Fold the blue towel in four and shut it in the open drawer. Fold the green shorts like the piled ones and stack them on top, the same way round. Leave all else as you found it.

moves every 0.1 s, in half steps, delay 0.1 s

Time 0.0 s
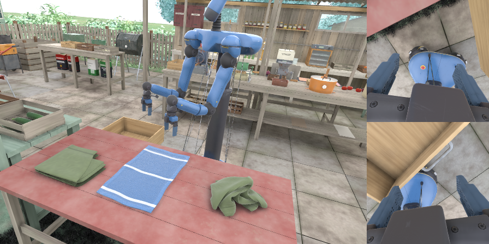C525 R436689683500600500443500582094e505650718 L491682588500600500443500582094e557647624

hold
E509498
E532492
E565484
E598477
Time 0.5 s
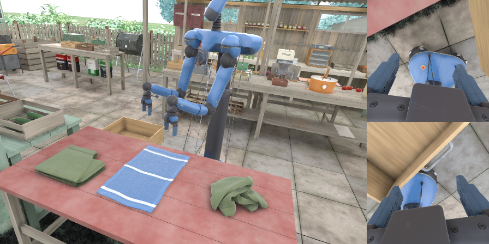C525 R436689683500600500443500582094e505650718 L490682588500600500443500582094e557647624

E622471
E634468
E631469
E614473
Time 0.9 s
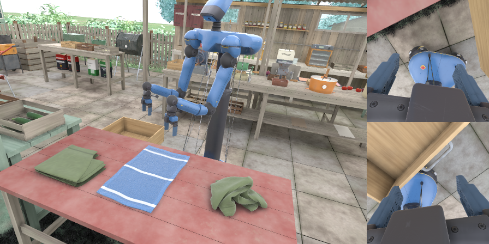C525 R436689683500600500443500582094e505650718 L491682588500600500443500582094e557647624

E584480
hold
hold
hold
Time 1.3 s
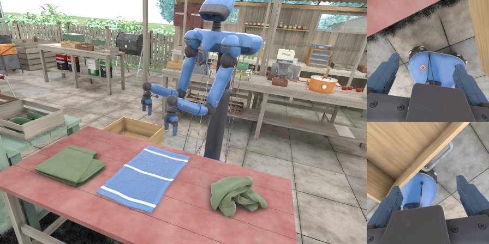C525 R436689683500600500443500582094e505650718 L491682588500600500443500582094e557647624

hold
hold
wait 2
B500500502
B500500509
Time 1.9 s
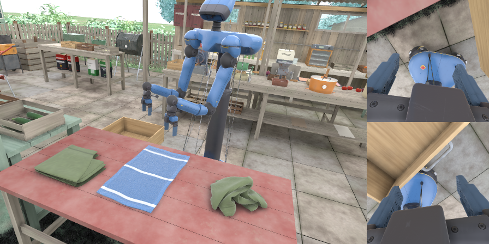C525 R436689683500600500443500582094e505650718 L491682588500600500443500582094e558647624

B500500521
B500500535
L501500499 B500500547
B500500557
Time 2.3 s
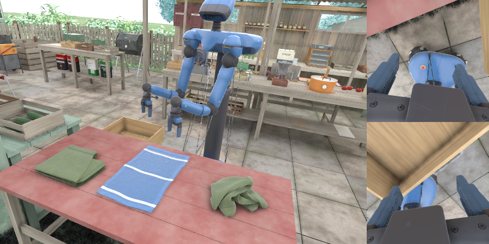C525 R437689673500600500437500577094e504650714 L499682582500600500437500577094e562647623

B500500565
B500500571
B500500574
B500500574
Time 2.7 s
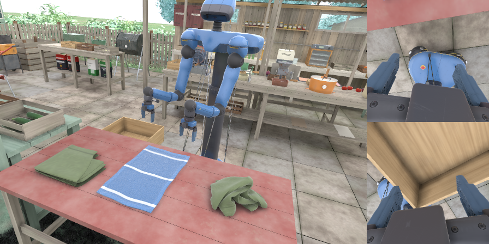C525 R444689646500600500422500563094e501650701 L523682570500600500422500563094e575647623

B500500572
B500500567
B500500560
B500500551
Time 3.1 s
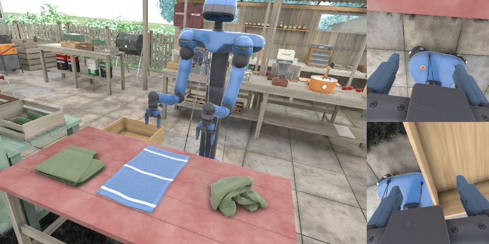C525 R459689618500600500410500543094e501650683 L553682563500600500410500543094e593647627

B500500540
B500500527
B500500514
B501500503
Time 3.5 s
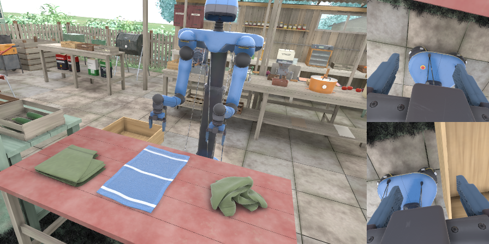C525 R466689609500600500406500535094e502650678 L565682562500600500406500535094e599647630

B504499499
B509499499
B514498500
B519497500
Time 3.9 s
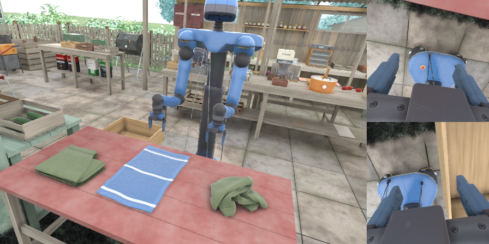C525 R465688607500600500406500535094e501650676 L564682560500600500406500535094e598647628

B522497500
B525497500
B528496500
B532495500
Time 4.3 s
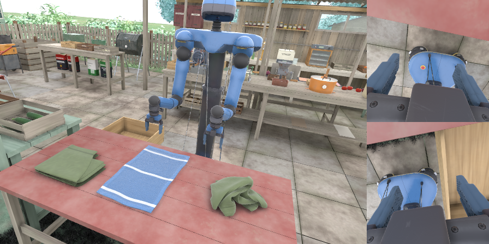C525 R460689598500600500406500535094e497650667 L559682551500600500406500535094e594647620

B534495500
B535495500
B536495500
B537494500
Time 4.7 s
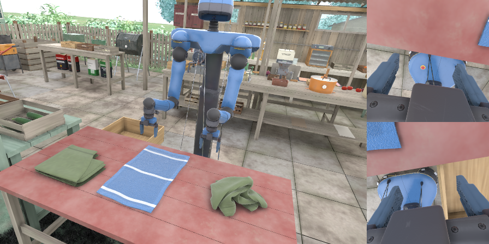C525 R451689583500600500406500535094e488650651 L550682535500600500406500535094e584647603

B538494500
B537495500
B536495500
B535495500
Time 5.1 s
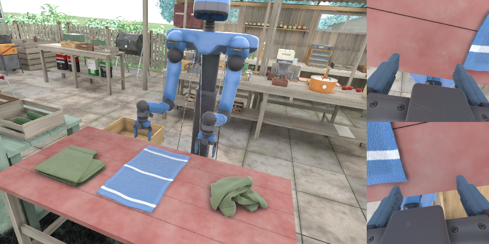C525 R444689570500600500406500535094e482650640 L543682523500600500406500535094e578647592

B533495500
B530496500
B527496500
B524496500
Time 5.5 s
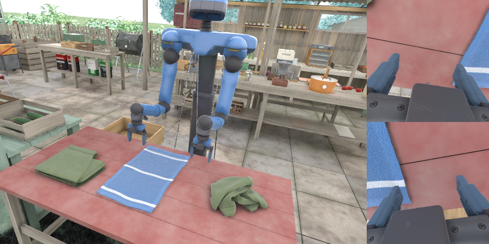C525 R437689556500600500406500535094e473650624 L535682509500600500406500535094e570647577

B520497500
B516498500
B512499500
B508499500
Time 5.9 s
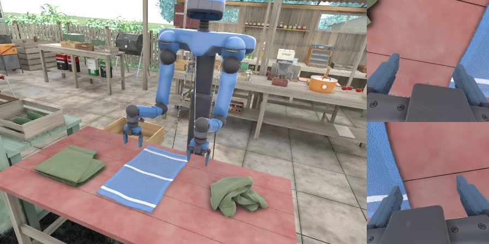C525 R433689549500600500406500535094e470650618 L532682502500600500406500535094e566647570

hold
hold
hold
E494501
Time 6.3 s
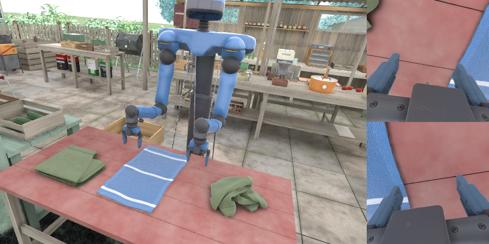C525 R433689549500600500406500535094e469650617 L532682502500600500406500535094e566647570

E474505
E451510
E440512
E451510
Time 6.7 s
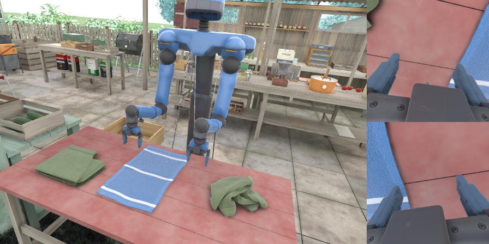C525 R433689549500600500406500535094e469650617 L532682502500600500406500535094e566647570

hold
hold
hold
hold
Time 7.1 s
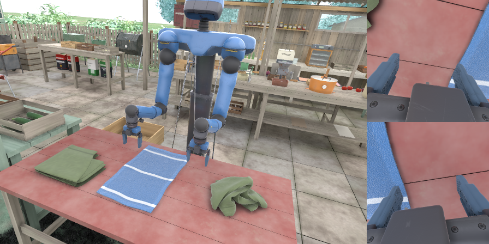C525 R433689549500600500406500535094e469650617 L532682502500600500406500535094e566647570

hold
hold
R503500486500484500496 L487502495500516500496
R502500471500468500492 L471504489500532500492
R504500463500462500500 L466506487500538500500
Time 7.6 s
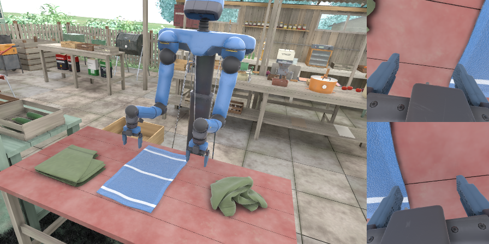C525 R433689546500600500403500524094e468650615 L529683501500600500411500546094e564647568

R504500463500464500488 L468506486500538500488
R504500465500464500500 L468506486500536500500
R505500467500462500496 L466504487500536500496
R503498466500462500500 L468504488500538500500
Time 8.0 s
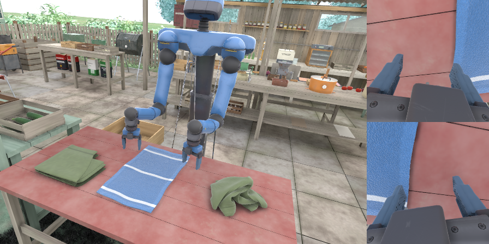C525 R434689538500600500400500495078e467648609 L521684497501600501427500569078e560644564

R503500466500464500496 L468504488498538501496
R504500465498464501500 L467506488498536501500
R504500465498464501496 L468506486500536500496
R503500466500464500500 L468506488500538500500
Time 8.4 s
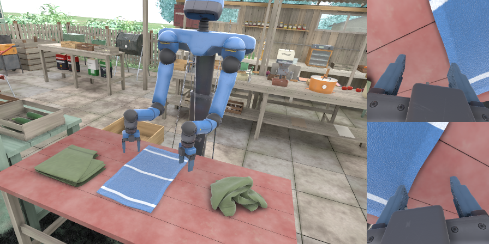C525 R435689530500600500405500468070e465646603 L514685495501600500450500587070e556642560

R503500466500462500496 L468504486501538502496
R504500465500462500500 L468506488501536502500
R504498465500464500496 L468504486498536501496
R504498465499464498500 L467504488500538500500
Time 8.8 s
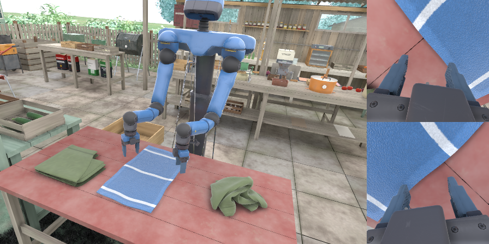C525 R435689524500600500416500445062e464644598 L508687492500600501473500596062e553640557

R504500465499464498496 L467504488500538500496
R503500466500464500500 L468506488500536500500
R503500466498462501496 L468506486498536501496
R504498465498462501500 L466504487498538501500
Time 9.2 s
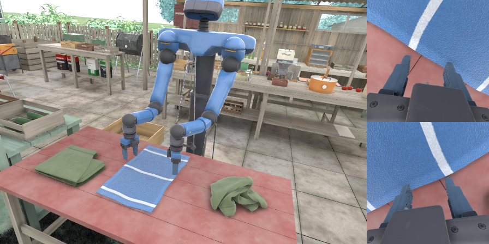C525 R436689516500600500435500424054e463640591 L501688489500600500501500600054e548636554

R504500465500464500496 L468504488500538500496
R504500465500464500500 L468504488500536500500
R504500470500466500500 L468506488500534500500
R503498481500480500500 L482504493500522500500
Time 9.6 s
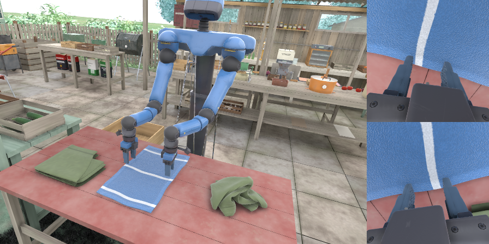C525 R437690508500600500462500408050e462635583 L492690486501600500533500595050e542630548

R499498494500494500500
R500498500
R501498502498500501500
L500498500
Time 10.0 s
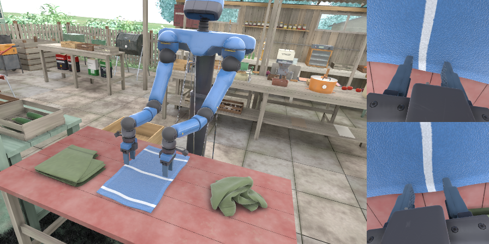C525 R437689507500600500464500407050e461635582 L492690486500600500536500593050e541629548

hold
R500500500
hold
R500508500 L501508502
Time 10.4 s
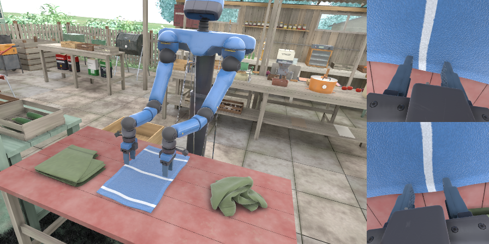C525 R437690507500600500464500407050e462635583 L492690485500600500536500593050e541629548

R500522500 L503522501
R500528500 L502528499
R500526500 L502526499
R500522500 L502522499
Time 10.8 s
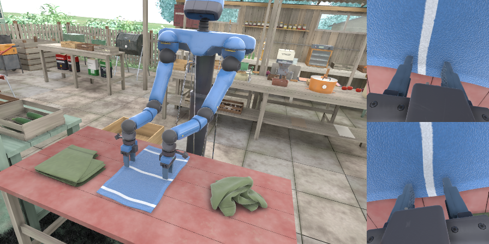C525 R437695507500600500464500407050e462635583 L492695485500600500536500593050e541629548

R500516500 L503518501
R501510502 L501510502
hold
R500500500
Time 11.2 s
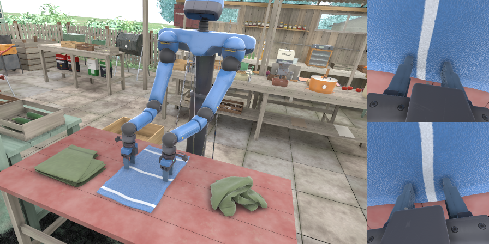C525 R437697507500600500464500407050e462635583 L492698485500600500536500593050e541629548

L500500500
R500500500
hold
R500504500 L500502500
R500504500 L500506500
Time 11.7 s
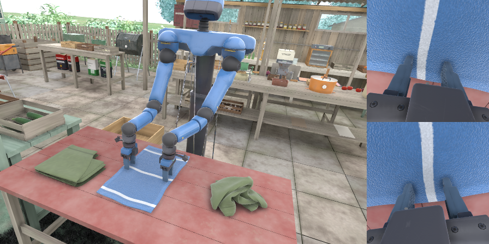C525 R437698507500600500464500407050e462635583 L492698485500600500536500593050e541629548

R500504500 L500506500
R500506500 L500506500
hold
hold
R500504500502500499492 L500506500500500500492
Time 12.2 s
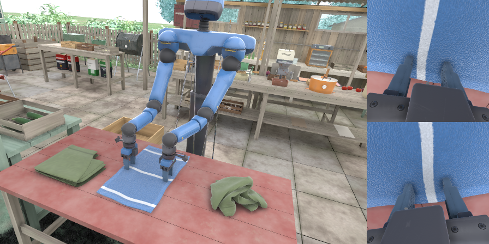C525 R437698507500600500464500407050e462635583 L492698485500600500536500593050e541628547

hold
hold
hold
hold
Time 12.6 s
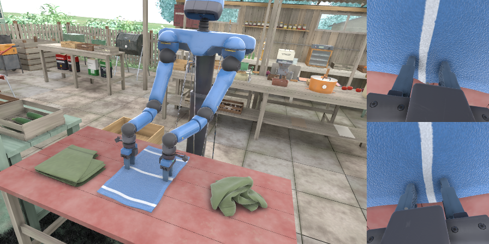C525 R437698507500600500464500407042e461635582 L492698485500600500536500593042e541629547

hold
R500504500500500500493 L501506502500500500493
hold
hold
hold
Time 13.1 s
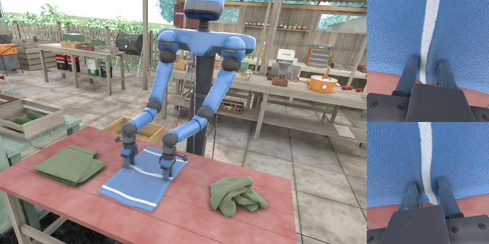C525 R437698507500600500464500407036e462635582 L492698485500600500536500593035e541629548

R501504502500500500493 L501506502502500499493
hold
hold
hold
R500504500502500499493 L502506499500500500493
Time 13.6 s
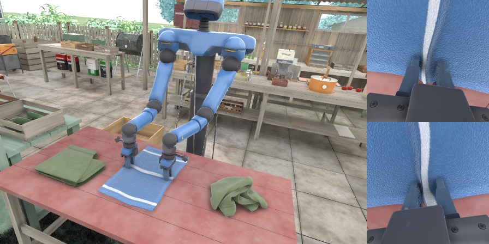C525 R437698507500600500464500407029e462635583 L492698485500600500536500593029e541629547

hold
hold
hold
R500504500500500500493 L501506502500500500492
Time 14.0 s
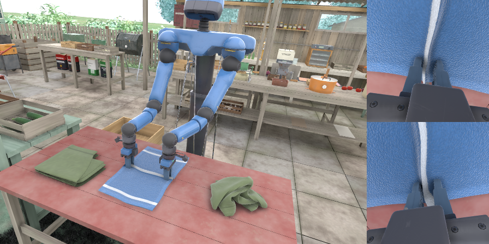C525 R437698507500600500464500407022e461635582 L492698485500600500536500593022e541629547

hold
hold
hold
R500504500500500500493 L501506502502500499494
hold
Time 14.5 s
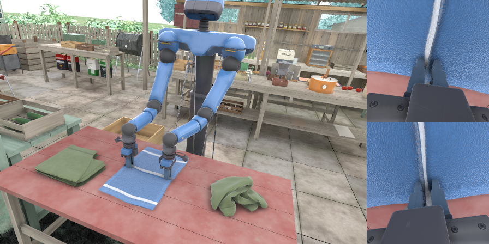C525 R437698507500600500464500407015e462635582 L492698485500600500536500593015e541629548

hold
hold
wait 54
R500482500498500501500 L503484501498500501500
R499458498496500502500 L502460499496500502500
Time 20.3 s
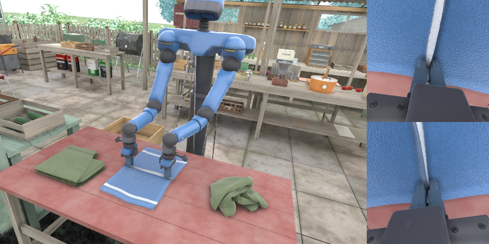C525 R437698507500600500464500407008e462635582 L492698485500600500536500593008e541629547

R499444498496500502495 L499446498496500502495
R497442499496500502500 L500440500496500502500
R497438499495500502500 L500438500495500502500
R498434496493500503500 L499434498492500501500
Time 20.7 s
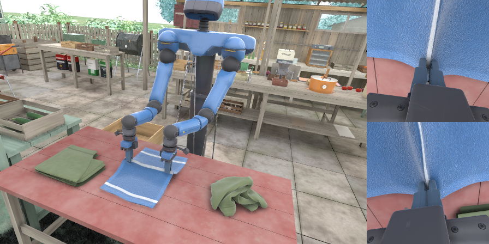C525 R437686506499600496465496407005e462636584 L492686485498600497536504593007e543631550

R498432496493500503500 L498430496492500501500
R498430496491500504500 L500430496493500503500
R498430496491500504500 L499430494491500504500
R498430496493500503500 L499430494491500504500
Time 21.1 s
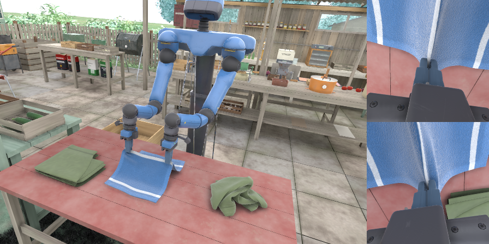C525 R437669505496599489465488407005e462636584 L492669484496599489535512593004e543632550

R498432495493500503500 L498432495492500501500
R497436493490500502500 L497436493492500501500
R496440491488500503500 L496440491491500504500
R496444491489500505500 L496444491489500505500
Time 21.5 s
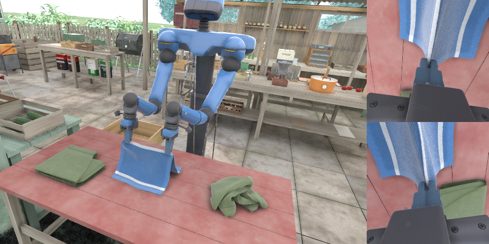C525 R436656504494598483465482408005e461634582 L491656483494599484535517592004e541630549

R494448487489500505500 L496446486488500503500
R493448484489500505500 L495448483488500503500
R492450482489500505500 L494450481489500505500
R491454480489500505500 L491454480489500505500
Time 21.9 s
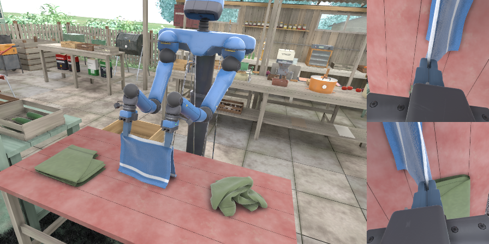C525 R435643500491596475466473410005e460631578 L490643479490596475535527590004e539627547

R492456477489500505500 L492456477489498505500
R492460477491500504500 L493460479488500503500
R494476485493500503500 L496476486492500501500
R498492496 L498492495
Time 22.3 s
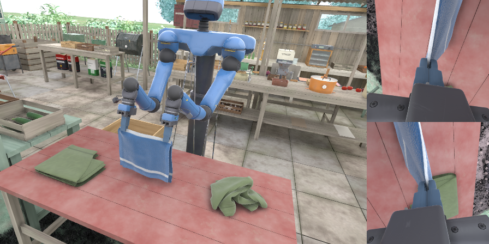C525 R433635496488594469467467412005e459629575 L488635475488594469534533588004e538625545

hold
hold
hold
hold
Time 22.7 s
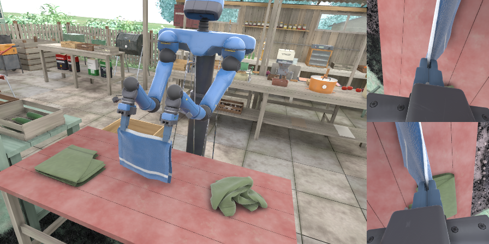C525 R433635496488594468467466412005e459629575 L488635475488594468533534588004e537624545

hold
hold
hold
hold
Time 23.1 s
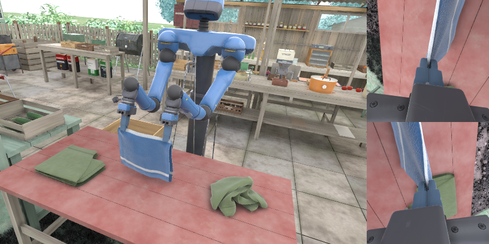C525 R433635496488594468467466412005e459629575 L488635475488594468533534588004e537624545

hold
hold
hold
L501498502498500501500
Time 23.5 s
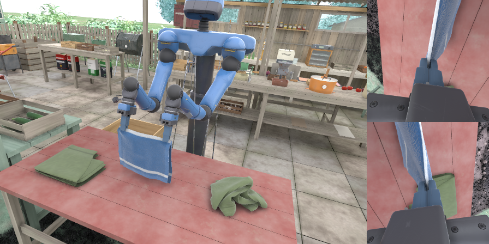C525 R433635496488594468467466412005e459629575 L488635475488594468534534588004e537624545

hold
hold
hold
hold
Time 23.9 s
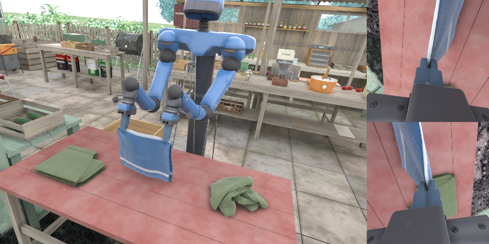C525 R433635496488594468467466412005e459629575 L488635475488594468533534588004e537625545

hold
hold
hold
hold
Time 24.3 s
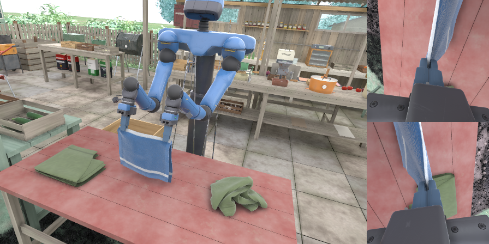C525 R433635496488594468467466412005e459629575 L488635475488594468533534588004e537625545

hold
hold
hold
hold
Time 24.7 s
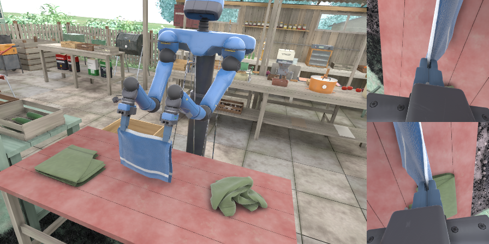C525 R433635496488594468467466412005e459629575 L488635475488594468533534588004e537625545

hold
hold
R511500491496494502500 L518500501496492502500
R524500481492486501500 L537500504490484502500
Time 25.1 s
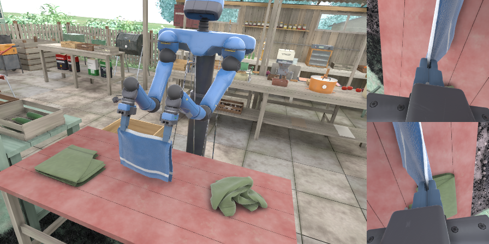C525 R434635495488594467468465412005e460629575 L489635475488594467531535588004e538626545

R534500474488482503500 L546500506488482503500
R538498472488482503500 L549500507488482503500
R542500471488482503500 L551502506490482502500
R545500467488482503500 L552502508490482502500
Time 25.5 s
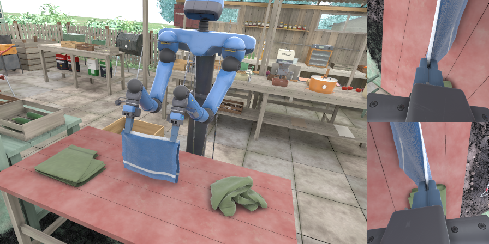C525 R442636489492591458481458411005e463630575 L500636476491590458519543588004e544632550

R549502461488478503500 L556502508490478502500
R554502459487474501500 L560502509489474500500
R560500457487474501500 L566502511489472500500
R565500454487474501500 L568502510487472501500
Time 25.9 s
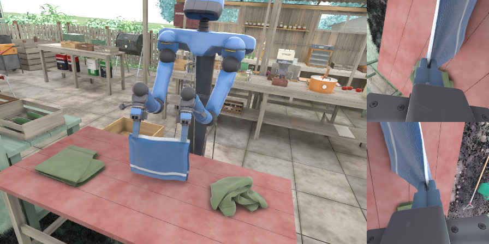C525 R454636480499587450497450413005e467630574 L513636478498586450502550586004e550638556

R571500452489472500500 L567502508488474499500
R576500449488472499500 L567502508490474498500
R568502455488474499500 L561502510490472498500
R554504468491476500500 L548504514490474498500
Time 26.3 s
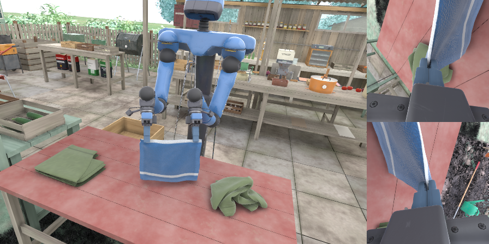C525 R468637470509583445512444418005e470628572 L526637480508583444488556582004e554641560

R526508495493484499500 L525510526495484498500
R500518524 L503518538497494499500
R487528545497498499500 L490526546
R486532552497500499500 L484532548497500499500
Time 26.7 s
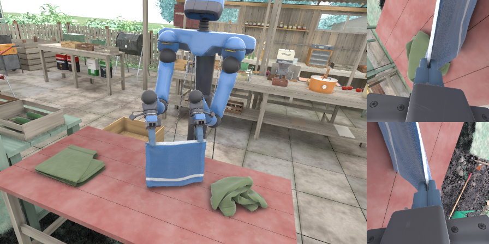C525 R472641472515580442520441422005e471632576 L529641487514580442480560578004e558646569

R487534549 L485536546
R487536545498500501500 L490536542
R489538540 L491538539498498501500
R491540539498500501500 L491540539
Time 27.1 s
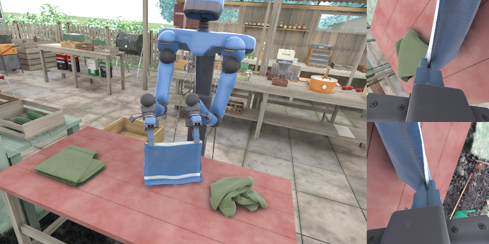C525 R469649482515580441519439423005e471639587 L527649497515579441480561577004e563649578

R489542540497500499500 L490540542497500499500
R489542540 L490540542
R489542540498500501500 L491544539
R491544539496500502500 L491544539498500501500
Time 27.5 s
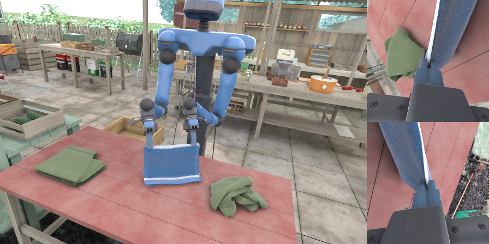C525 R467657490515579441519439423005e471643595 L525657505515579440481562576004e567651585

R491544539 L491544539497500499500
R489544540497500499500 L491544539
R490544542 L490546542
R491548543497500499500 L491546543498500501500
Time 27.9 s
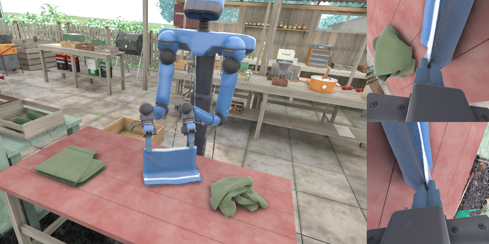C525 R465668500516578439519437425005e472649609 L522668514516578439481563575004e574652592

R489548544 L491548543497500499500
R489548544496500502500 L489550544497500499500
R488548542 L489548544
R490548542497500499500 L491548543498500501500
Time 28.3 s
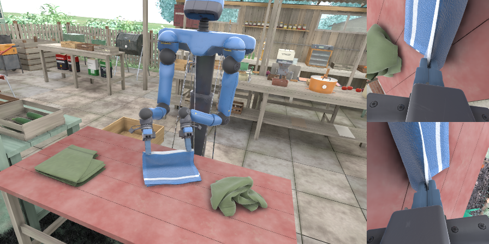C525 R463678508515577438519436426005e474651618 L520678523516576438482564574004e579652595

R491544539497500499500 L491544539498500501500
R490540537497500499500 L492540536497500499500
R490534533 L493534534
R491530530498500501500 L492530532498500501500
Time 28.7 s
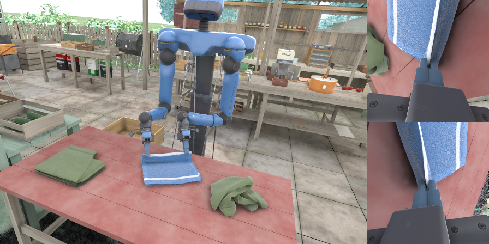C525 R461687517516576437518435427005e476652628 L518687531516575436482566573004e582652597

R492526527 L492526527
R493524525497500499500 L493524525
R495522524497500499500 L495522524
R496518521 L496518521497500499500
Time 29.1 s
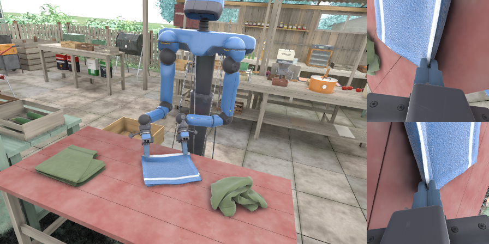C525 R459693523516575436518434427005e478652634 L516693537516575436482566573004e584652597

R497510512498500501500 L499510512
L500502504
hold
hold
hold
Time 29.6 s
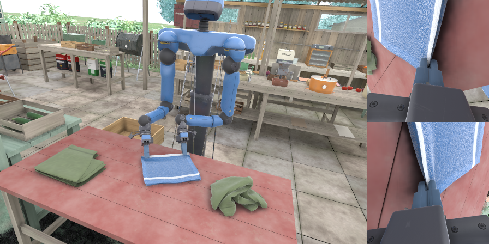C525 R459695525516574435518433428005e479652637 L516695539516574435482567572004e584652596

hold
hold
hold
R499498498
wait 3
R498498501500500500510 L500498500500500500510
R498496501500500500519 L500496500500500500520
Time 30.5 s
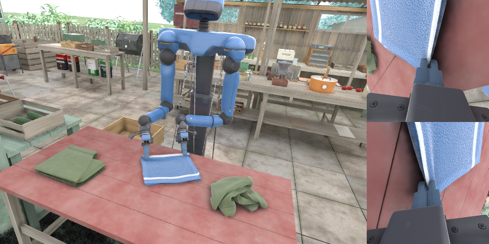C525 R459695525516574435518433428005e479652637 L516695539516574435482567572004e584652596

R500494500 L500494500
R501494502500500500520 L501494502
R498494510 L498494510
R495494519500500500509 L495492519
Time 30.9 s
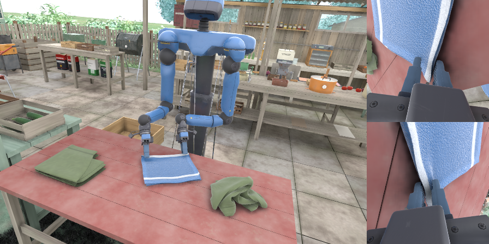C525 R458694526516575435518433428025e480652637 L516694540516574435482567572024e584652596

R493490529 L491490530
R492484536500500500504 L490490533500500500506
R492456536 L495494519
R492434532 L501498506
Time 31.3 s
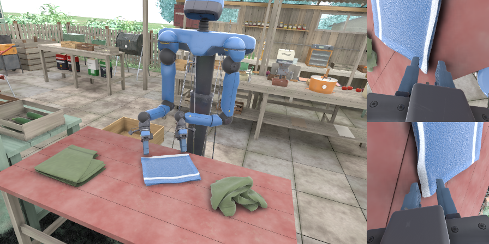C525 R457690532516575435518433428030e481652641 L514692546516574435482567572030e584652596

R496452517
R500484504 L500500500
hold
hold
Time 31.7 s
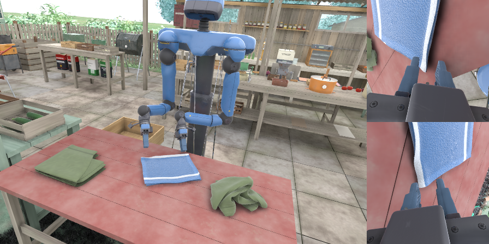C525 R456682535516575435518433428030e483651643 L514692546516574435482567572030e584652596

R500498500507510495503 L502478484512498503504
R502496499513520490506 L503458466527500506506
R504496498514522487500 L500462456525512498500
R505498498516522486509 L494478452518524490509
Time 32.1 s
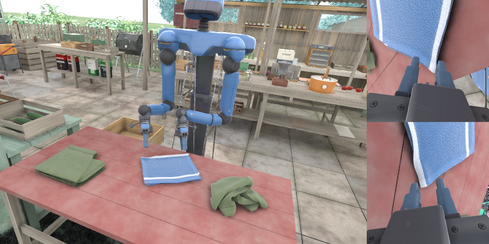C525 R456682535514578439508437422030e482651642 L515686541514582445482557580030e582652596

R508498499517522488500 L491488449513528485500
R510498498517522488500 L490492448513530485500
R510498498517522488500 L488492448513530485500
R510500498517522488505 L487494449511530486505
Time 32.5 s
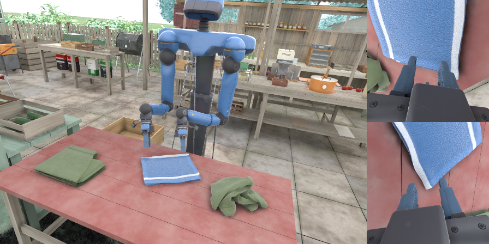C525 R458681534512584448486449415039e479652637 L512684529511587452508547588039e574652593

R513502499516522486500 L487496451513530485500
R514500498514524487503 L488498453513530485500
R514500498514526492500 L489500455513530490500
R514500496515528495500 L488500457513530494504
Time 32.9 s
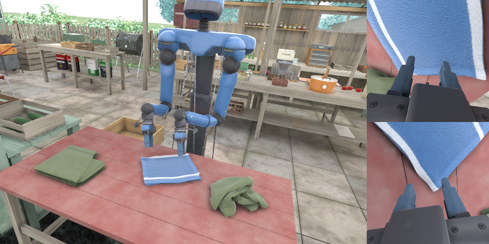C525 R461682534510589455466461414047e478652633 L510684518510591459533536587044e567651587

R514502496515528495500 L489500459512528497500
R516502497514530496504 L489502459512528497500
R518502496514530496500 L489502461512530497500
R522504495514530496500 L489500461512530497505
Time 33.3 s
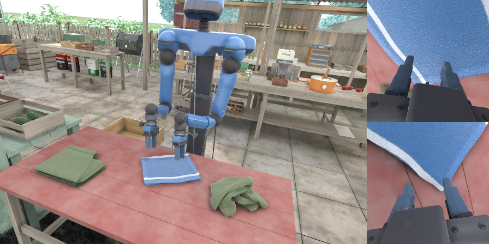C525 R465682533504593464447471420051e477652629 L507684509504594467553526581048e562649580

R524504494515530495500 L489500461514530496500
R524504494515528495504 L489502461514530496500
R525506493514528496500 L490502463512530497500
R528506494514530496503 L491502465512530497504
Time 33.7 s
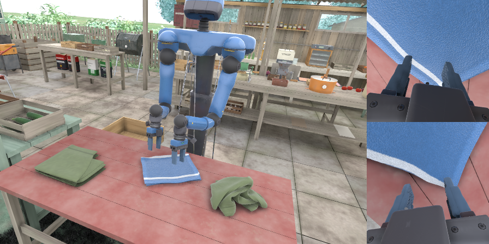C525 R469683532500596473431480430055e477652624 L505684501500597475569518571053e558647574

R530504493514530496500 L489502465514530496500
R532504493513530494500 L489504465514530496500
R534506492515530494500 L490506467512528497500
R534508492515528495504 L490506467512528497504
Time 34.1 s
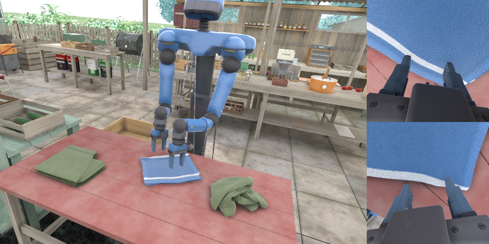C525 R477685530498599485415491449058e478650615 L502686493498599487585509552057e552642562

R535508491514528496500 L493506468514530496500
R537508490514530496500 L492506471514530496503
R540508491515530495500 L492506471512530497500
R538508492513528494500 L491508474512528497500
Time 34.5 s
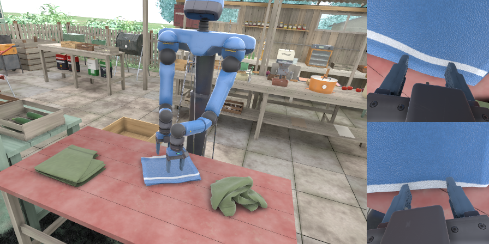C525 R485687528499600497405498469062e480648607 L500687486499600497595502532064e548635552

R524504494507516497500 L495506485507516497500
R508500499502504499503
R501500502500500500500 L500498500
L501498502498500501500
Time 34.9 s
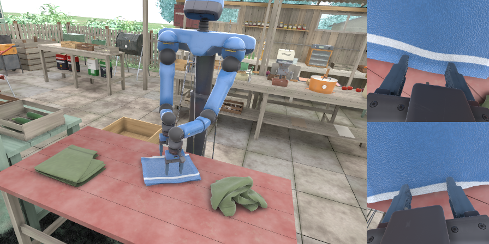C525 R488688527500600500403500476062e481647605 L500688484500600501597499525064e546632549

hold
L500500500
hold
hold
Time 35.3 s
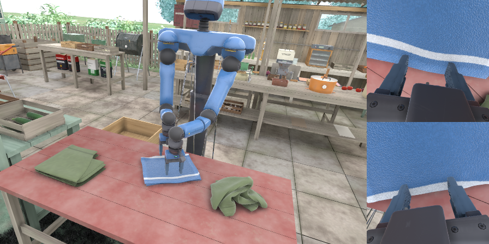C525 R488688527500600500403500476065e481647605 L500688484500600500597500525064e546632549

hold
R501516502 L500516504
R501534502 L498532510
R501536502 L498536510
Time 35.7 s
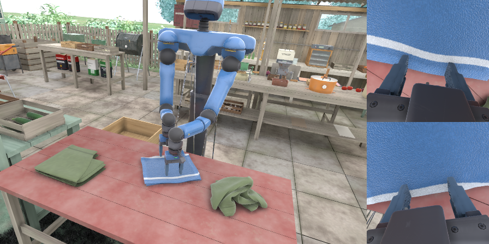C525 R488691528500600500403500476065e481648605 L500692485500600500597500525064e546633550

R500530500499500498500 L498528505
R500522500 L499520503
R501516502 L500516500
R500512500500500500497 L500512500
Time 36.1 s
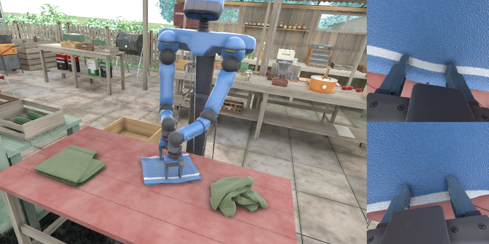C525 R488696528501600500403500476065e480648606 L499696485500600500597500525064e546633550

R500508500 L500506500
L500506500
R500504500500500500496
R500504500500500500509
hold
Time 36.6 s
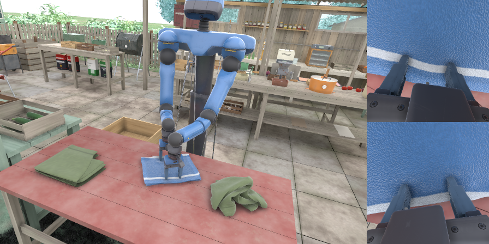C525 R488697528500600500403500476064e480648607 L499697485500600500597500525064e546633550

hold
hold
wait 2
R498504501502500499492 L500506500500500500490
L500506500500500500490
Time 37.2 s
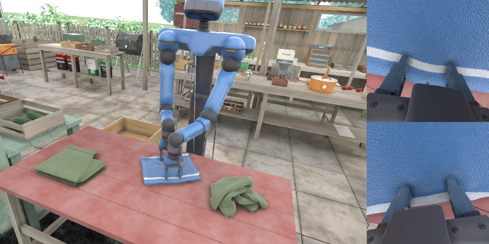C525 R488697528500600500403500476063e480648607 L499697485500600500597500525064e546633550

L500506500500500500490
hold
hold
R500504500
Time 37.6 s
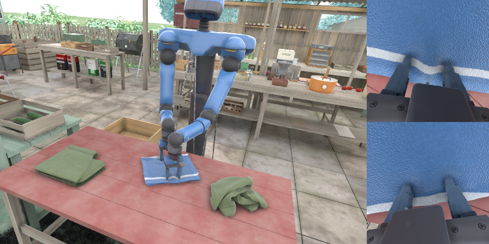C525 R488697528501600500403501476056e480648606 L499697485500600500597500525055e546633550

R500504500500500500492 L500506500502500499493
hold
hold
hold
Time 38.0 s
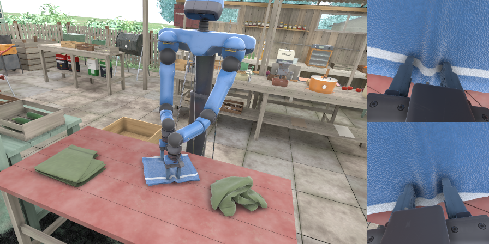C525 R488697528501600500403500476048e480648606 L499697485500600500597500525048e546632550

R500504500500500500491 L501506502501500502491
hold
hold
hold
R498504501503500501492 L503506501500500500492
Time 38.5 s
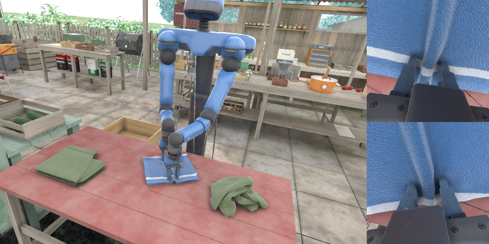C525 R488697528501600499403500476039e480648607 L499697485499600500597501525039e546633550

hold
R500504500500500500500
hold
R500504500500500500492 L500506500501500497492
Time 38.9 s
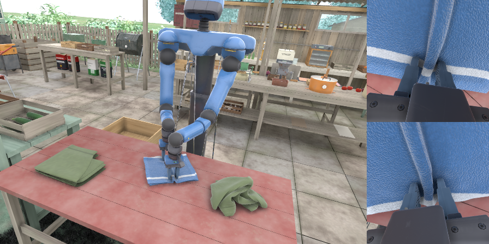C525 R488697528500600500403500476032e480648606 L499697485499600500597501525032e546633550

hold
hold
hold
R500504500500500500490 L502506499501500502490
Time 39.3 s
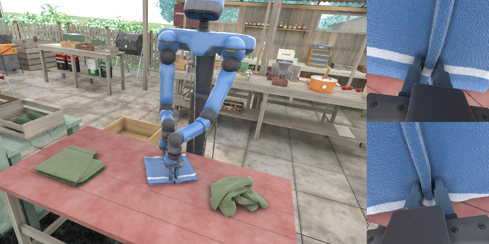C525 R488697528500600500403500476024e480648606 L499697485500600500597500525024e546633550

R500504500500500500490 L502506499501500502490
hold
hold
R498504501502500499492 L500506500501500497492
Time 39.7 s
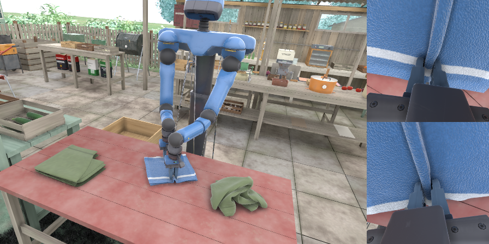C525 R488697528500600499403500476016e480648607 L499697485499600500597501525016e546633550

R498504501502500499492 L500506500501500497492
R500504500500500500492 L500506500500500500494
L500506500500500500494
L500506500500500500494
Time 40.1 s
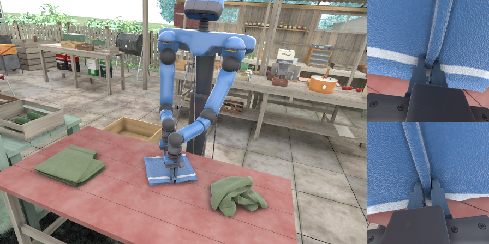C525 R488697528500600499403500476012e480648607 L499697485500600500597500525013e546633550

R498504501502500499494
R498504501502500499494
R498504501500500500495
R498504501501500502495
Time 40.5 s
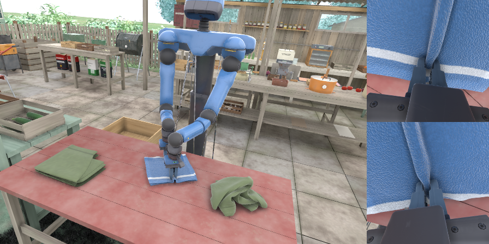C525 R488697528501600500403501476011e480648607 L499697485500600500597500525012e546633550

R498504501501500502495
hold
hold
R498504501502500499500
hold
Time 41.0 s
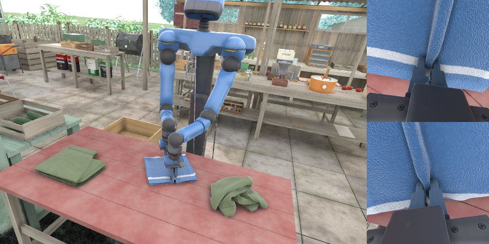C525 R488697528500600499403500476011e480648607 L499697485500600500597500525012e546633550

hold
R498486501 L500486500
R498466501 L500468500
R498456501 L500458500
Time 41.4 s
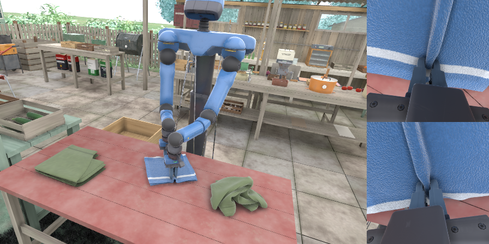C525 R488695528500600500403500476011e480648606 L499695485500600500597500525011e546633550

R500454500 L500454500
R501456502 L501454502
R501460502 L501458502
R501476502 L500476500
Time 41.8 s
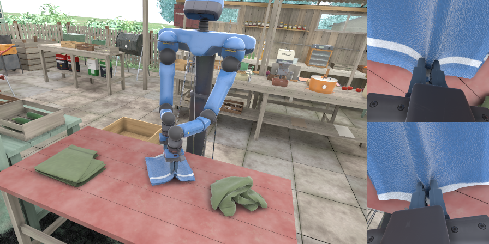C525 R488687528500600500403500476010e481647605 L499687485500600500597500525011e546633550

R500492500 L499492498
hold
hold
hold
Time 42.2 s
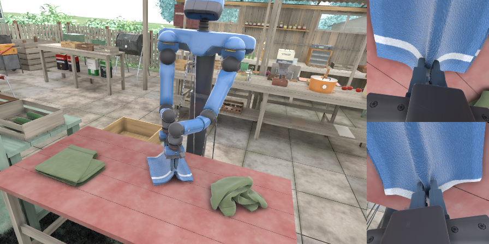C525 R488683528500600500403500476010e481647604 L499683485500600500597500525011e546633550

R492480486495494502500 L495480485495496502500
R482460473491490504500 L491460469491492504500
R477452468489490505500 L489452465489490505500
R475456467489490505500 L490456467489488505500
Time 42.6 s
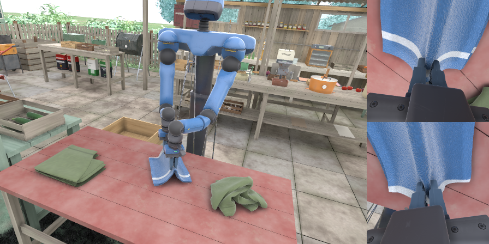C525 R486678524499600495404497471010e480646601 L498678481498600496596503528011e545631548

R475458467489490505500 L492458473489488505500
R473456468490488507500 L495456478487488506500
R469456468491480508500 L499456483488482507500
R466456467491474510500 L501456487491474508500
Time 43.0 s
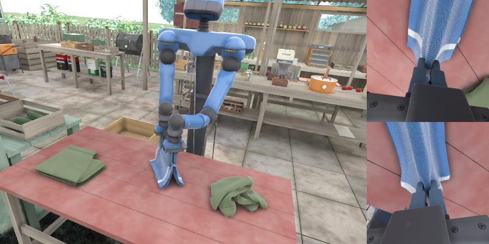C525 R481670517496599488407492465010e480644597 L496670476495599488593509535011e544630547

R463456466490470511500 L504458489491470510500
R461458465490470511500 L504458489491470510500
R463464466491470510500 L505464491491470510500
R467470469491470510500 L504472494491470510500
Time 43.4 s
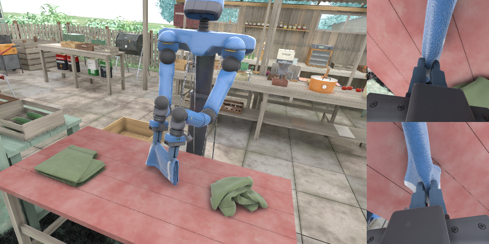C525 R472659509491597479419481445010e477641590 L497659473491597479581520555011e545631547

R470478472494470511500 L504480498493470510500
R474484474496470511500 L503484503498470510500
R476488475499470512500 L505486507500470511500
R478488475499470512500 L507488512500470511500
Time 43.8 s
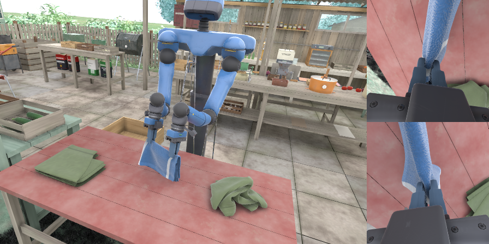C525 R466655503490596473433473431010e475640587 L498655473489596473567527569011e546632548

R479488477500470511500 L509490516500470509500
R482492479500468511500 L509492520500468509500
R485494480499468512500 L510494524499468512500
R486496482498472510500 L509498526500472511500
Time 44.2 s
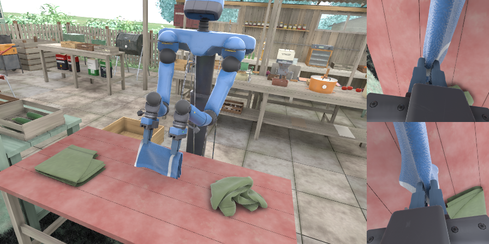C525 R461653498489595470453469417010e474637584 L499653476488595470546532583011e547634551

R491496489499484507500 L505498517501484506500
L502498505
hold
R501500502500500500500
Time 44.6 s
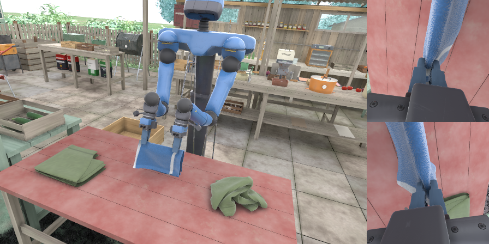C525 R459653495488594468466466412010e473637583 L501653480488594468533534588011e549637554

hold
hold
hold
hold
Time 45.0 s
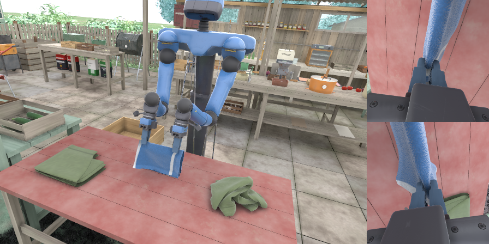C525 R460653495488594468466466412010e473637583 L501653480488594469533534588011e549637554

hold
hold
hold
hold
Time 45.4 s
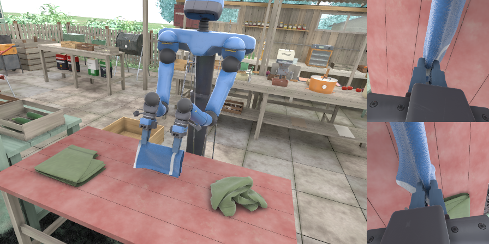C525 R460653495488594468466466412010e473637583 L501653479488594469533534588011e549637554

hold
hold
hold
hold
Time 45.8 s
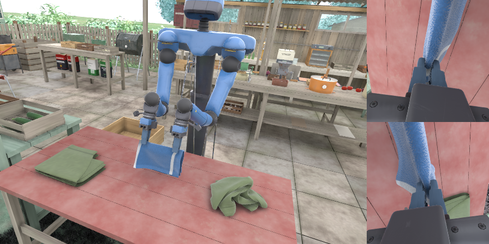C525 R460653495488594468466466412010e473637583 L501653480488594468533534588011e549637554

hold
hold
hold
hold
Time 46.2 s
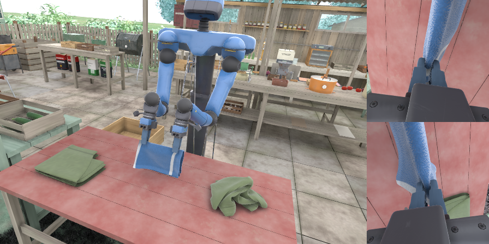C525 R460653495488594468466466412010e473637583 L501653480488594468533534588011e549637554

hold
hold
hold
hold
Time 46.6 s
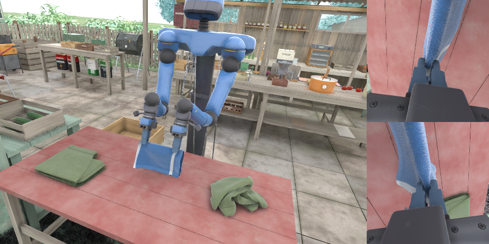C525 R460653495488594468466466412010e473637583 L501653480488594469533534588011e549637554

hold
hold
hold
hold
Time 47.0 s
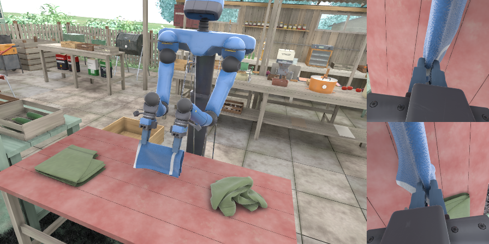C525 R460653495488594468466466412010e473637583 L501653480488594469533534588011e549637554

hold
B494500500
B483500500
B470500500
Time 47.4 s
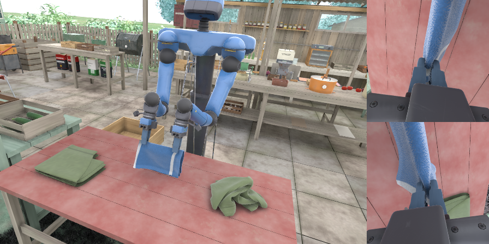C525 R460653495488594468466466412010e473637584 L501653480488594469533534588011e549637555

B459500500
B450500501
B443500501
B439500500
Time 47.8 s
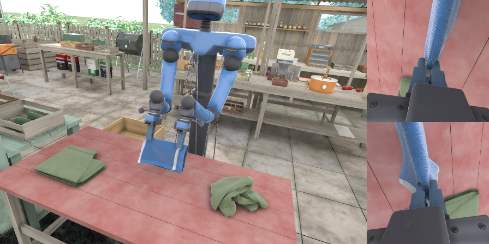C525 R467653514488594468466466412010e482637605 L508653499488594469533534588011e557637577

B436500500
B436500500
B438500500
B442500500
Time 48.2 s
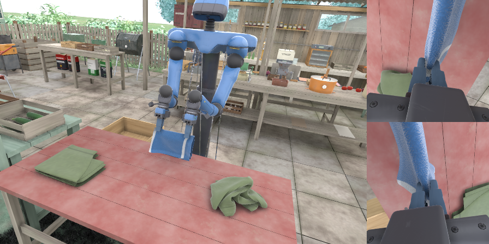C525 R476653537488594468466466412010e489637625 L517653522488594469533534588011e565637597

B447500501
B455500501
B464500500
B475500500
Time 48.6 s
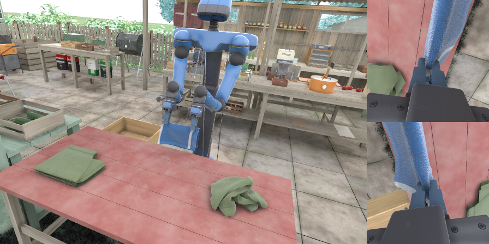C525 R484652560488594468467465412010e497637648 L526652545488594468533534588011e573637619

B486500500
B496499500
B500495500
B499488500
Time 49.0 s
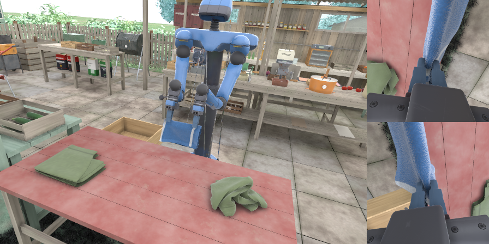C525 R487652567488594468467465412010e500637655 L528652552487594468533534588011e576637626

B497481500
B495475500
B494469500
B493464500
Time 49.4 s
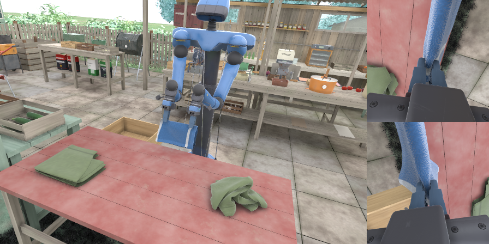C525 R479653570488594468467466412010e490637660 L520653555487594469533534588011e566637631

B493459500
B493455500
R497500499 B492451500
B492448500
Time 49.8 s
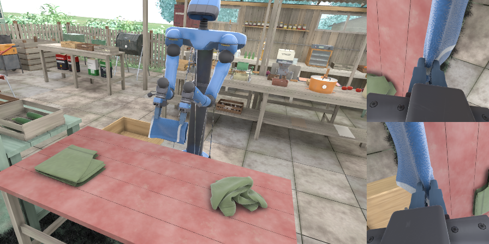C525 R465653579488594468467466412010e478637667 L506653563487594469533534588011e554637638

B491445500
B491443500
B490441500
B490441499
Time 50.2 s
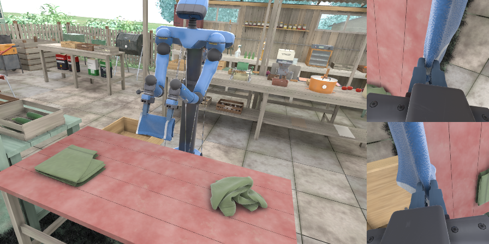C525 R440653592488594468467466412010e451637682 L482653577488594468533534588011e527637654

B490441499
B491443500
B491444500
B492446500
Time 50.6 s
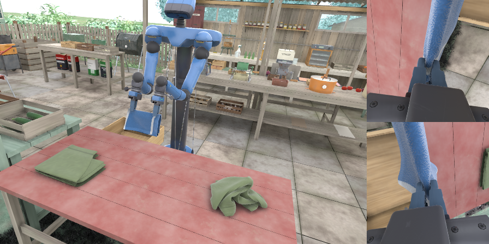C525 R420653604488594468466466412010e434637692 L461653589488594468533534588011e509637663

B492449500
B493453500
B493457500
B494461500
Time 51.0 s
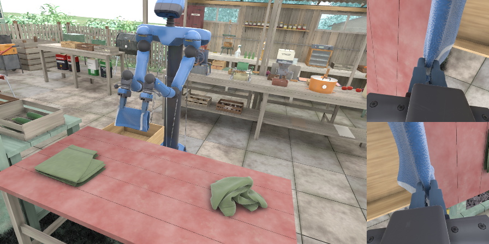C525 R400653615488594468466466412010e414637703 L441653600488594468533534588011e489637675

B494467500
B495473500
B496478500
B498484500
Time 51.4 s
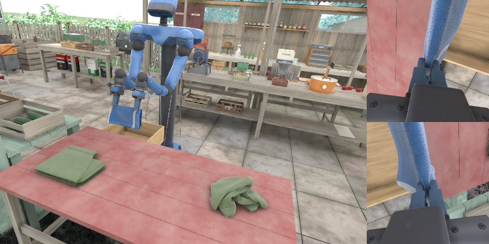C525 R385653624488594468466466412010e398637712 L427653608488594468533534588011e474637683

B499491500
hold
hold
hold
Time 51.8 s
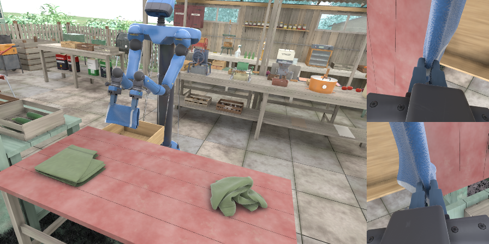C525 R382653625488594468466466412010e396637713 L423653610488594468533534588011e472637684

hold
hold
hold
hold
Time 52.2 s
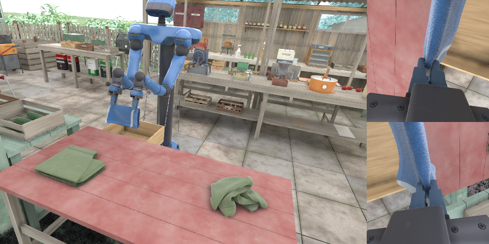C525 R383653625488594468466466412010e396637713 L424653609488594468533534588011e472637684

hold
hold
hold
hold
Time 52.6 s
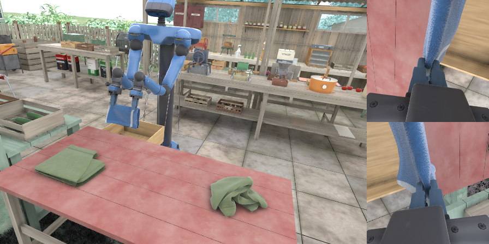C525 R383653625488594468466466412010e396637713 L424653610488594468533534588011e472637684

hold
hold
hold
R500524500496500502500 L500524500496500502500
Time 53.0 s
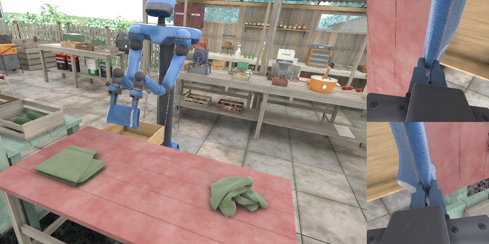C525 R383653625488594468466466412010e396637713 L424653610488594468533534588011e472637684

R499550498493500503500 L499550498493500503500
R499562498491500504500 L499562498490500502500
R499558498491500504500 L499558498490500502500
R499558498491500504500 L499558498491500504500
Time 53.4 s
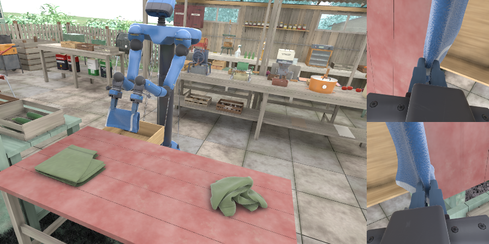C525 R383662624486592464467462414010e397640718 L424662609486592464533538586011e475640689

R498558496491500504500 L498558496491500504500
R498558496491500504500 L498560494491500504500
R498558494491498504500 L498558494491500504500
R498560494493498503500 L498558494491500504500
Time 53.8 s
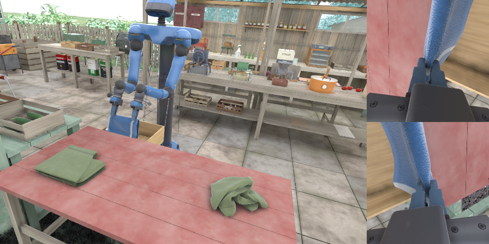C525 R382676624484589457468454417010e398644726 L423677608484589458532545583011e480644695

R497560493493500503500 L497560493490500502500
R495562489493500503500 L497562488492500501500
R494562485491500504500 L495562485493500503500
R494560485491500504500 L495562485493500503500
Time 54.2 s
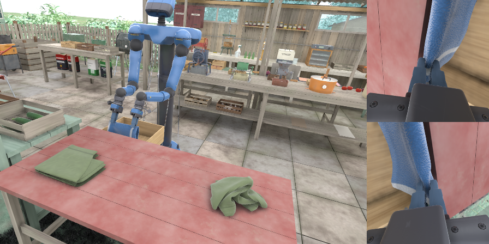C525 R381690621482586453470449419010e398645729 L422690606482586452531551580011e481645697

R494558485493500503500 L494558487493500503500
R495552489492500501500 L495550489493500503500
R498542494492500501500 L498542494493500503500
R502534504 L502534504494500502500
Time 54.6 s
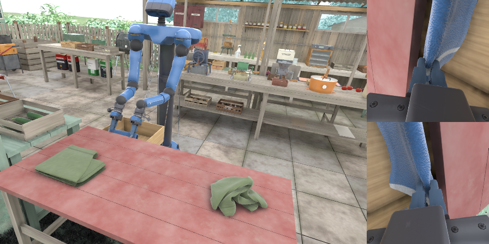C525 R380703618480583447471444423010e398645729 L421703603480583448529556578011e481645697

R506528515 L506528515
R510524528 L512524528
R513522536 L513522536
R515520539 L515522539
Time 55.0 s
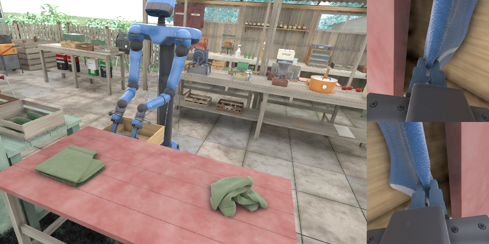C525 R382709622480582447471443423010e399647733 L423709607480582446529557577011e483647701

R514524542 L516524541
R513528540 L515528539
R514532537 L514532537
R514536537 L515536539
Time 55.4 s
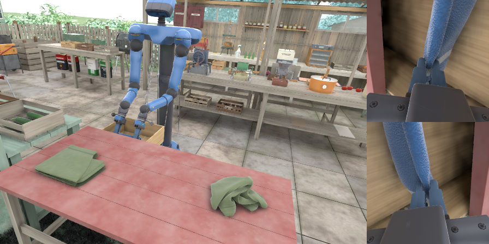C525 R385715631480582446471443423010e400649741 L426715615479582446529558577011e488649708

R515538539 L515538539
R515536539 L514536537
R513536536 L513534536
R512536532 L514534533
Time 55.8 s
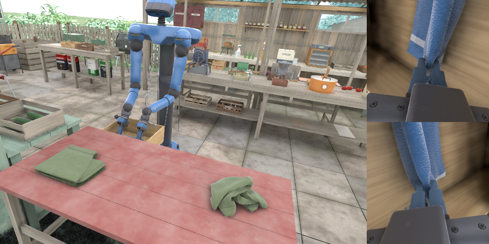C525 R388723639480582447471443423010e401651748 L429723624480582446529557577011e491651713

R510532528 L513532529
R509530526 L509532526
R509530525 L509530525
R510528522 L510528522
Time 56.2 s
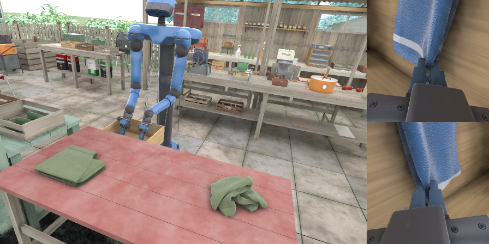C525 R390730646480582446471443423010e401651751 L431730630479582446529558576011e493651716

R509526520 L509526520
R504516514 L506516513
hold
R500500500
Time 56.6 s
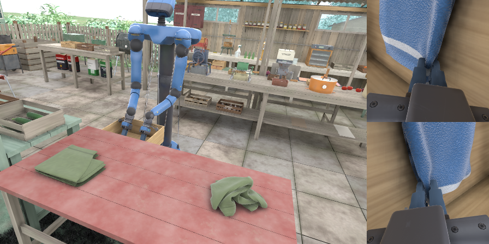C525 R392735649480582447471443423010e401651752 L433735634479582446529558576011e494651717

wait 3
R501500502500500500510 L500498500500500500510
R502498504500500500524 L502498504500500500523
R501496506 L503498507
R502496510500500500526 L502496510500500500525
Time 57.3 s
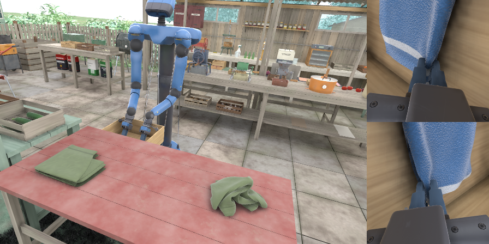C525 R392734649480582447471443423015e401651753 L433735634480582446529558577011e495651718

R506494513 L504494514
R508490518 L507490517500500500509
R509484520 L509484520
R510478522 L508478523
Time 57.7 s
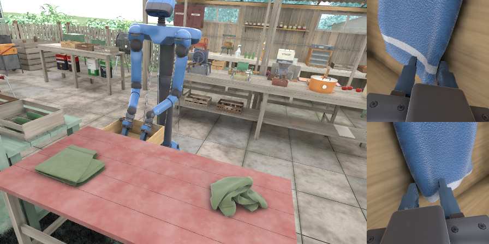C525 R393733653480582447471443423036e401652758 L434733637480582446529557577038e498652721

R507466521 L508466523
R505452517500500500503 L507452517
R506436515 L506436515
R506430513 L506430513
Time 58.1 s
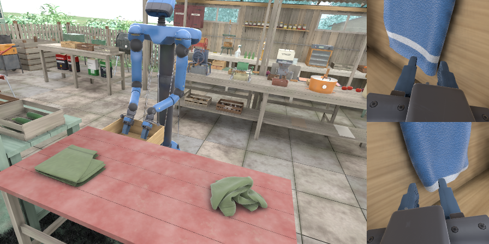C525 R395726657480582447471443423036e401652763 L436726641479582446529558577038e502652725

R503454507 L503454507
R501484502 L501484502
hold
hold
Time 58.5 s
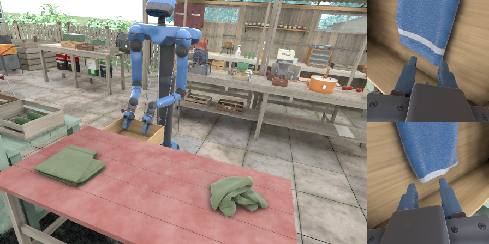C525 R395716658480582447471443423039e401652768 L436716643480582446529557577038e505652728

hold
hold
hold
hold
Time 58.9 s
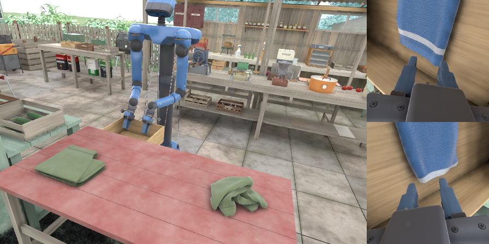C525 R395716658480582447471443423039e401652768 L436716643480582446529557577038e505652728

R492466491507500497515 L501468487509500496516
R482436484517500495531 L504436474518500492532
R475434483523500492500 L508432468523500492500
R469446485523500492539 L516446467523500492540
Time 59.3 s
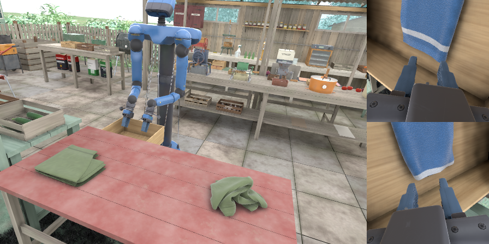C525 R393707656482587453469450419039e401652762 L437707639482587454531550581038e501652724

R459460487521500493500 L524460461520500491500
R450470489518500492529 L532472458518500492537
R439478494518500492500 L542478456518500492500
R429482496519500494508 L553482451518500492516
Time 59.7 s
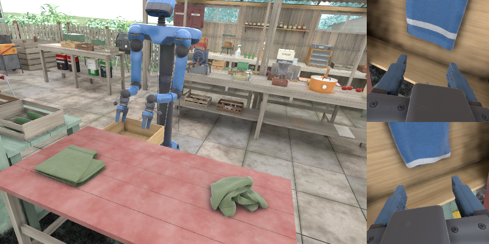C525 R383699654488594467467465412086e399651751 L443699631487594468533535588084e495651714

R417488499519500494500 L563488444518500492500
R414492503517502495500 L563494444517500493500
R444496502512502497500 L541496465509498496500
hold
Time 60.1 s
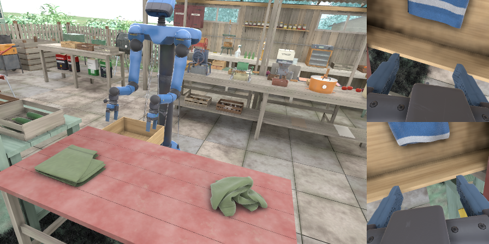C525 R366697654493598480465479409094e394649741 L456697619492598480535521591094e492649703

hold
hold
hold
hold
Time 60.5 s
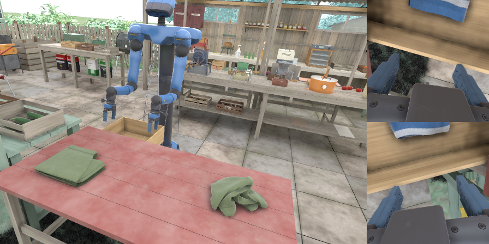C525 R365697654492598481465479409094e394649740 L456697619492598480534521591094e492649703

hold
R500502500 L499500498
hold
hold
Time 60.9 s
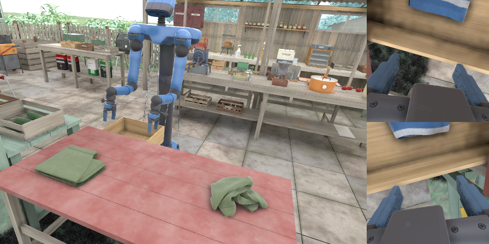C525 R365697654492598481465479409094e394649740 L456697619492598480534521591094e492649703

hold
R511500495498516496491
R522500490499532494482
R528500488499536492500
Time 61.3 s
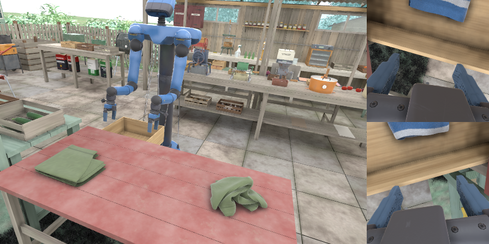C525 R367697653492598481457480412094e394649740 L456697619492598480534521591094e492649703

R526500489497536493473
R526500489499538492500
R523502488499538494481
R520502487499536494500
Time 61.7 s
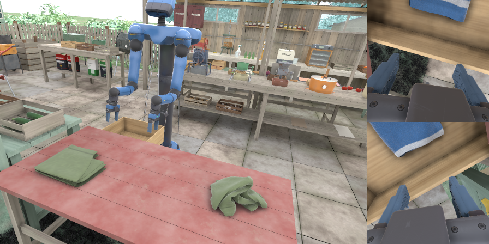C525 R372697651493598482436482426067e395648739 L456697619492598480534521591094e492649703

R521504489499536492491
R521504489499538492500
R520504487499536492491
R519502488497536493500
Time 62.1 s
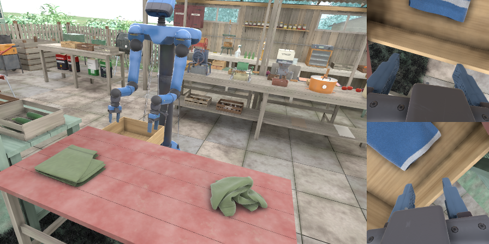C525 R376698648493598483417485447049e396648736 L456697619492598480534521591094e492649703

R517504488497538493495
R516508487499536494500
R515512485499536494495
R514516483499536494500
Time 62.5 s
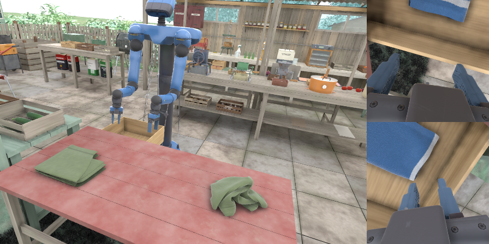C525 R381700645494599484404490476030e396647732 L456697619492598480534521591094e492649703

R514520481499536494495
R514524481499536494500
R512528482499536494496
R510532483499536494500
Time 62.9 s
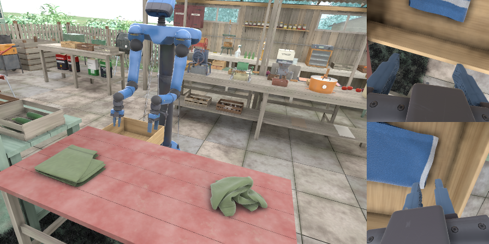C525 R383704641494599485400494500025e397645729 L456697619492598480534521591094e492649703

R508532483499534494495
R506534489499534494500
R503536492498534494500
R502542495498522496500
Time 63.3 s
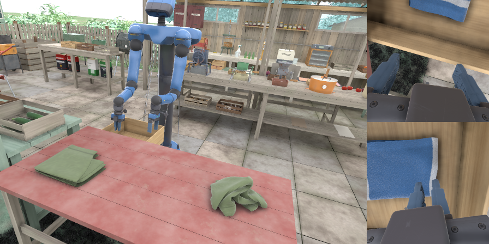C525 R385713637495599487405499530016e397643723 L456697619492598480534521591094e492649703

R501548497
R499552498
R499556498
R500552500
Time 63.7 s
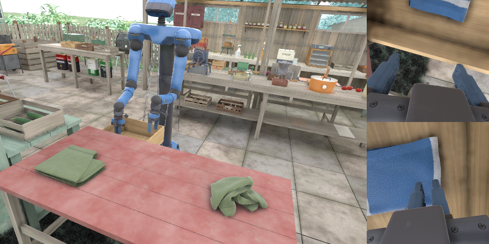C525 R385722637495599487407500536016e396641721 L456697619492598480534521591094e492649703

R500542500
R499532498
R498526496
R499522498
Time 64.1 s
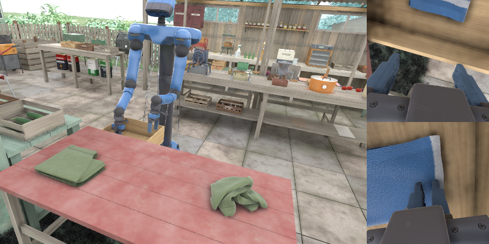C525 R385732636495599487407500536016e396638715 L456697619492598480534521591094e492649703

R499516498
R498512496
R499508498
R500504500
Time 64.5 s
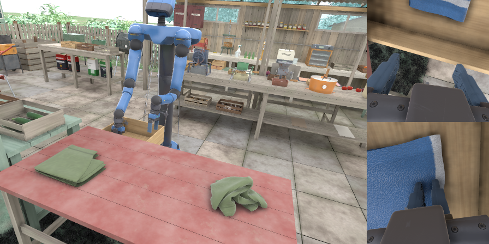C525 R385736636495599487407500536016e395635711 L456697619492598480534521591094e492649703

hold
hold
hold
R501478502500500500497
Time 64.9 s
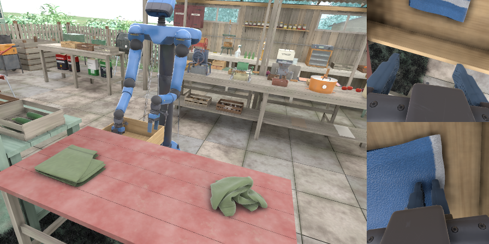C525 R385736636495599487407500536016e395635710 L456697619492598480534521591094e492649703

R502452504500500500494
R503442507
R502442510500500500493
R504442514498500501500
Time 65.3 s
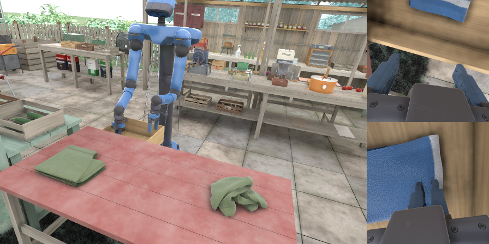C525 R385727637495599487407500536008e396640718 L456697619492598480534521591094e492649703

R504442518494500502500
R502442525494500502500
R502442534494500502500
R501442543494500502500
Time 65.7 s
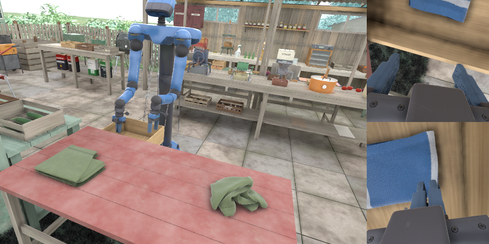C525 R386713642493598483407500536008e398646732 L456697619492598480534521592094e492649703

R500442550493500503492
R499444557493500503500
R501448556494500502500
R501466537
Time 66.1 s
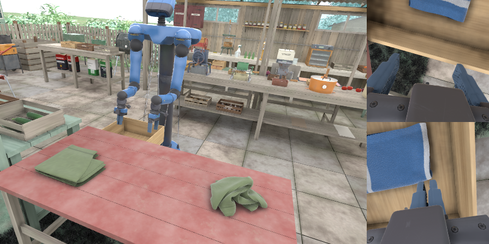C525 R386702653492597478407500536008e399650743 L456697619492598480534521591094e492649703

hold
hold
hold
hold
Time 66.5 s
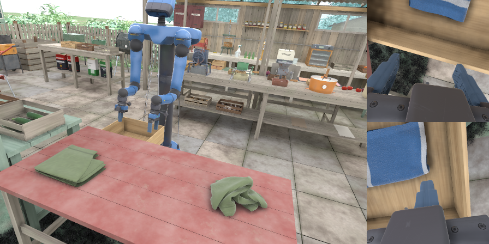C525 R386699655491597477407500536000e399651748 L456697619492598480534521591094e492649703

hold
hold
hold
hold
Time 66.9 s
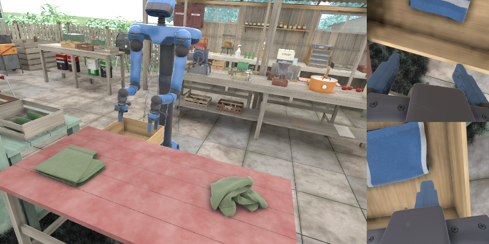C525 R386699656491597477407500536000e399651748 L456697619492598480534521591094e492649703

R501498502
hold
hold
hold
R516500532498500501500 L499480503498500501496
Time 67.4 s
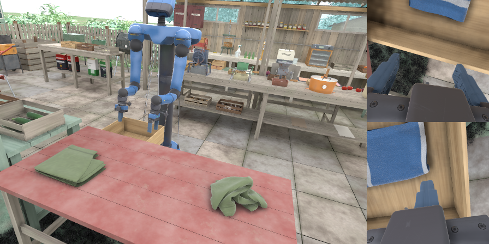C525 R386699656491597477407500536000e399651748 L456697619492598480534521591094e492649703

R532500564494500502500 L500462504496500502491
R540500576493500503500 L501454506496500502500
R542498576494500502500 L501454506496500502486
R541500574494500502500 L500454504494500502500
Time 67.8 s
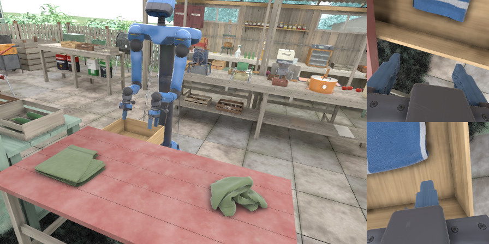C525 R393699669490596474407500536000e401652761 L456689620491597478534524591084e493649704

R540502572494500502500 L499456503494500502495
R545510579494500501500 L499456503496500502500
R548518581492500501500 L499456503496500502495
R543526573493500503500 L500454504494500501500
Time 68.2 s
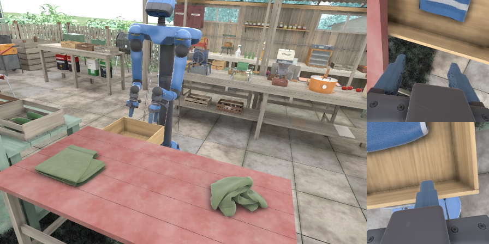C525 R403700686488594469407500536000e399650780 L456679620490596474534528590069e493649705

R533534555493500503500 L500454504494500501495
R518544531492500501500 L499456503496500502500
R505552511494498501500 L499458503496500502496
R500560500494500502500 L501456502496500502500
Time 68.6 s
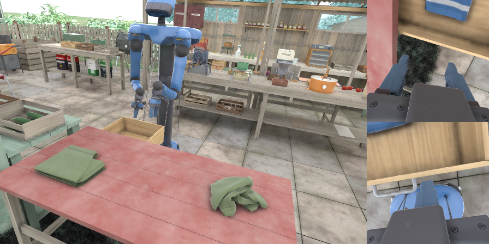C525 R408709696486592464407500536000e391647792 L456669621489595470533532589060e492649704

R499560498494500502500 L501458502496500502500
R500536500 L501474502
R501510502 L499492503
hold
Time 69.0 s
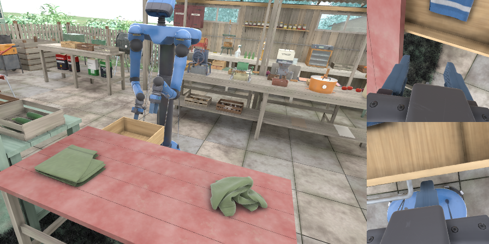C525 R408718696485591461407500536000e391647792 L456662622488594468533534588060e492649703

R500500500 L500500500
hold
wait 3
L502498499
hold
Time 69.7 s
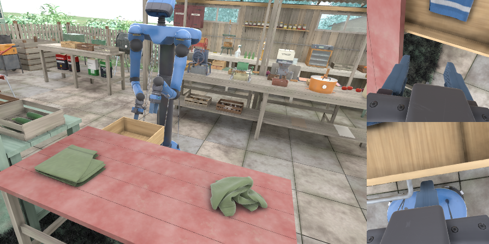C525 R408719696485591461407500536000e391647792 L456662622488594468533534588060e491648703

hold
hold
R497500493498500501500
R493500483
R493500479498500501500
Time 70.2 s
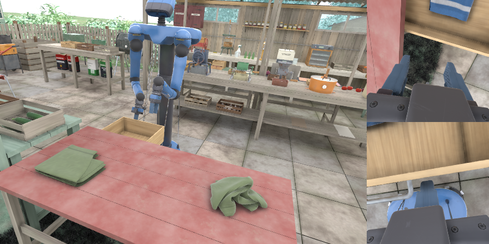C525 R408719695485591460407500535000e391647791 L456662622488594468533534588060e491648702

R492498477496500502500
R486500463493500503500
R481500447491500504500
R479500442491500504500
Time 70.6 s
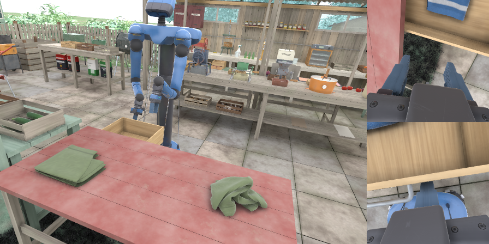C525 R406719690484590458407500535000e393648789 L456662622488594468533534588060e492648703

R478500440490500502500
R479500442490500502500
R480498443491500504500
R479498442489500505500
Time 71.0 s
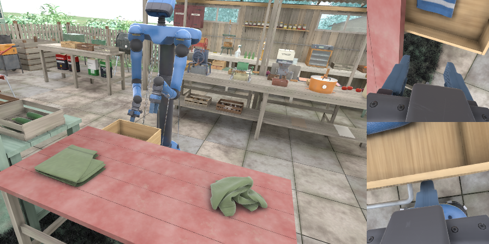C525 R402719679482587453407500536000e397650782 L456662622488594468533534588060e492648703

R480498439489500505500
R481498441489500505500
R481498441488500503500
R481498441490500502500
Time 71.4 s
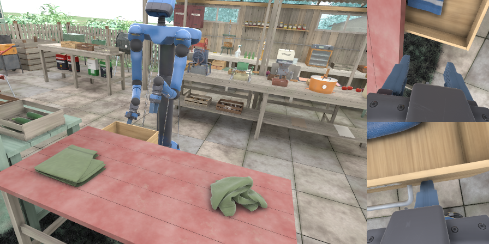C525 R397719667479583448407499536000e399651775 L456662622488594468533534588060e491648702

R481498441491498504500
R481498441489498505500
R479498442488500503500
R480498443490500502500
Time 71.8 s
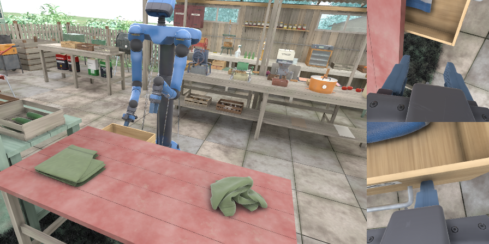C525 R392720655477578442407500536000e401652764 L456662622488594468533534588060e491648702

R481498445491500504500
R482498444491500504500
R482498444490500502500
R483496446490500502500
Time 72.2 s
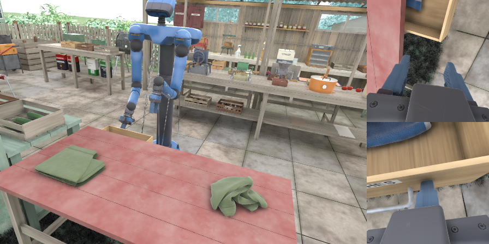C525 R389720645476574438407500536000e401652758 L456662622488594468533534588060e491648702

R481496447491498504500
R483496446491498504500
R483496446491500504500 L500500500
R483496446490500502500
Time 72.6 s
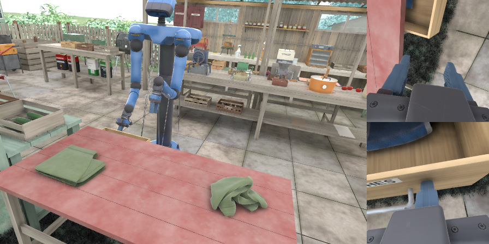C525 R385720635474570433406500535000e401651749 L456662622488594468533534588060e491648702

R483496446488500503500
R483498446489500505500
R484496448491498504500
R487496460
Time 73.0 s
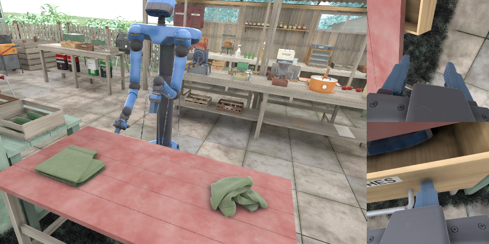C525 R381720625472565429407500536000e400649739 L456662622488594468533534588060e492648703

R492496471496500500500
R494496476494500501500
R494496476494500502500
R494496476
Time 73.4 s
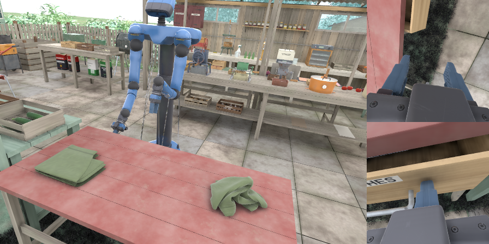C525 R379720619472562427407500536000e399647733 L456662622488594468533534588060e492648703

R495496478496500502500
R497496484
hold
hold
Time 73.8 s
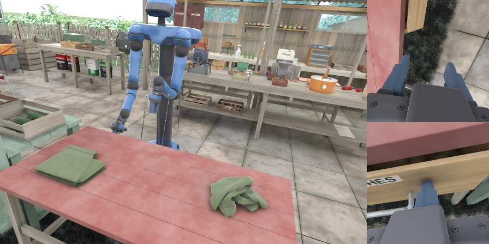C525 R378720616471561426407500536000e399645729 L456662622488594468533534588060e492648703

hold
R498496486
R495496478
R493496475
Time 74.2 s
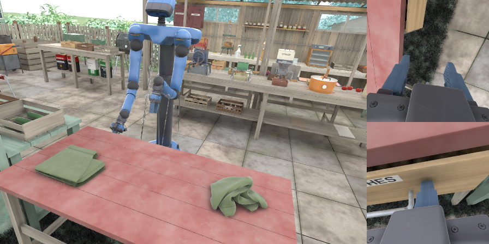C525 R377720615471561426407500536000e399644727 L456662622488594468533534588060e492648703

R494496476
R497496484
hold
R499496494
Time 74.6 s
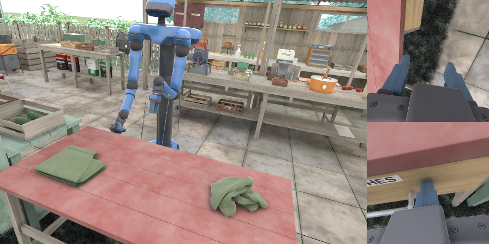C525 R376720612471561426407500536000e398643724 L456662622488594468533534588060e492648703

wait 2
R498496486
R496496480
R500502500500500500510
R498504501500500500505
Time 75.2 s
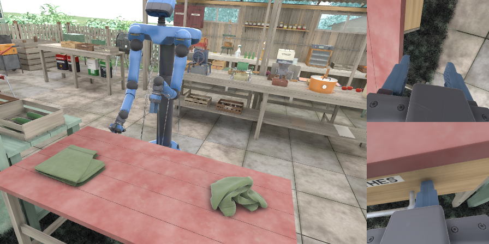C525 R376720612471560426407500536000e398643723 L456662622488594468533534588060e492648703

hold
hold
hold
R509494526509494505509
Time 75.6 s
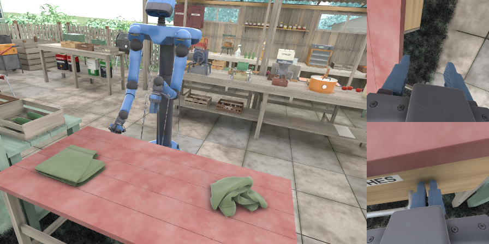C525 R376720612471560426407500536000e398643723 L456662622488594468533534588060e491648703

R517488554516488511520
R517484565516484513500
R512478558516484513524
R506474550519480514500
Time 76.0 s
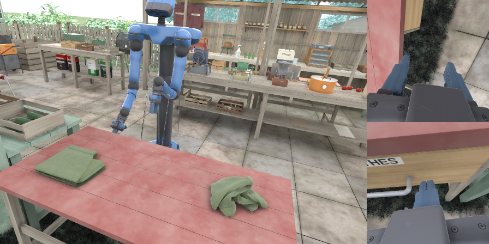C525 R379718621473565429405491528000e399648736 L456662622488594468533534588060e492648703

R501468543520474515517
R496462541521472517500
R493456540521472517504
R488450538521472517500
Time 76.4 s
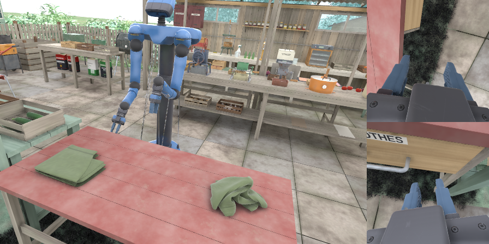C525 R379711631477572435403477509028e400651747 L456662622488594468533534588060e492648703

R485448537523472518504
R485446535523472518500
R484446533521472517504
R484448529521472517500
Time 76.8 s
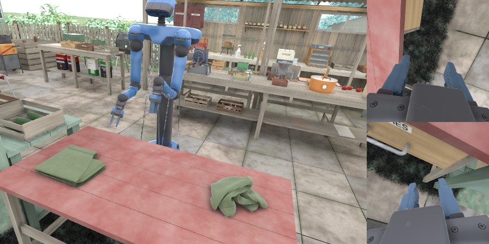C525 R377700640481580443408465483036e399651752 L456662622488594468533534588060e492648703

R483450527522472516503
R486452523520472515500
R489454520514472511504
R488456518513474510500
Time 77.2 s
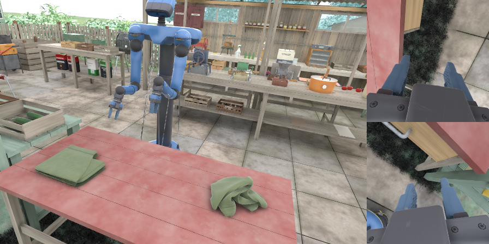C525 R374688646482586451419459458043e399651752 L456662622488594468533534588060e492648703

R488456518513474510503
R489458520513474510500
R488458518513474510503
R489458516513472510500
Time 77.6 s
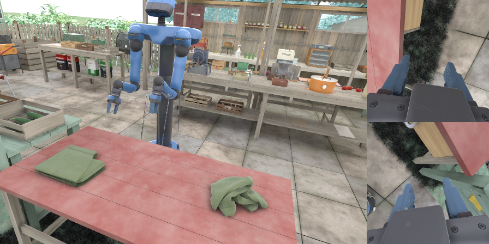C525 R371678651486589457434459437053e397651749 L456662622488594468533534588060e492648703

R489458516515472509504
R491458515515474509500
R490458513513474510503
R490460511513474510500
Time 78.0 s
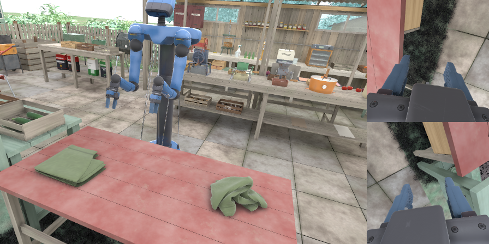C525 R369668654488592464452462421060e395650743 L456662622488594468533534588060e492648703

R491462508512474508500
R493476505507484506500
hold
hold
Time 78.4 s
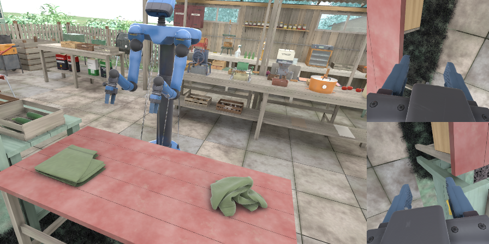C525 R367662656488594468466466412060e394649740 L456662622488594468533534588060e492648703

hold
B501501500
B503505500
B506510500
B509515500
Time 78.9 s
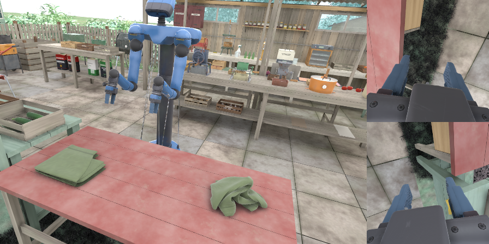C525 R368662655488594468466466412060e395649738 L457662621488594468533534588060e493648701

B512521500
B515526500
B518530499
B521534499
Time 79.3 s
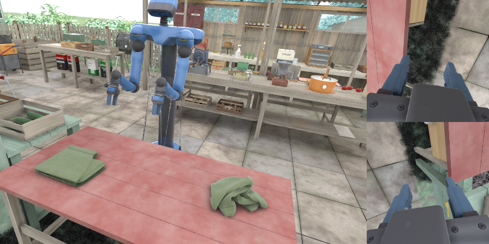C525 R374662647488594468466466412060e401649731 L463662614488594468533534588060e498648694

B523539499
B525543500
B528546500
B530550500
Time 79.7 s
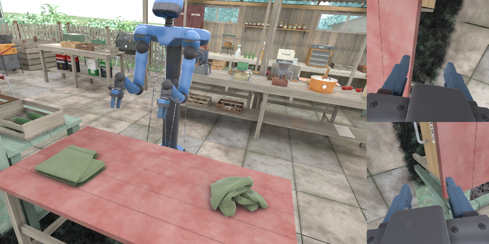C525 R387662630488594468466466412060e417649711 L477662596488594468533534588060e514648674

B532553499
B533555499
B534557499
B535559499
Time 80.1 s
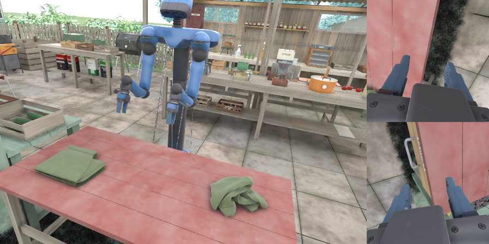C525 R402662611488594468466466412060e429649695 L491662577488594468534534588060e527648658

B536561499
B537562499
B537562500
B538562500
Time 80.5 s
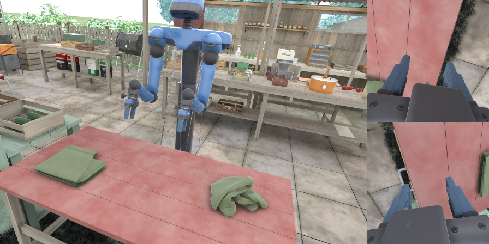C525 R421662587488594468466466413060e449649671 L510662553488594468534534588060e546648633

B537562499
B537561499
B536560499
B535558499
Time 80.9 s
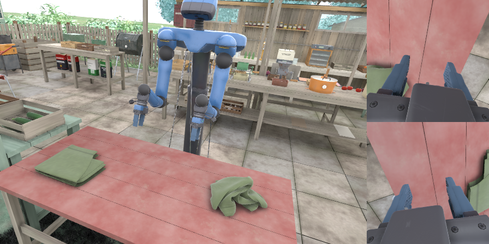C525 R441662562487594468466466413060e468649646 L530662528488594469534534588060e566648608

B533556499
B532554500
B530551500
B528547499
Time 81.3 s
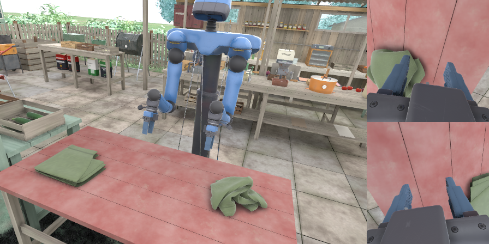C525 R461662537487594468466466413060e490649618 L550662502488594469534534588060e588648580

B526544499
B524540499
B522536500
B519531500
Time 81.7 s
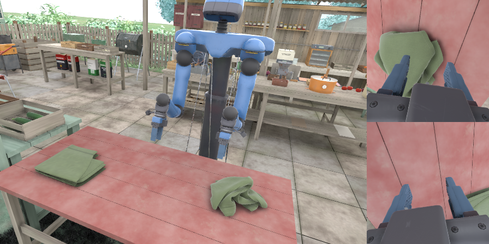C525 R474662520487594468465466413060e503649602 L563662485488594469534534588060e600648563

B516527500
B513522499
B510517500
B507512500
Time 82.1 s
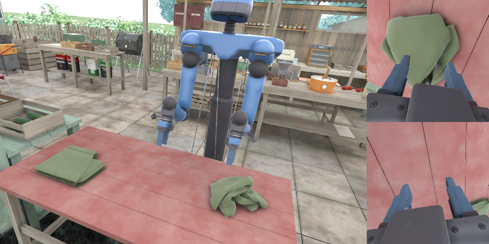C525 R481662510487594468465466413060e509649594 L570662475488594469534534588060e606648556

B504507500
hold
hold
L531498495500496500503
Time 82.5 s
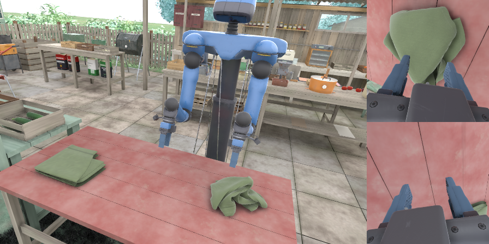C525 R484662507487594468465466413060e512649591 L573662472488594469534534588060e609648552

L563498485501494502506
L576500479503492503500
L576502479503492501509
L575500481503492501500
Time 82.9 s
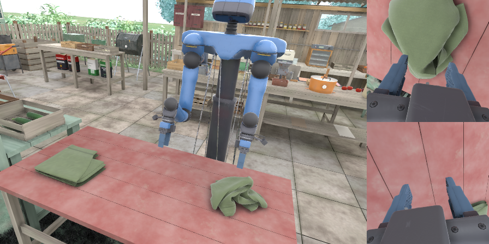C525 R483662507487594468465466413060e512649591 L583662470488594469530533589066e612649552

L573500482503492501503
L573498482501492502500
L573498482501492502504
L574500480503492501500
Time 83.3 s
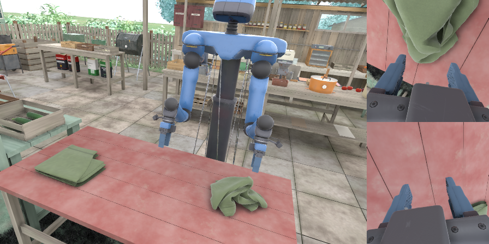C525 R484662507487594468465466413060e512649591 L599662465488595470525532591073e616648550

L574500480503492501503
L574500480503492501500
L569500482502492499500
L542498490500496500500
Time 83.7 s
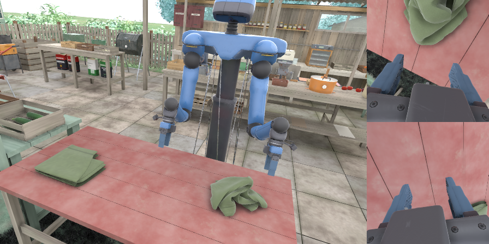C525 R484662507487594468465466413060e512649591 L616662461488595471519531593080e620647546

hold
L500498500
hold
L498500496
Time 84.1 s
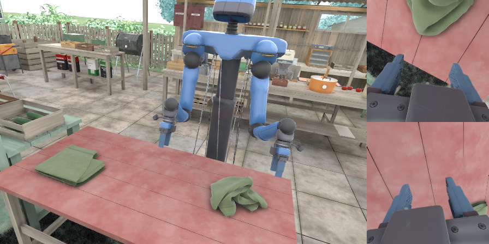C525 R484662507487594468465466413060e512649591 L621662460489595471517531594080e622647545

L490500478500512496500
L481500458503524492500
L475502450502528490500
L474504452502528490500
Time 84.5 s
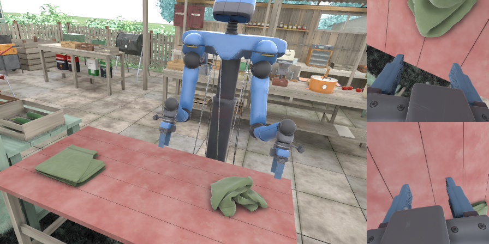C525 R484662507487594468465466413060e512649591 L619662455489596473526529592080e621645540

L474504457503528492500
L475502459501528493500
L474504461500528491500
L472504462500528491500
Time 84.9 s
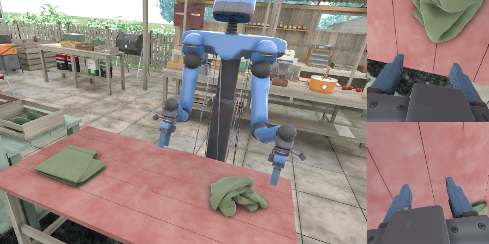C525 R484662507487594468465466413060e512649591 L613663444490597477550524583080e619639529

L473506464502528490500
L474506468502526490497
L472510471503526492500
L471512476504526494495
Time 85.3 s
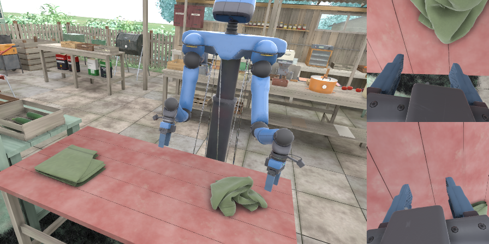C525 R484662507487594468465466413060e512649591 L607665436493598481568519571080e615634521

L472516477504526494500
L470520478504526494497
L468526482504526494500
L464528483504526494500
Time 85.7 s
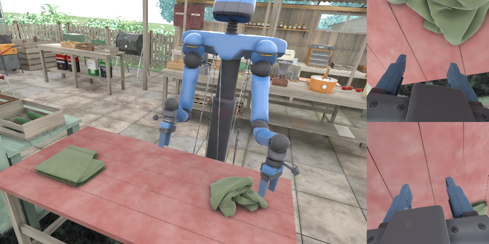C525 R484662507487594468465466413060e512649591 L601669432494599485580513559072e613631517

L465532485505526496500
L466530489505524496500
L480518496503514497500
L495504498499504498497
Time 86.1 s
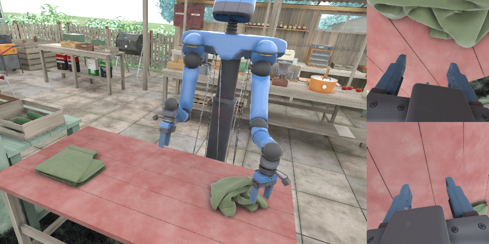C525 R484662507487594468465466413060e512649591 L593676428496599490590508542072e609626512

L500498500498500501497
L501498502500500500497
hold
hold
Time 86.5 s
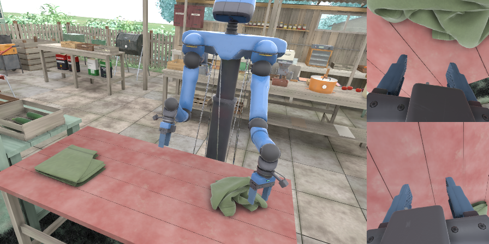C525 R484662507487594468465466413060e512649591 L593676428496599490591507540069e608626512

hold
L500502500501484502500
L499504503501468502497
L499506503503464501500
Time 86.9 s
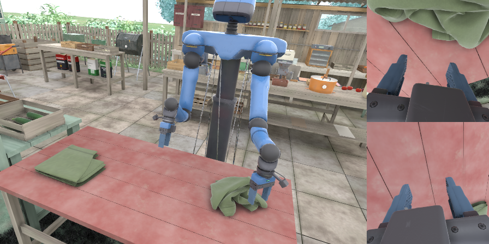C525 R484662507487594468465466413060e512649591 L592677428497599491589507545069e608626512

L499506503503464501500
L499506503503464501500
L500506504503464501495
L500506504501464502500
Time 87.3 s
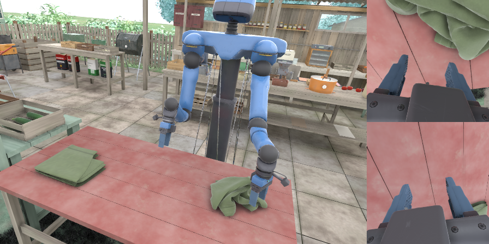C525 R484662507487594468465466413060e512649591 L592678429498600492571507570061e608625512

L500506504501464502500
L499506503503464501500
L499506503503464501496
L499506503503464501500
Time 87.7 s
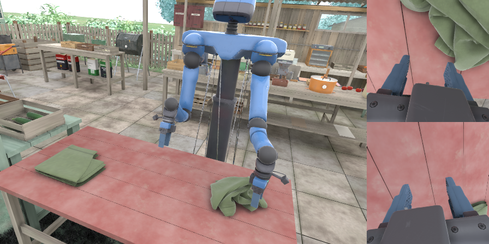C525 R484662507487594468465466413060e512649591 L592679429499600493552506585061e607626512

L499506503503464501500
L499504503503466501500
L500506504503466501496
L500506504503464501500
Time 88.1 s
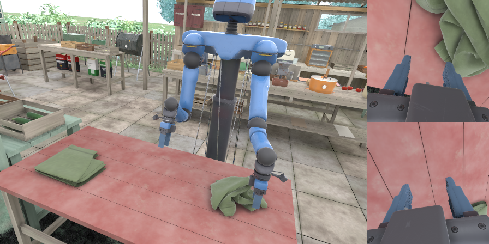C525 R484662507487594468465466413060e512649591 L592681430500600495524505597053e607625511

L499506503501464502497
L499506503501464502500
L498506505503464501500
L497506503503464501500
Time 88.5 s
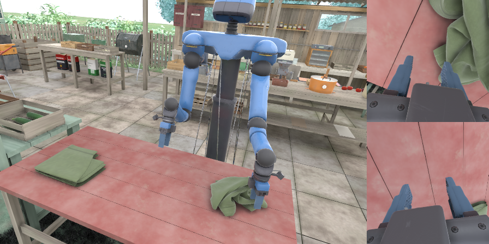C525 R484662507487594468465466413060e512649591 L592683431501600497496503600050e607624511

L499506503503464501496
L499506503503466501500
L499506503503466501500
L499506503503464501500
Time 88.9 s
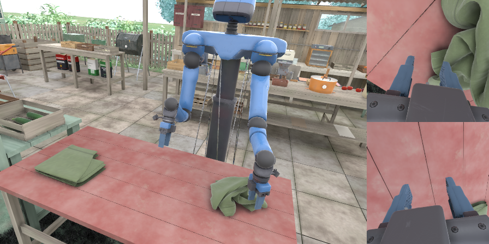C525 R484662507487594468465466413060e512649591 L591684431501600499472502596046e606624510

L499504503501466502500
L499502503501480502500
L499500503500494500497
L500498500500500500497
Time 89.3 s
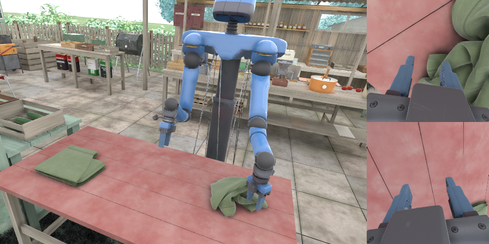C525 R484662507487594468465466413060e512649591 L591685432500600500451500587046e607624510

L500500500500500500497
hold
hold
L507512501
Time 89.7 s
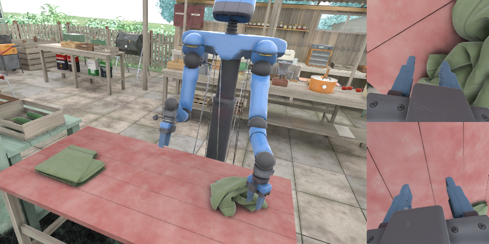C525 R484662507487594468465466413060e512649591 L591685432500600500451500587043e606623510

L513522501500500500496
L514526502
L512524501500502500497
L508524503
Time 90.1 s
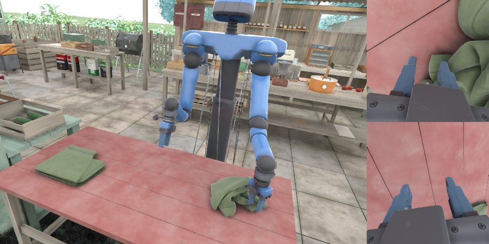C525 R484662507487594468465466413060e512649591 L593690432500600500451500587036e607624510

L504520505
L500518509
L496516511
L494516511
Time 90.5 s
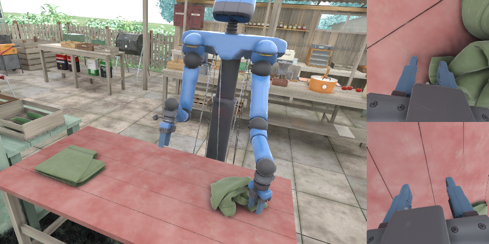C525 R484662507487594468465466413060e512649591 L594695433500600500452500588036e608625511

L495514509
L498512505
L499510503
L500508500
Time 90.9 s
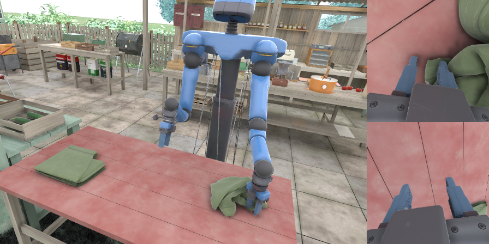C525 R484662507487594468465466413060e512649591 L593697435500600500452500588036e608626512

L500506500
hold
L500504500
hold
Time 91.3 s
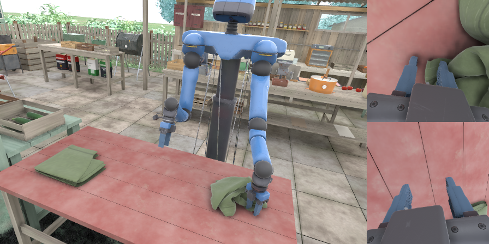C525 R484662507487594468465466413060e512649591 L593698435500600500452500588036e608626512

hold
hold
L500504500500500500493
hold
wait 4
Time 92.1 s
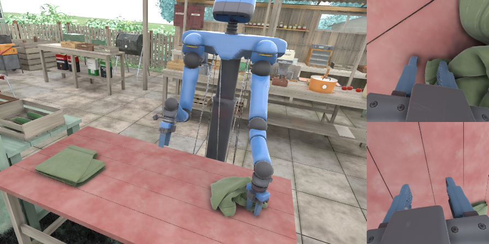C525 R484662507487594468465466413060e512649591 L593698435500600500452500588036e608625512

hold
hold
L500504500498500501493
hold
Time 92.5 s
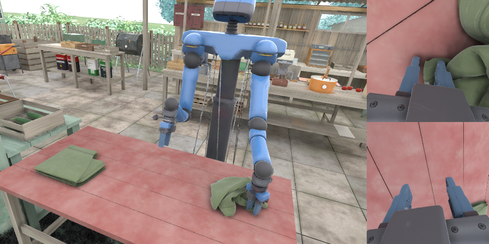C525 R484662507487594468465466413060e512649591 L593698435500600500452500588023e607625512

hold
hold
L502504499500500500492
hold
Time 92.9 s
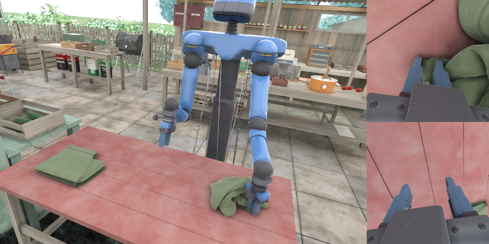C525 R484662507487594468465466413060e512649591 L593698435500600500452500588016e608626512

hold
hold
L502504499500500500494
hold
hold
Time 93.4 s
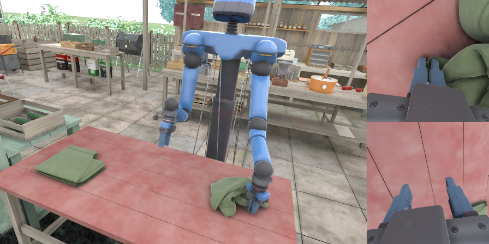C525 R484662507487594468465466413060e512649591 L593698435500600500452499588008e608625512

hold
L500504500500500500495
hold
hold
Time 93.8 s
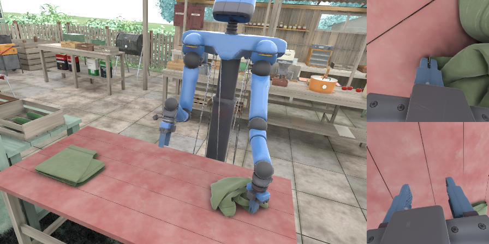C525 R484662507487594468465466413060e512649591 L593698435500600500452499588003e608625512

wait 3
L504484489496500500500
L506464480492500501500
L506452480491500504500
L504446485491500504500
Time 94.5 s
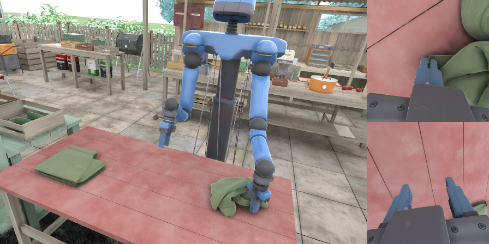C525 R484662507487594468465466413060e512649591 L594694432499600497452502588003e608626512

L501442493487500506500
L498438496483500506500
L496434500481500506500
L493432503482500508500
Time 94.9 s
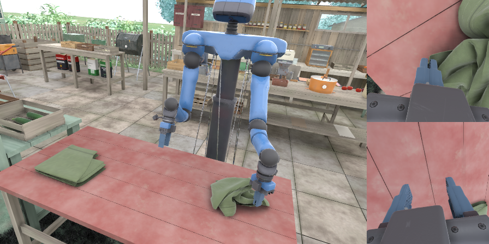C525 R484662507487594468465466413060e512649591 L594680430495599486451510587003e610631518

L492430506484500507500
L492426506483500506500
L490424507481500506500
L489426509482500508500
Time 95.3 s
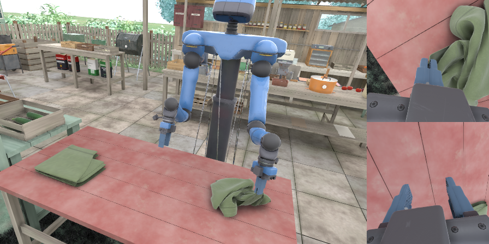C525 R484662507487594468465466413060e512649591 L592666431490596474451518585003e611634522

L489426509482500508500
L487424510483500506500
L485426511483500506500
L485426511481500506500
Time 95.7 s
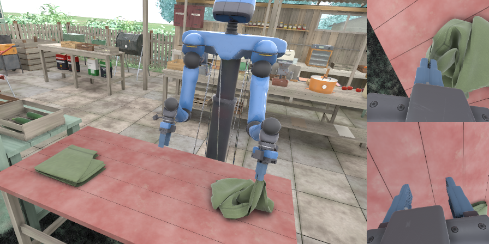C525 R484662507487594468465466413060e512649591 L590650433485591461449527582003e611636525

L483428512480500509500
L480428514480500509500
L475428518481500506500
L470428520481500506500
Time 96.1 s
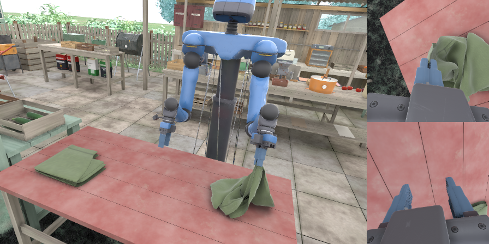C525 R484662507487594468465466413060e512649591 L585632436479582446447537576003e609637526

L464428523479500507500
L463430525480500509500
L461430526480500509500
L460430527479500507500
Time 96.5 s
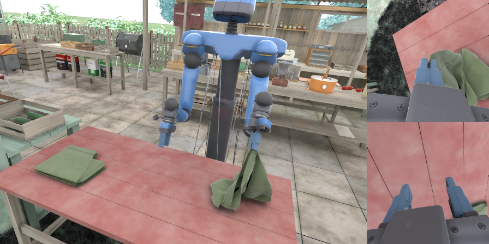C525 R484662507487594468465466413060e512649591 L579618441476573436445544571003e606637527

L458430528479500507500
L458432528479500507500
L459434525479500507500
L461438524480500509500
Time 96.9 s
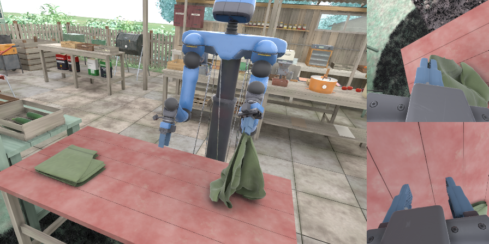C525 R484662507487594468465466413060e512649591 L570603447472561426442551564003e601637528

L461440524482500508500
L461442524483500506500
L461444524485500505500
L462446524485500507500
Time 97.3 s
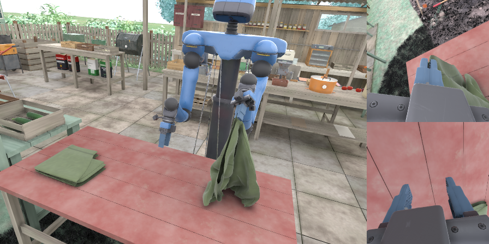C525 R484662507487594468465466413060e512649591 L560589453469547418439557556003e592634528

L461448524484500507500
L461450524483500506500
L461450524483500506500
L461450524485502505500
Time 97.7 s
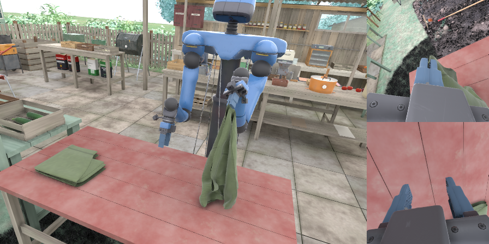C525 R484662507487594468465466413060e512649591 L552579457467537413437559550003e587633529

L461454524485502505500
L462458522485500507500
L475474513489500505500
L492490506
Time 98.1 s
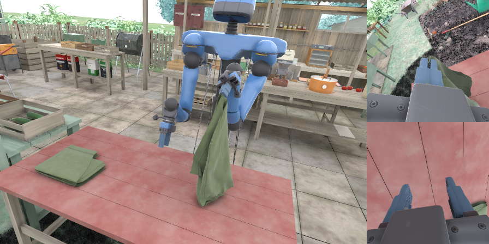C525 R484662507487594468465466413060e512649591 L543569463465525410434562543003e579630532

hold
hold
hold
hold
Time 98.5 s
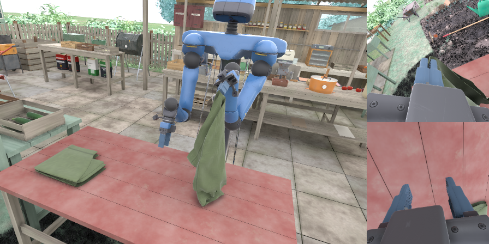C525 R484662507487594468465466413060e512649591 L542568463465524410434562542003e579630533

hold
hold
hold
hold
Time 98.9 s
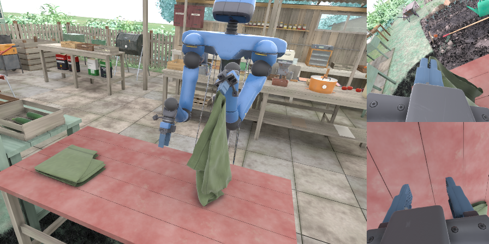C525 R484662507487594468465466413060e512649591 L542568463465524410434562542003e579630533

hold
hold
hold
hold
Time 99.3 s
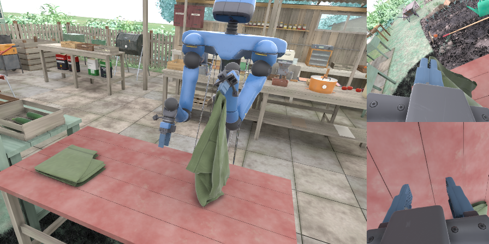C525 R484662507487594468465466413060e512649591 L542568463465524410434562542003e579630533

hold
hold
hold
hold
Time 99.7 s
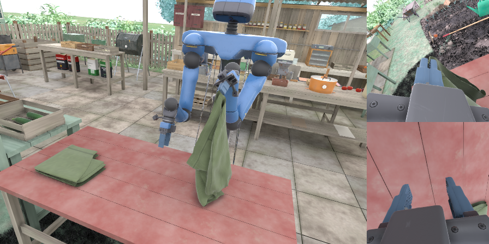C525 R484662507487594468465466413060e512649591 L542568463465524410434562542003e579630533

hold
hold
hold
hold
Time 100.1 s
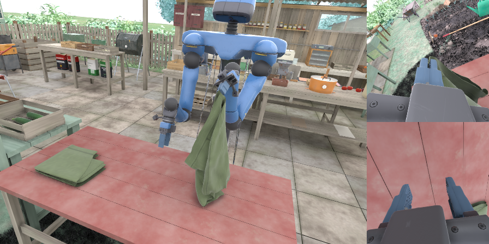C525 R484662507487594468465466413060e512649591 L542568463465524410434562542003e579630533

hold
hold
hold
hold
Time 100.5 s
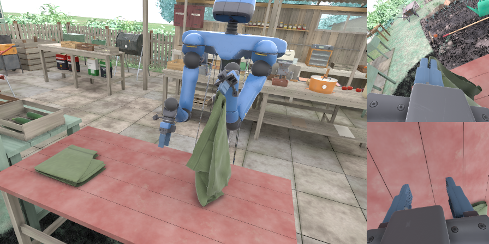C525 R484662507487594468465466413060e512649591 L542568463465524410434562542003e579630533

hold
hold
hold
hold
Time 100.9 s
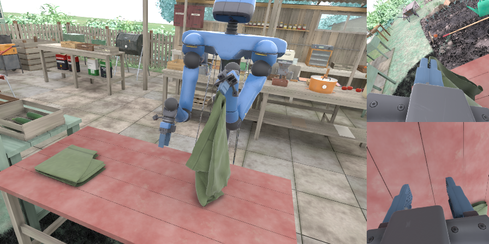C525 R484662507487594468465466413060e512649591 L542568463465524410434562542003e579630533

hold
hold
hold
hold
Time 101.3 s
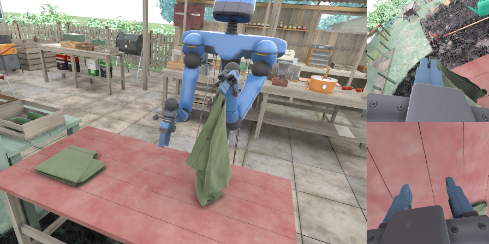C525 R484662507487594468465466413060e512649591 L542568463465524410434562542003e579630533

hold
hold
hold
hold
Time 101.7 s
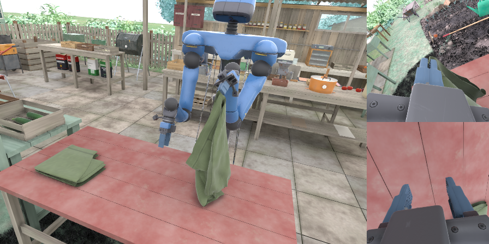C525 R484662507487594468465466413060e512649591 L542568463465524410434562542003e579630533

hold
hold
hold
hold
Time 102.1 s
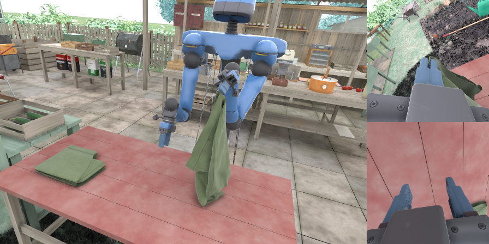C525 R484662507487594468465466413060e512649591 L542568463465524410434562542003e579630533

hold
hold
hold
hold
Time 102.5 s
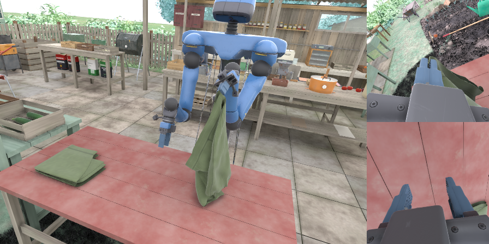C525 R484662507487594468465466413060e512649591 L542568463465524410434562542003e579630533

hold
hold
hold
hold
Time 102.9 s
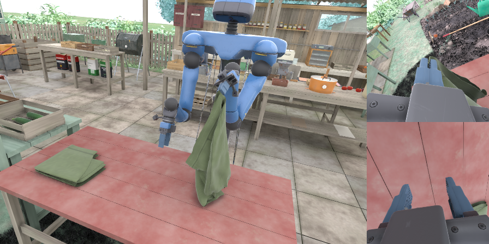C525 R484662507487594468465466413060e512649591 L542568463465524410434562542003e579630533

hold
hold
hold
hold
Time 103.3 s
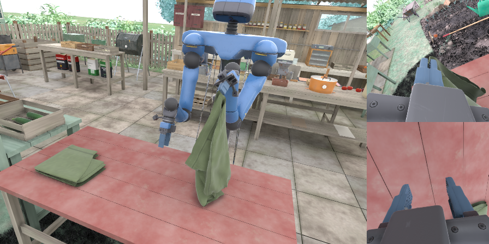C525 R484662507487594468465466413060e512649591 L542568463465524410434562542003e579630533

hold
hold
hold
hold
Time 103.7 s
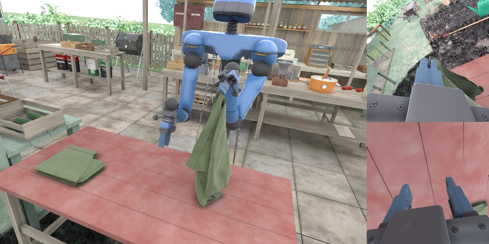C525 R484662507487594468465466413060e512649591 L542568463465524410434562542003e579630533

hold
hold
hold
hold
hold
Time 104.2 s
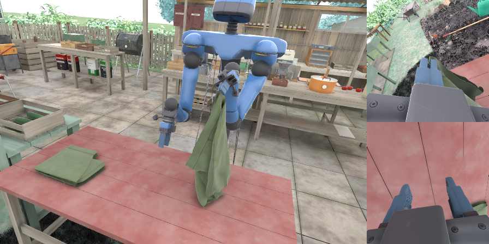C525 R484662507487594468465466413060e512649591 L542568463465524410434562542003e579630533

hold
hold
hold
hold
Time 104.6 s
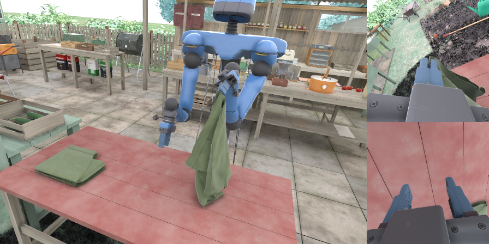C525 R484662507487594468465466413060e512649591 L542568463465524410434562542003e579630533

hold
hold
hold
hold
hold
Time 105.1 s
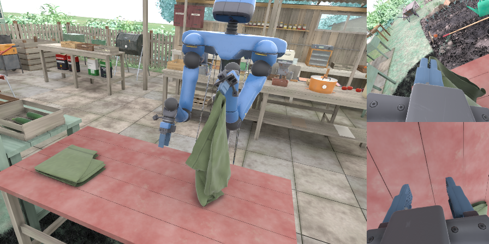C525 R484662507487594468465466413060e512649591 L542568463465524410434562542003e579630533

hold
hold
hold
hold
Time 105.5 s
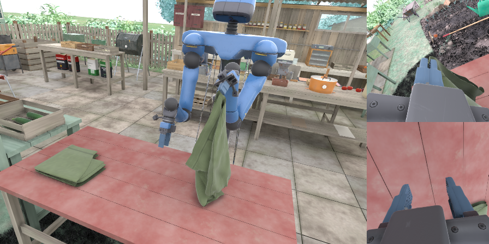C525 R484662507487594468465466413060e512649591 L542568463465524410434562542003e579630533

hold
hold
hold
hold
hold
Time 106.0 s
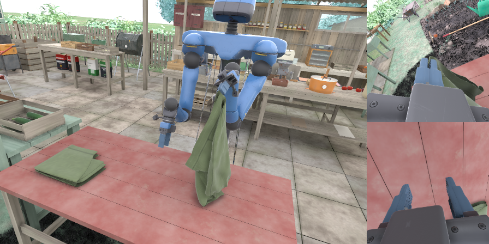C525 R484662507487594468465466413060e512649591 L542568463465524410434562542003e579630533

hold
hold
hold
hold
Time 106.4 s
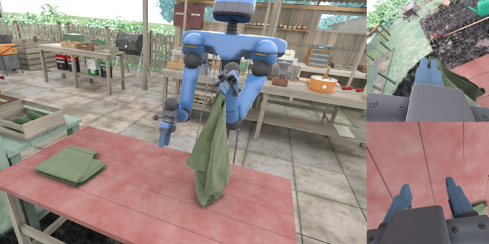C525 R484662507487594468465466413060e512649591 L542568463465524410434562542003e579630533

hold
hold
R504494489494500487500
R507488477489500476503
R507484473488500473500
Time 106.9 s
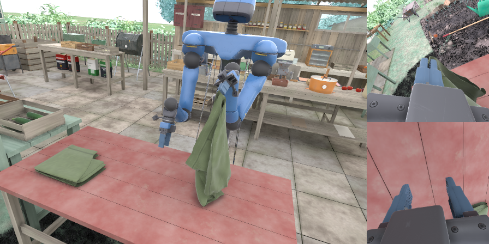C525 R484661505493594466463466414060e510648589 L542568463465524410434562542003e579630533

R508484474489500470504
R506484475489500470500
R508484474487500471504
R507484473487500471500
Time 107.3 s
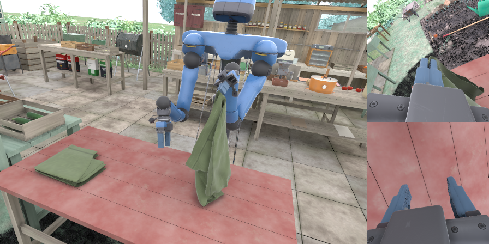C525 R486659500511590459456467416064e507647587 L542568463465524410434562542003e579630533

R507484473487500471500
R506484475487500471500
R506482475487500471503
R507480473488500473500
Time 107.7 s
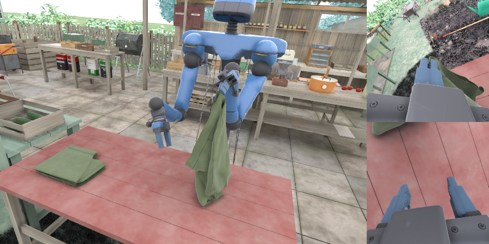C525 R487655494530581450449469419065e503646585 L542568463465524410434562542003e579630533

R507482473488500473500
R506482475487500471500
R506482475487500471500
R506480475487500471500
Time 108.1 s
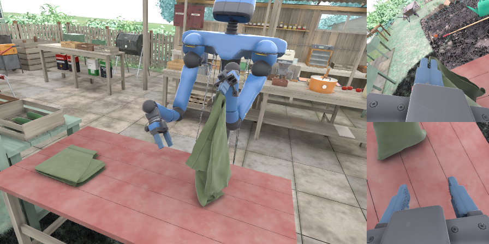C525 R489651487548566442442474423068e499644583 L542568463465524410434562542003e579630533

R505482476488500473503
R502488486493500484500
hold
hold
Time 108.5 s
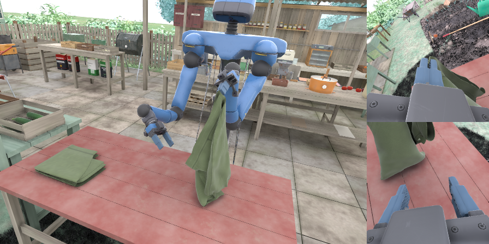C525 R489648483558553438439479424071e497643582 L542568463465524410434562542003e579630533

hold
hold
hold
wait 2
R502500499
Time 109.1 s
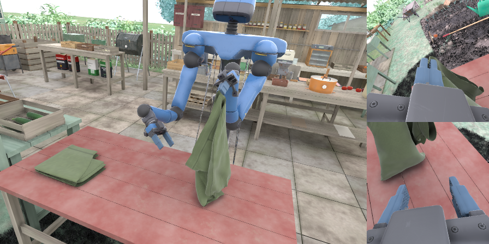C525 R490648483558553438439479424071e498643582 L542568463465524410434562542003e579630533

hold
hold
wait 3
R521496479499496494496
R543496454500494489493
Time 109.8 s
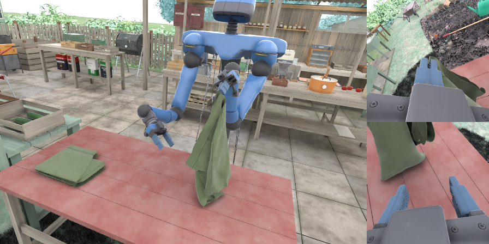C525 R490648483558553438439479424071e497643581 L542568463465524410434562542003e579630533

R550496445501492487500
R550494445501492487496
R550494445501490487500
R549494447501490487497
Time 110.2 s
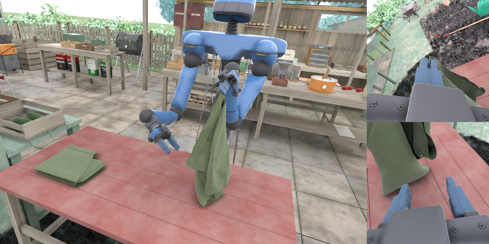C525 R501647470567547443442485420061e497638572 L542568463465524410434562542003e579630533

R549494447501492487500
R544494452499494487500
R528496470499496492500
hold
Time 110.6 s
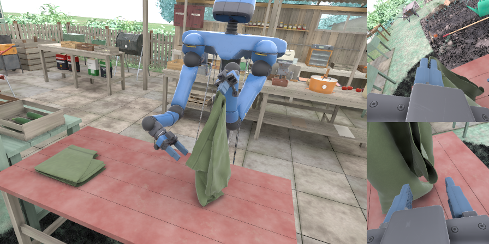C525 R511646459575540447446491416058e498633563 L542568463465524410434562542003e579630533

hold
hold
hold
hold
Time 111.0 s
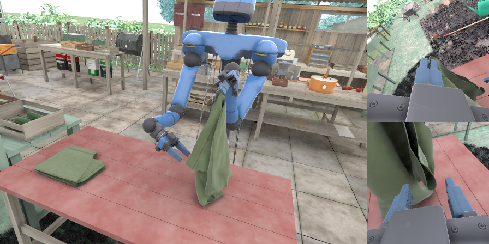C525 R511646459575539447446491416058e498633563 L542568463465524410434562542003e579630533

R498498501
hold
hold
hold
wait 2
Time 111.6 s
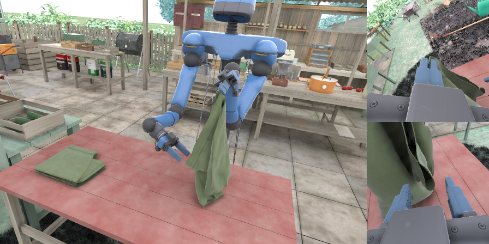C525 R511646459575539447446491416058e498633563 L542568463465524410434562542003e579630533

hold
hold
R514506492
R529512481
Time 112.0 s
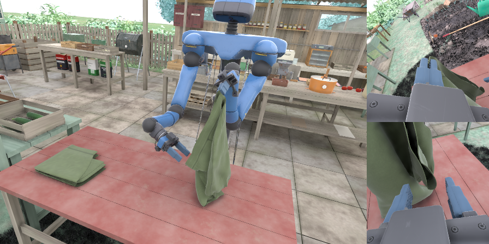C525 R511646459575539447446491416058e498633563 L542568463465524410434562542003e579630533

R533514476
R533516476
R533516476
R530514480
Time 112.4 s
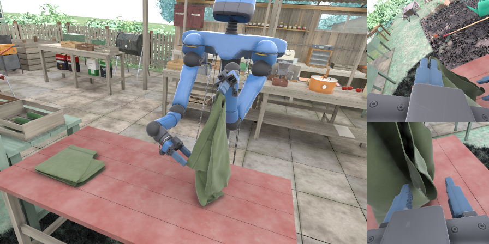C525 R518649454575539447446491416058e500632560 L542568463465524410434562542003e579630533

R517506488
R505502498
hold
R501500502500500500472
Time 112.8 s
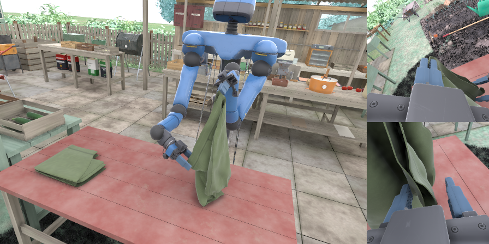C525 R522651451575539447446491416058e501631558 L542568463465524410434562542003e579630533

hold
hold
hold
hold
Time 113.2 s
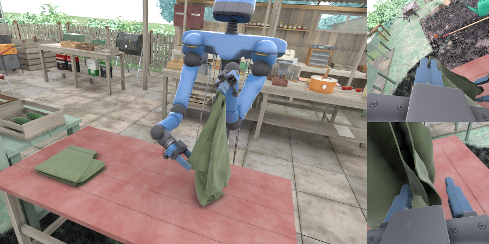C525 R522651451575539447446491416058e502631558 L542568463465524410434562542003e579630533

hold
R501498502500500500497
R501498502500500500490
hold
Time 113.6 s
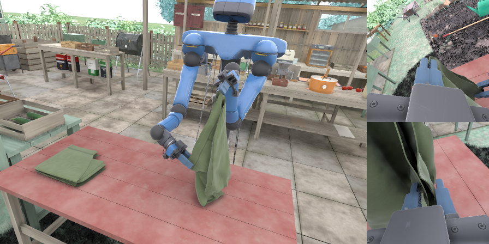C525 R522651451575539447446491416028e502631558 L542568463465524410434562542003e579630533

R500500500500500500490
R500500500500500500490
R498498501500500500495
R498498501500500500495
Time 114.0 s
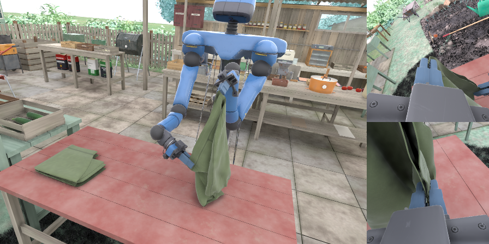C525 R522651451575539447446491416011e502631558 L542568463465524410434562542003e579630533

hold
hold
hold
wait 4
R501498502499500503500
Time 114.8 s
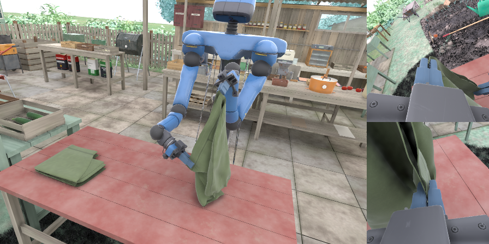C525 R522651451575539447446491416007e501631558 L542568463465524410434562542003e579630533

R491492504496504511500 L504498498501506502500
R482486508493508519500 L506496495503512503500
R474480510493510523500 L508496494503514503500
R468478512494510525500 L508496494503516503500
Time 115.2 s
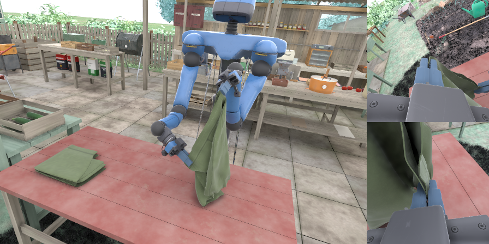C525 R518649453567546442444481420007e502634562 L543568462458526413436560548003e581630529

R463474515494510525500 L507496492503516503500
R459472516493510523500 L507494490505516502500
R455466518493510523500 L508494490505516502500
R450460520494510525500 L511496491504516505500
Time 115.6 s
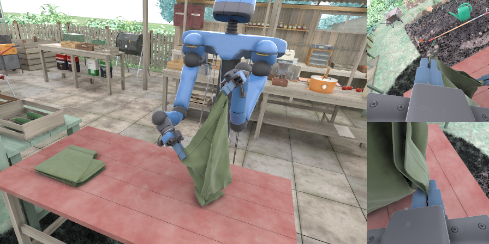C525 R510644455555553436442468425007e502636565 L545567460449528419441558557003e585629525

R447454524494510525500 L511496491504516505500
R447446524491510524500 L511494491503516503500
R446438527491510524500 L510494489505516502500
R444430527493510523500 L512494488505516502500
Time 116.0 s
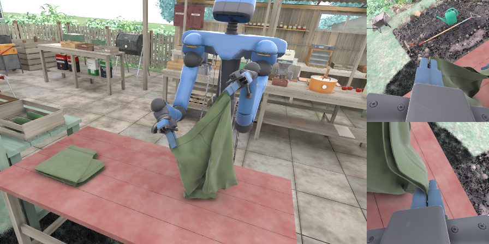C525 R497631461537558428445452432007e500637568 L547567457438530428448554567003e592627518

R447422528493510523500 L512494488503516503500
R451418529494510525500 L512496488504516505500
R456414529494510525500 L512496488506514504500
R461410526493510523500 L512494488505514502500
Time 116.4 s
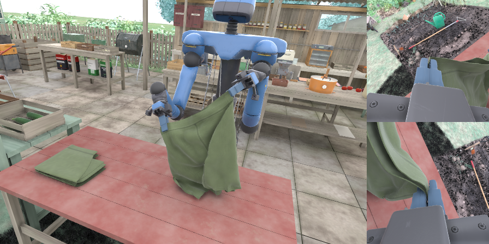C525 R486613467521560423450439439007e497634565 L550566454429531436455550574003e599624513

R465408525493510523500 L510494489503516503500
R472408521494508525500 L512494488503516503500
R480410520494508525500 L512496488503516503500
R488414517491510524500 L512496488505516502500
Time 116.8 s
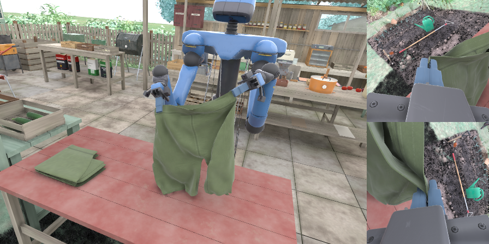C525 R480596472506559419457429445007e494630560 L552565451422531445462547580003e603622510

R495420513491510524500 L511496491505516502500
R498424510493510523500 L511494491503516503500
R501430508493510523500 L511496491504514505500
R505436506494510525500 L509496491506514504500
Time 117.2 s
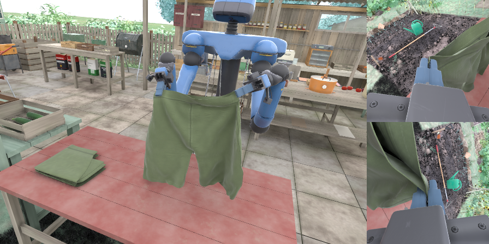C525 R479579474490553416467419452007e494623552 L554565449416531456472543586003e608620506

R506444504492512526500 L509496491505516502500
R508450503491510524500 L507496492503516503500
R508458503493510523500 L508496494503516503500
R508466503493510523500 L506496495503514503500
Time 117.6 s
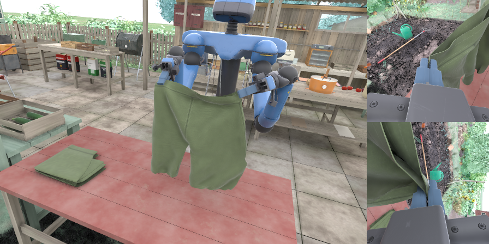C525 R480567475474545415479411459007e500618546 L556564447411531468481539590003e612617504

R505480502494506516500 L504498498503508501500
R501492502
hold
hold
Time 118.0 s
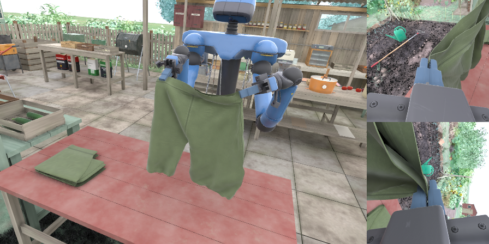C525 R481564475467540415486409462007e504617544 L557564446409530473485538591003e613615502

hold
hold
hold
hold
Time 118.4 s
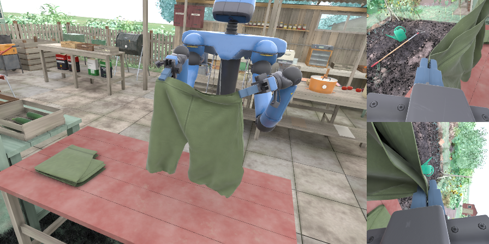C525 R481564475467540415486409462007e504617544 L556564446409531473485538591003e613615502

hold
hold
hold
hold
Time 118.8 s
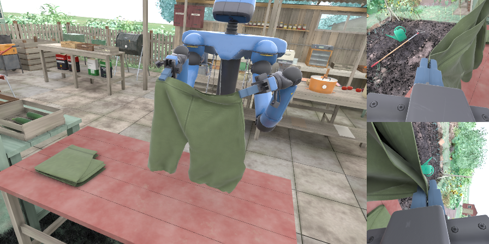C525 R481564475467540415486409462007e504617544 L556564446409531473485538591003e613615502

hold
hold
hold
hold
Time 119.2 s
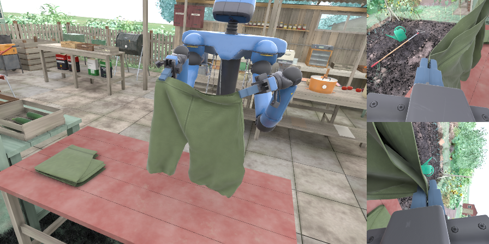C525 R481564475467540415486409462007e504617544 L556564446409531473485538591003e613615502

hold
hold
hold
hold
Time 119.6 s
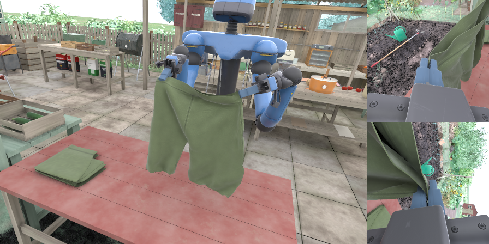C525 R481564475467540415486409462007e504617544 L556564446409531473485538591003e613615502

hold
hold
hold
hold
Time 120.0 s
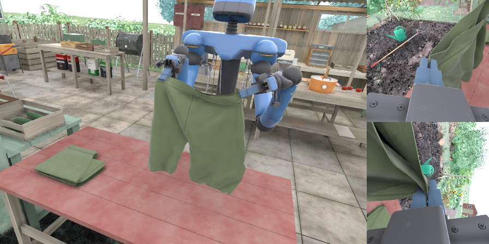C525 R481564475467540415486409462007e504617544 L556564446409531473485538591003e613615502

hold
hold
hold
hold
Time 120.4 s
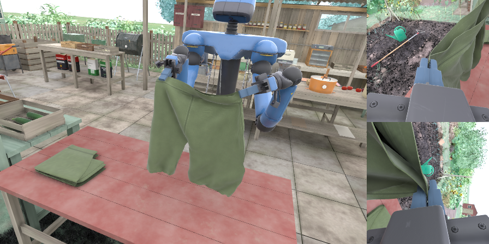C525 R481564475467540415486409462007e504617544 L556564446409531473485538591003e613615502

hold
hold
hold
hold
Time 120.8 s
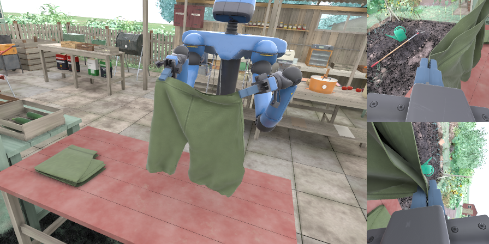C525 R481564475467540415486409462007e504617544 L556564446409531473485538591003e613615502

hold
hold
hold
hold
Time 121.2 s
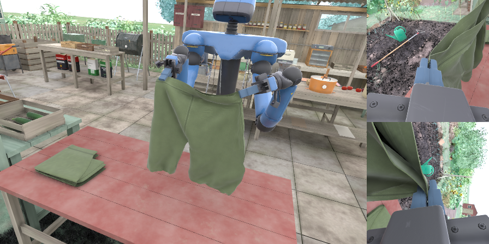C525 R481564475467540415486409462007e504617544 L556564446409531473485538591003e613615502

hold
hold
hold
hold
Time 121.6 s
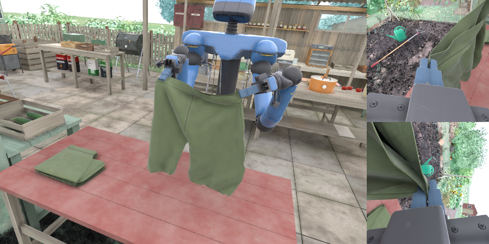C525 R481564475467540415486409462007e504617544 L556564446409531473485538591003e613615502

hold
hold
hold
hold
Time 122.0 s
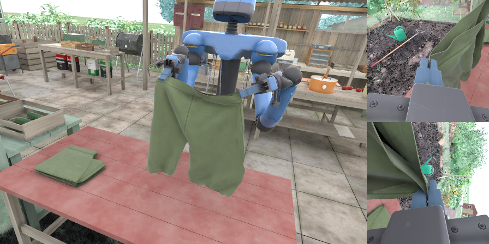C525 R481564475467540415486409462007e504617544 L556564446409531473485538591003e613615502

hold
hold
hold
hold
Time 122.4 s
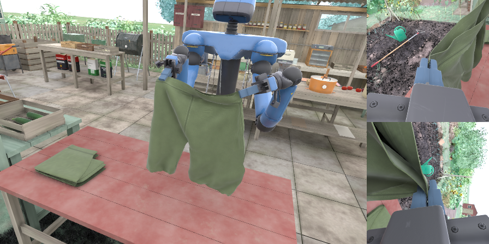C525 R481564475467540415486409462007e504617544 L556564446409531473485538591003e613615502

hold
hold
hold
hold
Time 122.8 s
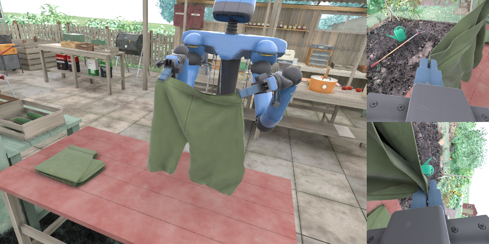C525 R481564475467540415486409462007e504617544 L556564446409531473485538591003e613615502

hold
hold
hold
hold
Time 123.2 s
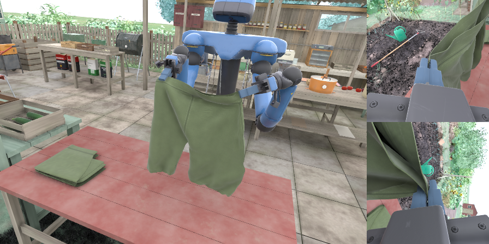C525 R481564475467540415486409462007e504617544 L556564446409531473485538591003e613615502

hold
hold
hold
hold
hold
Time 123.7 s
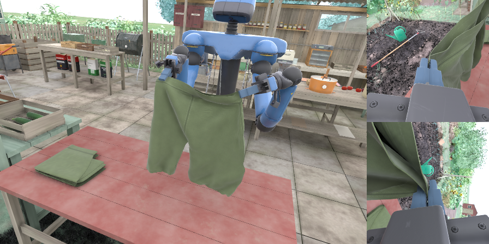C525 R481564475467540415486409462007e504617544 L556564446409531473485538591003e613615502

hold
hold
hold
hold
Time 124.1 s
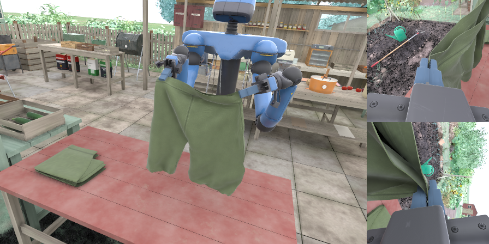C525 R481564475467540415486409462007e504617544 L556564446409531473485538591003e613615502

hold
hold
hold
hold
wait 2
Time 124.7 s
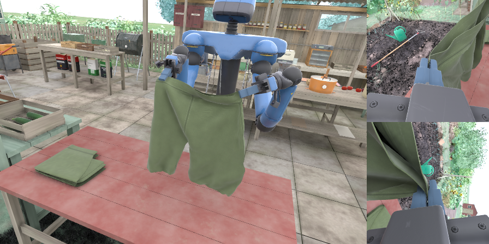C525 R481564475467540415486409462007e504617544 L556564446409531473485538591003e613615502

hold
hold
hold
R498498495 L499498494
R484498464 L488498464497496499500
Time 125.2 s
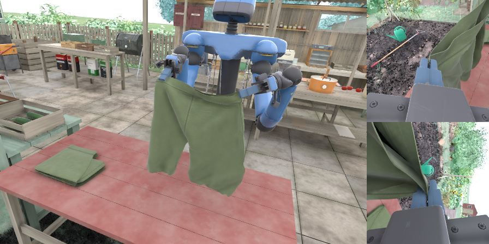C525 R481564475467540415486409462007e504617544 L556564446409531473485538591003e613615502

R471498432 L474498433495490498500
R466502421 L471500421492488497500
R466502425 L473502425492488497500
R471500436 L477502434492486497500
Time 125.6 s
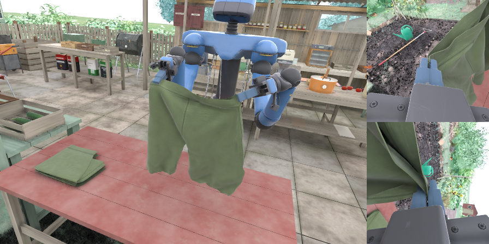C525 R474564459467541415485409462007e501613541 L550564430412531465480542589003e609610499

R475498445 L481498443492486497500
R479498454 L486498454492486497500
R483498462 L488498459492488497500
R485500467 L491500465492488497500
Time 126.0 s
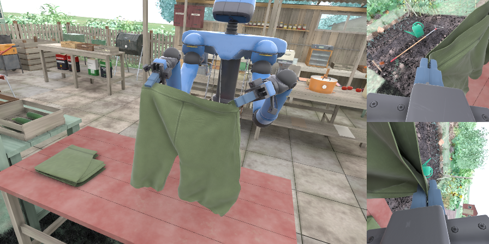C525 R469564448467541415486409462007e499608539 L547564419416531455473547584003e605606497

R487500471500500500500 L492500468492488497500
R490500478 L494500476492488497500
R493500485 L497500484492486497500
R497500493 L500500489492486497500
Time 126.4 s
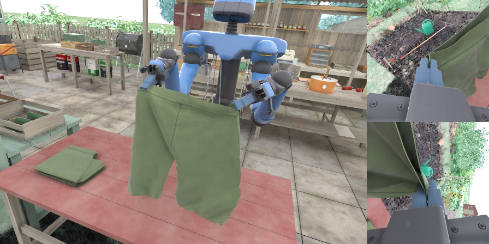C525 R467565442467541415485409462007e498606538 L545565413421530446467552578003e603606498

R497502499 L502502495492490497500
R501510506502500499500 L504512505493496494500
R505522515504500498500 L507522515491502491500
R510536526505500498500 L510536526492506486500
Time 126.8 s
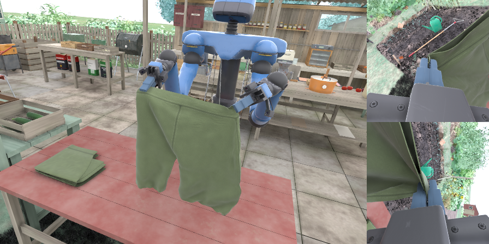C525 R467568443468542415485409460007e498607539 L545568413424530442466558574003e602609500

R514548535505500498500 L516546536492508486500
R516550541505500498500 L519552542492508486500
R517552543505500498500 L517552543493506485500
R515552544505500498500 L516552541495508485500
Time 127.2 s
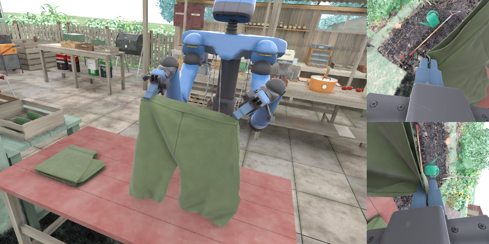C525 R470578450469546417483411457007e500614543 L548578421425534444476565572003e604616504

R514552542505500498500 L514550542496512486500
R516550541507500497500 L515550544496512486500
R518550545507500497500 L518552545495512485500
R517552547508500499500 L519552546495514485500
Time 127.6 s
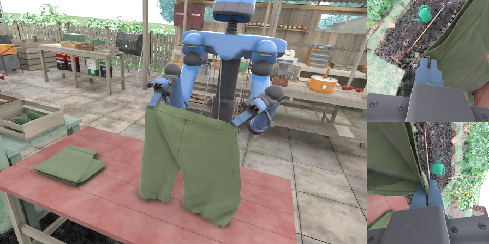C525 R474591460470551420481414452007e503626552 L552591431424541449490569571003e607626513

R517552547508500499500 L520552548497514484500
R520554548507500497500 L520554548497512484500
R518556549507500497500 L520556548498512486500
R518556549507500497500 L520556548498512486500
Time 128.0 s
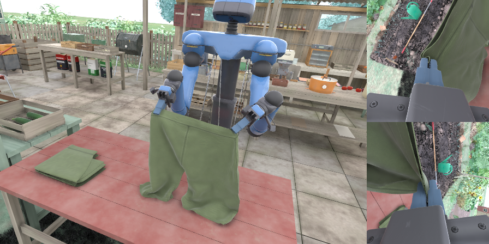C525 R477602470471556422480417448007e505632559 L555601440425548455503571570003e609631518

R519554551507500497500 L520556548497512484500
R519554551508500499500 L520556550497512484500
R518556549508500499500 L520556550496514486500
R518556549507500497500 L518556549499514487500
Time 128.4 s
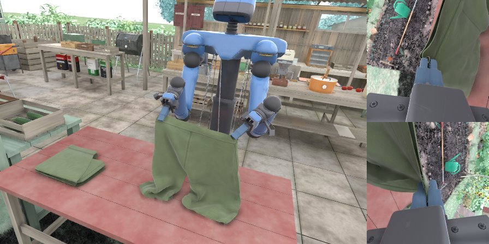C525 R482616482472561426478421443007e510642574 L560615452426556462519572567003e612640530

R518556549505500498500 L518556549501514487500
R519558551505500498500 L520558550501514487500
R519558553505500498500 L521558552499514487500
R521558552505500498500 L519558553500514489500
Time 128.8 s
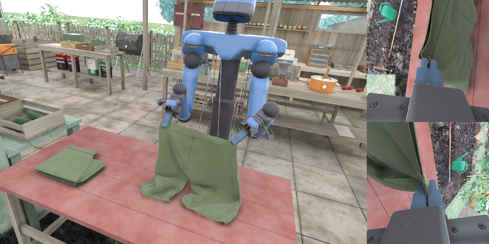C525 R486628493473565429477424440007e513648589 L564628463428562469533570564003e615645540

R521558552505500498500 L519560553501514488500
R519560553507500497500 L521560552501514487500
R519558551507500497500 L520558550499514487500
R518558549505500498500 L520558548500514489500
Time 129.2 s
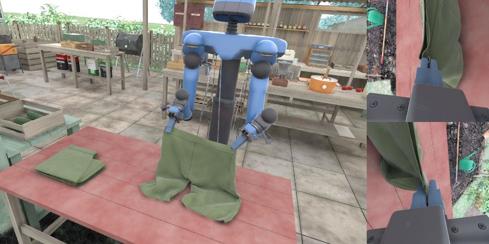C525 R490640503474568431475427437007e516651601 L568640473431568476544567560003e616648549

R520558548506500499500 L520558548501514488500
R520556548506500499500 L520556548501512487500
R517554547505500498500 L519554546501512487500
R516554545505500498500 L516554545500514489500
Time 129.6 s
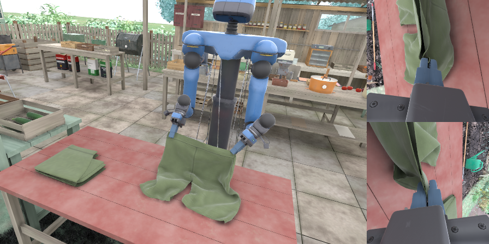C525 R494654515475571435474430433007e520652621 L573654485435574483557562555003e618651563

R517554543505500498500 L517554543500512491500
R517554543505500498500 L517554543500510491500
R517554543505498498500 L517552543502510490500
R517554543505498498500 L516552541502510490500
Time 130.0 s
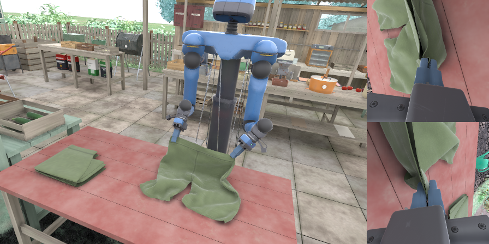C525 R498665523476574437473433431007e521650632 L576665493439578489564558550003e619652571

R516552541505500498500 L515550539500512491500
R515548537505500498500 L515548537500512491500
R512546536505500498500 L515546537500510491500
R512544536505500498500 L514544535500510491500
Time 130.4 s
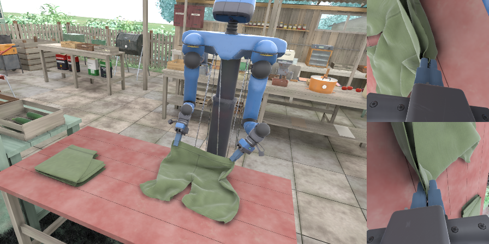C525 R501677533478577441472437428007e522646646 L579677503444582495573552544003e620652582

R513540534505500498500 L513540534500510491500
R514538531 L512536532501508493500
R513534529504500498500 L511534530502508495500
R511532528 L510532526500506496500
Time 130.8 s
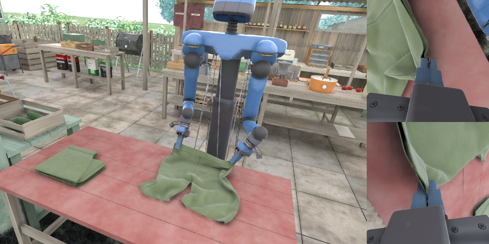C525 R504685539479579443472439426007e522644651 L582684509447585499578549540003e621651587

R510530526 L512530526500506496500
R509528525502500499500 L511528524501506497500
R509526525504500498500 L509526525501506497500
R510524522 L508524523500506496500
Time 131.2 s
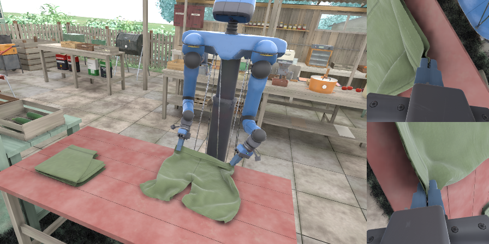C525 R506691544479580444471440425007e520641657 L584691515449586502581547536003e621650592

R508520518502500499500 L506520519500506496500
R503510512 L505510511
hold
R500500500
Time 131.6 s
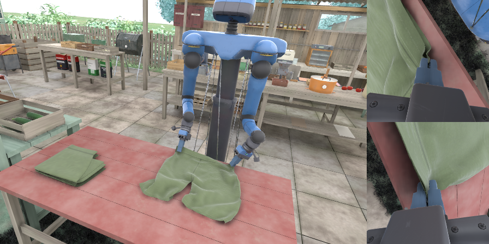C525 R507695548479581445471441425007e519640659 L585694518452587503583545534003e621650596

hold
L500500500
hold
L500500500
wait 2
R501498502500500500506 L500500500500500500510
R501498502500500500519 L500500500500500500519
R501496502 L502496499
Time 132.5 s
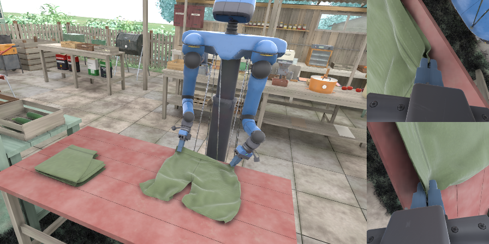C525 R507695548479581445471441425007e519640660 L585694518451587503583545534003e621650596

R502492504502500499521 L504492498500500500523
R506484513506500499500 L509484496
R508474523512500497506 L513474494500500500513
R509468525514500496500 L515466493
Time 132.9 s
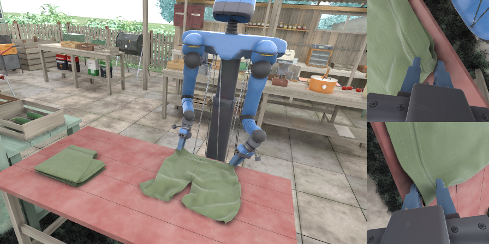C525 R508691551480584449470445422030e518639660 L587691517451587503583545534030e621650595

R507466521513502494505 L514468496499502498505
R501470506508512490500 L503478503497510493500
R491476491507524486505 L493488508493518485505
R483480477505530482500 L480494514492522482500
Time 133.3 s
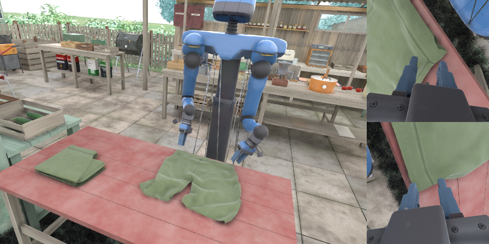C525 R509685553482588455462452421040e519640659 L588686518455589504586542529040e621650593

R475480465505532482505 L470496520490522483505
R470482459505532482500 L463496525490520483500
R469484455505532482505 L460496527490520483505
R470488454505530482500 L460498527490520483500
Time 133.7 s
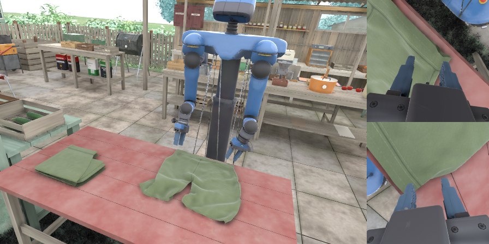C525 R503681545485592463438462431050e523646646 L582685522469595503594531512050e625650593

R472492453506530484504 L461500526491520484500
R476496456507534486500 L462500524494520487500
R477496458506536489505 L464500523497520493503
R477498458505536491500 L464500523498518496500
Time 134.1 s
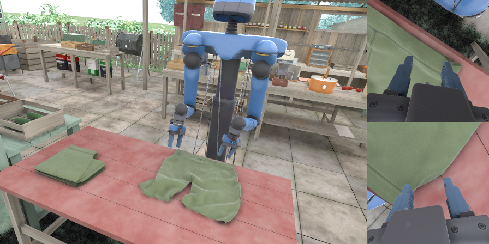C525 R497680534488595471417474450059e521651624 L572685528480598501598520493053e630650589

R479498459504536494504 L466500522498518496500
R479498459506536493500 L464500523499518494500
R478498457505536491505 L463500521499518494500
R477498458505536491500 L463500521498518496500
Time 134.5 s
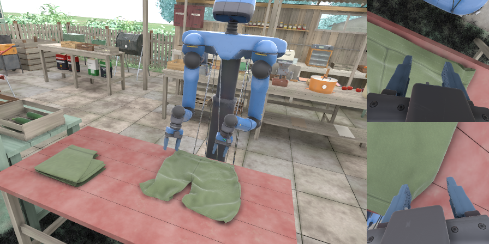C525 R493679526486597478406480471068e519652613 L565685533485599502597516481053e629651585

R478498457505536491504 L463500521498518496504
R480498456503536492500 L463500521498518495500
R480498456503534492504 L464498523498520495505
R478498455505534491500 L462498524498520496500
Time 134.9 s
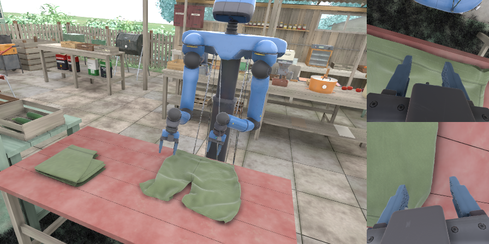C525 R487679515488598485401488500076e514650595 L556685538489599502593511466053e625652579

R479498454505536491505 L462500522500518496507
R479498454506536493500 L462500522499518494500
R479500453506536493504 L463500521498518495500
R480500452505536491500 L462500522498518496500
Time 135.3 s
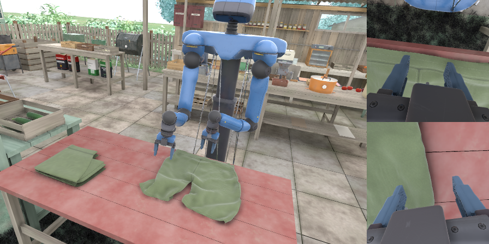C525 R482679505491599493404493528085e509645582 L548685542494600502588506453060e619652575

R483498453503536492505 L462500522498518496500
R480498452503534492500 L462502522498518495500
R480498450503534492504 L461500520498518495504
R481498449505536491500 L459500521498518496500
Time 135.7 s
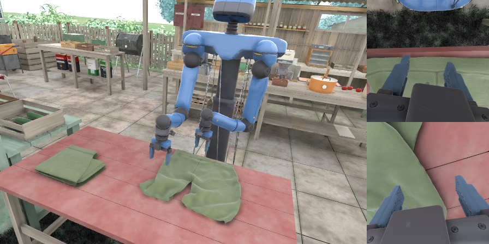C525 R479679495495600498413497549094e506641572 L540686547498600501582502442060e614652573

R485498452503534492500 L463500519500518496500
R489498470502520495500 L477500513
hold
hold
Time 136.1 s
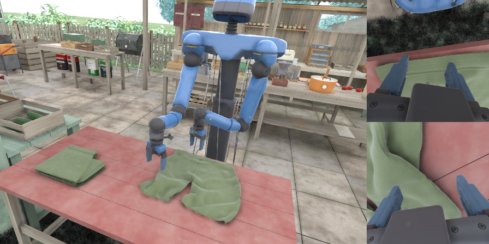C525 R476679487500600501424500565094e501633561 L534686550500600501576500435064e607651571

R503498501498500501500
hold
R500500500
hold
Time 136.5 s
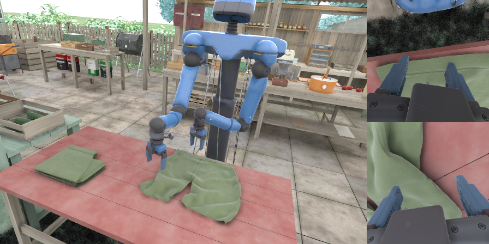C525 R476679487500600500424500565094e501633561 L534686550500600501576500435064e607651571

hold
hold
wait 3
R502500499
hold
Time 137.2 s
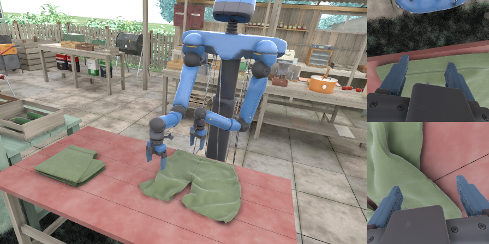C525 R476679487500600500424500565094e501633562 L534686550500600501576500435064e607651571

hold
hold
B503498500
B509492500
B517484500
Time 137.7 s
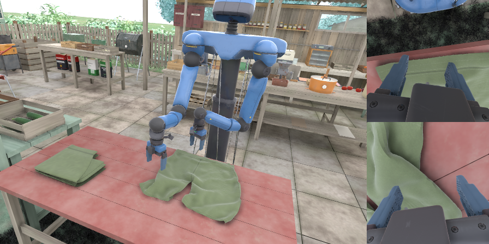C525 R476679487500600500424500565094e501633561 L533686549500600501576501435064e607651571

B523479500
B524478500
B520482500
B512489500
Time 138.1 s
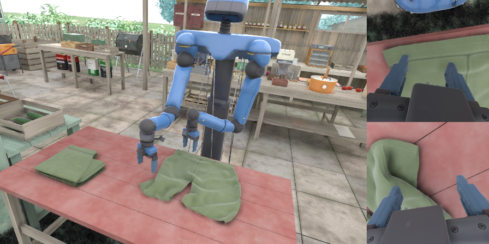C525 R463680480500600500424500565094e490633556 L521686543500600501576500435064e596651566

L509496505498500501500 B503498504
B498502516
B498502533
B499500549
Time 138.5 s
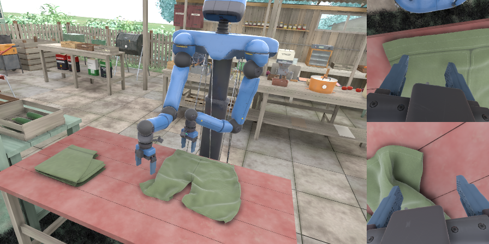C525 R469679475500600500421500561094e490633551 L523685541500600500579500439064e595651566

B500499559
B501499564
B501499564
B500500560
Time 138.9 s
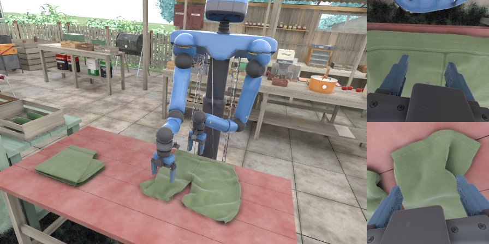C525 R494680459500600500411500545094e501633538 L535686534500600500589500455064e601651572

B500500550
B500500537
B500500520
hold
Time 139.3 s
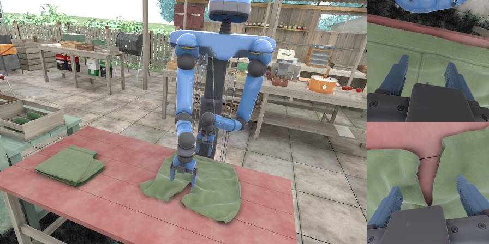C525 R512679453500600500406500535094e509633532 L544686532500600500594500465064e605651577

hold
hold
hold
hold
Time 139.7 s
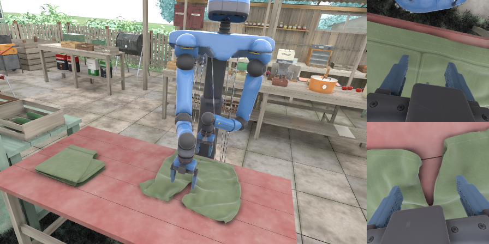C525 R512679453500600500406500535094e509633531 L544686532500600500594500465064e605651577

R502526504500504500500 L500516502500500500497
R501550508500508500500 L498532504
R501556510500510500500 L498536506
R501550508500510500500 L500532504
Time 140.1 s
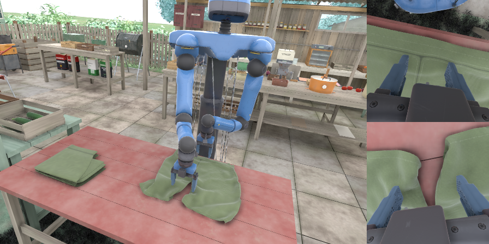C525 R512686454500600500408500538094e509634533 L544690532500600500594500465061e606651578

R503542508500510500500 L500528504500502500495
R502534504498508500500 L500522502
R500528502498506500500 L500518500
R500524502500502500500 L500516500
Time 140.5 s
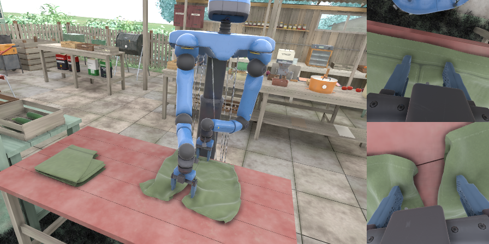C525 R512696455500600500411500545094e510636535 L544696533500600500593500464056e607651579

R500516500 L500514500
R500512500 L500510500
hold
R500504500
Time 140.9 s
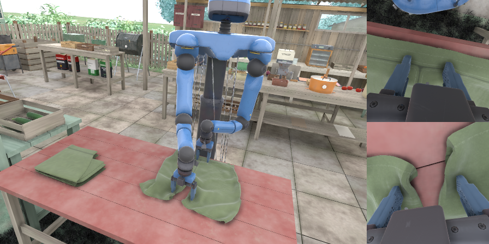C525 R512698455500600500411500545094e510635535 L544698533500600500593500464056e607651579

hold
L500506500500500500500
hold
hold
hold
R500504500500500500490
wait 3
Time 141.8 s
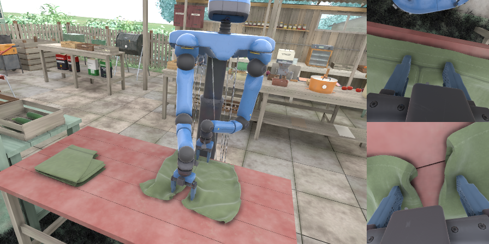C525 R512698455500600499411500545093e510636535 L544698533500600500593500464056e608651579

hold
hold
R498504500502500500490
hold
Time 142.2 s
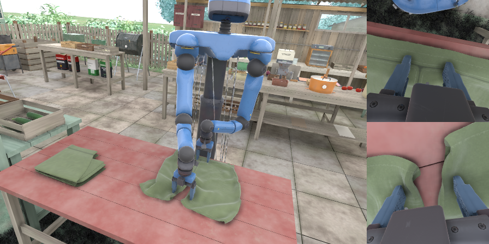C525 R513698455500600499411501545078e510636535 L544698533500600500593500464056e608651579

hold
hold
R498504502500500502490
hold
hold
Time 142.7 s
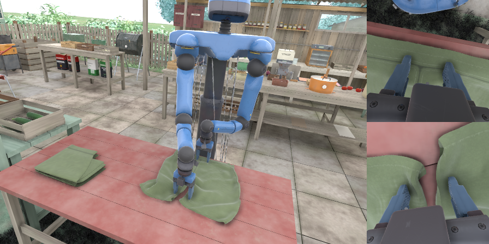C525 R512698455500600499411500545065e510635535 L544698533500600500593500464056e608651579

R498504500502500500497
hold
hold
R498504502500500502493 L500506500500500500492
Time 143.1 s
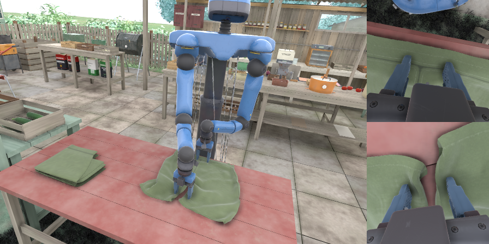C525 R512698455500600500411501545062e509635535 L544698533500600500593500464056e608651579

hold
hold
hold
R498504500502500500490 L500506502500500500493
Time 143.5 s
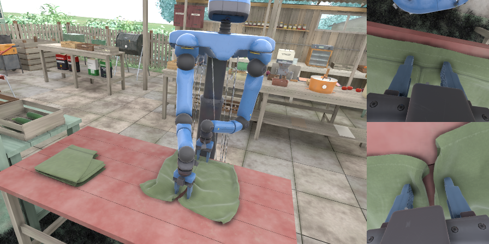C525 R512698455500600499411500545055e510636535 L544698533500600500593500464049e608651579

hold
L502506500
hold
R498504502500502502492 L502506500500500500492
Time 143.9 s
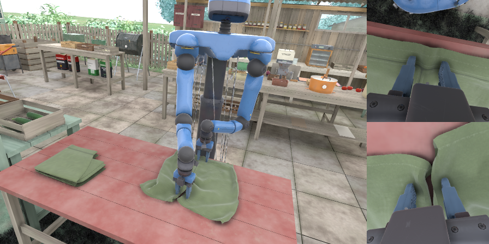C525 R512698455500600500411501545045e509635535 L544698533500600500593500464042e608651579

hold
R500504500
hold
hold
R498504502502500500492 L500506500500500500493
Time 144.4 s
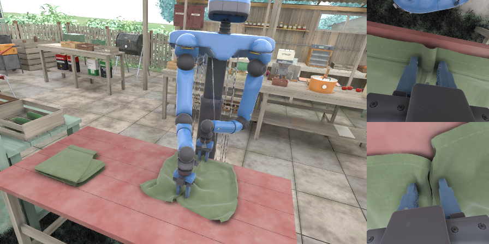C525 R512698455500600499411500545037e510636535 L544698533500600500593500464034e608651580

hold
hold
R500504500
R500504500500498500492 L502506502502500498493
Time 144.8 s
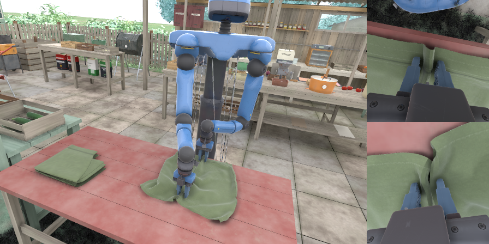C525 R512698455500600500411500545030e509635535 L544698533499600499593500464028e608651580

hold
L502506500500500500500
hold
R498504502502502502492 L500506500500500500492
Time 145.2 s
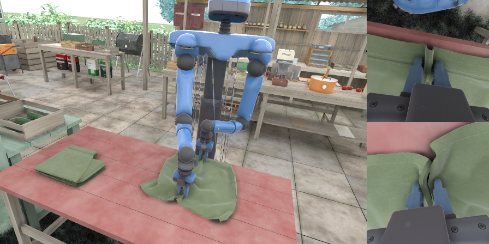C525 R513698455500600499411501545022e510636535 L544698533500600500593500464021e608651579

hold
hold
hold
R498504500500498500494 L502506500500500500494
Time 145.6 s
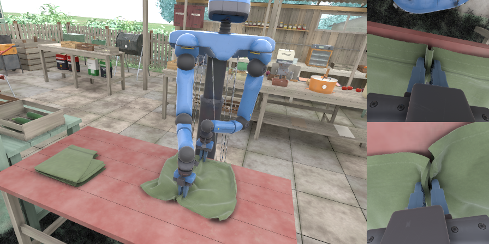C525 R512698455500600500411500545015e510635535 L544698533500600500593500464014e608651579

hold
L500506502
hold
R498504500502502500495
hold
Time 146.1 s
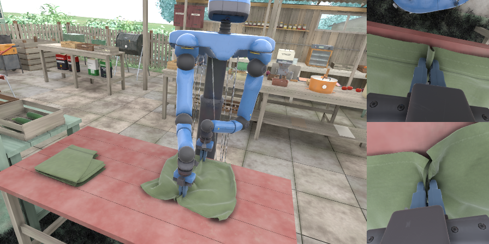C525 R512698455500600500411500545004e510635534 L544698533500600499593500465009e608651580

R500504500500500500500
hold
hold
hold
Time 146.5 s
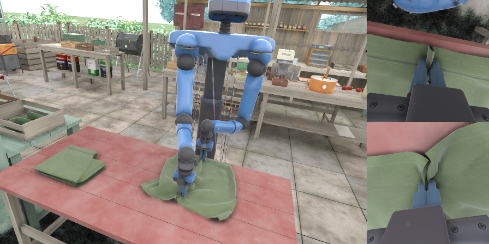C525 R512698455500600500411500545004e510635535 L544698533500600499593500464009e608651580

hold
R498504502
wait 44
R498500500 L502502500
R498488500e500484498 L502490500e500484500
R500472500e500466498 L500474500e500466500
R500456500e500456500 L500458502e500456500
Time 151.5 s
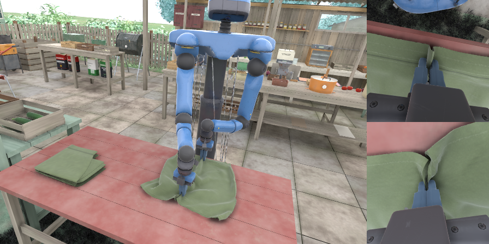C525 R512695455500600500411500545004e510632535 L544695533500600500593500464007e608648580

R500446502e500456500 L500446502e498456498
R500448502e500458500 L500448502e498458498
R500454500e500458500 L500456500e498458498
R500460500e500458498 L500462500e500458500
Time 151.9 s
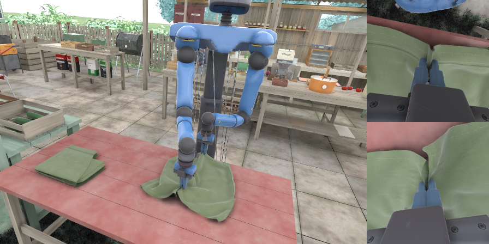C525 R512685455500600500411500545004e510625535 L544685533500600500593500464007e608641579

R500460500e500458500 L500460500e500458500
R500464500e500458500 L500462500e500458500
R500472502e500460498 L500472502e500460500
hold
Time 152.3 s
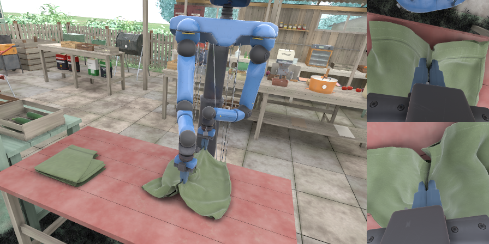C525 R512677455500600500411500545004e510616535 L544677533500600500593500464007e608632579

hold
R500500500
hold
hold
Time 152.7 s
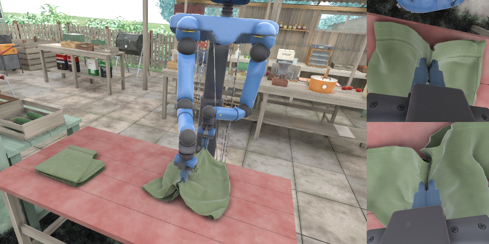C525 R512676455500600500411500545004e510613535 L544676533500600500593500464007e608629580

L500498500
hold
hold
hold
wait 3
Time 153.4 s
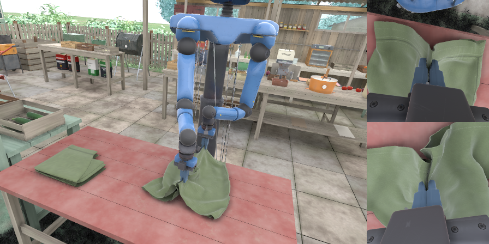C525 R512676455500600500411500545004e510613535 L544676533500600500593500464007e608629580

R497462490500500496500 L501462492494502504500
R495426480498502494500 L503424484487506509500
R494412476498504494500 L505414480483506509500
R494420478497504492500 L506422478483506509500
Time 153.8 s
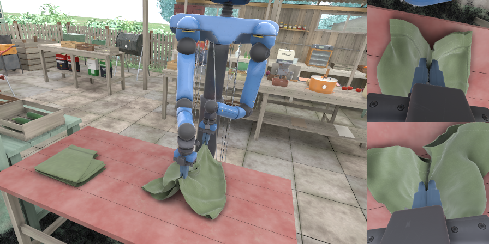C525 R511666452503600499411503546004e509612533 L544666530495600493592502462007e609629580

R494428476497502492500 L508428473483506511500
R494436474497502492500 L512436471485506509500
R498442472495504490500 L518444469482500501500
R502446470493506488500 L524448464479494491500
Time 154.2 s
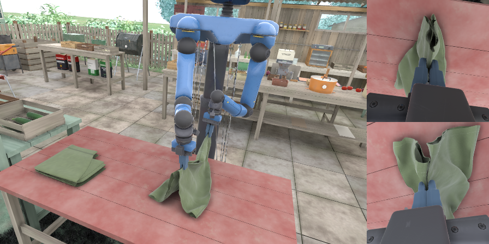C525 R510650446510599496413510548004e506607527 L547650523489597479591502459007e609629580

R508450469491508487500 L529452462477490488500
R514454467491508485500 L535454457477490488500
R517456463493508484500 L541456455477490488500
R521458460493508486500 L543460451477490488500
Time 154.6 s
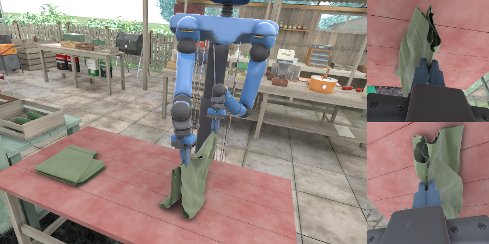C525 R513640438520597489418522552004e505602522 L555639514499593462593487466007e607629578

R525462460491508487500 L545462449479490487495
R527466460491506487500 L545466449479490487500
R525470460493506486500 L543468451477490488500
R523470460491508487500 L539472453477490488500
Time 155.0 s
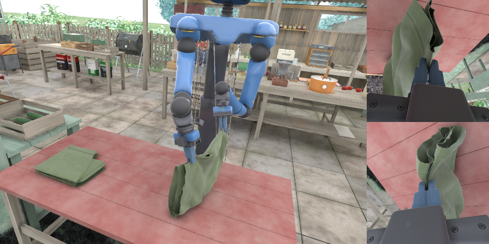C525 R519632429529594483423533555004e505597517 L564632503511585449593474476006e606629577

R521474462491508489500 L537476455483486485500
R522476464493506490500 L537478457487484485500
R519476463493504490500 L537478457489482485500
R519478463493504490500 L537478455491482483500
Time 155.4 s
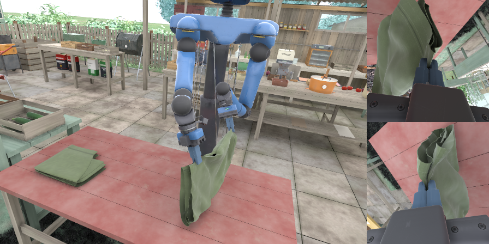C525 R523627421535591477429542556004e505591513 L573627493526577442592462490005e604628573

R519480463493504490500 L535480455491482483500
R521480462493504490500 L533480456489482483500
R522480464491506491500 L533482456489482483500
R524482464491506491500 L533482456489482485500
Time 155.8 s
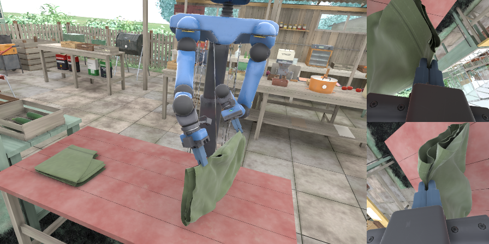C525 R527624414540587472433548557004e506586509 L579624484541570442587451504005e600627569

R523484462493504492500 L531484458491482485500
R523486462493504492500 L531486456491484483500
R523490462493504490500 L531490454489484483500
R522492466493504490500 L529492458491484485500
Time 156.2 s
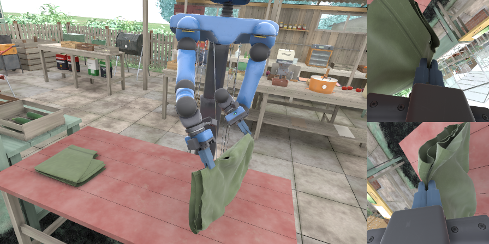C525 R533621404545583466439556556004e507577504 L587621472559558444578441520005e596624561

R513492479496504494500 L516494477493490490500
hold
L500498502
hold
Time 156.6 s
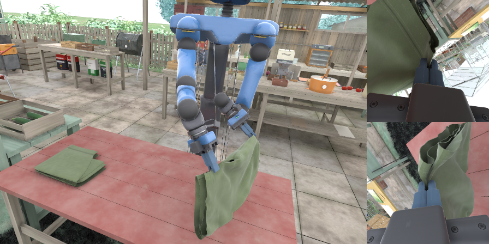C525 R535620401546581464441558556004e508573503 L589620469563554445575438525005e596623559

hold
hold
R498500500
hold
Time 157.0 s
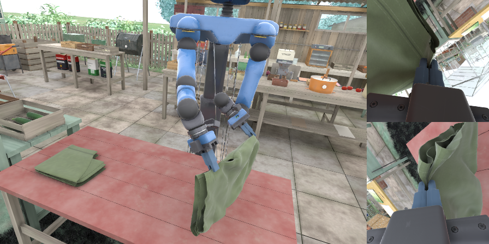C525 R535620401546581464441558556004e508574503 L589620469563555445575438525005e596623559

R498498500
hold
hold
L500498502
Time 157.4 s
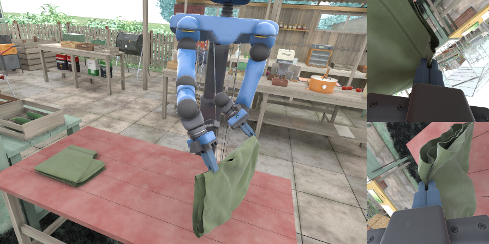C525 R534620401546581464441558556004e508573503 L589620469563555445575438525005e596623559

hold
hold
hold
hold
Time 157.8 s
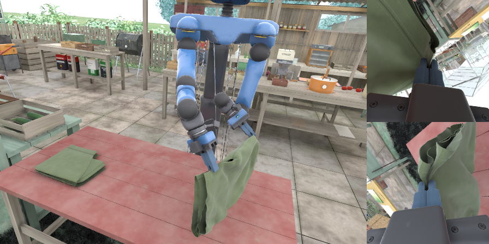C525 R534620401546581464441558556004e508573503 L589620469563555445575438525005e596623559

hold
hold
hold
hold
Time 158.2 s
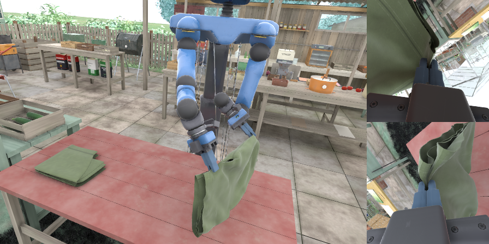C525 R535620401546581464441558556004e508573503 L589620469563555445575438525005e596623559

hold
hold
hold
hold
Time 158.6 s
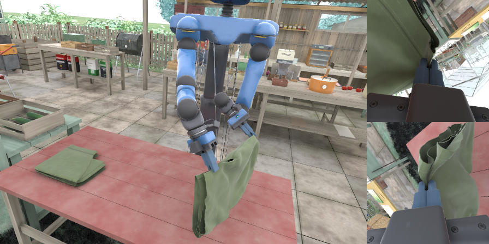C525 R535620401546581464441558556004e508573503 L589620469563555445575438525005e596623559

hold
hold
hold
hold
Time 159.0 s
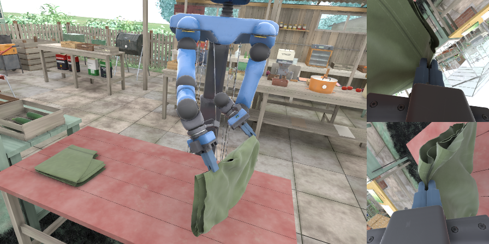C525 R534620401546581464441558556004e508573503 L589620469563555445575438525005e596623559

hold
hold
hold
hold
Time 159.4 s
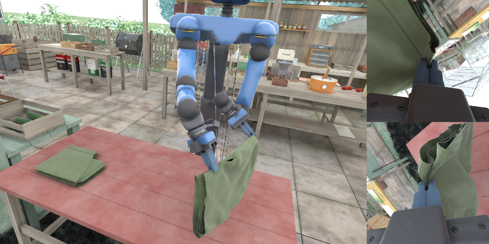C525 R535620401546581464441558556004e508573503 L589620469563555445575438525005e596623559

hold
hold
R500502502 L500502502500498498500
R498518502498500498500 L498520502504500496500
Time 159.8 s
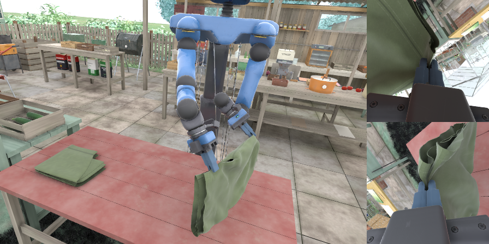C525 R535621401546581464441558556004e508573503 L589621469564554445574438525005e595623559

R496538504496500496500 L496538504509504491500
R492548507496500496500 L494546506511506489500
R489548509498500496500 L489548511511506491500
R477546520 L475548522516508495500
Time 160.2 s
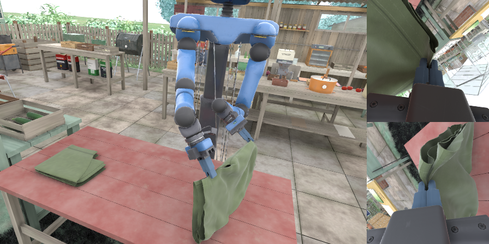C525 R533629402548579462443561555004e507577504 L588629470565554447571432518005e596624560

R464546531 L462548533520510501500
R453548539 L453548541522510502500
R447546546 L447548546520510503500
R451546543 L451546543518510501500
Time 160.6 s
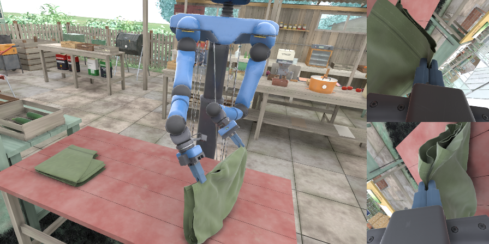C525 R524641410548579462443561555004e502591512 L578641478561563451572431501005e595625563

R456546537 L458546537518512499500
R462546533 L462546533518512499500
R464546533 L464546533518512499500
R464544533 L464544533518512499500
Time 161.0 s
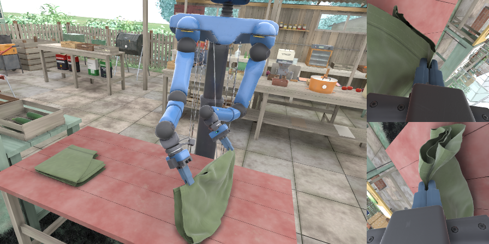C525 R516650417548579462443561555004e499597518 L570650485558567454571431488005e594625565

R464544533 L462544533516514499500
R462544531 L462544533516514499500
R464544533 L464546535518512499500
R464548535 L464548535518510503500
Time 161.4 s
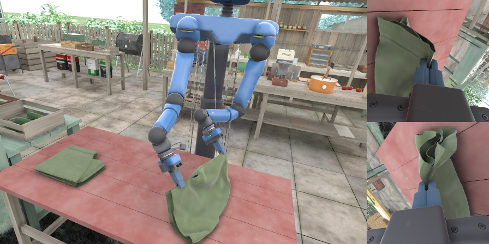C525 R506662425548579462443561555004e495604525 L561662493554573458568433470005e592625567

R462552535 L464550535519508509500
R462554535 L462552537521508511500
R462552537 L462554537521508511500
R462552537 L462552535521508511500
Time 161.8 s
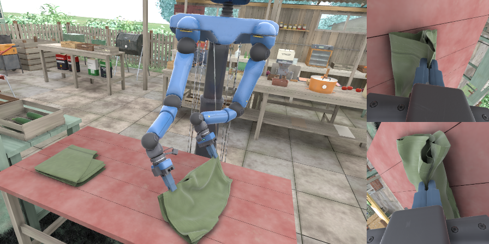C525 R499672432548579462443561555004e492607529 L554672500548581466569441458005e591624567

R464550537 L464548537521508511500
R468544534 L468544534521508513500
R472542532 L472542534521506511500
R476536530 L476536532517502511500
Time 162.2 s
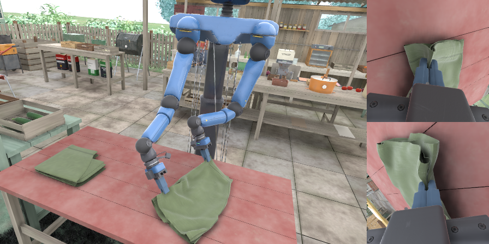C525 R492683440548579462443561555004e489609532 L547683507540589476571454446005e589624567

R478530530 L480530529513500511500
R480528527 L482528527513498511500
R482526527 L482526527513498509500
R482524527 L482524525513498509500
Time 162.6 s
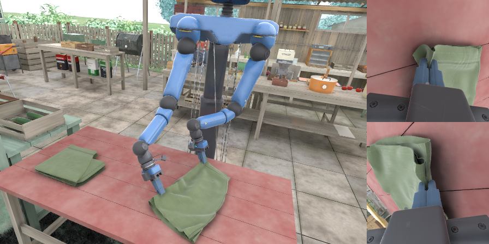C525 R487690446548579462443561555004e486611536 L542690514532594487574466442005e588623567

R486522525 L484522525513498511500
R488518523 L488518525513496511500
R491514521 L492514523513496509500
R495506514 L495508514509498507500
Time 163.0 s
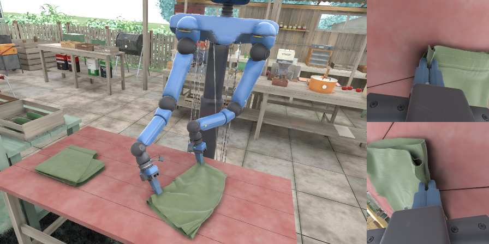C525 R484695451548579462443561555004e485612539 L539694519526597496578477441005e588623567

hold
R500500500
hold
hold
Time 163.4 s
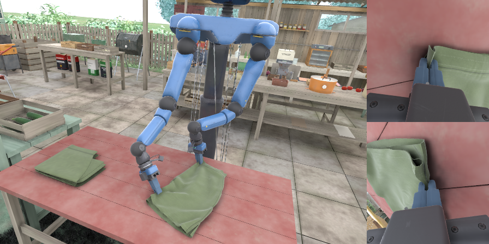C525 R484695452548579462443561555004e485613539 L538695520524597497578479441005e589624567

R500498500
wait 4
R500498500500500500510 L500500500500500500510
R500496500500500500518 L500500500500500500521
R500494500
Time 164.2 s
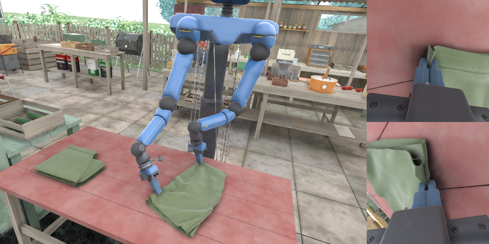C525 R484695452548579462443561555004e486613539 L538695520524597497578478441005e589624567

R498494502498500500520 L498500502502500502522
R492492507 L489500511504500506500
R485492513500500500509 L479498517509500509509
R477488520 L475498520511500511500
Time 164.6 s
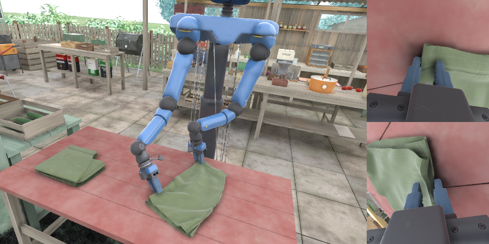C525 R482693453548579461443562554026e486614542 L537695522522598499578482441028e589624567

R473484522 L477496518509500511503
R477474520 L486480507505500508500
R481462515500500500504 L498460496502500504503
R487454511 L505444488
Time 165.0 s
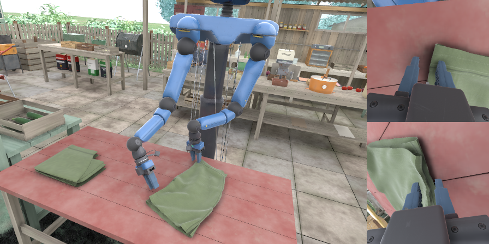C525 R478690457548579461443561554026e485616545 L533693524516599504579490440031e589624567

R491452511500498500503 L511440481500498500503
R497460510499490508500 L512450475496486502500
R501470510497480514503 L516462471494470506500
R503472508497474518500 L522470464493464509500
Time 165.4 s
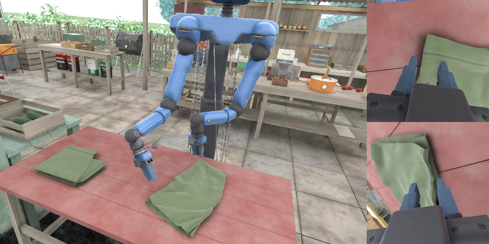C525 R475680459547580463440560552033e486619550 L535681520514599504582491443037e590624566

R503474508497472518503 L529472458493464509504
R503476510495472518500 L535472451492464507500
R503478510495474518503 L538474445492464507500
R503480512497474518500 L540476441493464509500
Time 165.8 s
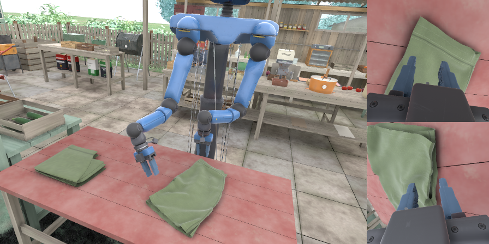C525 R476674461542586470421551534042e489619550 L542674510506600501596495472041e595625564

R503480512497474518503 L544478439491464509505
R503480510495474518500 L546480439490464507500
R503482510495474516503 L546482439492464507500
R503484510497474516500 L544482437493464509500
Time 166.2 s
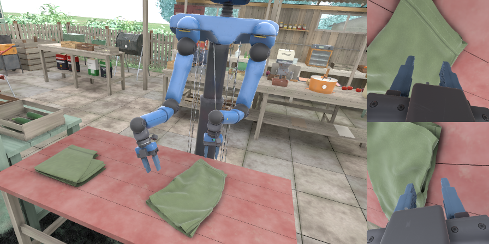C525 R476670464536590474411541518045e490620550 L550670498501600496600499496046e598625562

R503486510497474518500 L542484437491464509504
R503486510495474518500 L540486441490464507500
R503488510495472518504 L536486445492464507500
R501488510497472516500 L534488447496464506500
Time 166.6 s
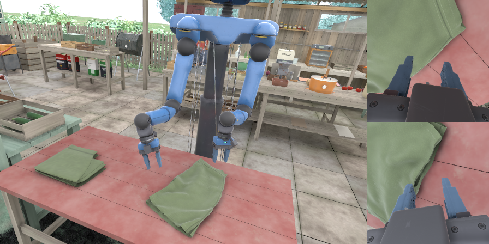C525 R477667466528593478404528499048e492621551 L560666484496599490597506523050e600624558

R503488508499472514500 L533490452500466504504
R505490508499472512500 L531490452502466504500
R503490508499472512504 L531490452502464504500
R503490508499472512500 L531490452502464502500
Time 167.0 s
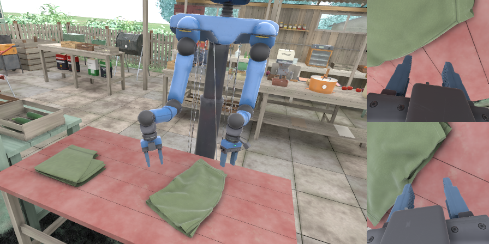C525 R477664468522596481404517477052e494621552 L567664473495599488587510548054e601622552

R505488508499472512500 L529490456502464502504
R505490508499472512500 L529490456500466504500
R505492508499472512504 L527492454500466504500
R505492508499472512500 L527492454502464504500
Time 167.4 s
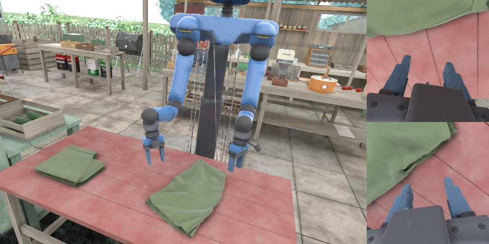C525 R478662469516597485410508457056e495622552 L573662463496599488570511570058e601618544

R505492508499472512500 L527494456502464504504
R505494508499472512500 L527494456502464504500
R504494506499472512504 L525494456502466504500
R504496506499472512500 L523496456502466502500
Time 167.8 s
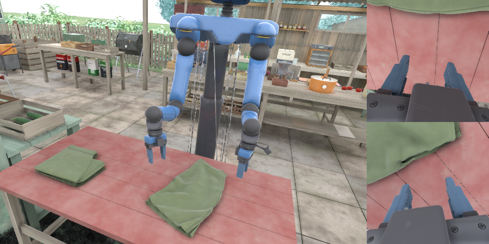C525 R479661471510599486421500438060e497622553 L579661453496599489548511587062e602614535

R504496506499472512500 L521498460502468502500
R502498504499484508500 L514498475502480502500
L503498492500492502503
R500500502500500500500
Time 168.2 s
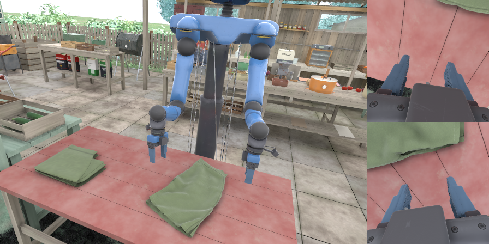C525 R480660472504599487434493425064e498623554 L584660444496600491527510596062e603608528

hold
hold
hold
hold
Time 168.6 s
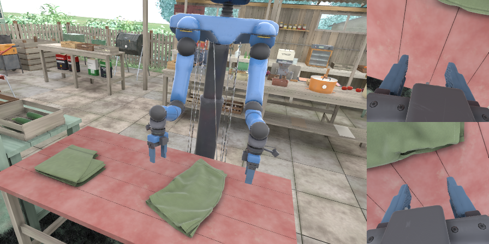C525 R480660472504599487434493425064e498623554 L583660445496599490527510596065e603608528

hold
B502504500
B508515500
B515528500
B519536500
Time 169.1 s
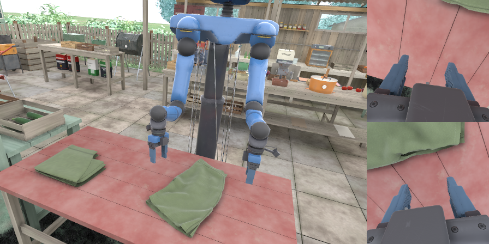C525 R481660471505599487434493425064e501623553 L585660444497599490527510596065e605608527

B518535500
B514526500
B506512499
B500501491
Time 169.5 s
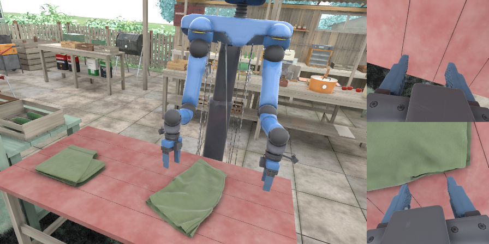C525 R498660462504599487434493425064e515623545 L602661434495599491527510596065e620608519

L481490511 B498496475
B499497457
B500499444
B500501438
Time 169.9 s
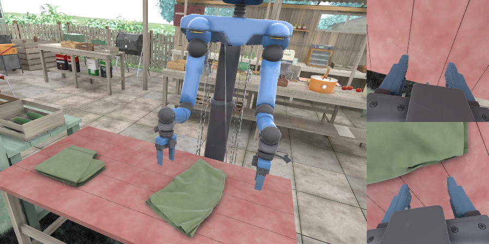C525 R483660472504599486427493432064e509623553 L583660435496599490536511593065e610608515

R509498494 L509504494500500500500 B501502436
B501502439
L497496505 B500501447
B499500461
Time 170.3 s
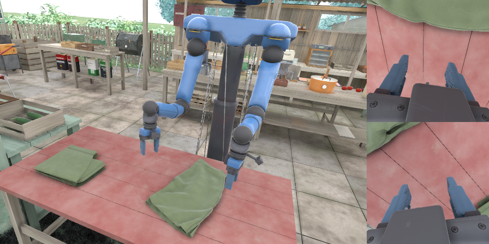C525 R465660488501599486417493445064e504623563 L558661435494599492551510585065e598608511

L499498503 B500499478
hold
hold
hold
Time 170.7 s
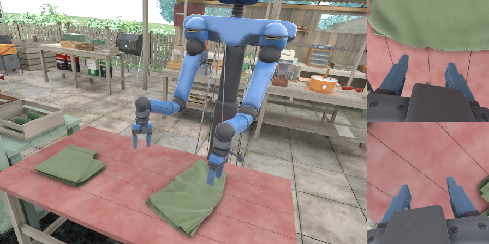C525 R456660498500599486413493452064e501623569 L545660438494599492558510581065e591608510

hold
hold
hold
R499502503 L499502503
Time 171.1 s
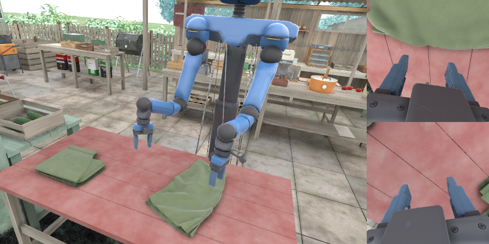C525 R457660497500599486413493452064e501623569 L546660437493599492558510581065e591608510

R502514499e500514500 L502514499e500514500
R502530499e500532500 L502530499e500532500
R502542499e500542500 L502544499e500542500
R500552500e501542502 L499552498e500542500
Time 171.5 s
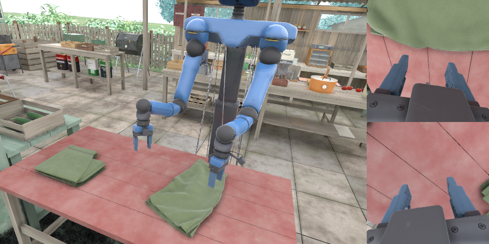C525 R457664498500599486413493452064e501626569 L545664438494599492558510581065e591612510

R498550501e501542502 L498548501e500540500
R498542501e500540500 L499540503e500540500
R500534500e499540498 L501536502e500540500
R503538501e500540500 L502538499e500540500
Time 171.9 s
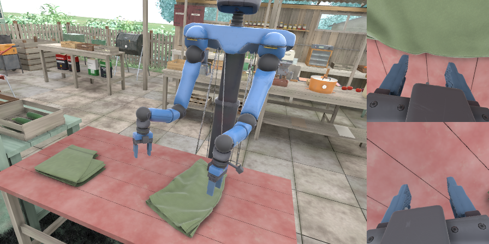C525 R456674498500599486413493452064e502635569 L545675437494599492558510581065e591621510

R502538499e500540500 L502538499e500540500
R500530500e499540498 L500530500e500540500
R500514500e498528496 L500514500e499528498
hold
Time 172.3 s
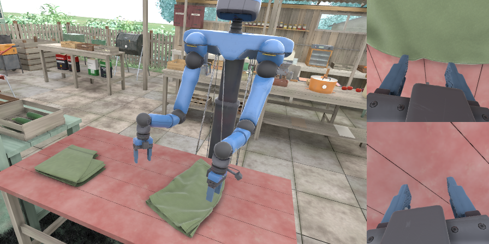C525 R457682498500599486413493452064e501644569 L546683437493599492558510581065e591630510

hold
hold
hold
R532502484503492501503 L499504503502500499500
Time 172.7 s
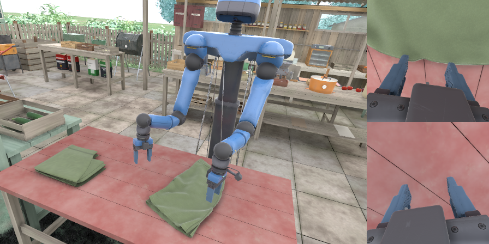C525 R457682498500599486413493452064e501645569 L545683437494599492558510581065e591631510

R564504466504486500504 L498504505503502497503
R576504458507484501500 L500504504503502497500
R576504458507482501505 L500504504504502498504
R576504458504482500500 L500504504504502498500
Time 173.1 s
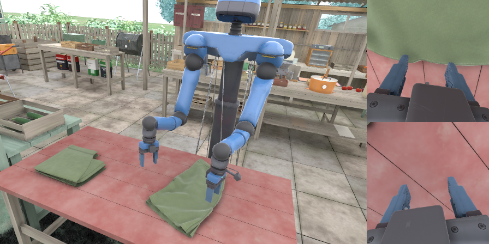C525 R467683492500599489417494444068e504645566 L545683438495600493559508581067e591630509

R574502459504484500500 L498502505503502497500
R575504461506484499500 L498502505503502497500
R574504459506482499504 L498504505503502497504
R574504459504482500500 L500504504505502496500
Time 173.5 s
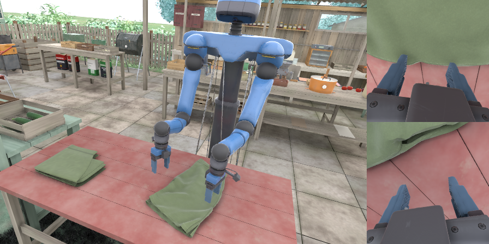C525 R484684483501600494425497434069e509643560 L545684439497600496560505580069e590629509

R574502459505484502500 L499504503506502498500
R574502459505484502500 L500504504504502498500
R569502463504484500500 L500502504501502497500
R543502479504490498500 L499500503501502497500
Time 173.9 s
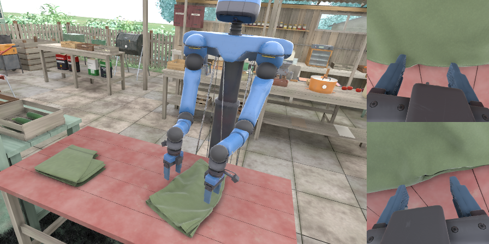C525 R500685474500600499435499424073e514640552 L545685440499600499561501579073e589628507

R515500494 L498500501
hold
hold
R498514501 L497514503
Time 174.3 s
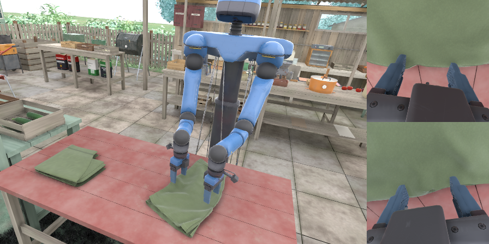C525 R506685471500600500438500422073e515638549 L544686440500600500562500579073e588627507

R498528501 L494528507
R498534501498500501500 L492532508501500502500
R497530499498500501497 L493528505501500502497
R498526501 L495524504
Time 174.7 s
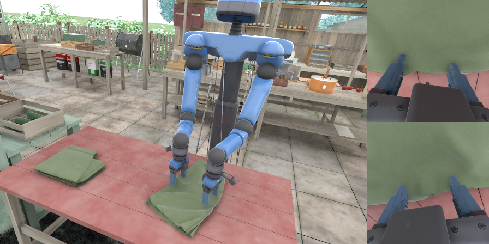C525 R506691471500600500438500422073e515639550 L543691441500600500562500579073e588628508

R498522501 L497522503
R499520503 L498520501
R500518500 L498518501
R500514500 L500514500
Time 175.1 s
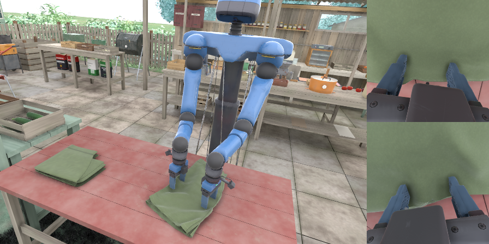C525 R505696471500600500438500422070e515639550 L543696442500600500562500579070e587627507

R500512500 L501512502
hold
hold
L500504500
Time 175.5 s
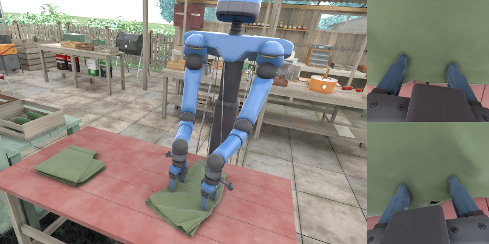C525 R505698471500600499438499422070e515639550 L542698442500600500562500579070e587627507

hold
hold
R501504502500500500490 L501504502500500500490
hold
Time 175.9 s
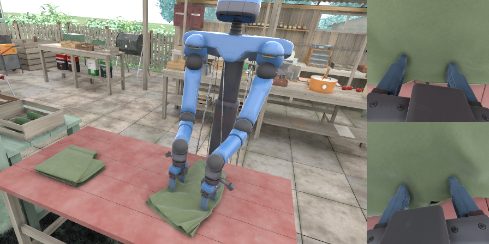C525 R505698471500600499438499422070e515639550 L542698442500600500562500579070e587627507

hold
hold
hold
R500502500
R500502500502500499490 L500502500502500499490
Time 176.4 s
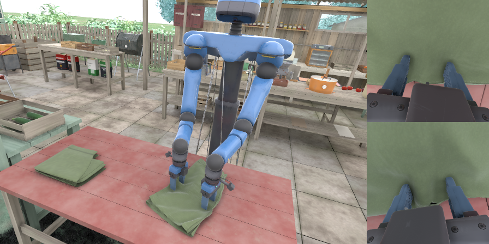C525 R505698471500600499438499422060e515639550 L542698442499600500562501579060e587627507

L500502500502500499490
hold
hold
R500502500500500500492 L503504501500500500492
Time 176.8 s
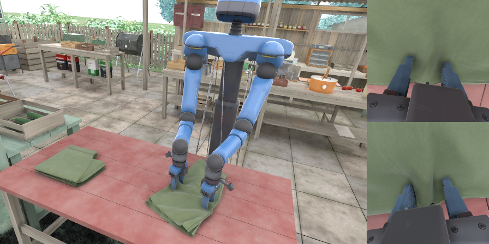C525 R505698471500600500438500422050e515639550 L542698442500600500562500579050e587627507

hold
hold
hold
R500502500500500500490 L501504502500500500490
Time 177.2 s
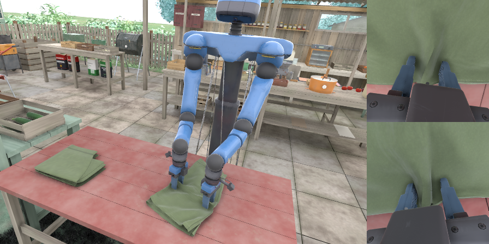C525 R505698471500600500438500422043e515639550 L542698442499600500562501579043e587627507

R500502500500500500490
hold
hold
R500502500500500500491 L500502500502500499491
hold
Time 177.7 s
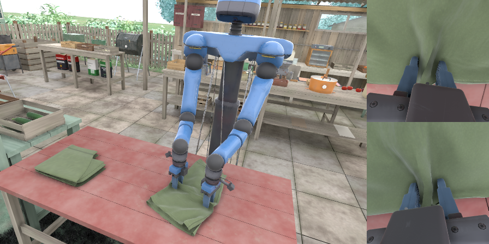C525 R505698471500600499438500422033e515639550 L542698442499600500562501579027e587627507

hold
hold
hold
hold
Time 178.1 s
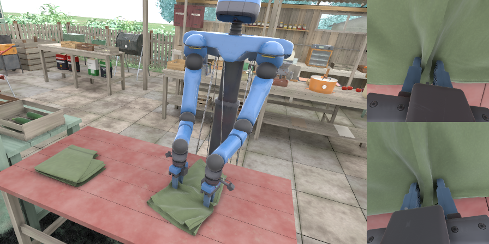C525 R505698471500600499438499422024e515639550 L542698442499600500562500579024e587627507

R500502500500500500490 L501504502500500500490
R500502500500500500490 L503504501500500500490
L503504501500500500490
hold
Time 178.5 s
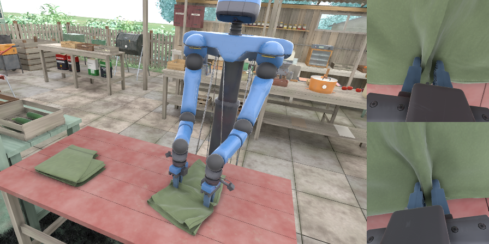C525 R505698471500600499438499422016e515639550 L542698442499600500562501579024e587627507

hold
L500504500501500497492
R500502500500500500492 L500504500501500497492
R500502500500500500492 L500504500500500500492
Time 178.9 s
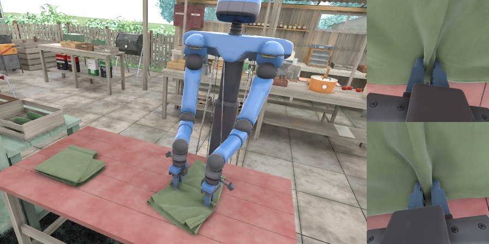C525 R505698471500600499438499422016e515639550 L542698442500600500562500579016e587626507

R500502500500500500492 L500504500500500500494
L503506501500500500494
R500504500502500499494 L502508499500500500494
L502508499
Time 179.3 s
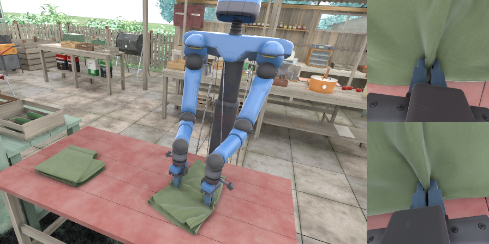C525 R506698471500600499438499422007e515639550 L542697442499600500562500578011e587627507

hold
hold
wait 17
R498486501500498500500 L500490500
R498466501498498501500 L500472500497500499500
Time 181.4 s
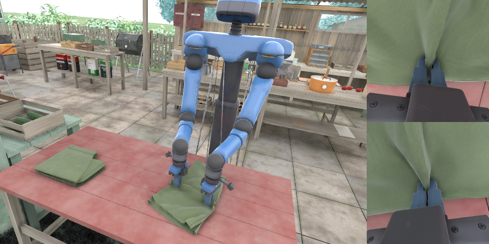C525 R506697471500600499438500421007e515639550 L542697442499600500562500578010e587627507

R499454498 L502460499496500500495
R500450500498500501500 L500452500496498502500
R500446500496500502500 L501448502496498502500
R500446500497498503500 L501448502496498502500
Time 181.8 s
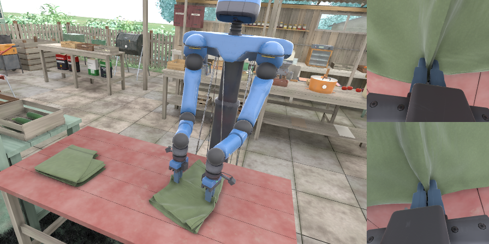C525 R505689471500600498439498421007e515639551 L542689442499600498562502579009e588629509

R499444498492496506500 L501444502491496504500
R498440496483494507500 L503440501483494507500
R497436499480492509500 L504436505480494509500
R498430501478492510500 L506432508478492510500
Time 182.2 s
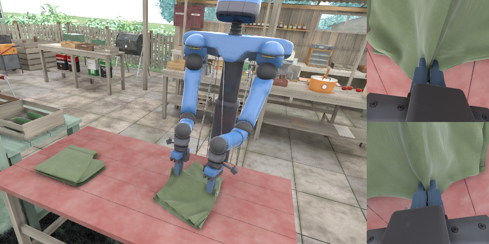C525 R505677470496599491441490420007e516640552 L543677442496599490559510580008e590632513

R501430502478492510500 L507430512478492510500
R500432500481492511500 L508432514480492509500
R498436501481492511500 L508436514480492509500
R498438501480492509500 L508438514480492509500
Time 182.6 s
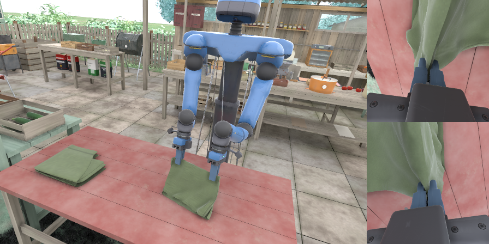C525 R505661470490596474447473419007e517642555 L544662444490596474553528580008e593637519

R501440502479492511500 L507440517481492511500
R502440504480492513500 L508442518481492512500
R502442506481492512500 L510444518481492512500
R502444506481492512500 L511446519481492512500
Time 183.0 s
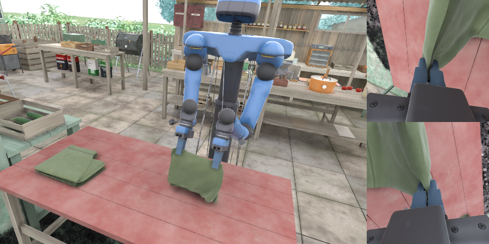C525 R505646471483589457456455422007e519644559 L546647448483589457544546577008e596641525

R503448507480492513500 L510446522480492513500
R501450508480492513500 L510450522480492513500
R502452510480492513500 L509454520479492511500
R503454507480492513500 L507456521481492511500
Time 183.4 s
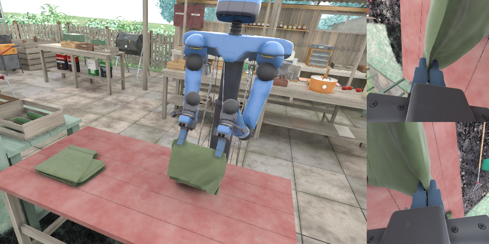C525 R505637472479581445465442427007e520645561 L548637452478581445536559573008e598644530

R504460509482494510500 L509460520483494512500
R504464509486496508500 L508462518485496511500
R503468507487496510500 L508468518487496510500
R503470507487496510500 L508470518489496509500
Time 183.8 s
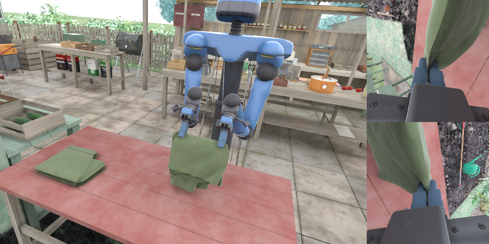C525 R506628474475571434473430434007e521646565 L550628457475571434527571566008e600646535

R502472510487496510500 L506472519487496510500
R502474510487496510500 L505474517487496510500
R503484507492498506500
hold
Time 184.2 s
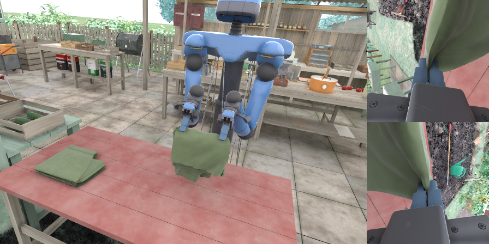C525 R507622476473563427481422440007e522647568 L551622461472562427520578559007e603648539

L502500499
hold
L500498500
hold
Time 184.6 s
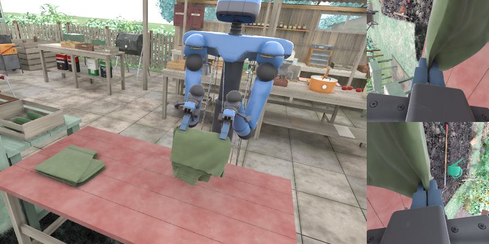C525 R507621476472562426482421441007e522648568 L551622461472562427519579559007e603648539

hold
R503498501
hold
hold
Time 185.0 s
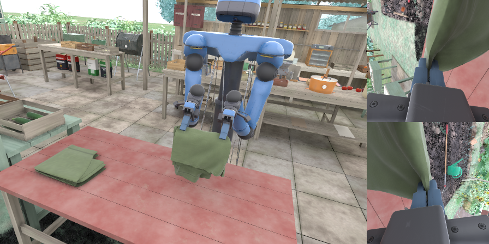C525 R507621476472562426482421441007e522648568 L551622461472562427519578559007e603648539

hold
hold
hold
hold
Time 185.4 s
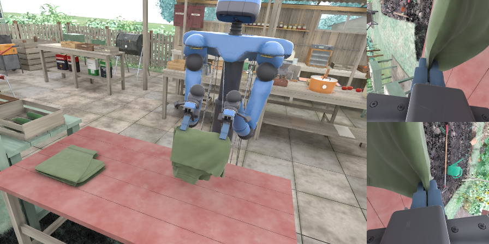C525 R507621476472562426482421441007e522648568 L551622461472562427519578559007e603648539

hold
hold
hold
hold
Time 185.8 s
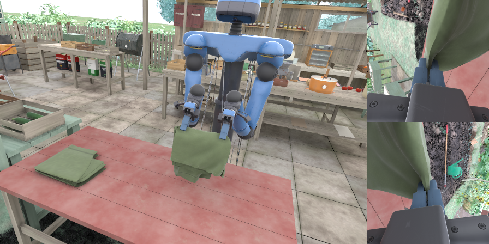C525 R507621476472562426482421441007e522648568 L551622461472562427519578559007e603648539

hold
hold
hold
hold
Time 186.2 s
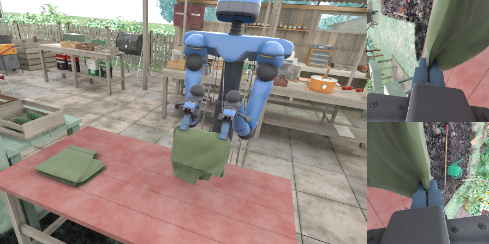C525 R507621476472562426482421441007e522648568 L551622461472562427519578559007e603648539

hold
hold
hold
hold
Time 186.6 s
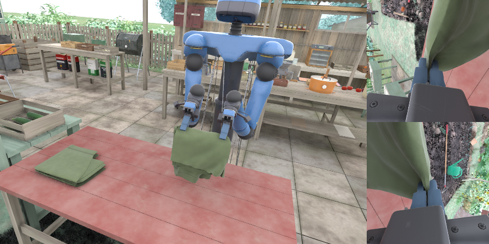C525 R507621476472562426482421441007e522648568 L551622461472562427519578559007e603648539

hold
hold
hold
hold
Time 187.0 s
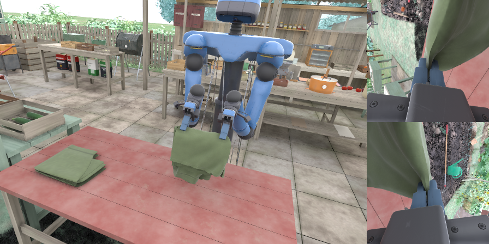C525 R507621476472562426482421441007e522648568 L551622461472562427519578559007e603648539

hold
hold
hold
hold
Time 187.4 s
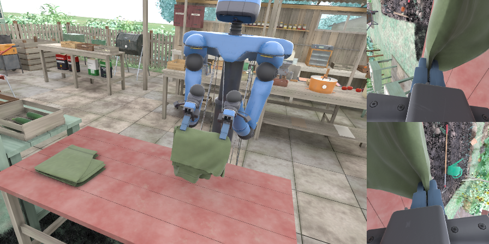C525 R507621476472562426482421441007e522648568 L551622461472562427519578559007e603648539

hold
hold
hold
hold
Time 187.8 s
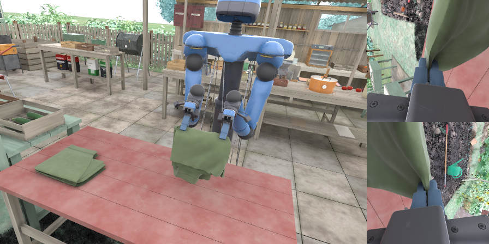C525 R507621476472562426482421441007e522648568 L551622461472562427519578559007e603648539

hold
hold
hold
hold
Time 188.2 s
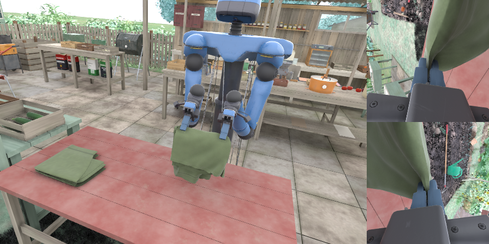C525 R507621476472562426482421441007e522648568 L551622461472562427519578559007e603648539

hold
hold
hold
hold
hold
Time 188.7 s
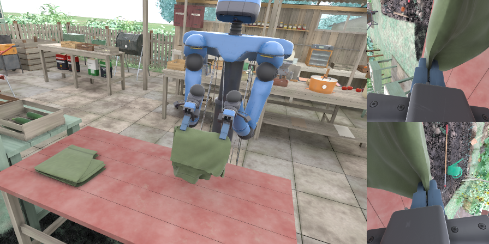C525 R507621476472562426482421441007e522648568 L551622461472562427519578559007e603648539

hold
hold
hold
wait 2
B500499500
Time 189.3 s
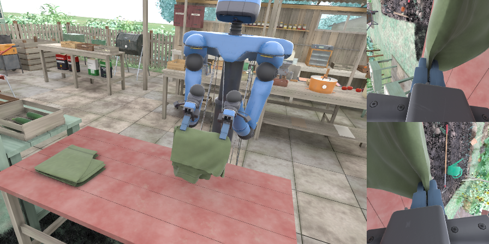C525 R507621476472562426482421441007e522648568 L551622461472562427519578559007e603648539

B500496500
B499491500
B499485500
B499480500
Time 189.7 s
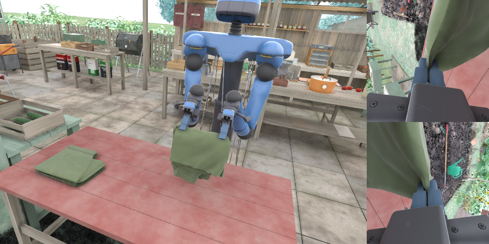C525 R506621476472562426482421441007e520648569 L550622461472562427519578559007e601648540

B498476500
B498472500
L499498503498498501500 B497467500
B497463500
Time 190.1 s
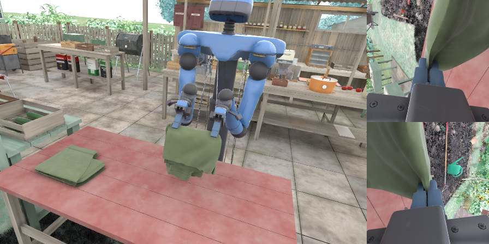C525 R495621481472562426482421441007e508648575 L539622466472562427519579559007e588648546

B497460500
B497456500
B496453500
B496450500
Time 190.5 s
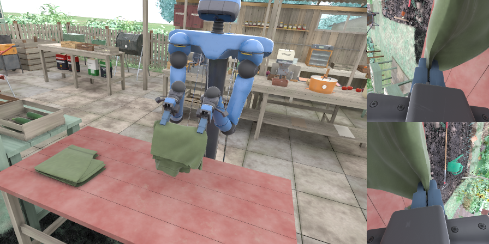C525 R480621488472562426482421441007e495648581 L525622473472561426518579559007e576648552

B496447500
B496444500
B496442500
B496441500
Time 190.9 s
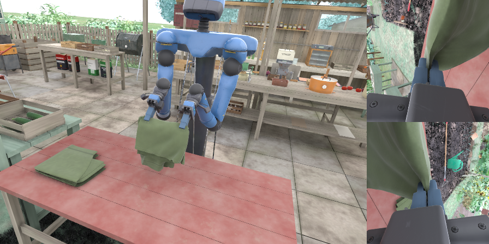C525 R456621499472562426482421441007e468648593 L500622484472561426518579559007e549648564

B495440500
B495439499
B495439499
B495439500
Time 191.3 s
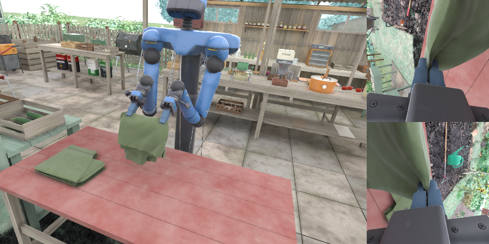C525 R435621509472562426481421441007e450648602 L479622494472561426519579559007e530648573

B495438500
B496439500
B496441500
R500500500 B496442500
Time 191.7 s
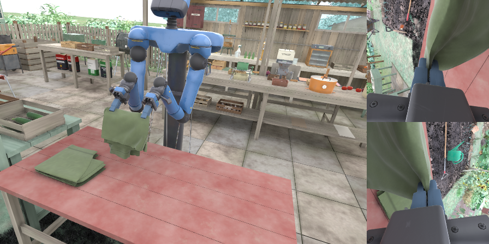C525 R410621521472562426481421441007e425648613 L454621506472561426519579559007e506648584

B495444500
B496446500
B496449500
B496452500
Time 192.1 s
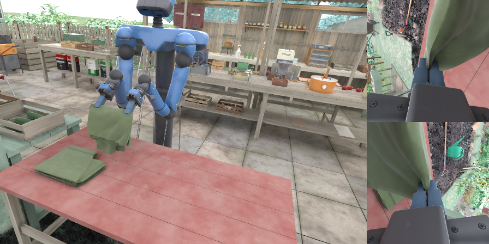C525 R387621531472562426481421441007e402648624 L431622516472561426519579559007e483648595

B496455500
B497459499
B498463499
B498466500
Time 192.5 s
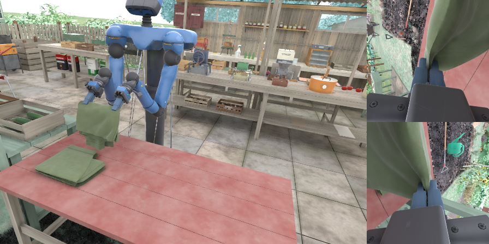C525 R369621540472562426481421441007e384648633 L413621525472561426519579559007e465648603

L504500498 B498470500
B498475500
B498480500
B498485500
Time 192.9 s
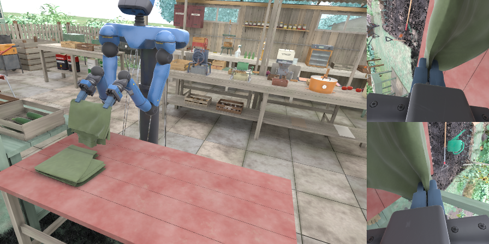C525 R355621546472562426481421441007e370648639 L399622531472561426519579559007e451648610

B499490500
B500494500
hold
hold
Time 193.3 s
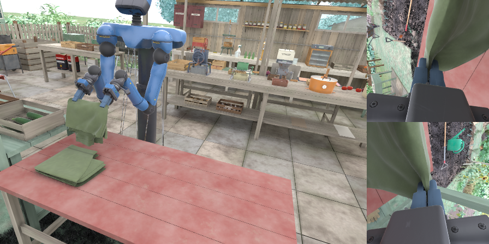C525 R352621548472562426481421441007e367648640 L396622533472561426519579559007e448648611

hold
hold
hold
hold
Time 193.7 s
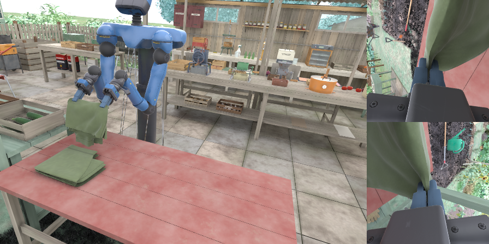C525 R352621547472562426481421441007e367648640 L396622532472561426519579559007e448648611

hold
hold
hold
hold
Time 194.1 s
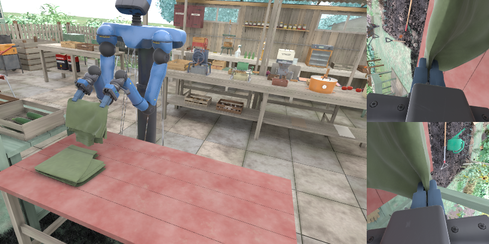C525 R352621548472562426481421441007e367648640 L396622532472561426519579559007e448648611

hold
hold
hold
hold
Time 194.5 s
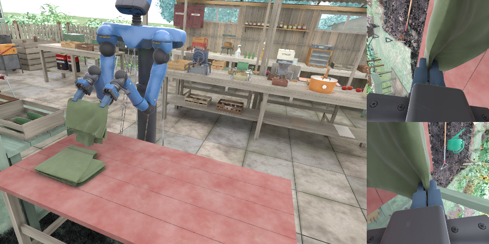C525 R352621548472562426481421441007e367648640 L396622532472561426519579559007e448648611

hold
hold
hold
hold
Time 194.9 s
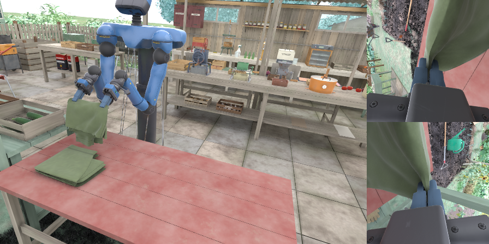C525 R352621548472562426481421441007e367648640 L396622532472561426519579559007e448648611

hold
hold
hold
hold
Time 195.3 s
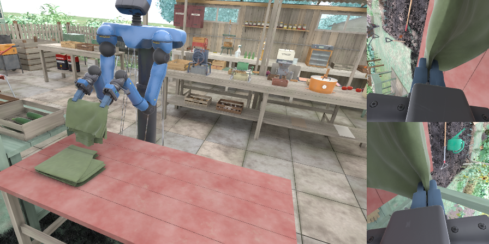C525 R352621548472562426481421441007e367648640 L396622532472561426519579559007e448648611

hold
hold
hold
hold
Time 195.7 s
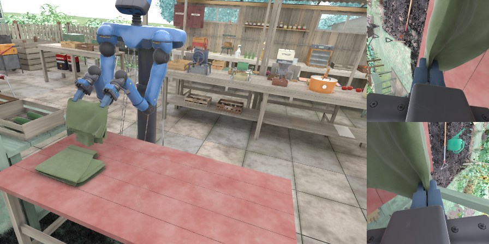C525 R352621548472562426481421441007e367648640 L396622532472561426519579559007e448648611

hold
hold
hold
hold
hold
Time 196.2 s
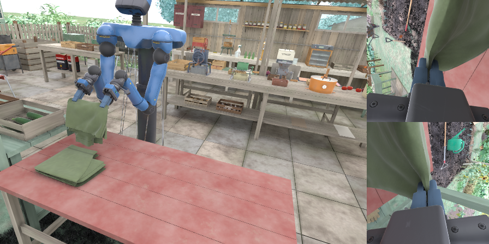C525 R352621548472562426481421441007e367648640 L396622532472561426519579559007e448648611

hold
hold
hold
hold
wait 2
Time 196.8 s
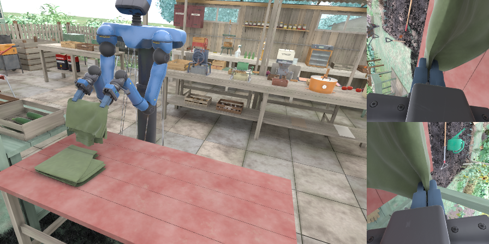C525 R352621548472562426481421441007e367648640 L396622532472561426519579559007e448648611

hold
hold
R500502500 L500502500
R496520502504500498500 L498520501504500498500
R495540502505500498500 L495538502507500497500
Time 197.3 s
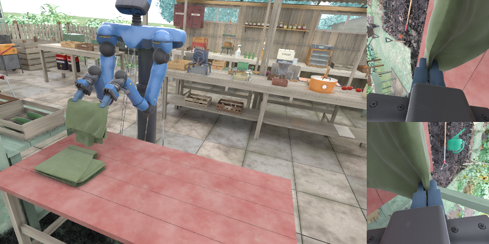C525 R352623548472563427481422440007e367648641 L396624532472563427519578560007e448648612

R493546499507500497500 L494544501507500497500
R493544494509500496500 L496544495510500498500
R494540485512500497500 L495540485512500497500
R491540475515500495500 L491538475515500495500
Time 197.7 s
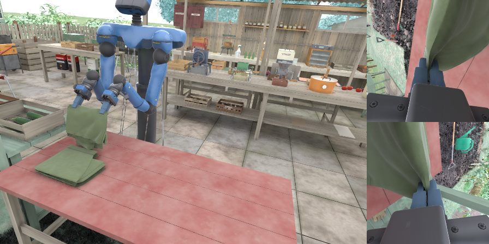C525 R350633546474569432479427435007e366649643 L395633531474569432521573565007e450648612

R488538464516500493500 L488538464516500493500
R484536459516500493500 L487536460516500493500
R486532463515500495500 L486532463515498495500
R489528470514500496500 L488528468514500496500
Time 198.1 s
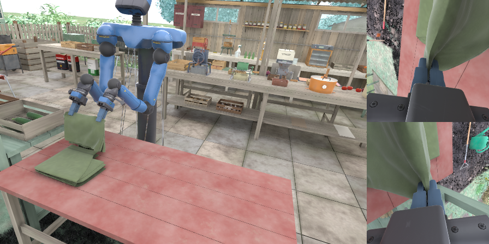C525 R348641539477577440476436427007e365646637 L392641524477577440524564573007e447646607

R490524472511500495500 L490526472513500494500
R490522472511500495500 L491524474511500495500
R490526472513500494500 L490526472511500495500
R488528468513500494500 L490528467514500496500
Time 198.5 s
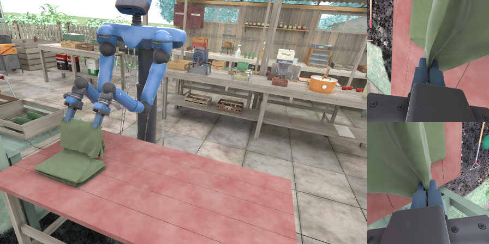C525 R345648531481584449473446420007e363642627 L389648516481584449527555579007e442642599

R487532464514500496500 L488532464515500495500
R488534462515500495500 L486534463515500494500
R487536460515500494500 L487536460515500494500
R486536458515500494500 L486538458515500495500
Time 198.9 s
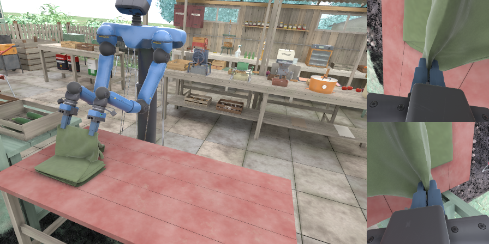C525 R342654524484589458471455415007e361638621 L387654509484589457528545584007e439639592

R484540454515500494500 L484540454515500495500
R485538456513500494500 L485540456513500494500
R491524474507500497500 L491524474509500496500
R497506493
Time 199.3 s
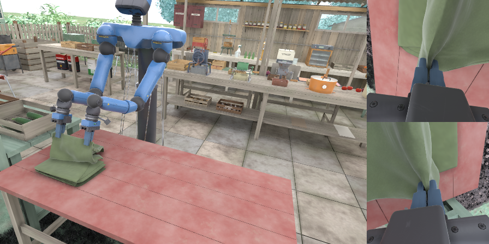C525 R339663514488594467470465411007e358631610 L384663499488594468530535589007e434631583

R501496502500500500500
hold
L501498502
hold
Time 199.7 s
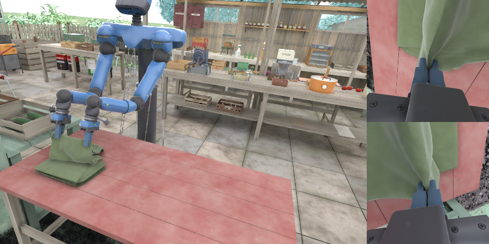C525 R339663514488594468470466411007e358629609 L384663499488594468530534589007e434630581

hold
hold
hold
R502498504
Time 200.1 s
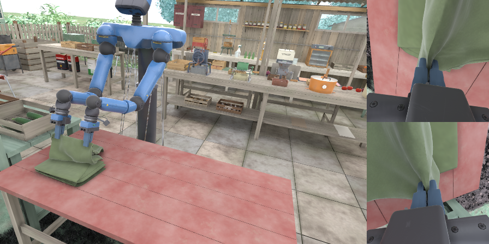C525 R339663514488594468470466411007e358629609 L384663499488594468530534589007e434630581

R502498505 L502498504 B501500500
R501498508 L503498507 B503500500
R503500512 L506500513 B506500500
R506500515 L505502515 B509500500
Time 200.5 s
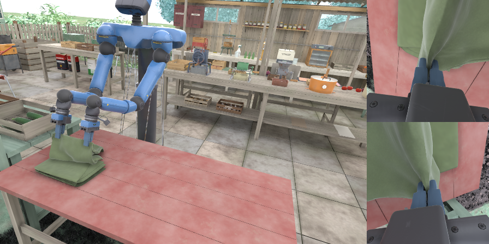C525 R339663515488594468470465411007e358631609 L384663499488594468530534589007e434631581

R507500516 L505502517 B511500500
R507500521 L509500520 B512500500
R509500525 L511500526 B513500500
R510500528 L510498528 B514500499
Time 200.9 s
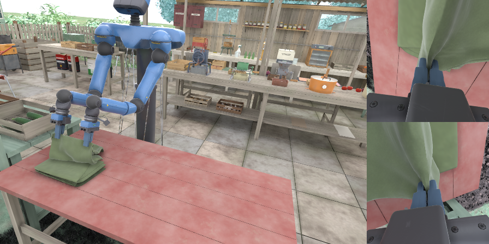C525 R339663514488594468470466411007e357634608 L384663499488594468530534589007e434634580

R510498528 L510498528 B515500499
R511500530 L510500528 B515500500
R510500528 L510500528 B515500500
R510500528 L512500527 B515500500
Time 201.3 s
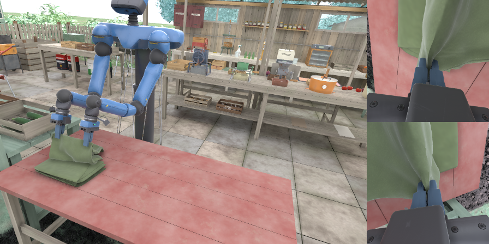C525 R339663514488594468470465411007e356637607 L383663499488594468530534589007e434637579

R509498526 L512500527 B514500500
R509498525 L509498525 B512500500
R509498520 L508498523 B511500500
R508500518 L506498519 B510500500
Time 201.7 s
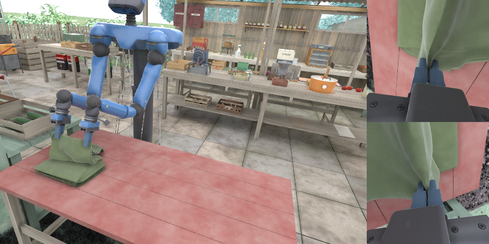C525 R339663514488594468469466411007e355640606 L383663499488594468530534589007e434640577

R506498515 L504500514 B507500500
R503500512 L504500509 B505500500
L503498507
hold
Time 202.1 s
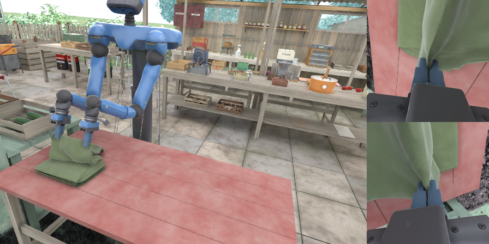C525 R339664514488594468469466411007e354641606 L383663499488594468530534589007e434641576

hold
hold
hold
hold
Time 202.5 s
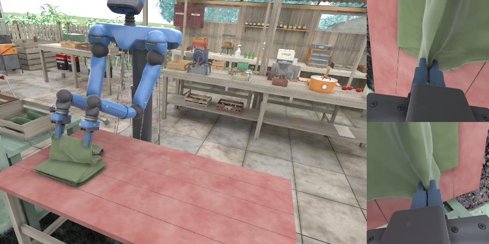C525 R339663514488594468469466411007e354641606 L383663499488594468530534589007e434641576

R493516479505500498500 L493516479505500498500
R487532460509500496500 L487532460509500496500
R484538453511500495500 L484538453512500497500
R485538456512500497500 L485538456512500497500
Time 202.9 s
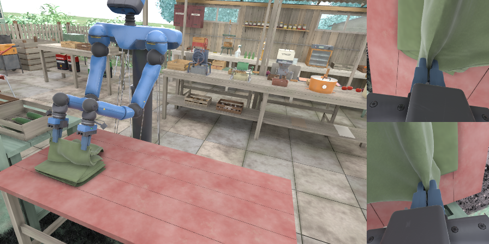C525 R337668509490595472469470410007e353638601 L382668494490596473531529591007e432639572

R487534460512498497500 L489534459511500495500
R488530464511498495500 L488530464509500496500
R489526465507500497500 L487528466507500497500
R488526468505500498500 L488528468505500498500
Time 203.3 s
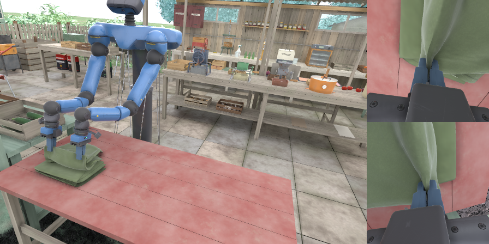C525 R334676500493598481469480407007e350630590 L379676485493598481532521593007e427631563

R489528470504500498500 L489528470504500500500
R489526470504500498500 L489526470504500500500
R490524472504500498500 L492524471504500498500
R490522472 L491522474504500498500
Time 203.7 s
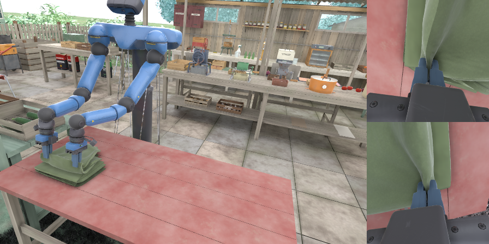C525 R331683492494599485468484407007e348619580 L376683477494599485532516593007e423621553

R491520475502500499500 L491520475
R491518475 L492518477
R492518477 L493516479
R495514483e491408454 L495514483
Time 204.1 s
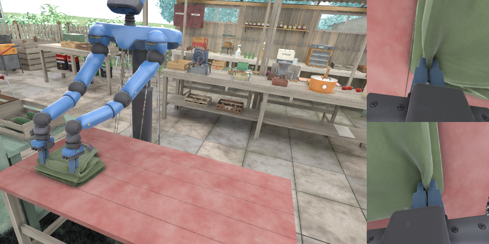C525 R330686487495599486468485406007e346610573 L374686473494599486532515594008e420613548

R497510493e495420463 L497512488
Re497460484
Re501490497
R500508500500500500500e501502502
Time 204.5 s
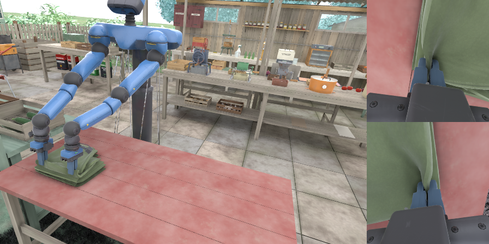C525 R329687486495599485468484406007e345594565 L374687471494599486532515594008e418605543

Re501504502
hold
hold
hold
R498502496498500501507 L500502496496500500510
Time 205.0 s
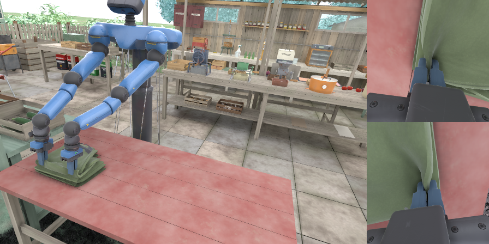C525 R329687486495599485468484406007e345594565 L374687471494599486532515594008e417604543

R497496493498500501520 L499494494494500501519
R498496495 L498490495
R499500498 L498490495496500502500
L499492498
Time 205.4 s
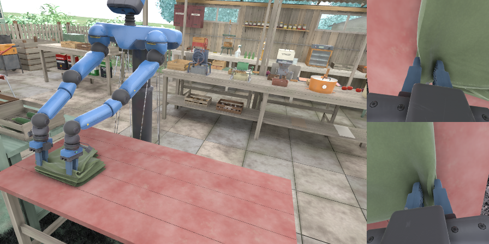C525 R329686485494599484468483407027e344591564 L373686470494598484532517593027e419609545

R501498502498500501500
hold
hold
hold
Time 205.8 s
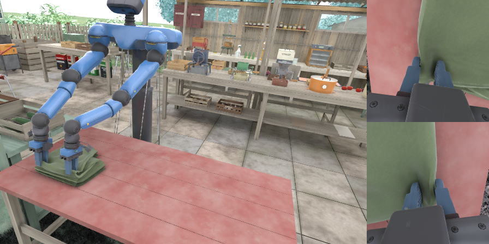C525 R329686485494598483468482407027e344589563 L373685470493598482532519593027e419610546

L500498500
R501492502e501496502 L500490500e501496502
R501478502e501482502 L501478502e501482502
R501462502e502464499 L501464502e501466502
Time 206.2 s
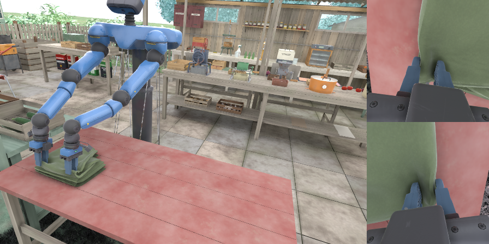C525 R329685485494599484468483407027e344587563 L373683469493598482532519593027e419609546

R501450502e501450497 L501452502e501462502
R501444502e501448497 L501446502e501460502
R501448502e501452497 L501448502e501460502
R501452502e500456500 L500452500e500458500
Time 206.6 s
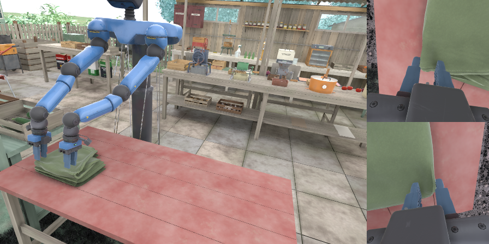C525 R329674485494599484468483407027e344576563 L373672470493598482532519593027e419600547

R501456502e500458500 L500456500e500456500
R501456502e500458500 L500458500e500456500
R502456504e500458500 L500456500e500456500
R501458502e500458500 L500458500e499456498
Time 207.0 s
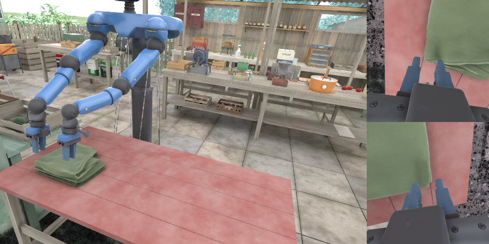C525 R329664485494599484468483407027e344566563 L373663470493598482532519593027e419590547

R499468503e502472504 L500468500e498452496
R499482503e502486504 L500484500e499470498
hold
L500500500
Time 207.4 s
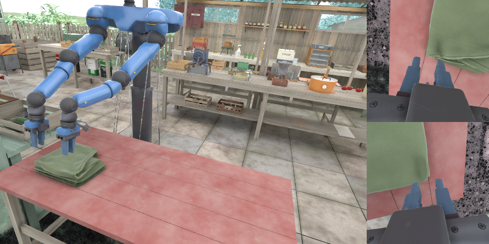C525 R329658485494598484468483407027e344562564 L373657470493598482532519593027e419583546

hold
hold
hold
R501500502
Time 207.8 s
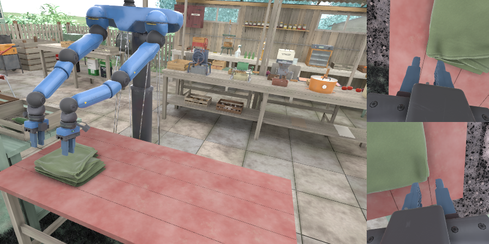C525 R329659485494598484468483407027e344561563 L373657469493598483532519593027e419583546

hold
R498502501
R496502500
R493506499
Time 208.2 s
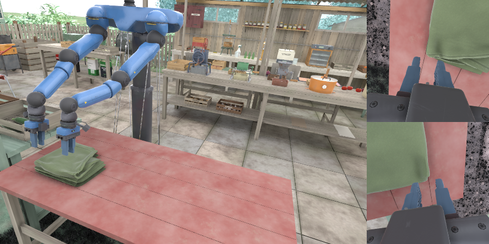C525 R329659485494598484468483407027e344562564 L373657470493598482532519593027e419583546

R494506501
R493508503e500534515
R490508502498500501500e499538518
R490510507e500544524
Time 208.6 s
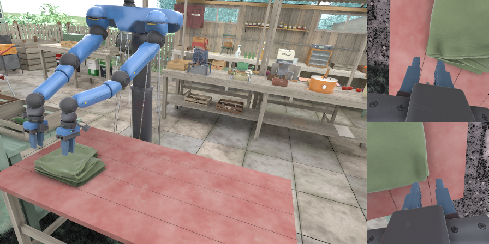C525 R327661485494598483468482407027e344572567 L373657469493598482532519593027e419583546

R489508509498500501500e499548527
R489508514
R488508518498502501500
R488506523
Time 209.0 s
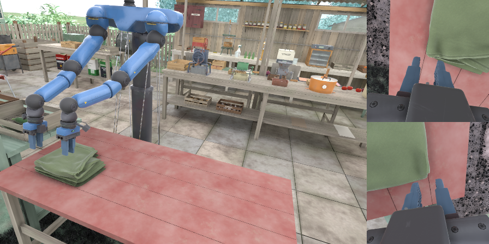C525 R325663487494598483469481407027e344579572 L373657470493598483532519593027e419583546

R491506528498500501500
R492502532
R493500538498500501500
R492498543
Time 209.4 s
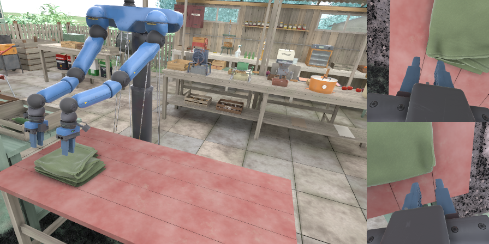C525 R323664493493598481468480407027e344592581 L373657470493598483532519593027e419583546

R495496548498500501500
R496492550
R497490554
R500488555498500501500
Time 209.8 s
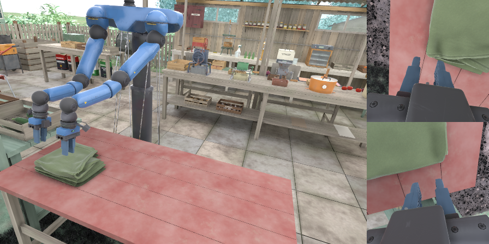C525 R321662504492598480468478408027e345606595 L373657470493598483532519593027e419583546

R503488556
R503486557
R503484556
R504484553498500501500
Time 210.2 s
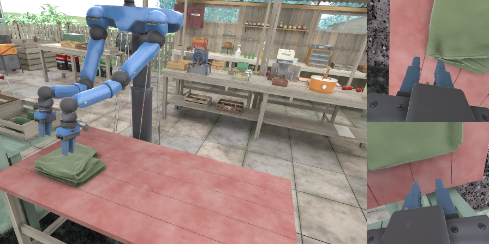C525 R322660515492597479468477408027e347612604 L373657470493598483532519593027e419583546

R505484550
R506486548
R505486541
R505488537
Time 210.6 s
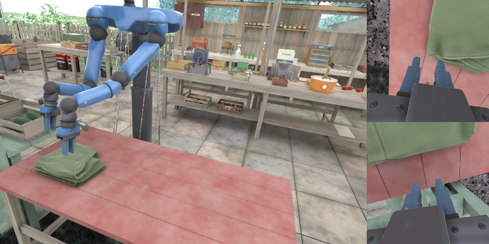C525 R323656526492597478468476408027e349617614 L373657470493598483532519593027e419583546

R505490531
R503492523
R502494514
R501496506498500501500
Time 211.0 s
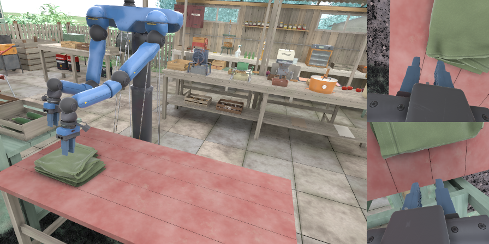C525 R324654534492597478468476408027e351620620 L373657470493598482532519593027e419583546

hold
hold
R500500500500500500523 L523498512498500501522
L545496524
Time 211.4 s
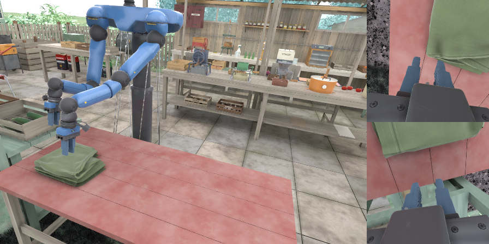C525 R324654534491597477468476408027e351620621 L374657470493598482532519593027e421587548

R503500501500500500540 L559498535498500501531
R503498501500500500540 L567494538
R501498502500500500540 L575496541498500501519
R500498500500500500531 L577496541
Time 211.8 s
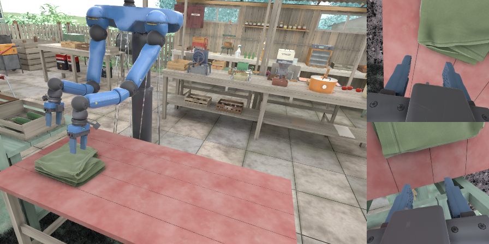C525 R324654534492597477468476408070e351620621 L387656477492598481532521593065e432604560

R500500500 L575498541498500501509
L575496541
L576496543498498501508
L575496541
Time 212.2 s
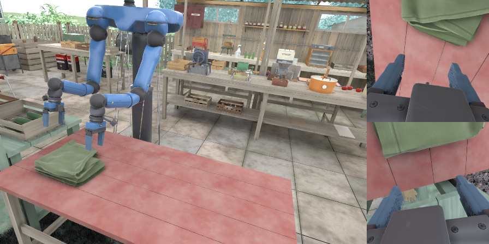C525 R324654534492597477468476408094e351620621 L404655486491597479531523592083e442614571

L577496541499500498510
L577494541497500499500
L566496536498500501500
L536498521
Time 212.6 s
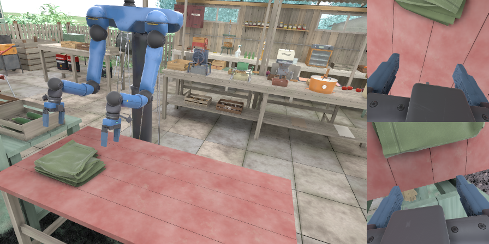C525 R324654534492597477468476408094e351620621 L420654495491597477531525592094e451620582

hold
hold
hold
hold
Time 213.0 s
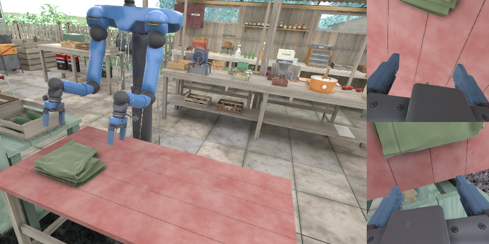C525 R324654534492597477468476408094e351620621 L423654497491597477531525592094e451620583

hold
hold
hold
L500500500
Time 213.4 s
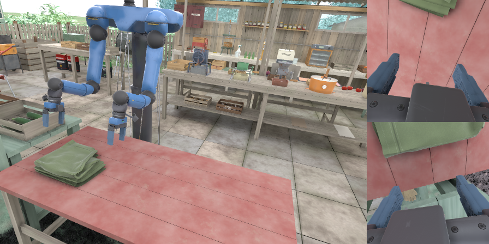C525 R324654534492597477468476408094e351620621 L423654497491597477531524592094e451620583

hold
hold
hold
hold
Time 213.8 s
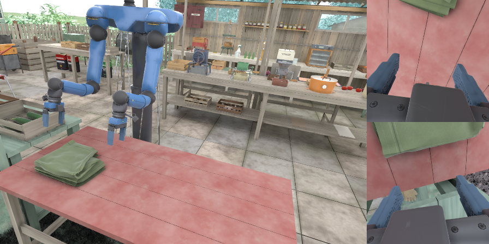C525 R324654534492597477468476408094e351620621 L423654497491597477531524592094e451620583

hold
hold
hold
hold
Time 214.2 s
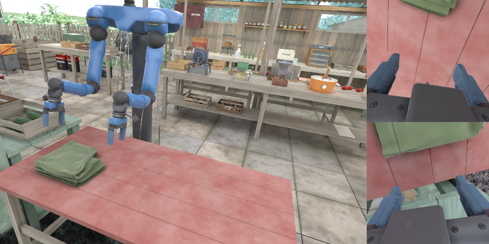C525 R324654534492597477468476408094e351620621 L423654497491597477531524592094e451620583

hold
hold
hold
hold
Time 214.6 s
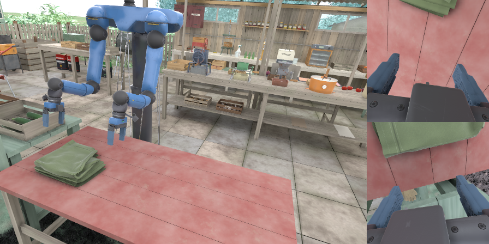C525 R324654534492597477468476408094e351620621 L423654497491597477531524592094e451620583

done
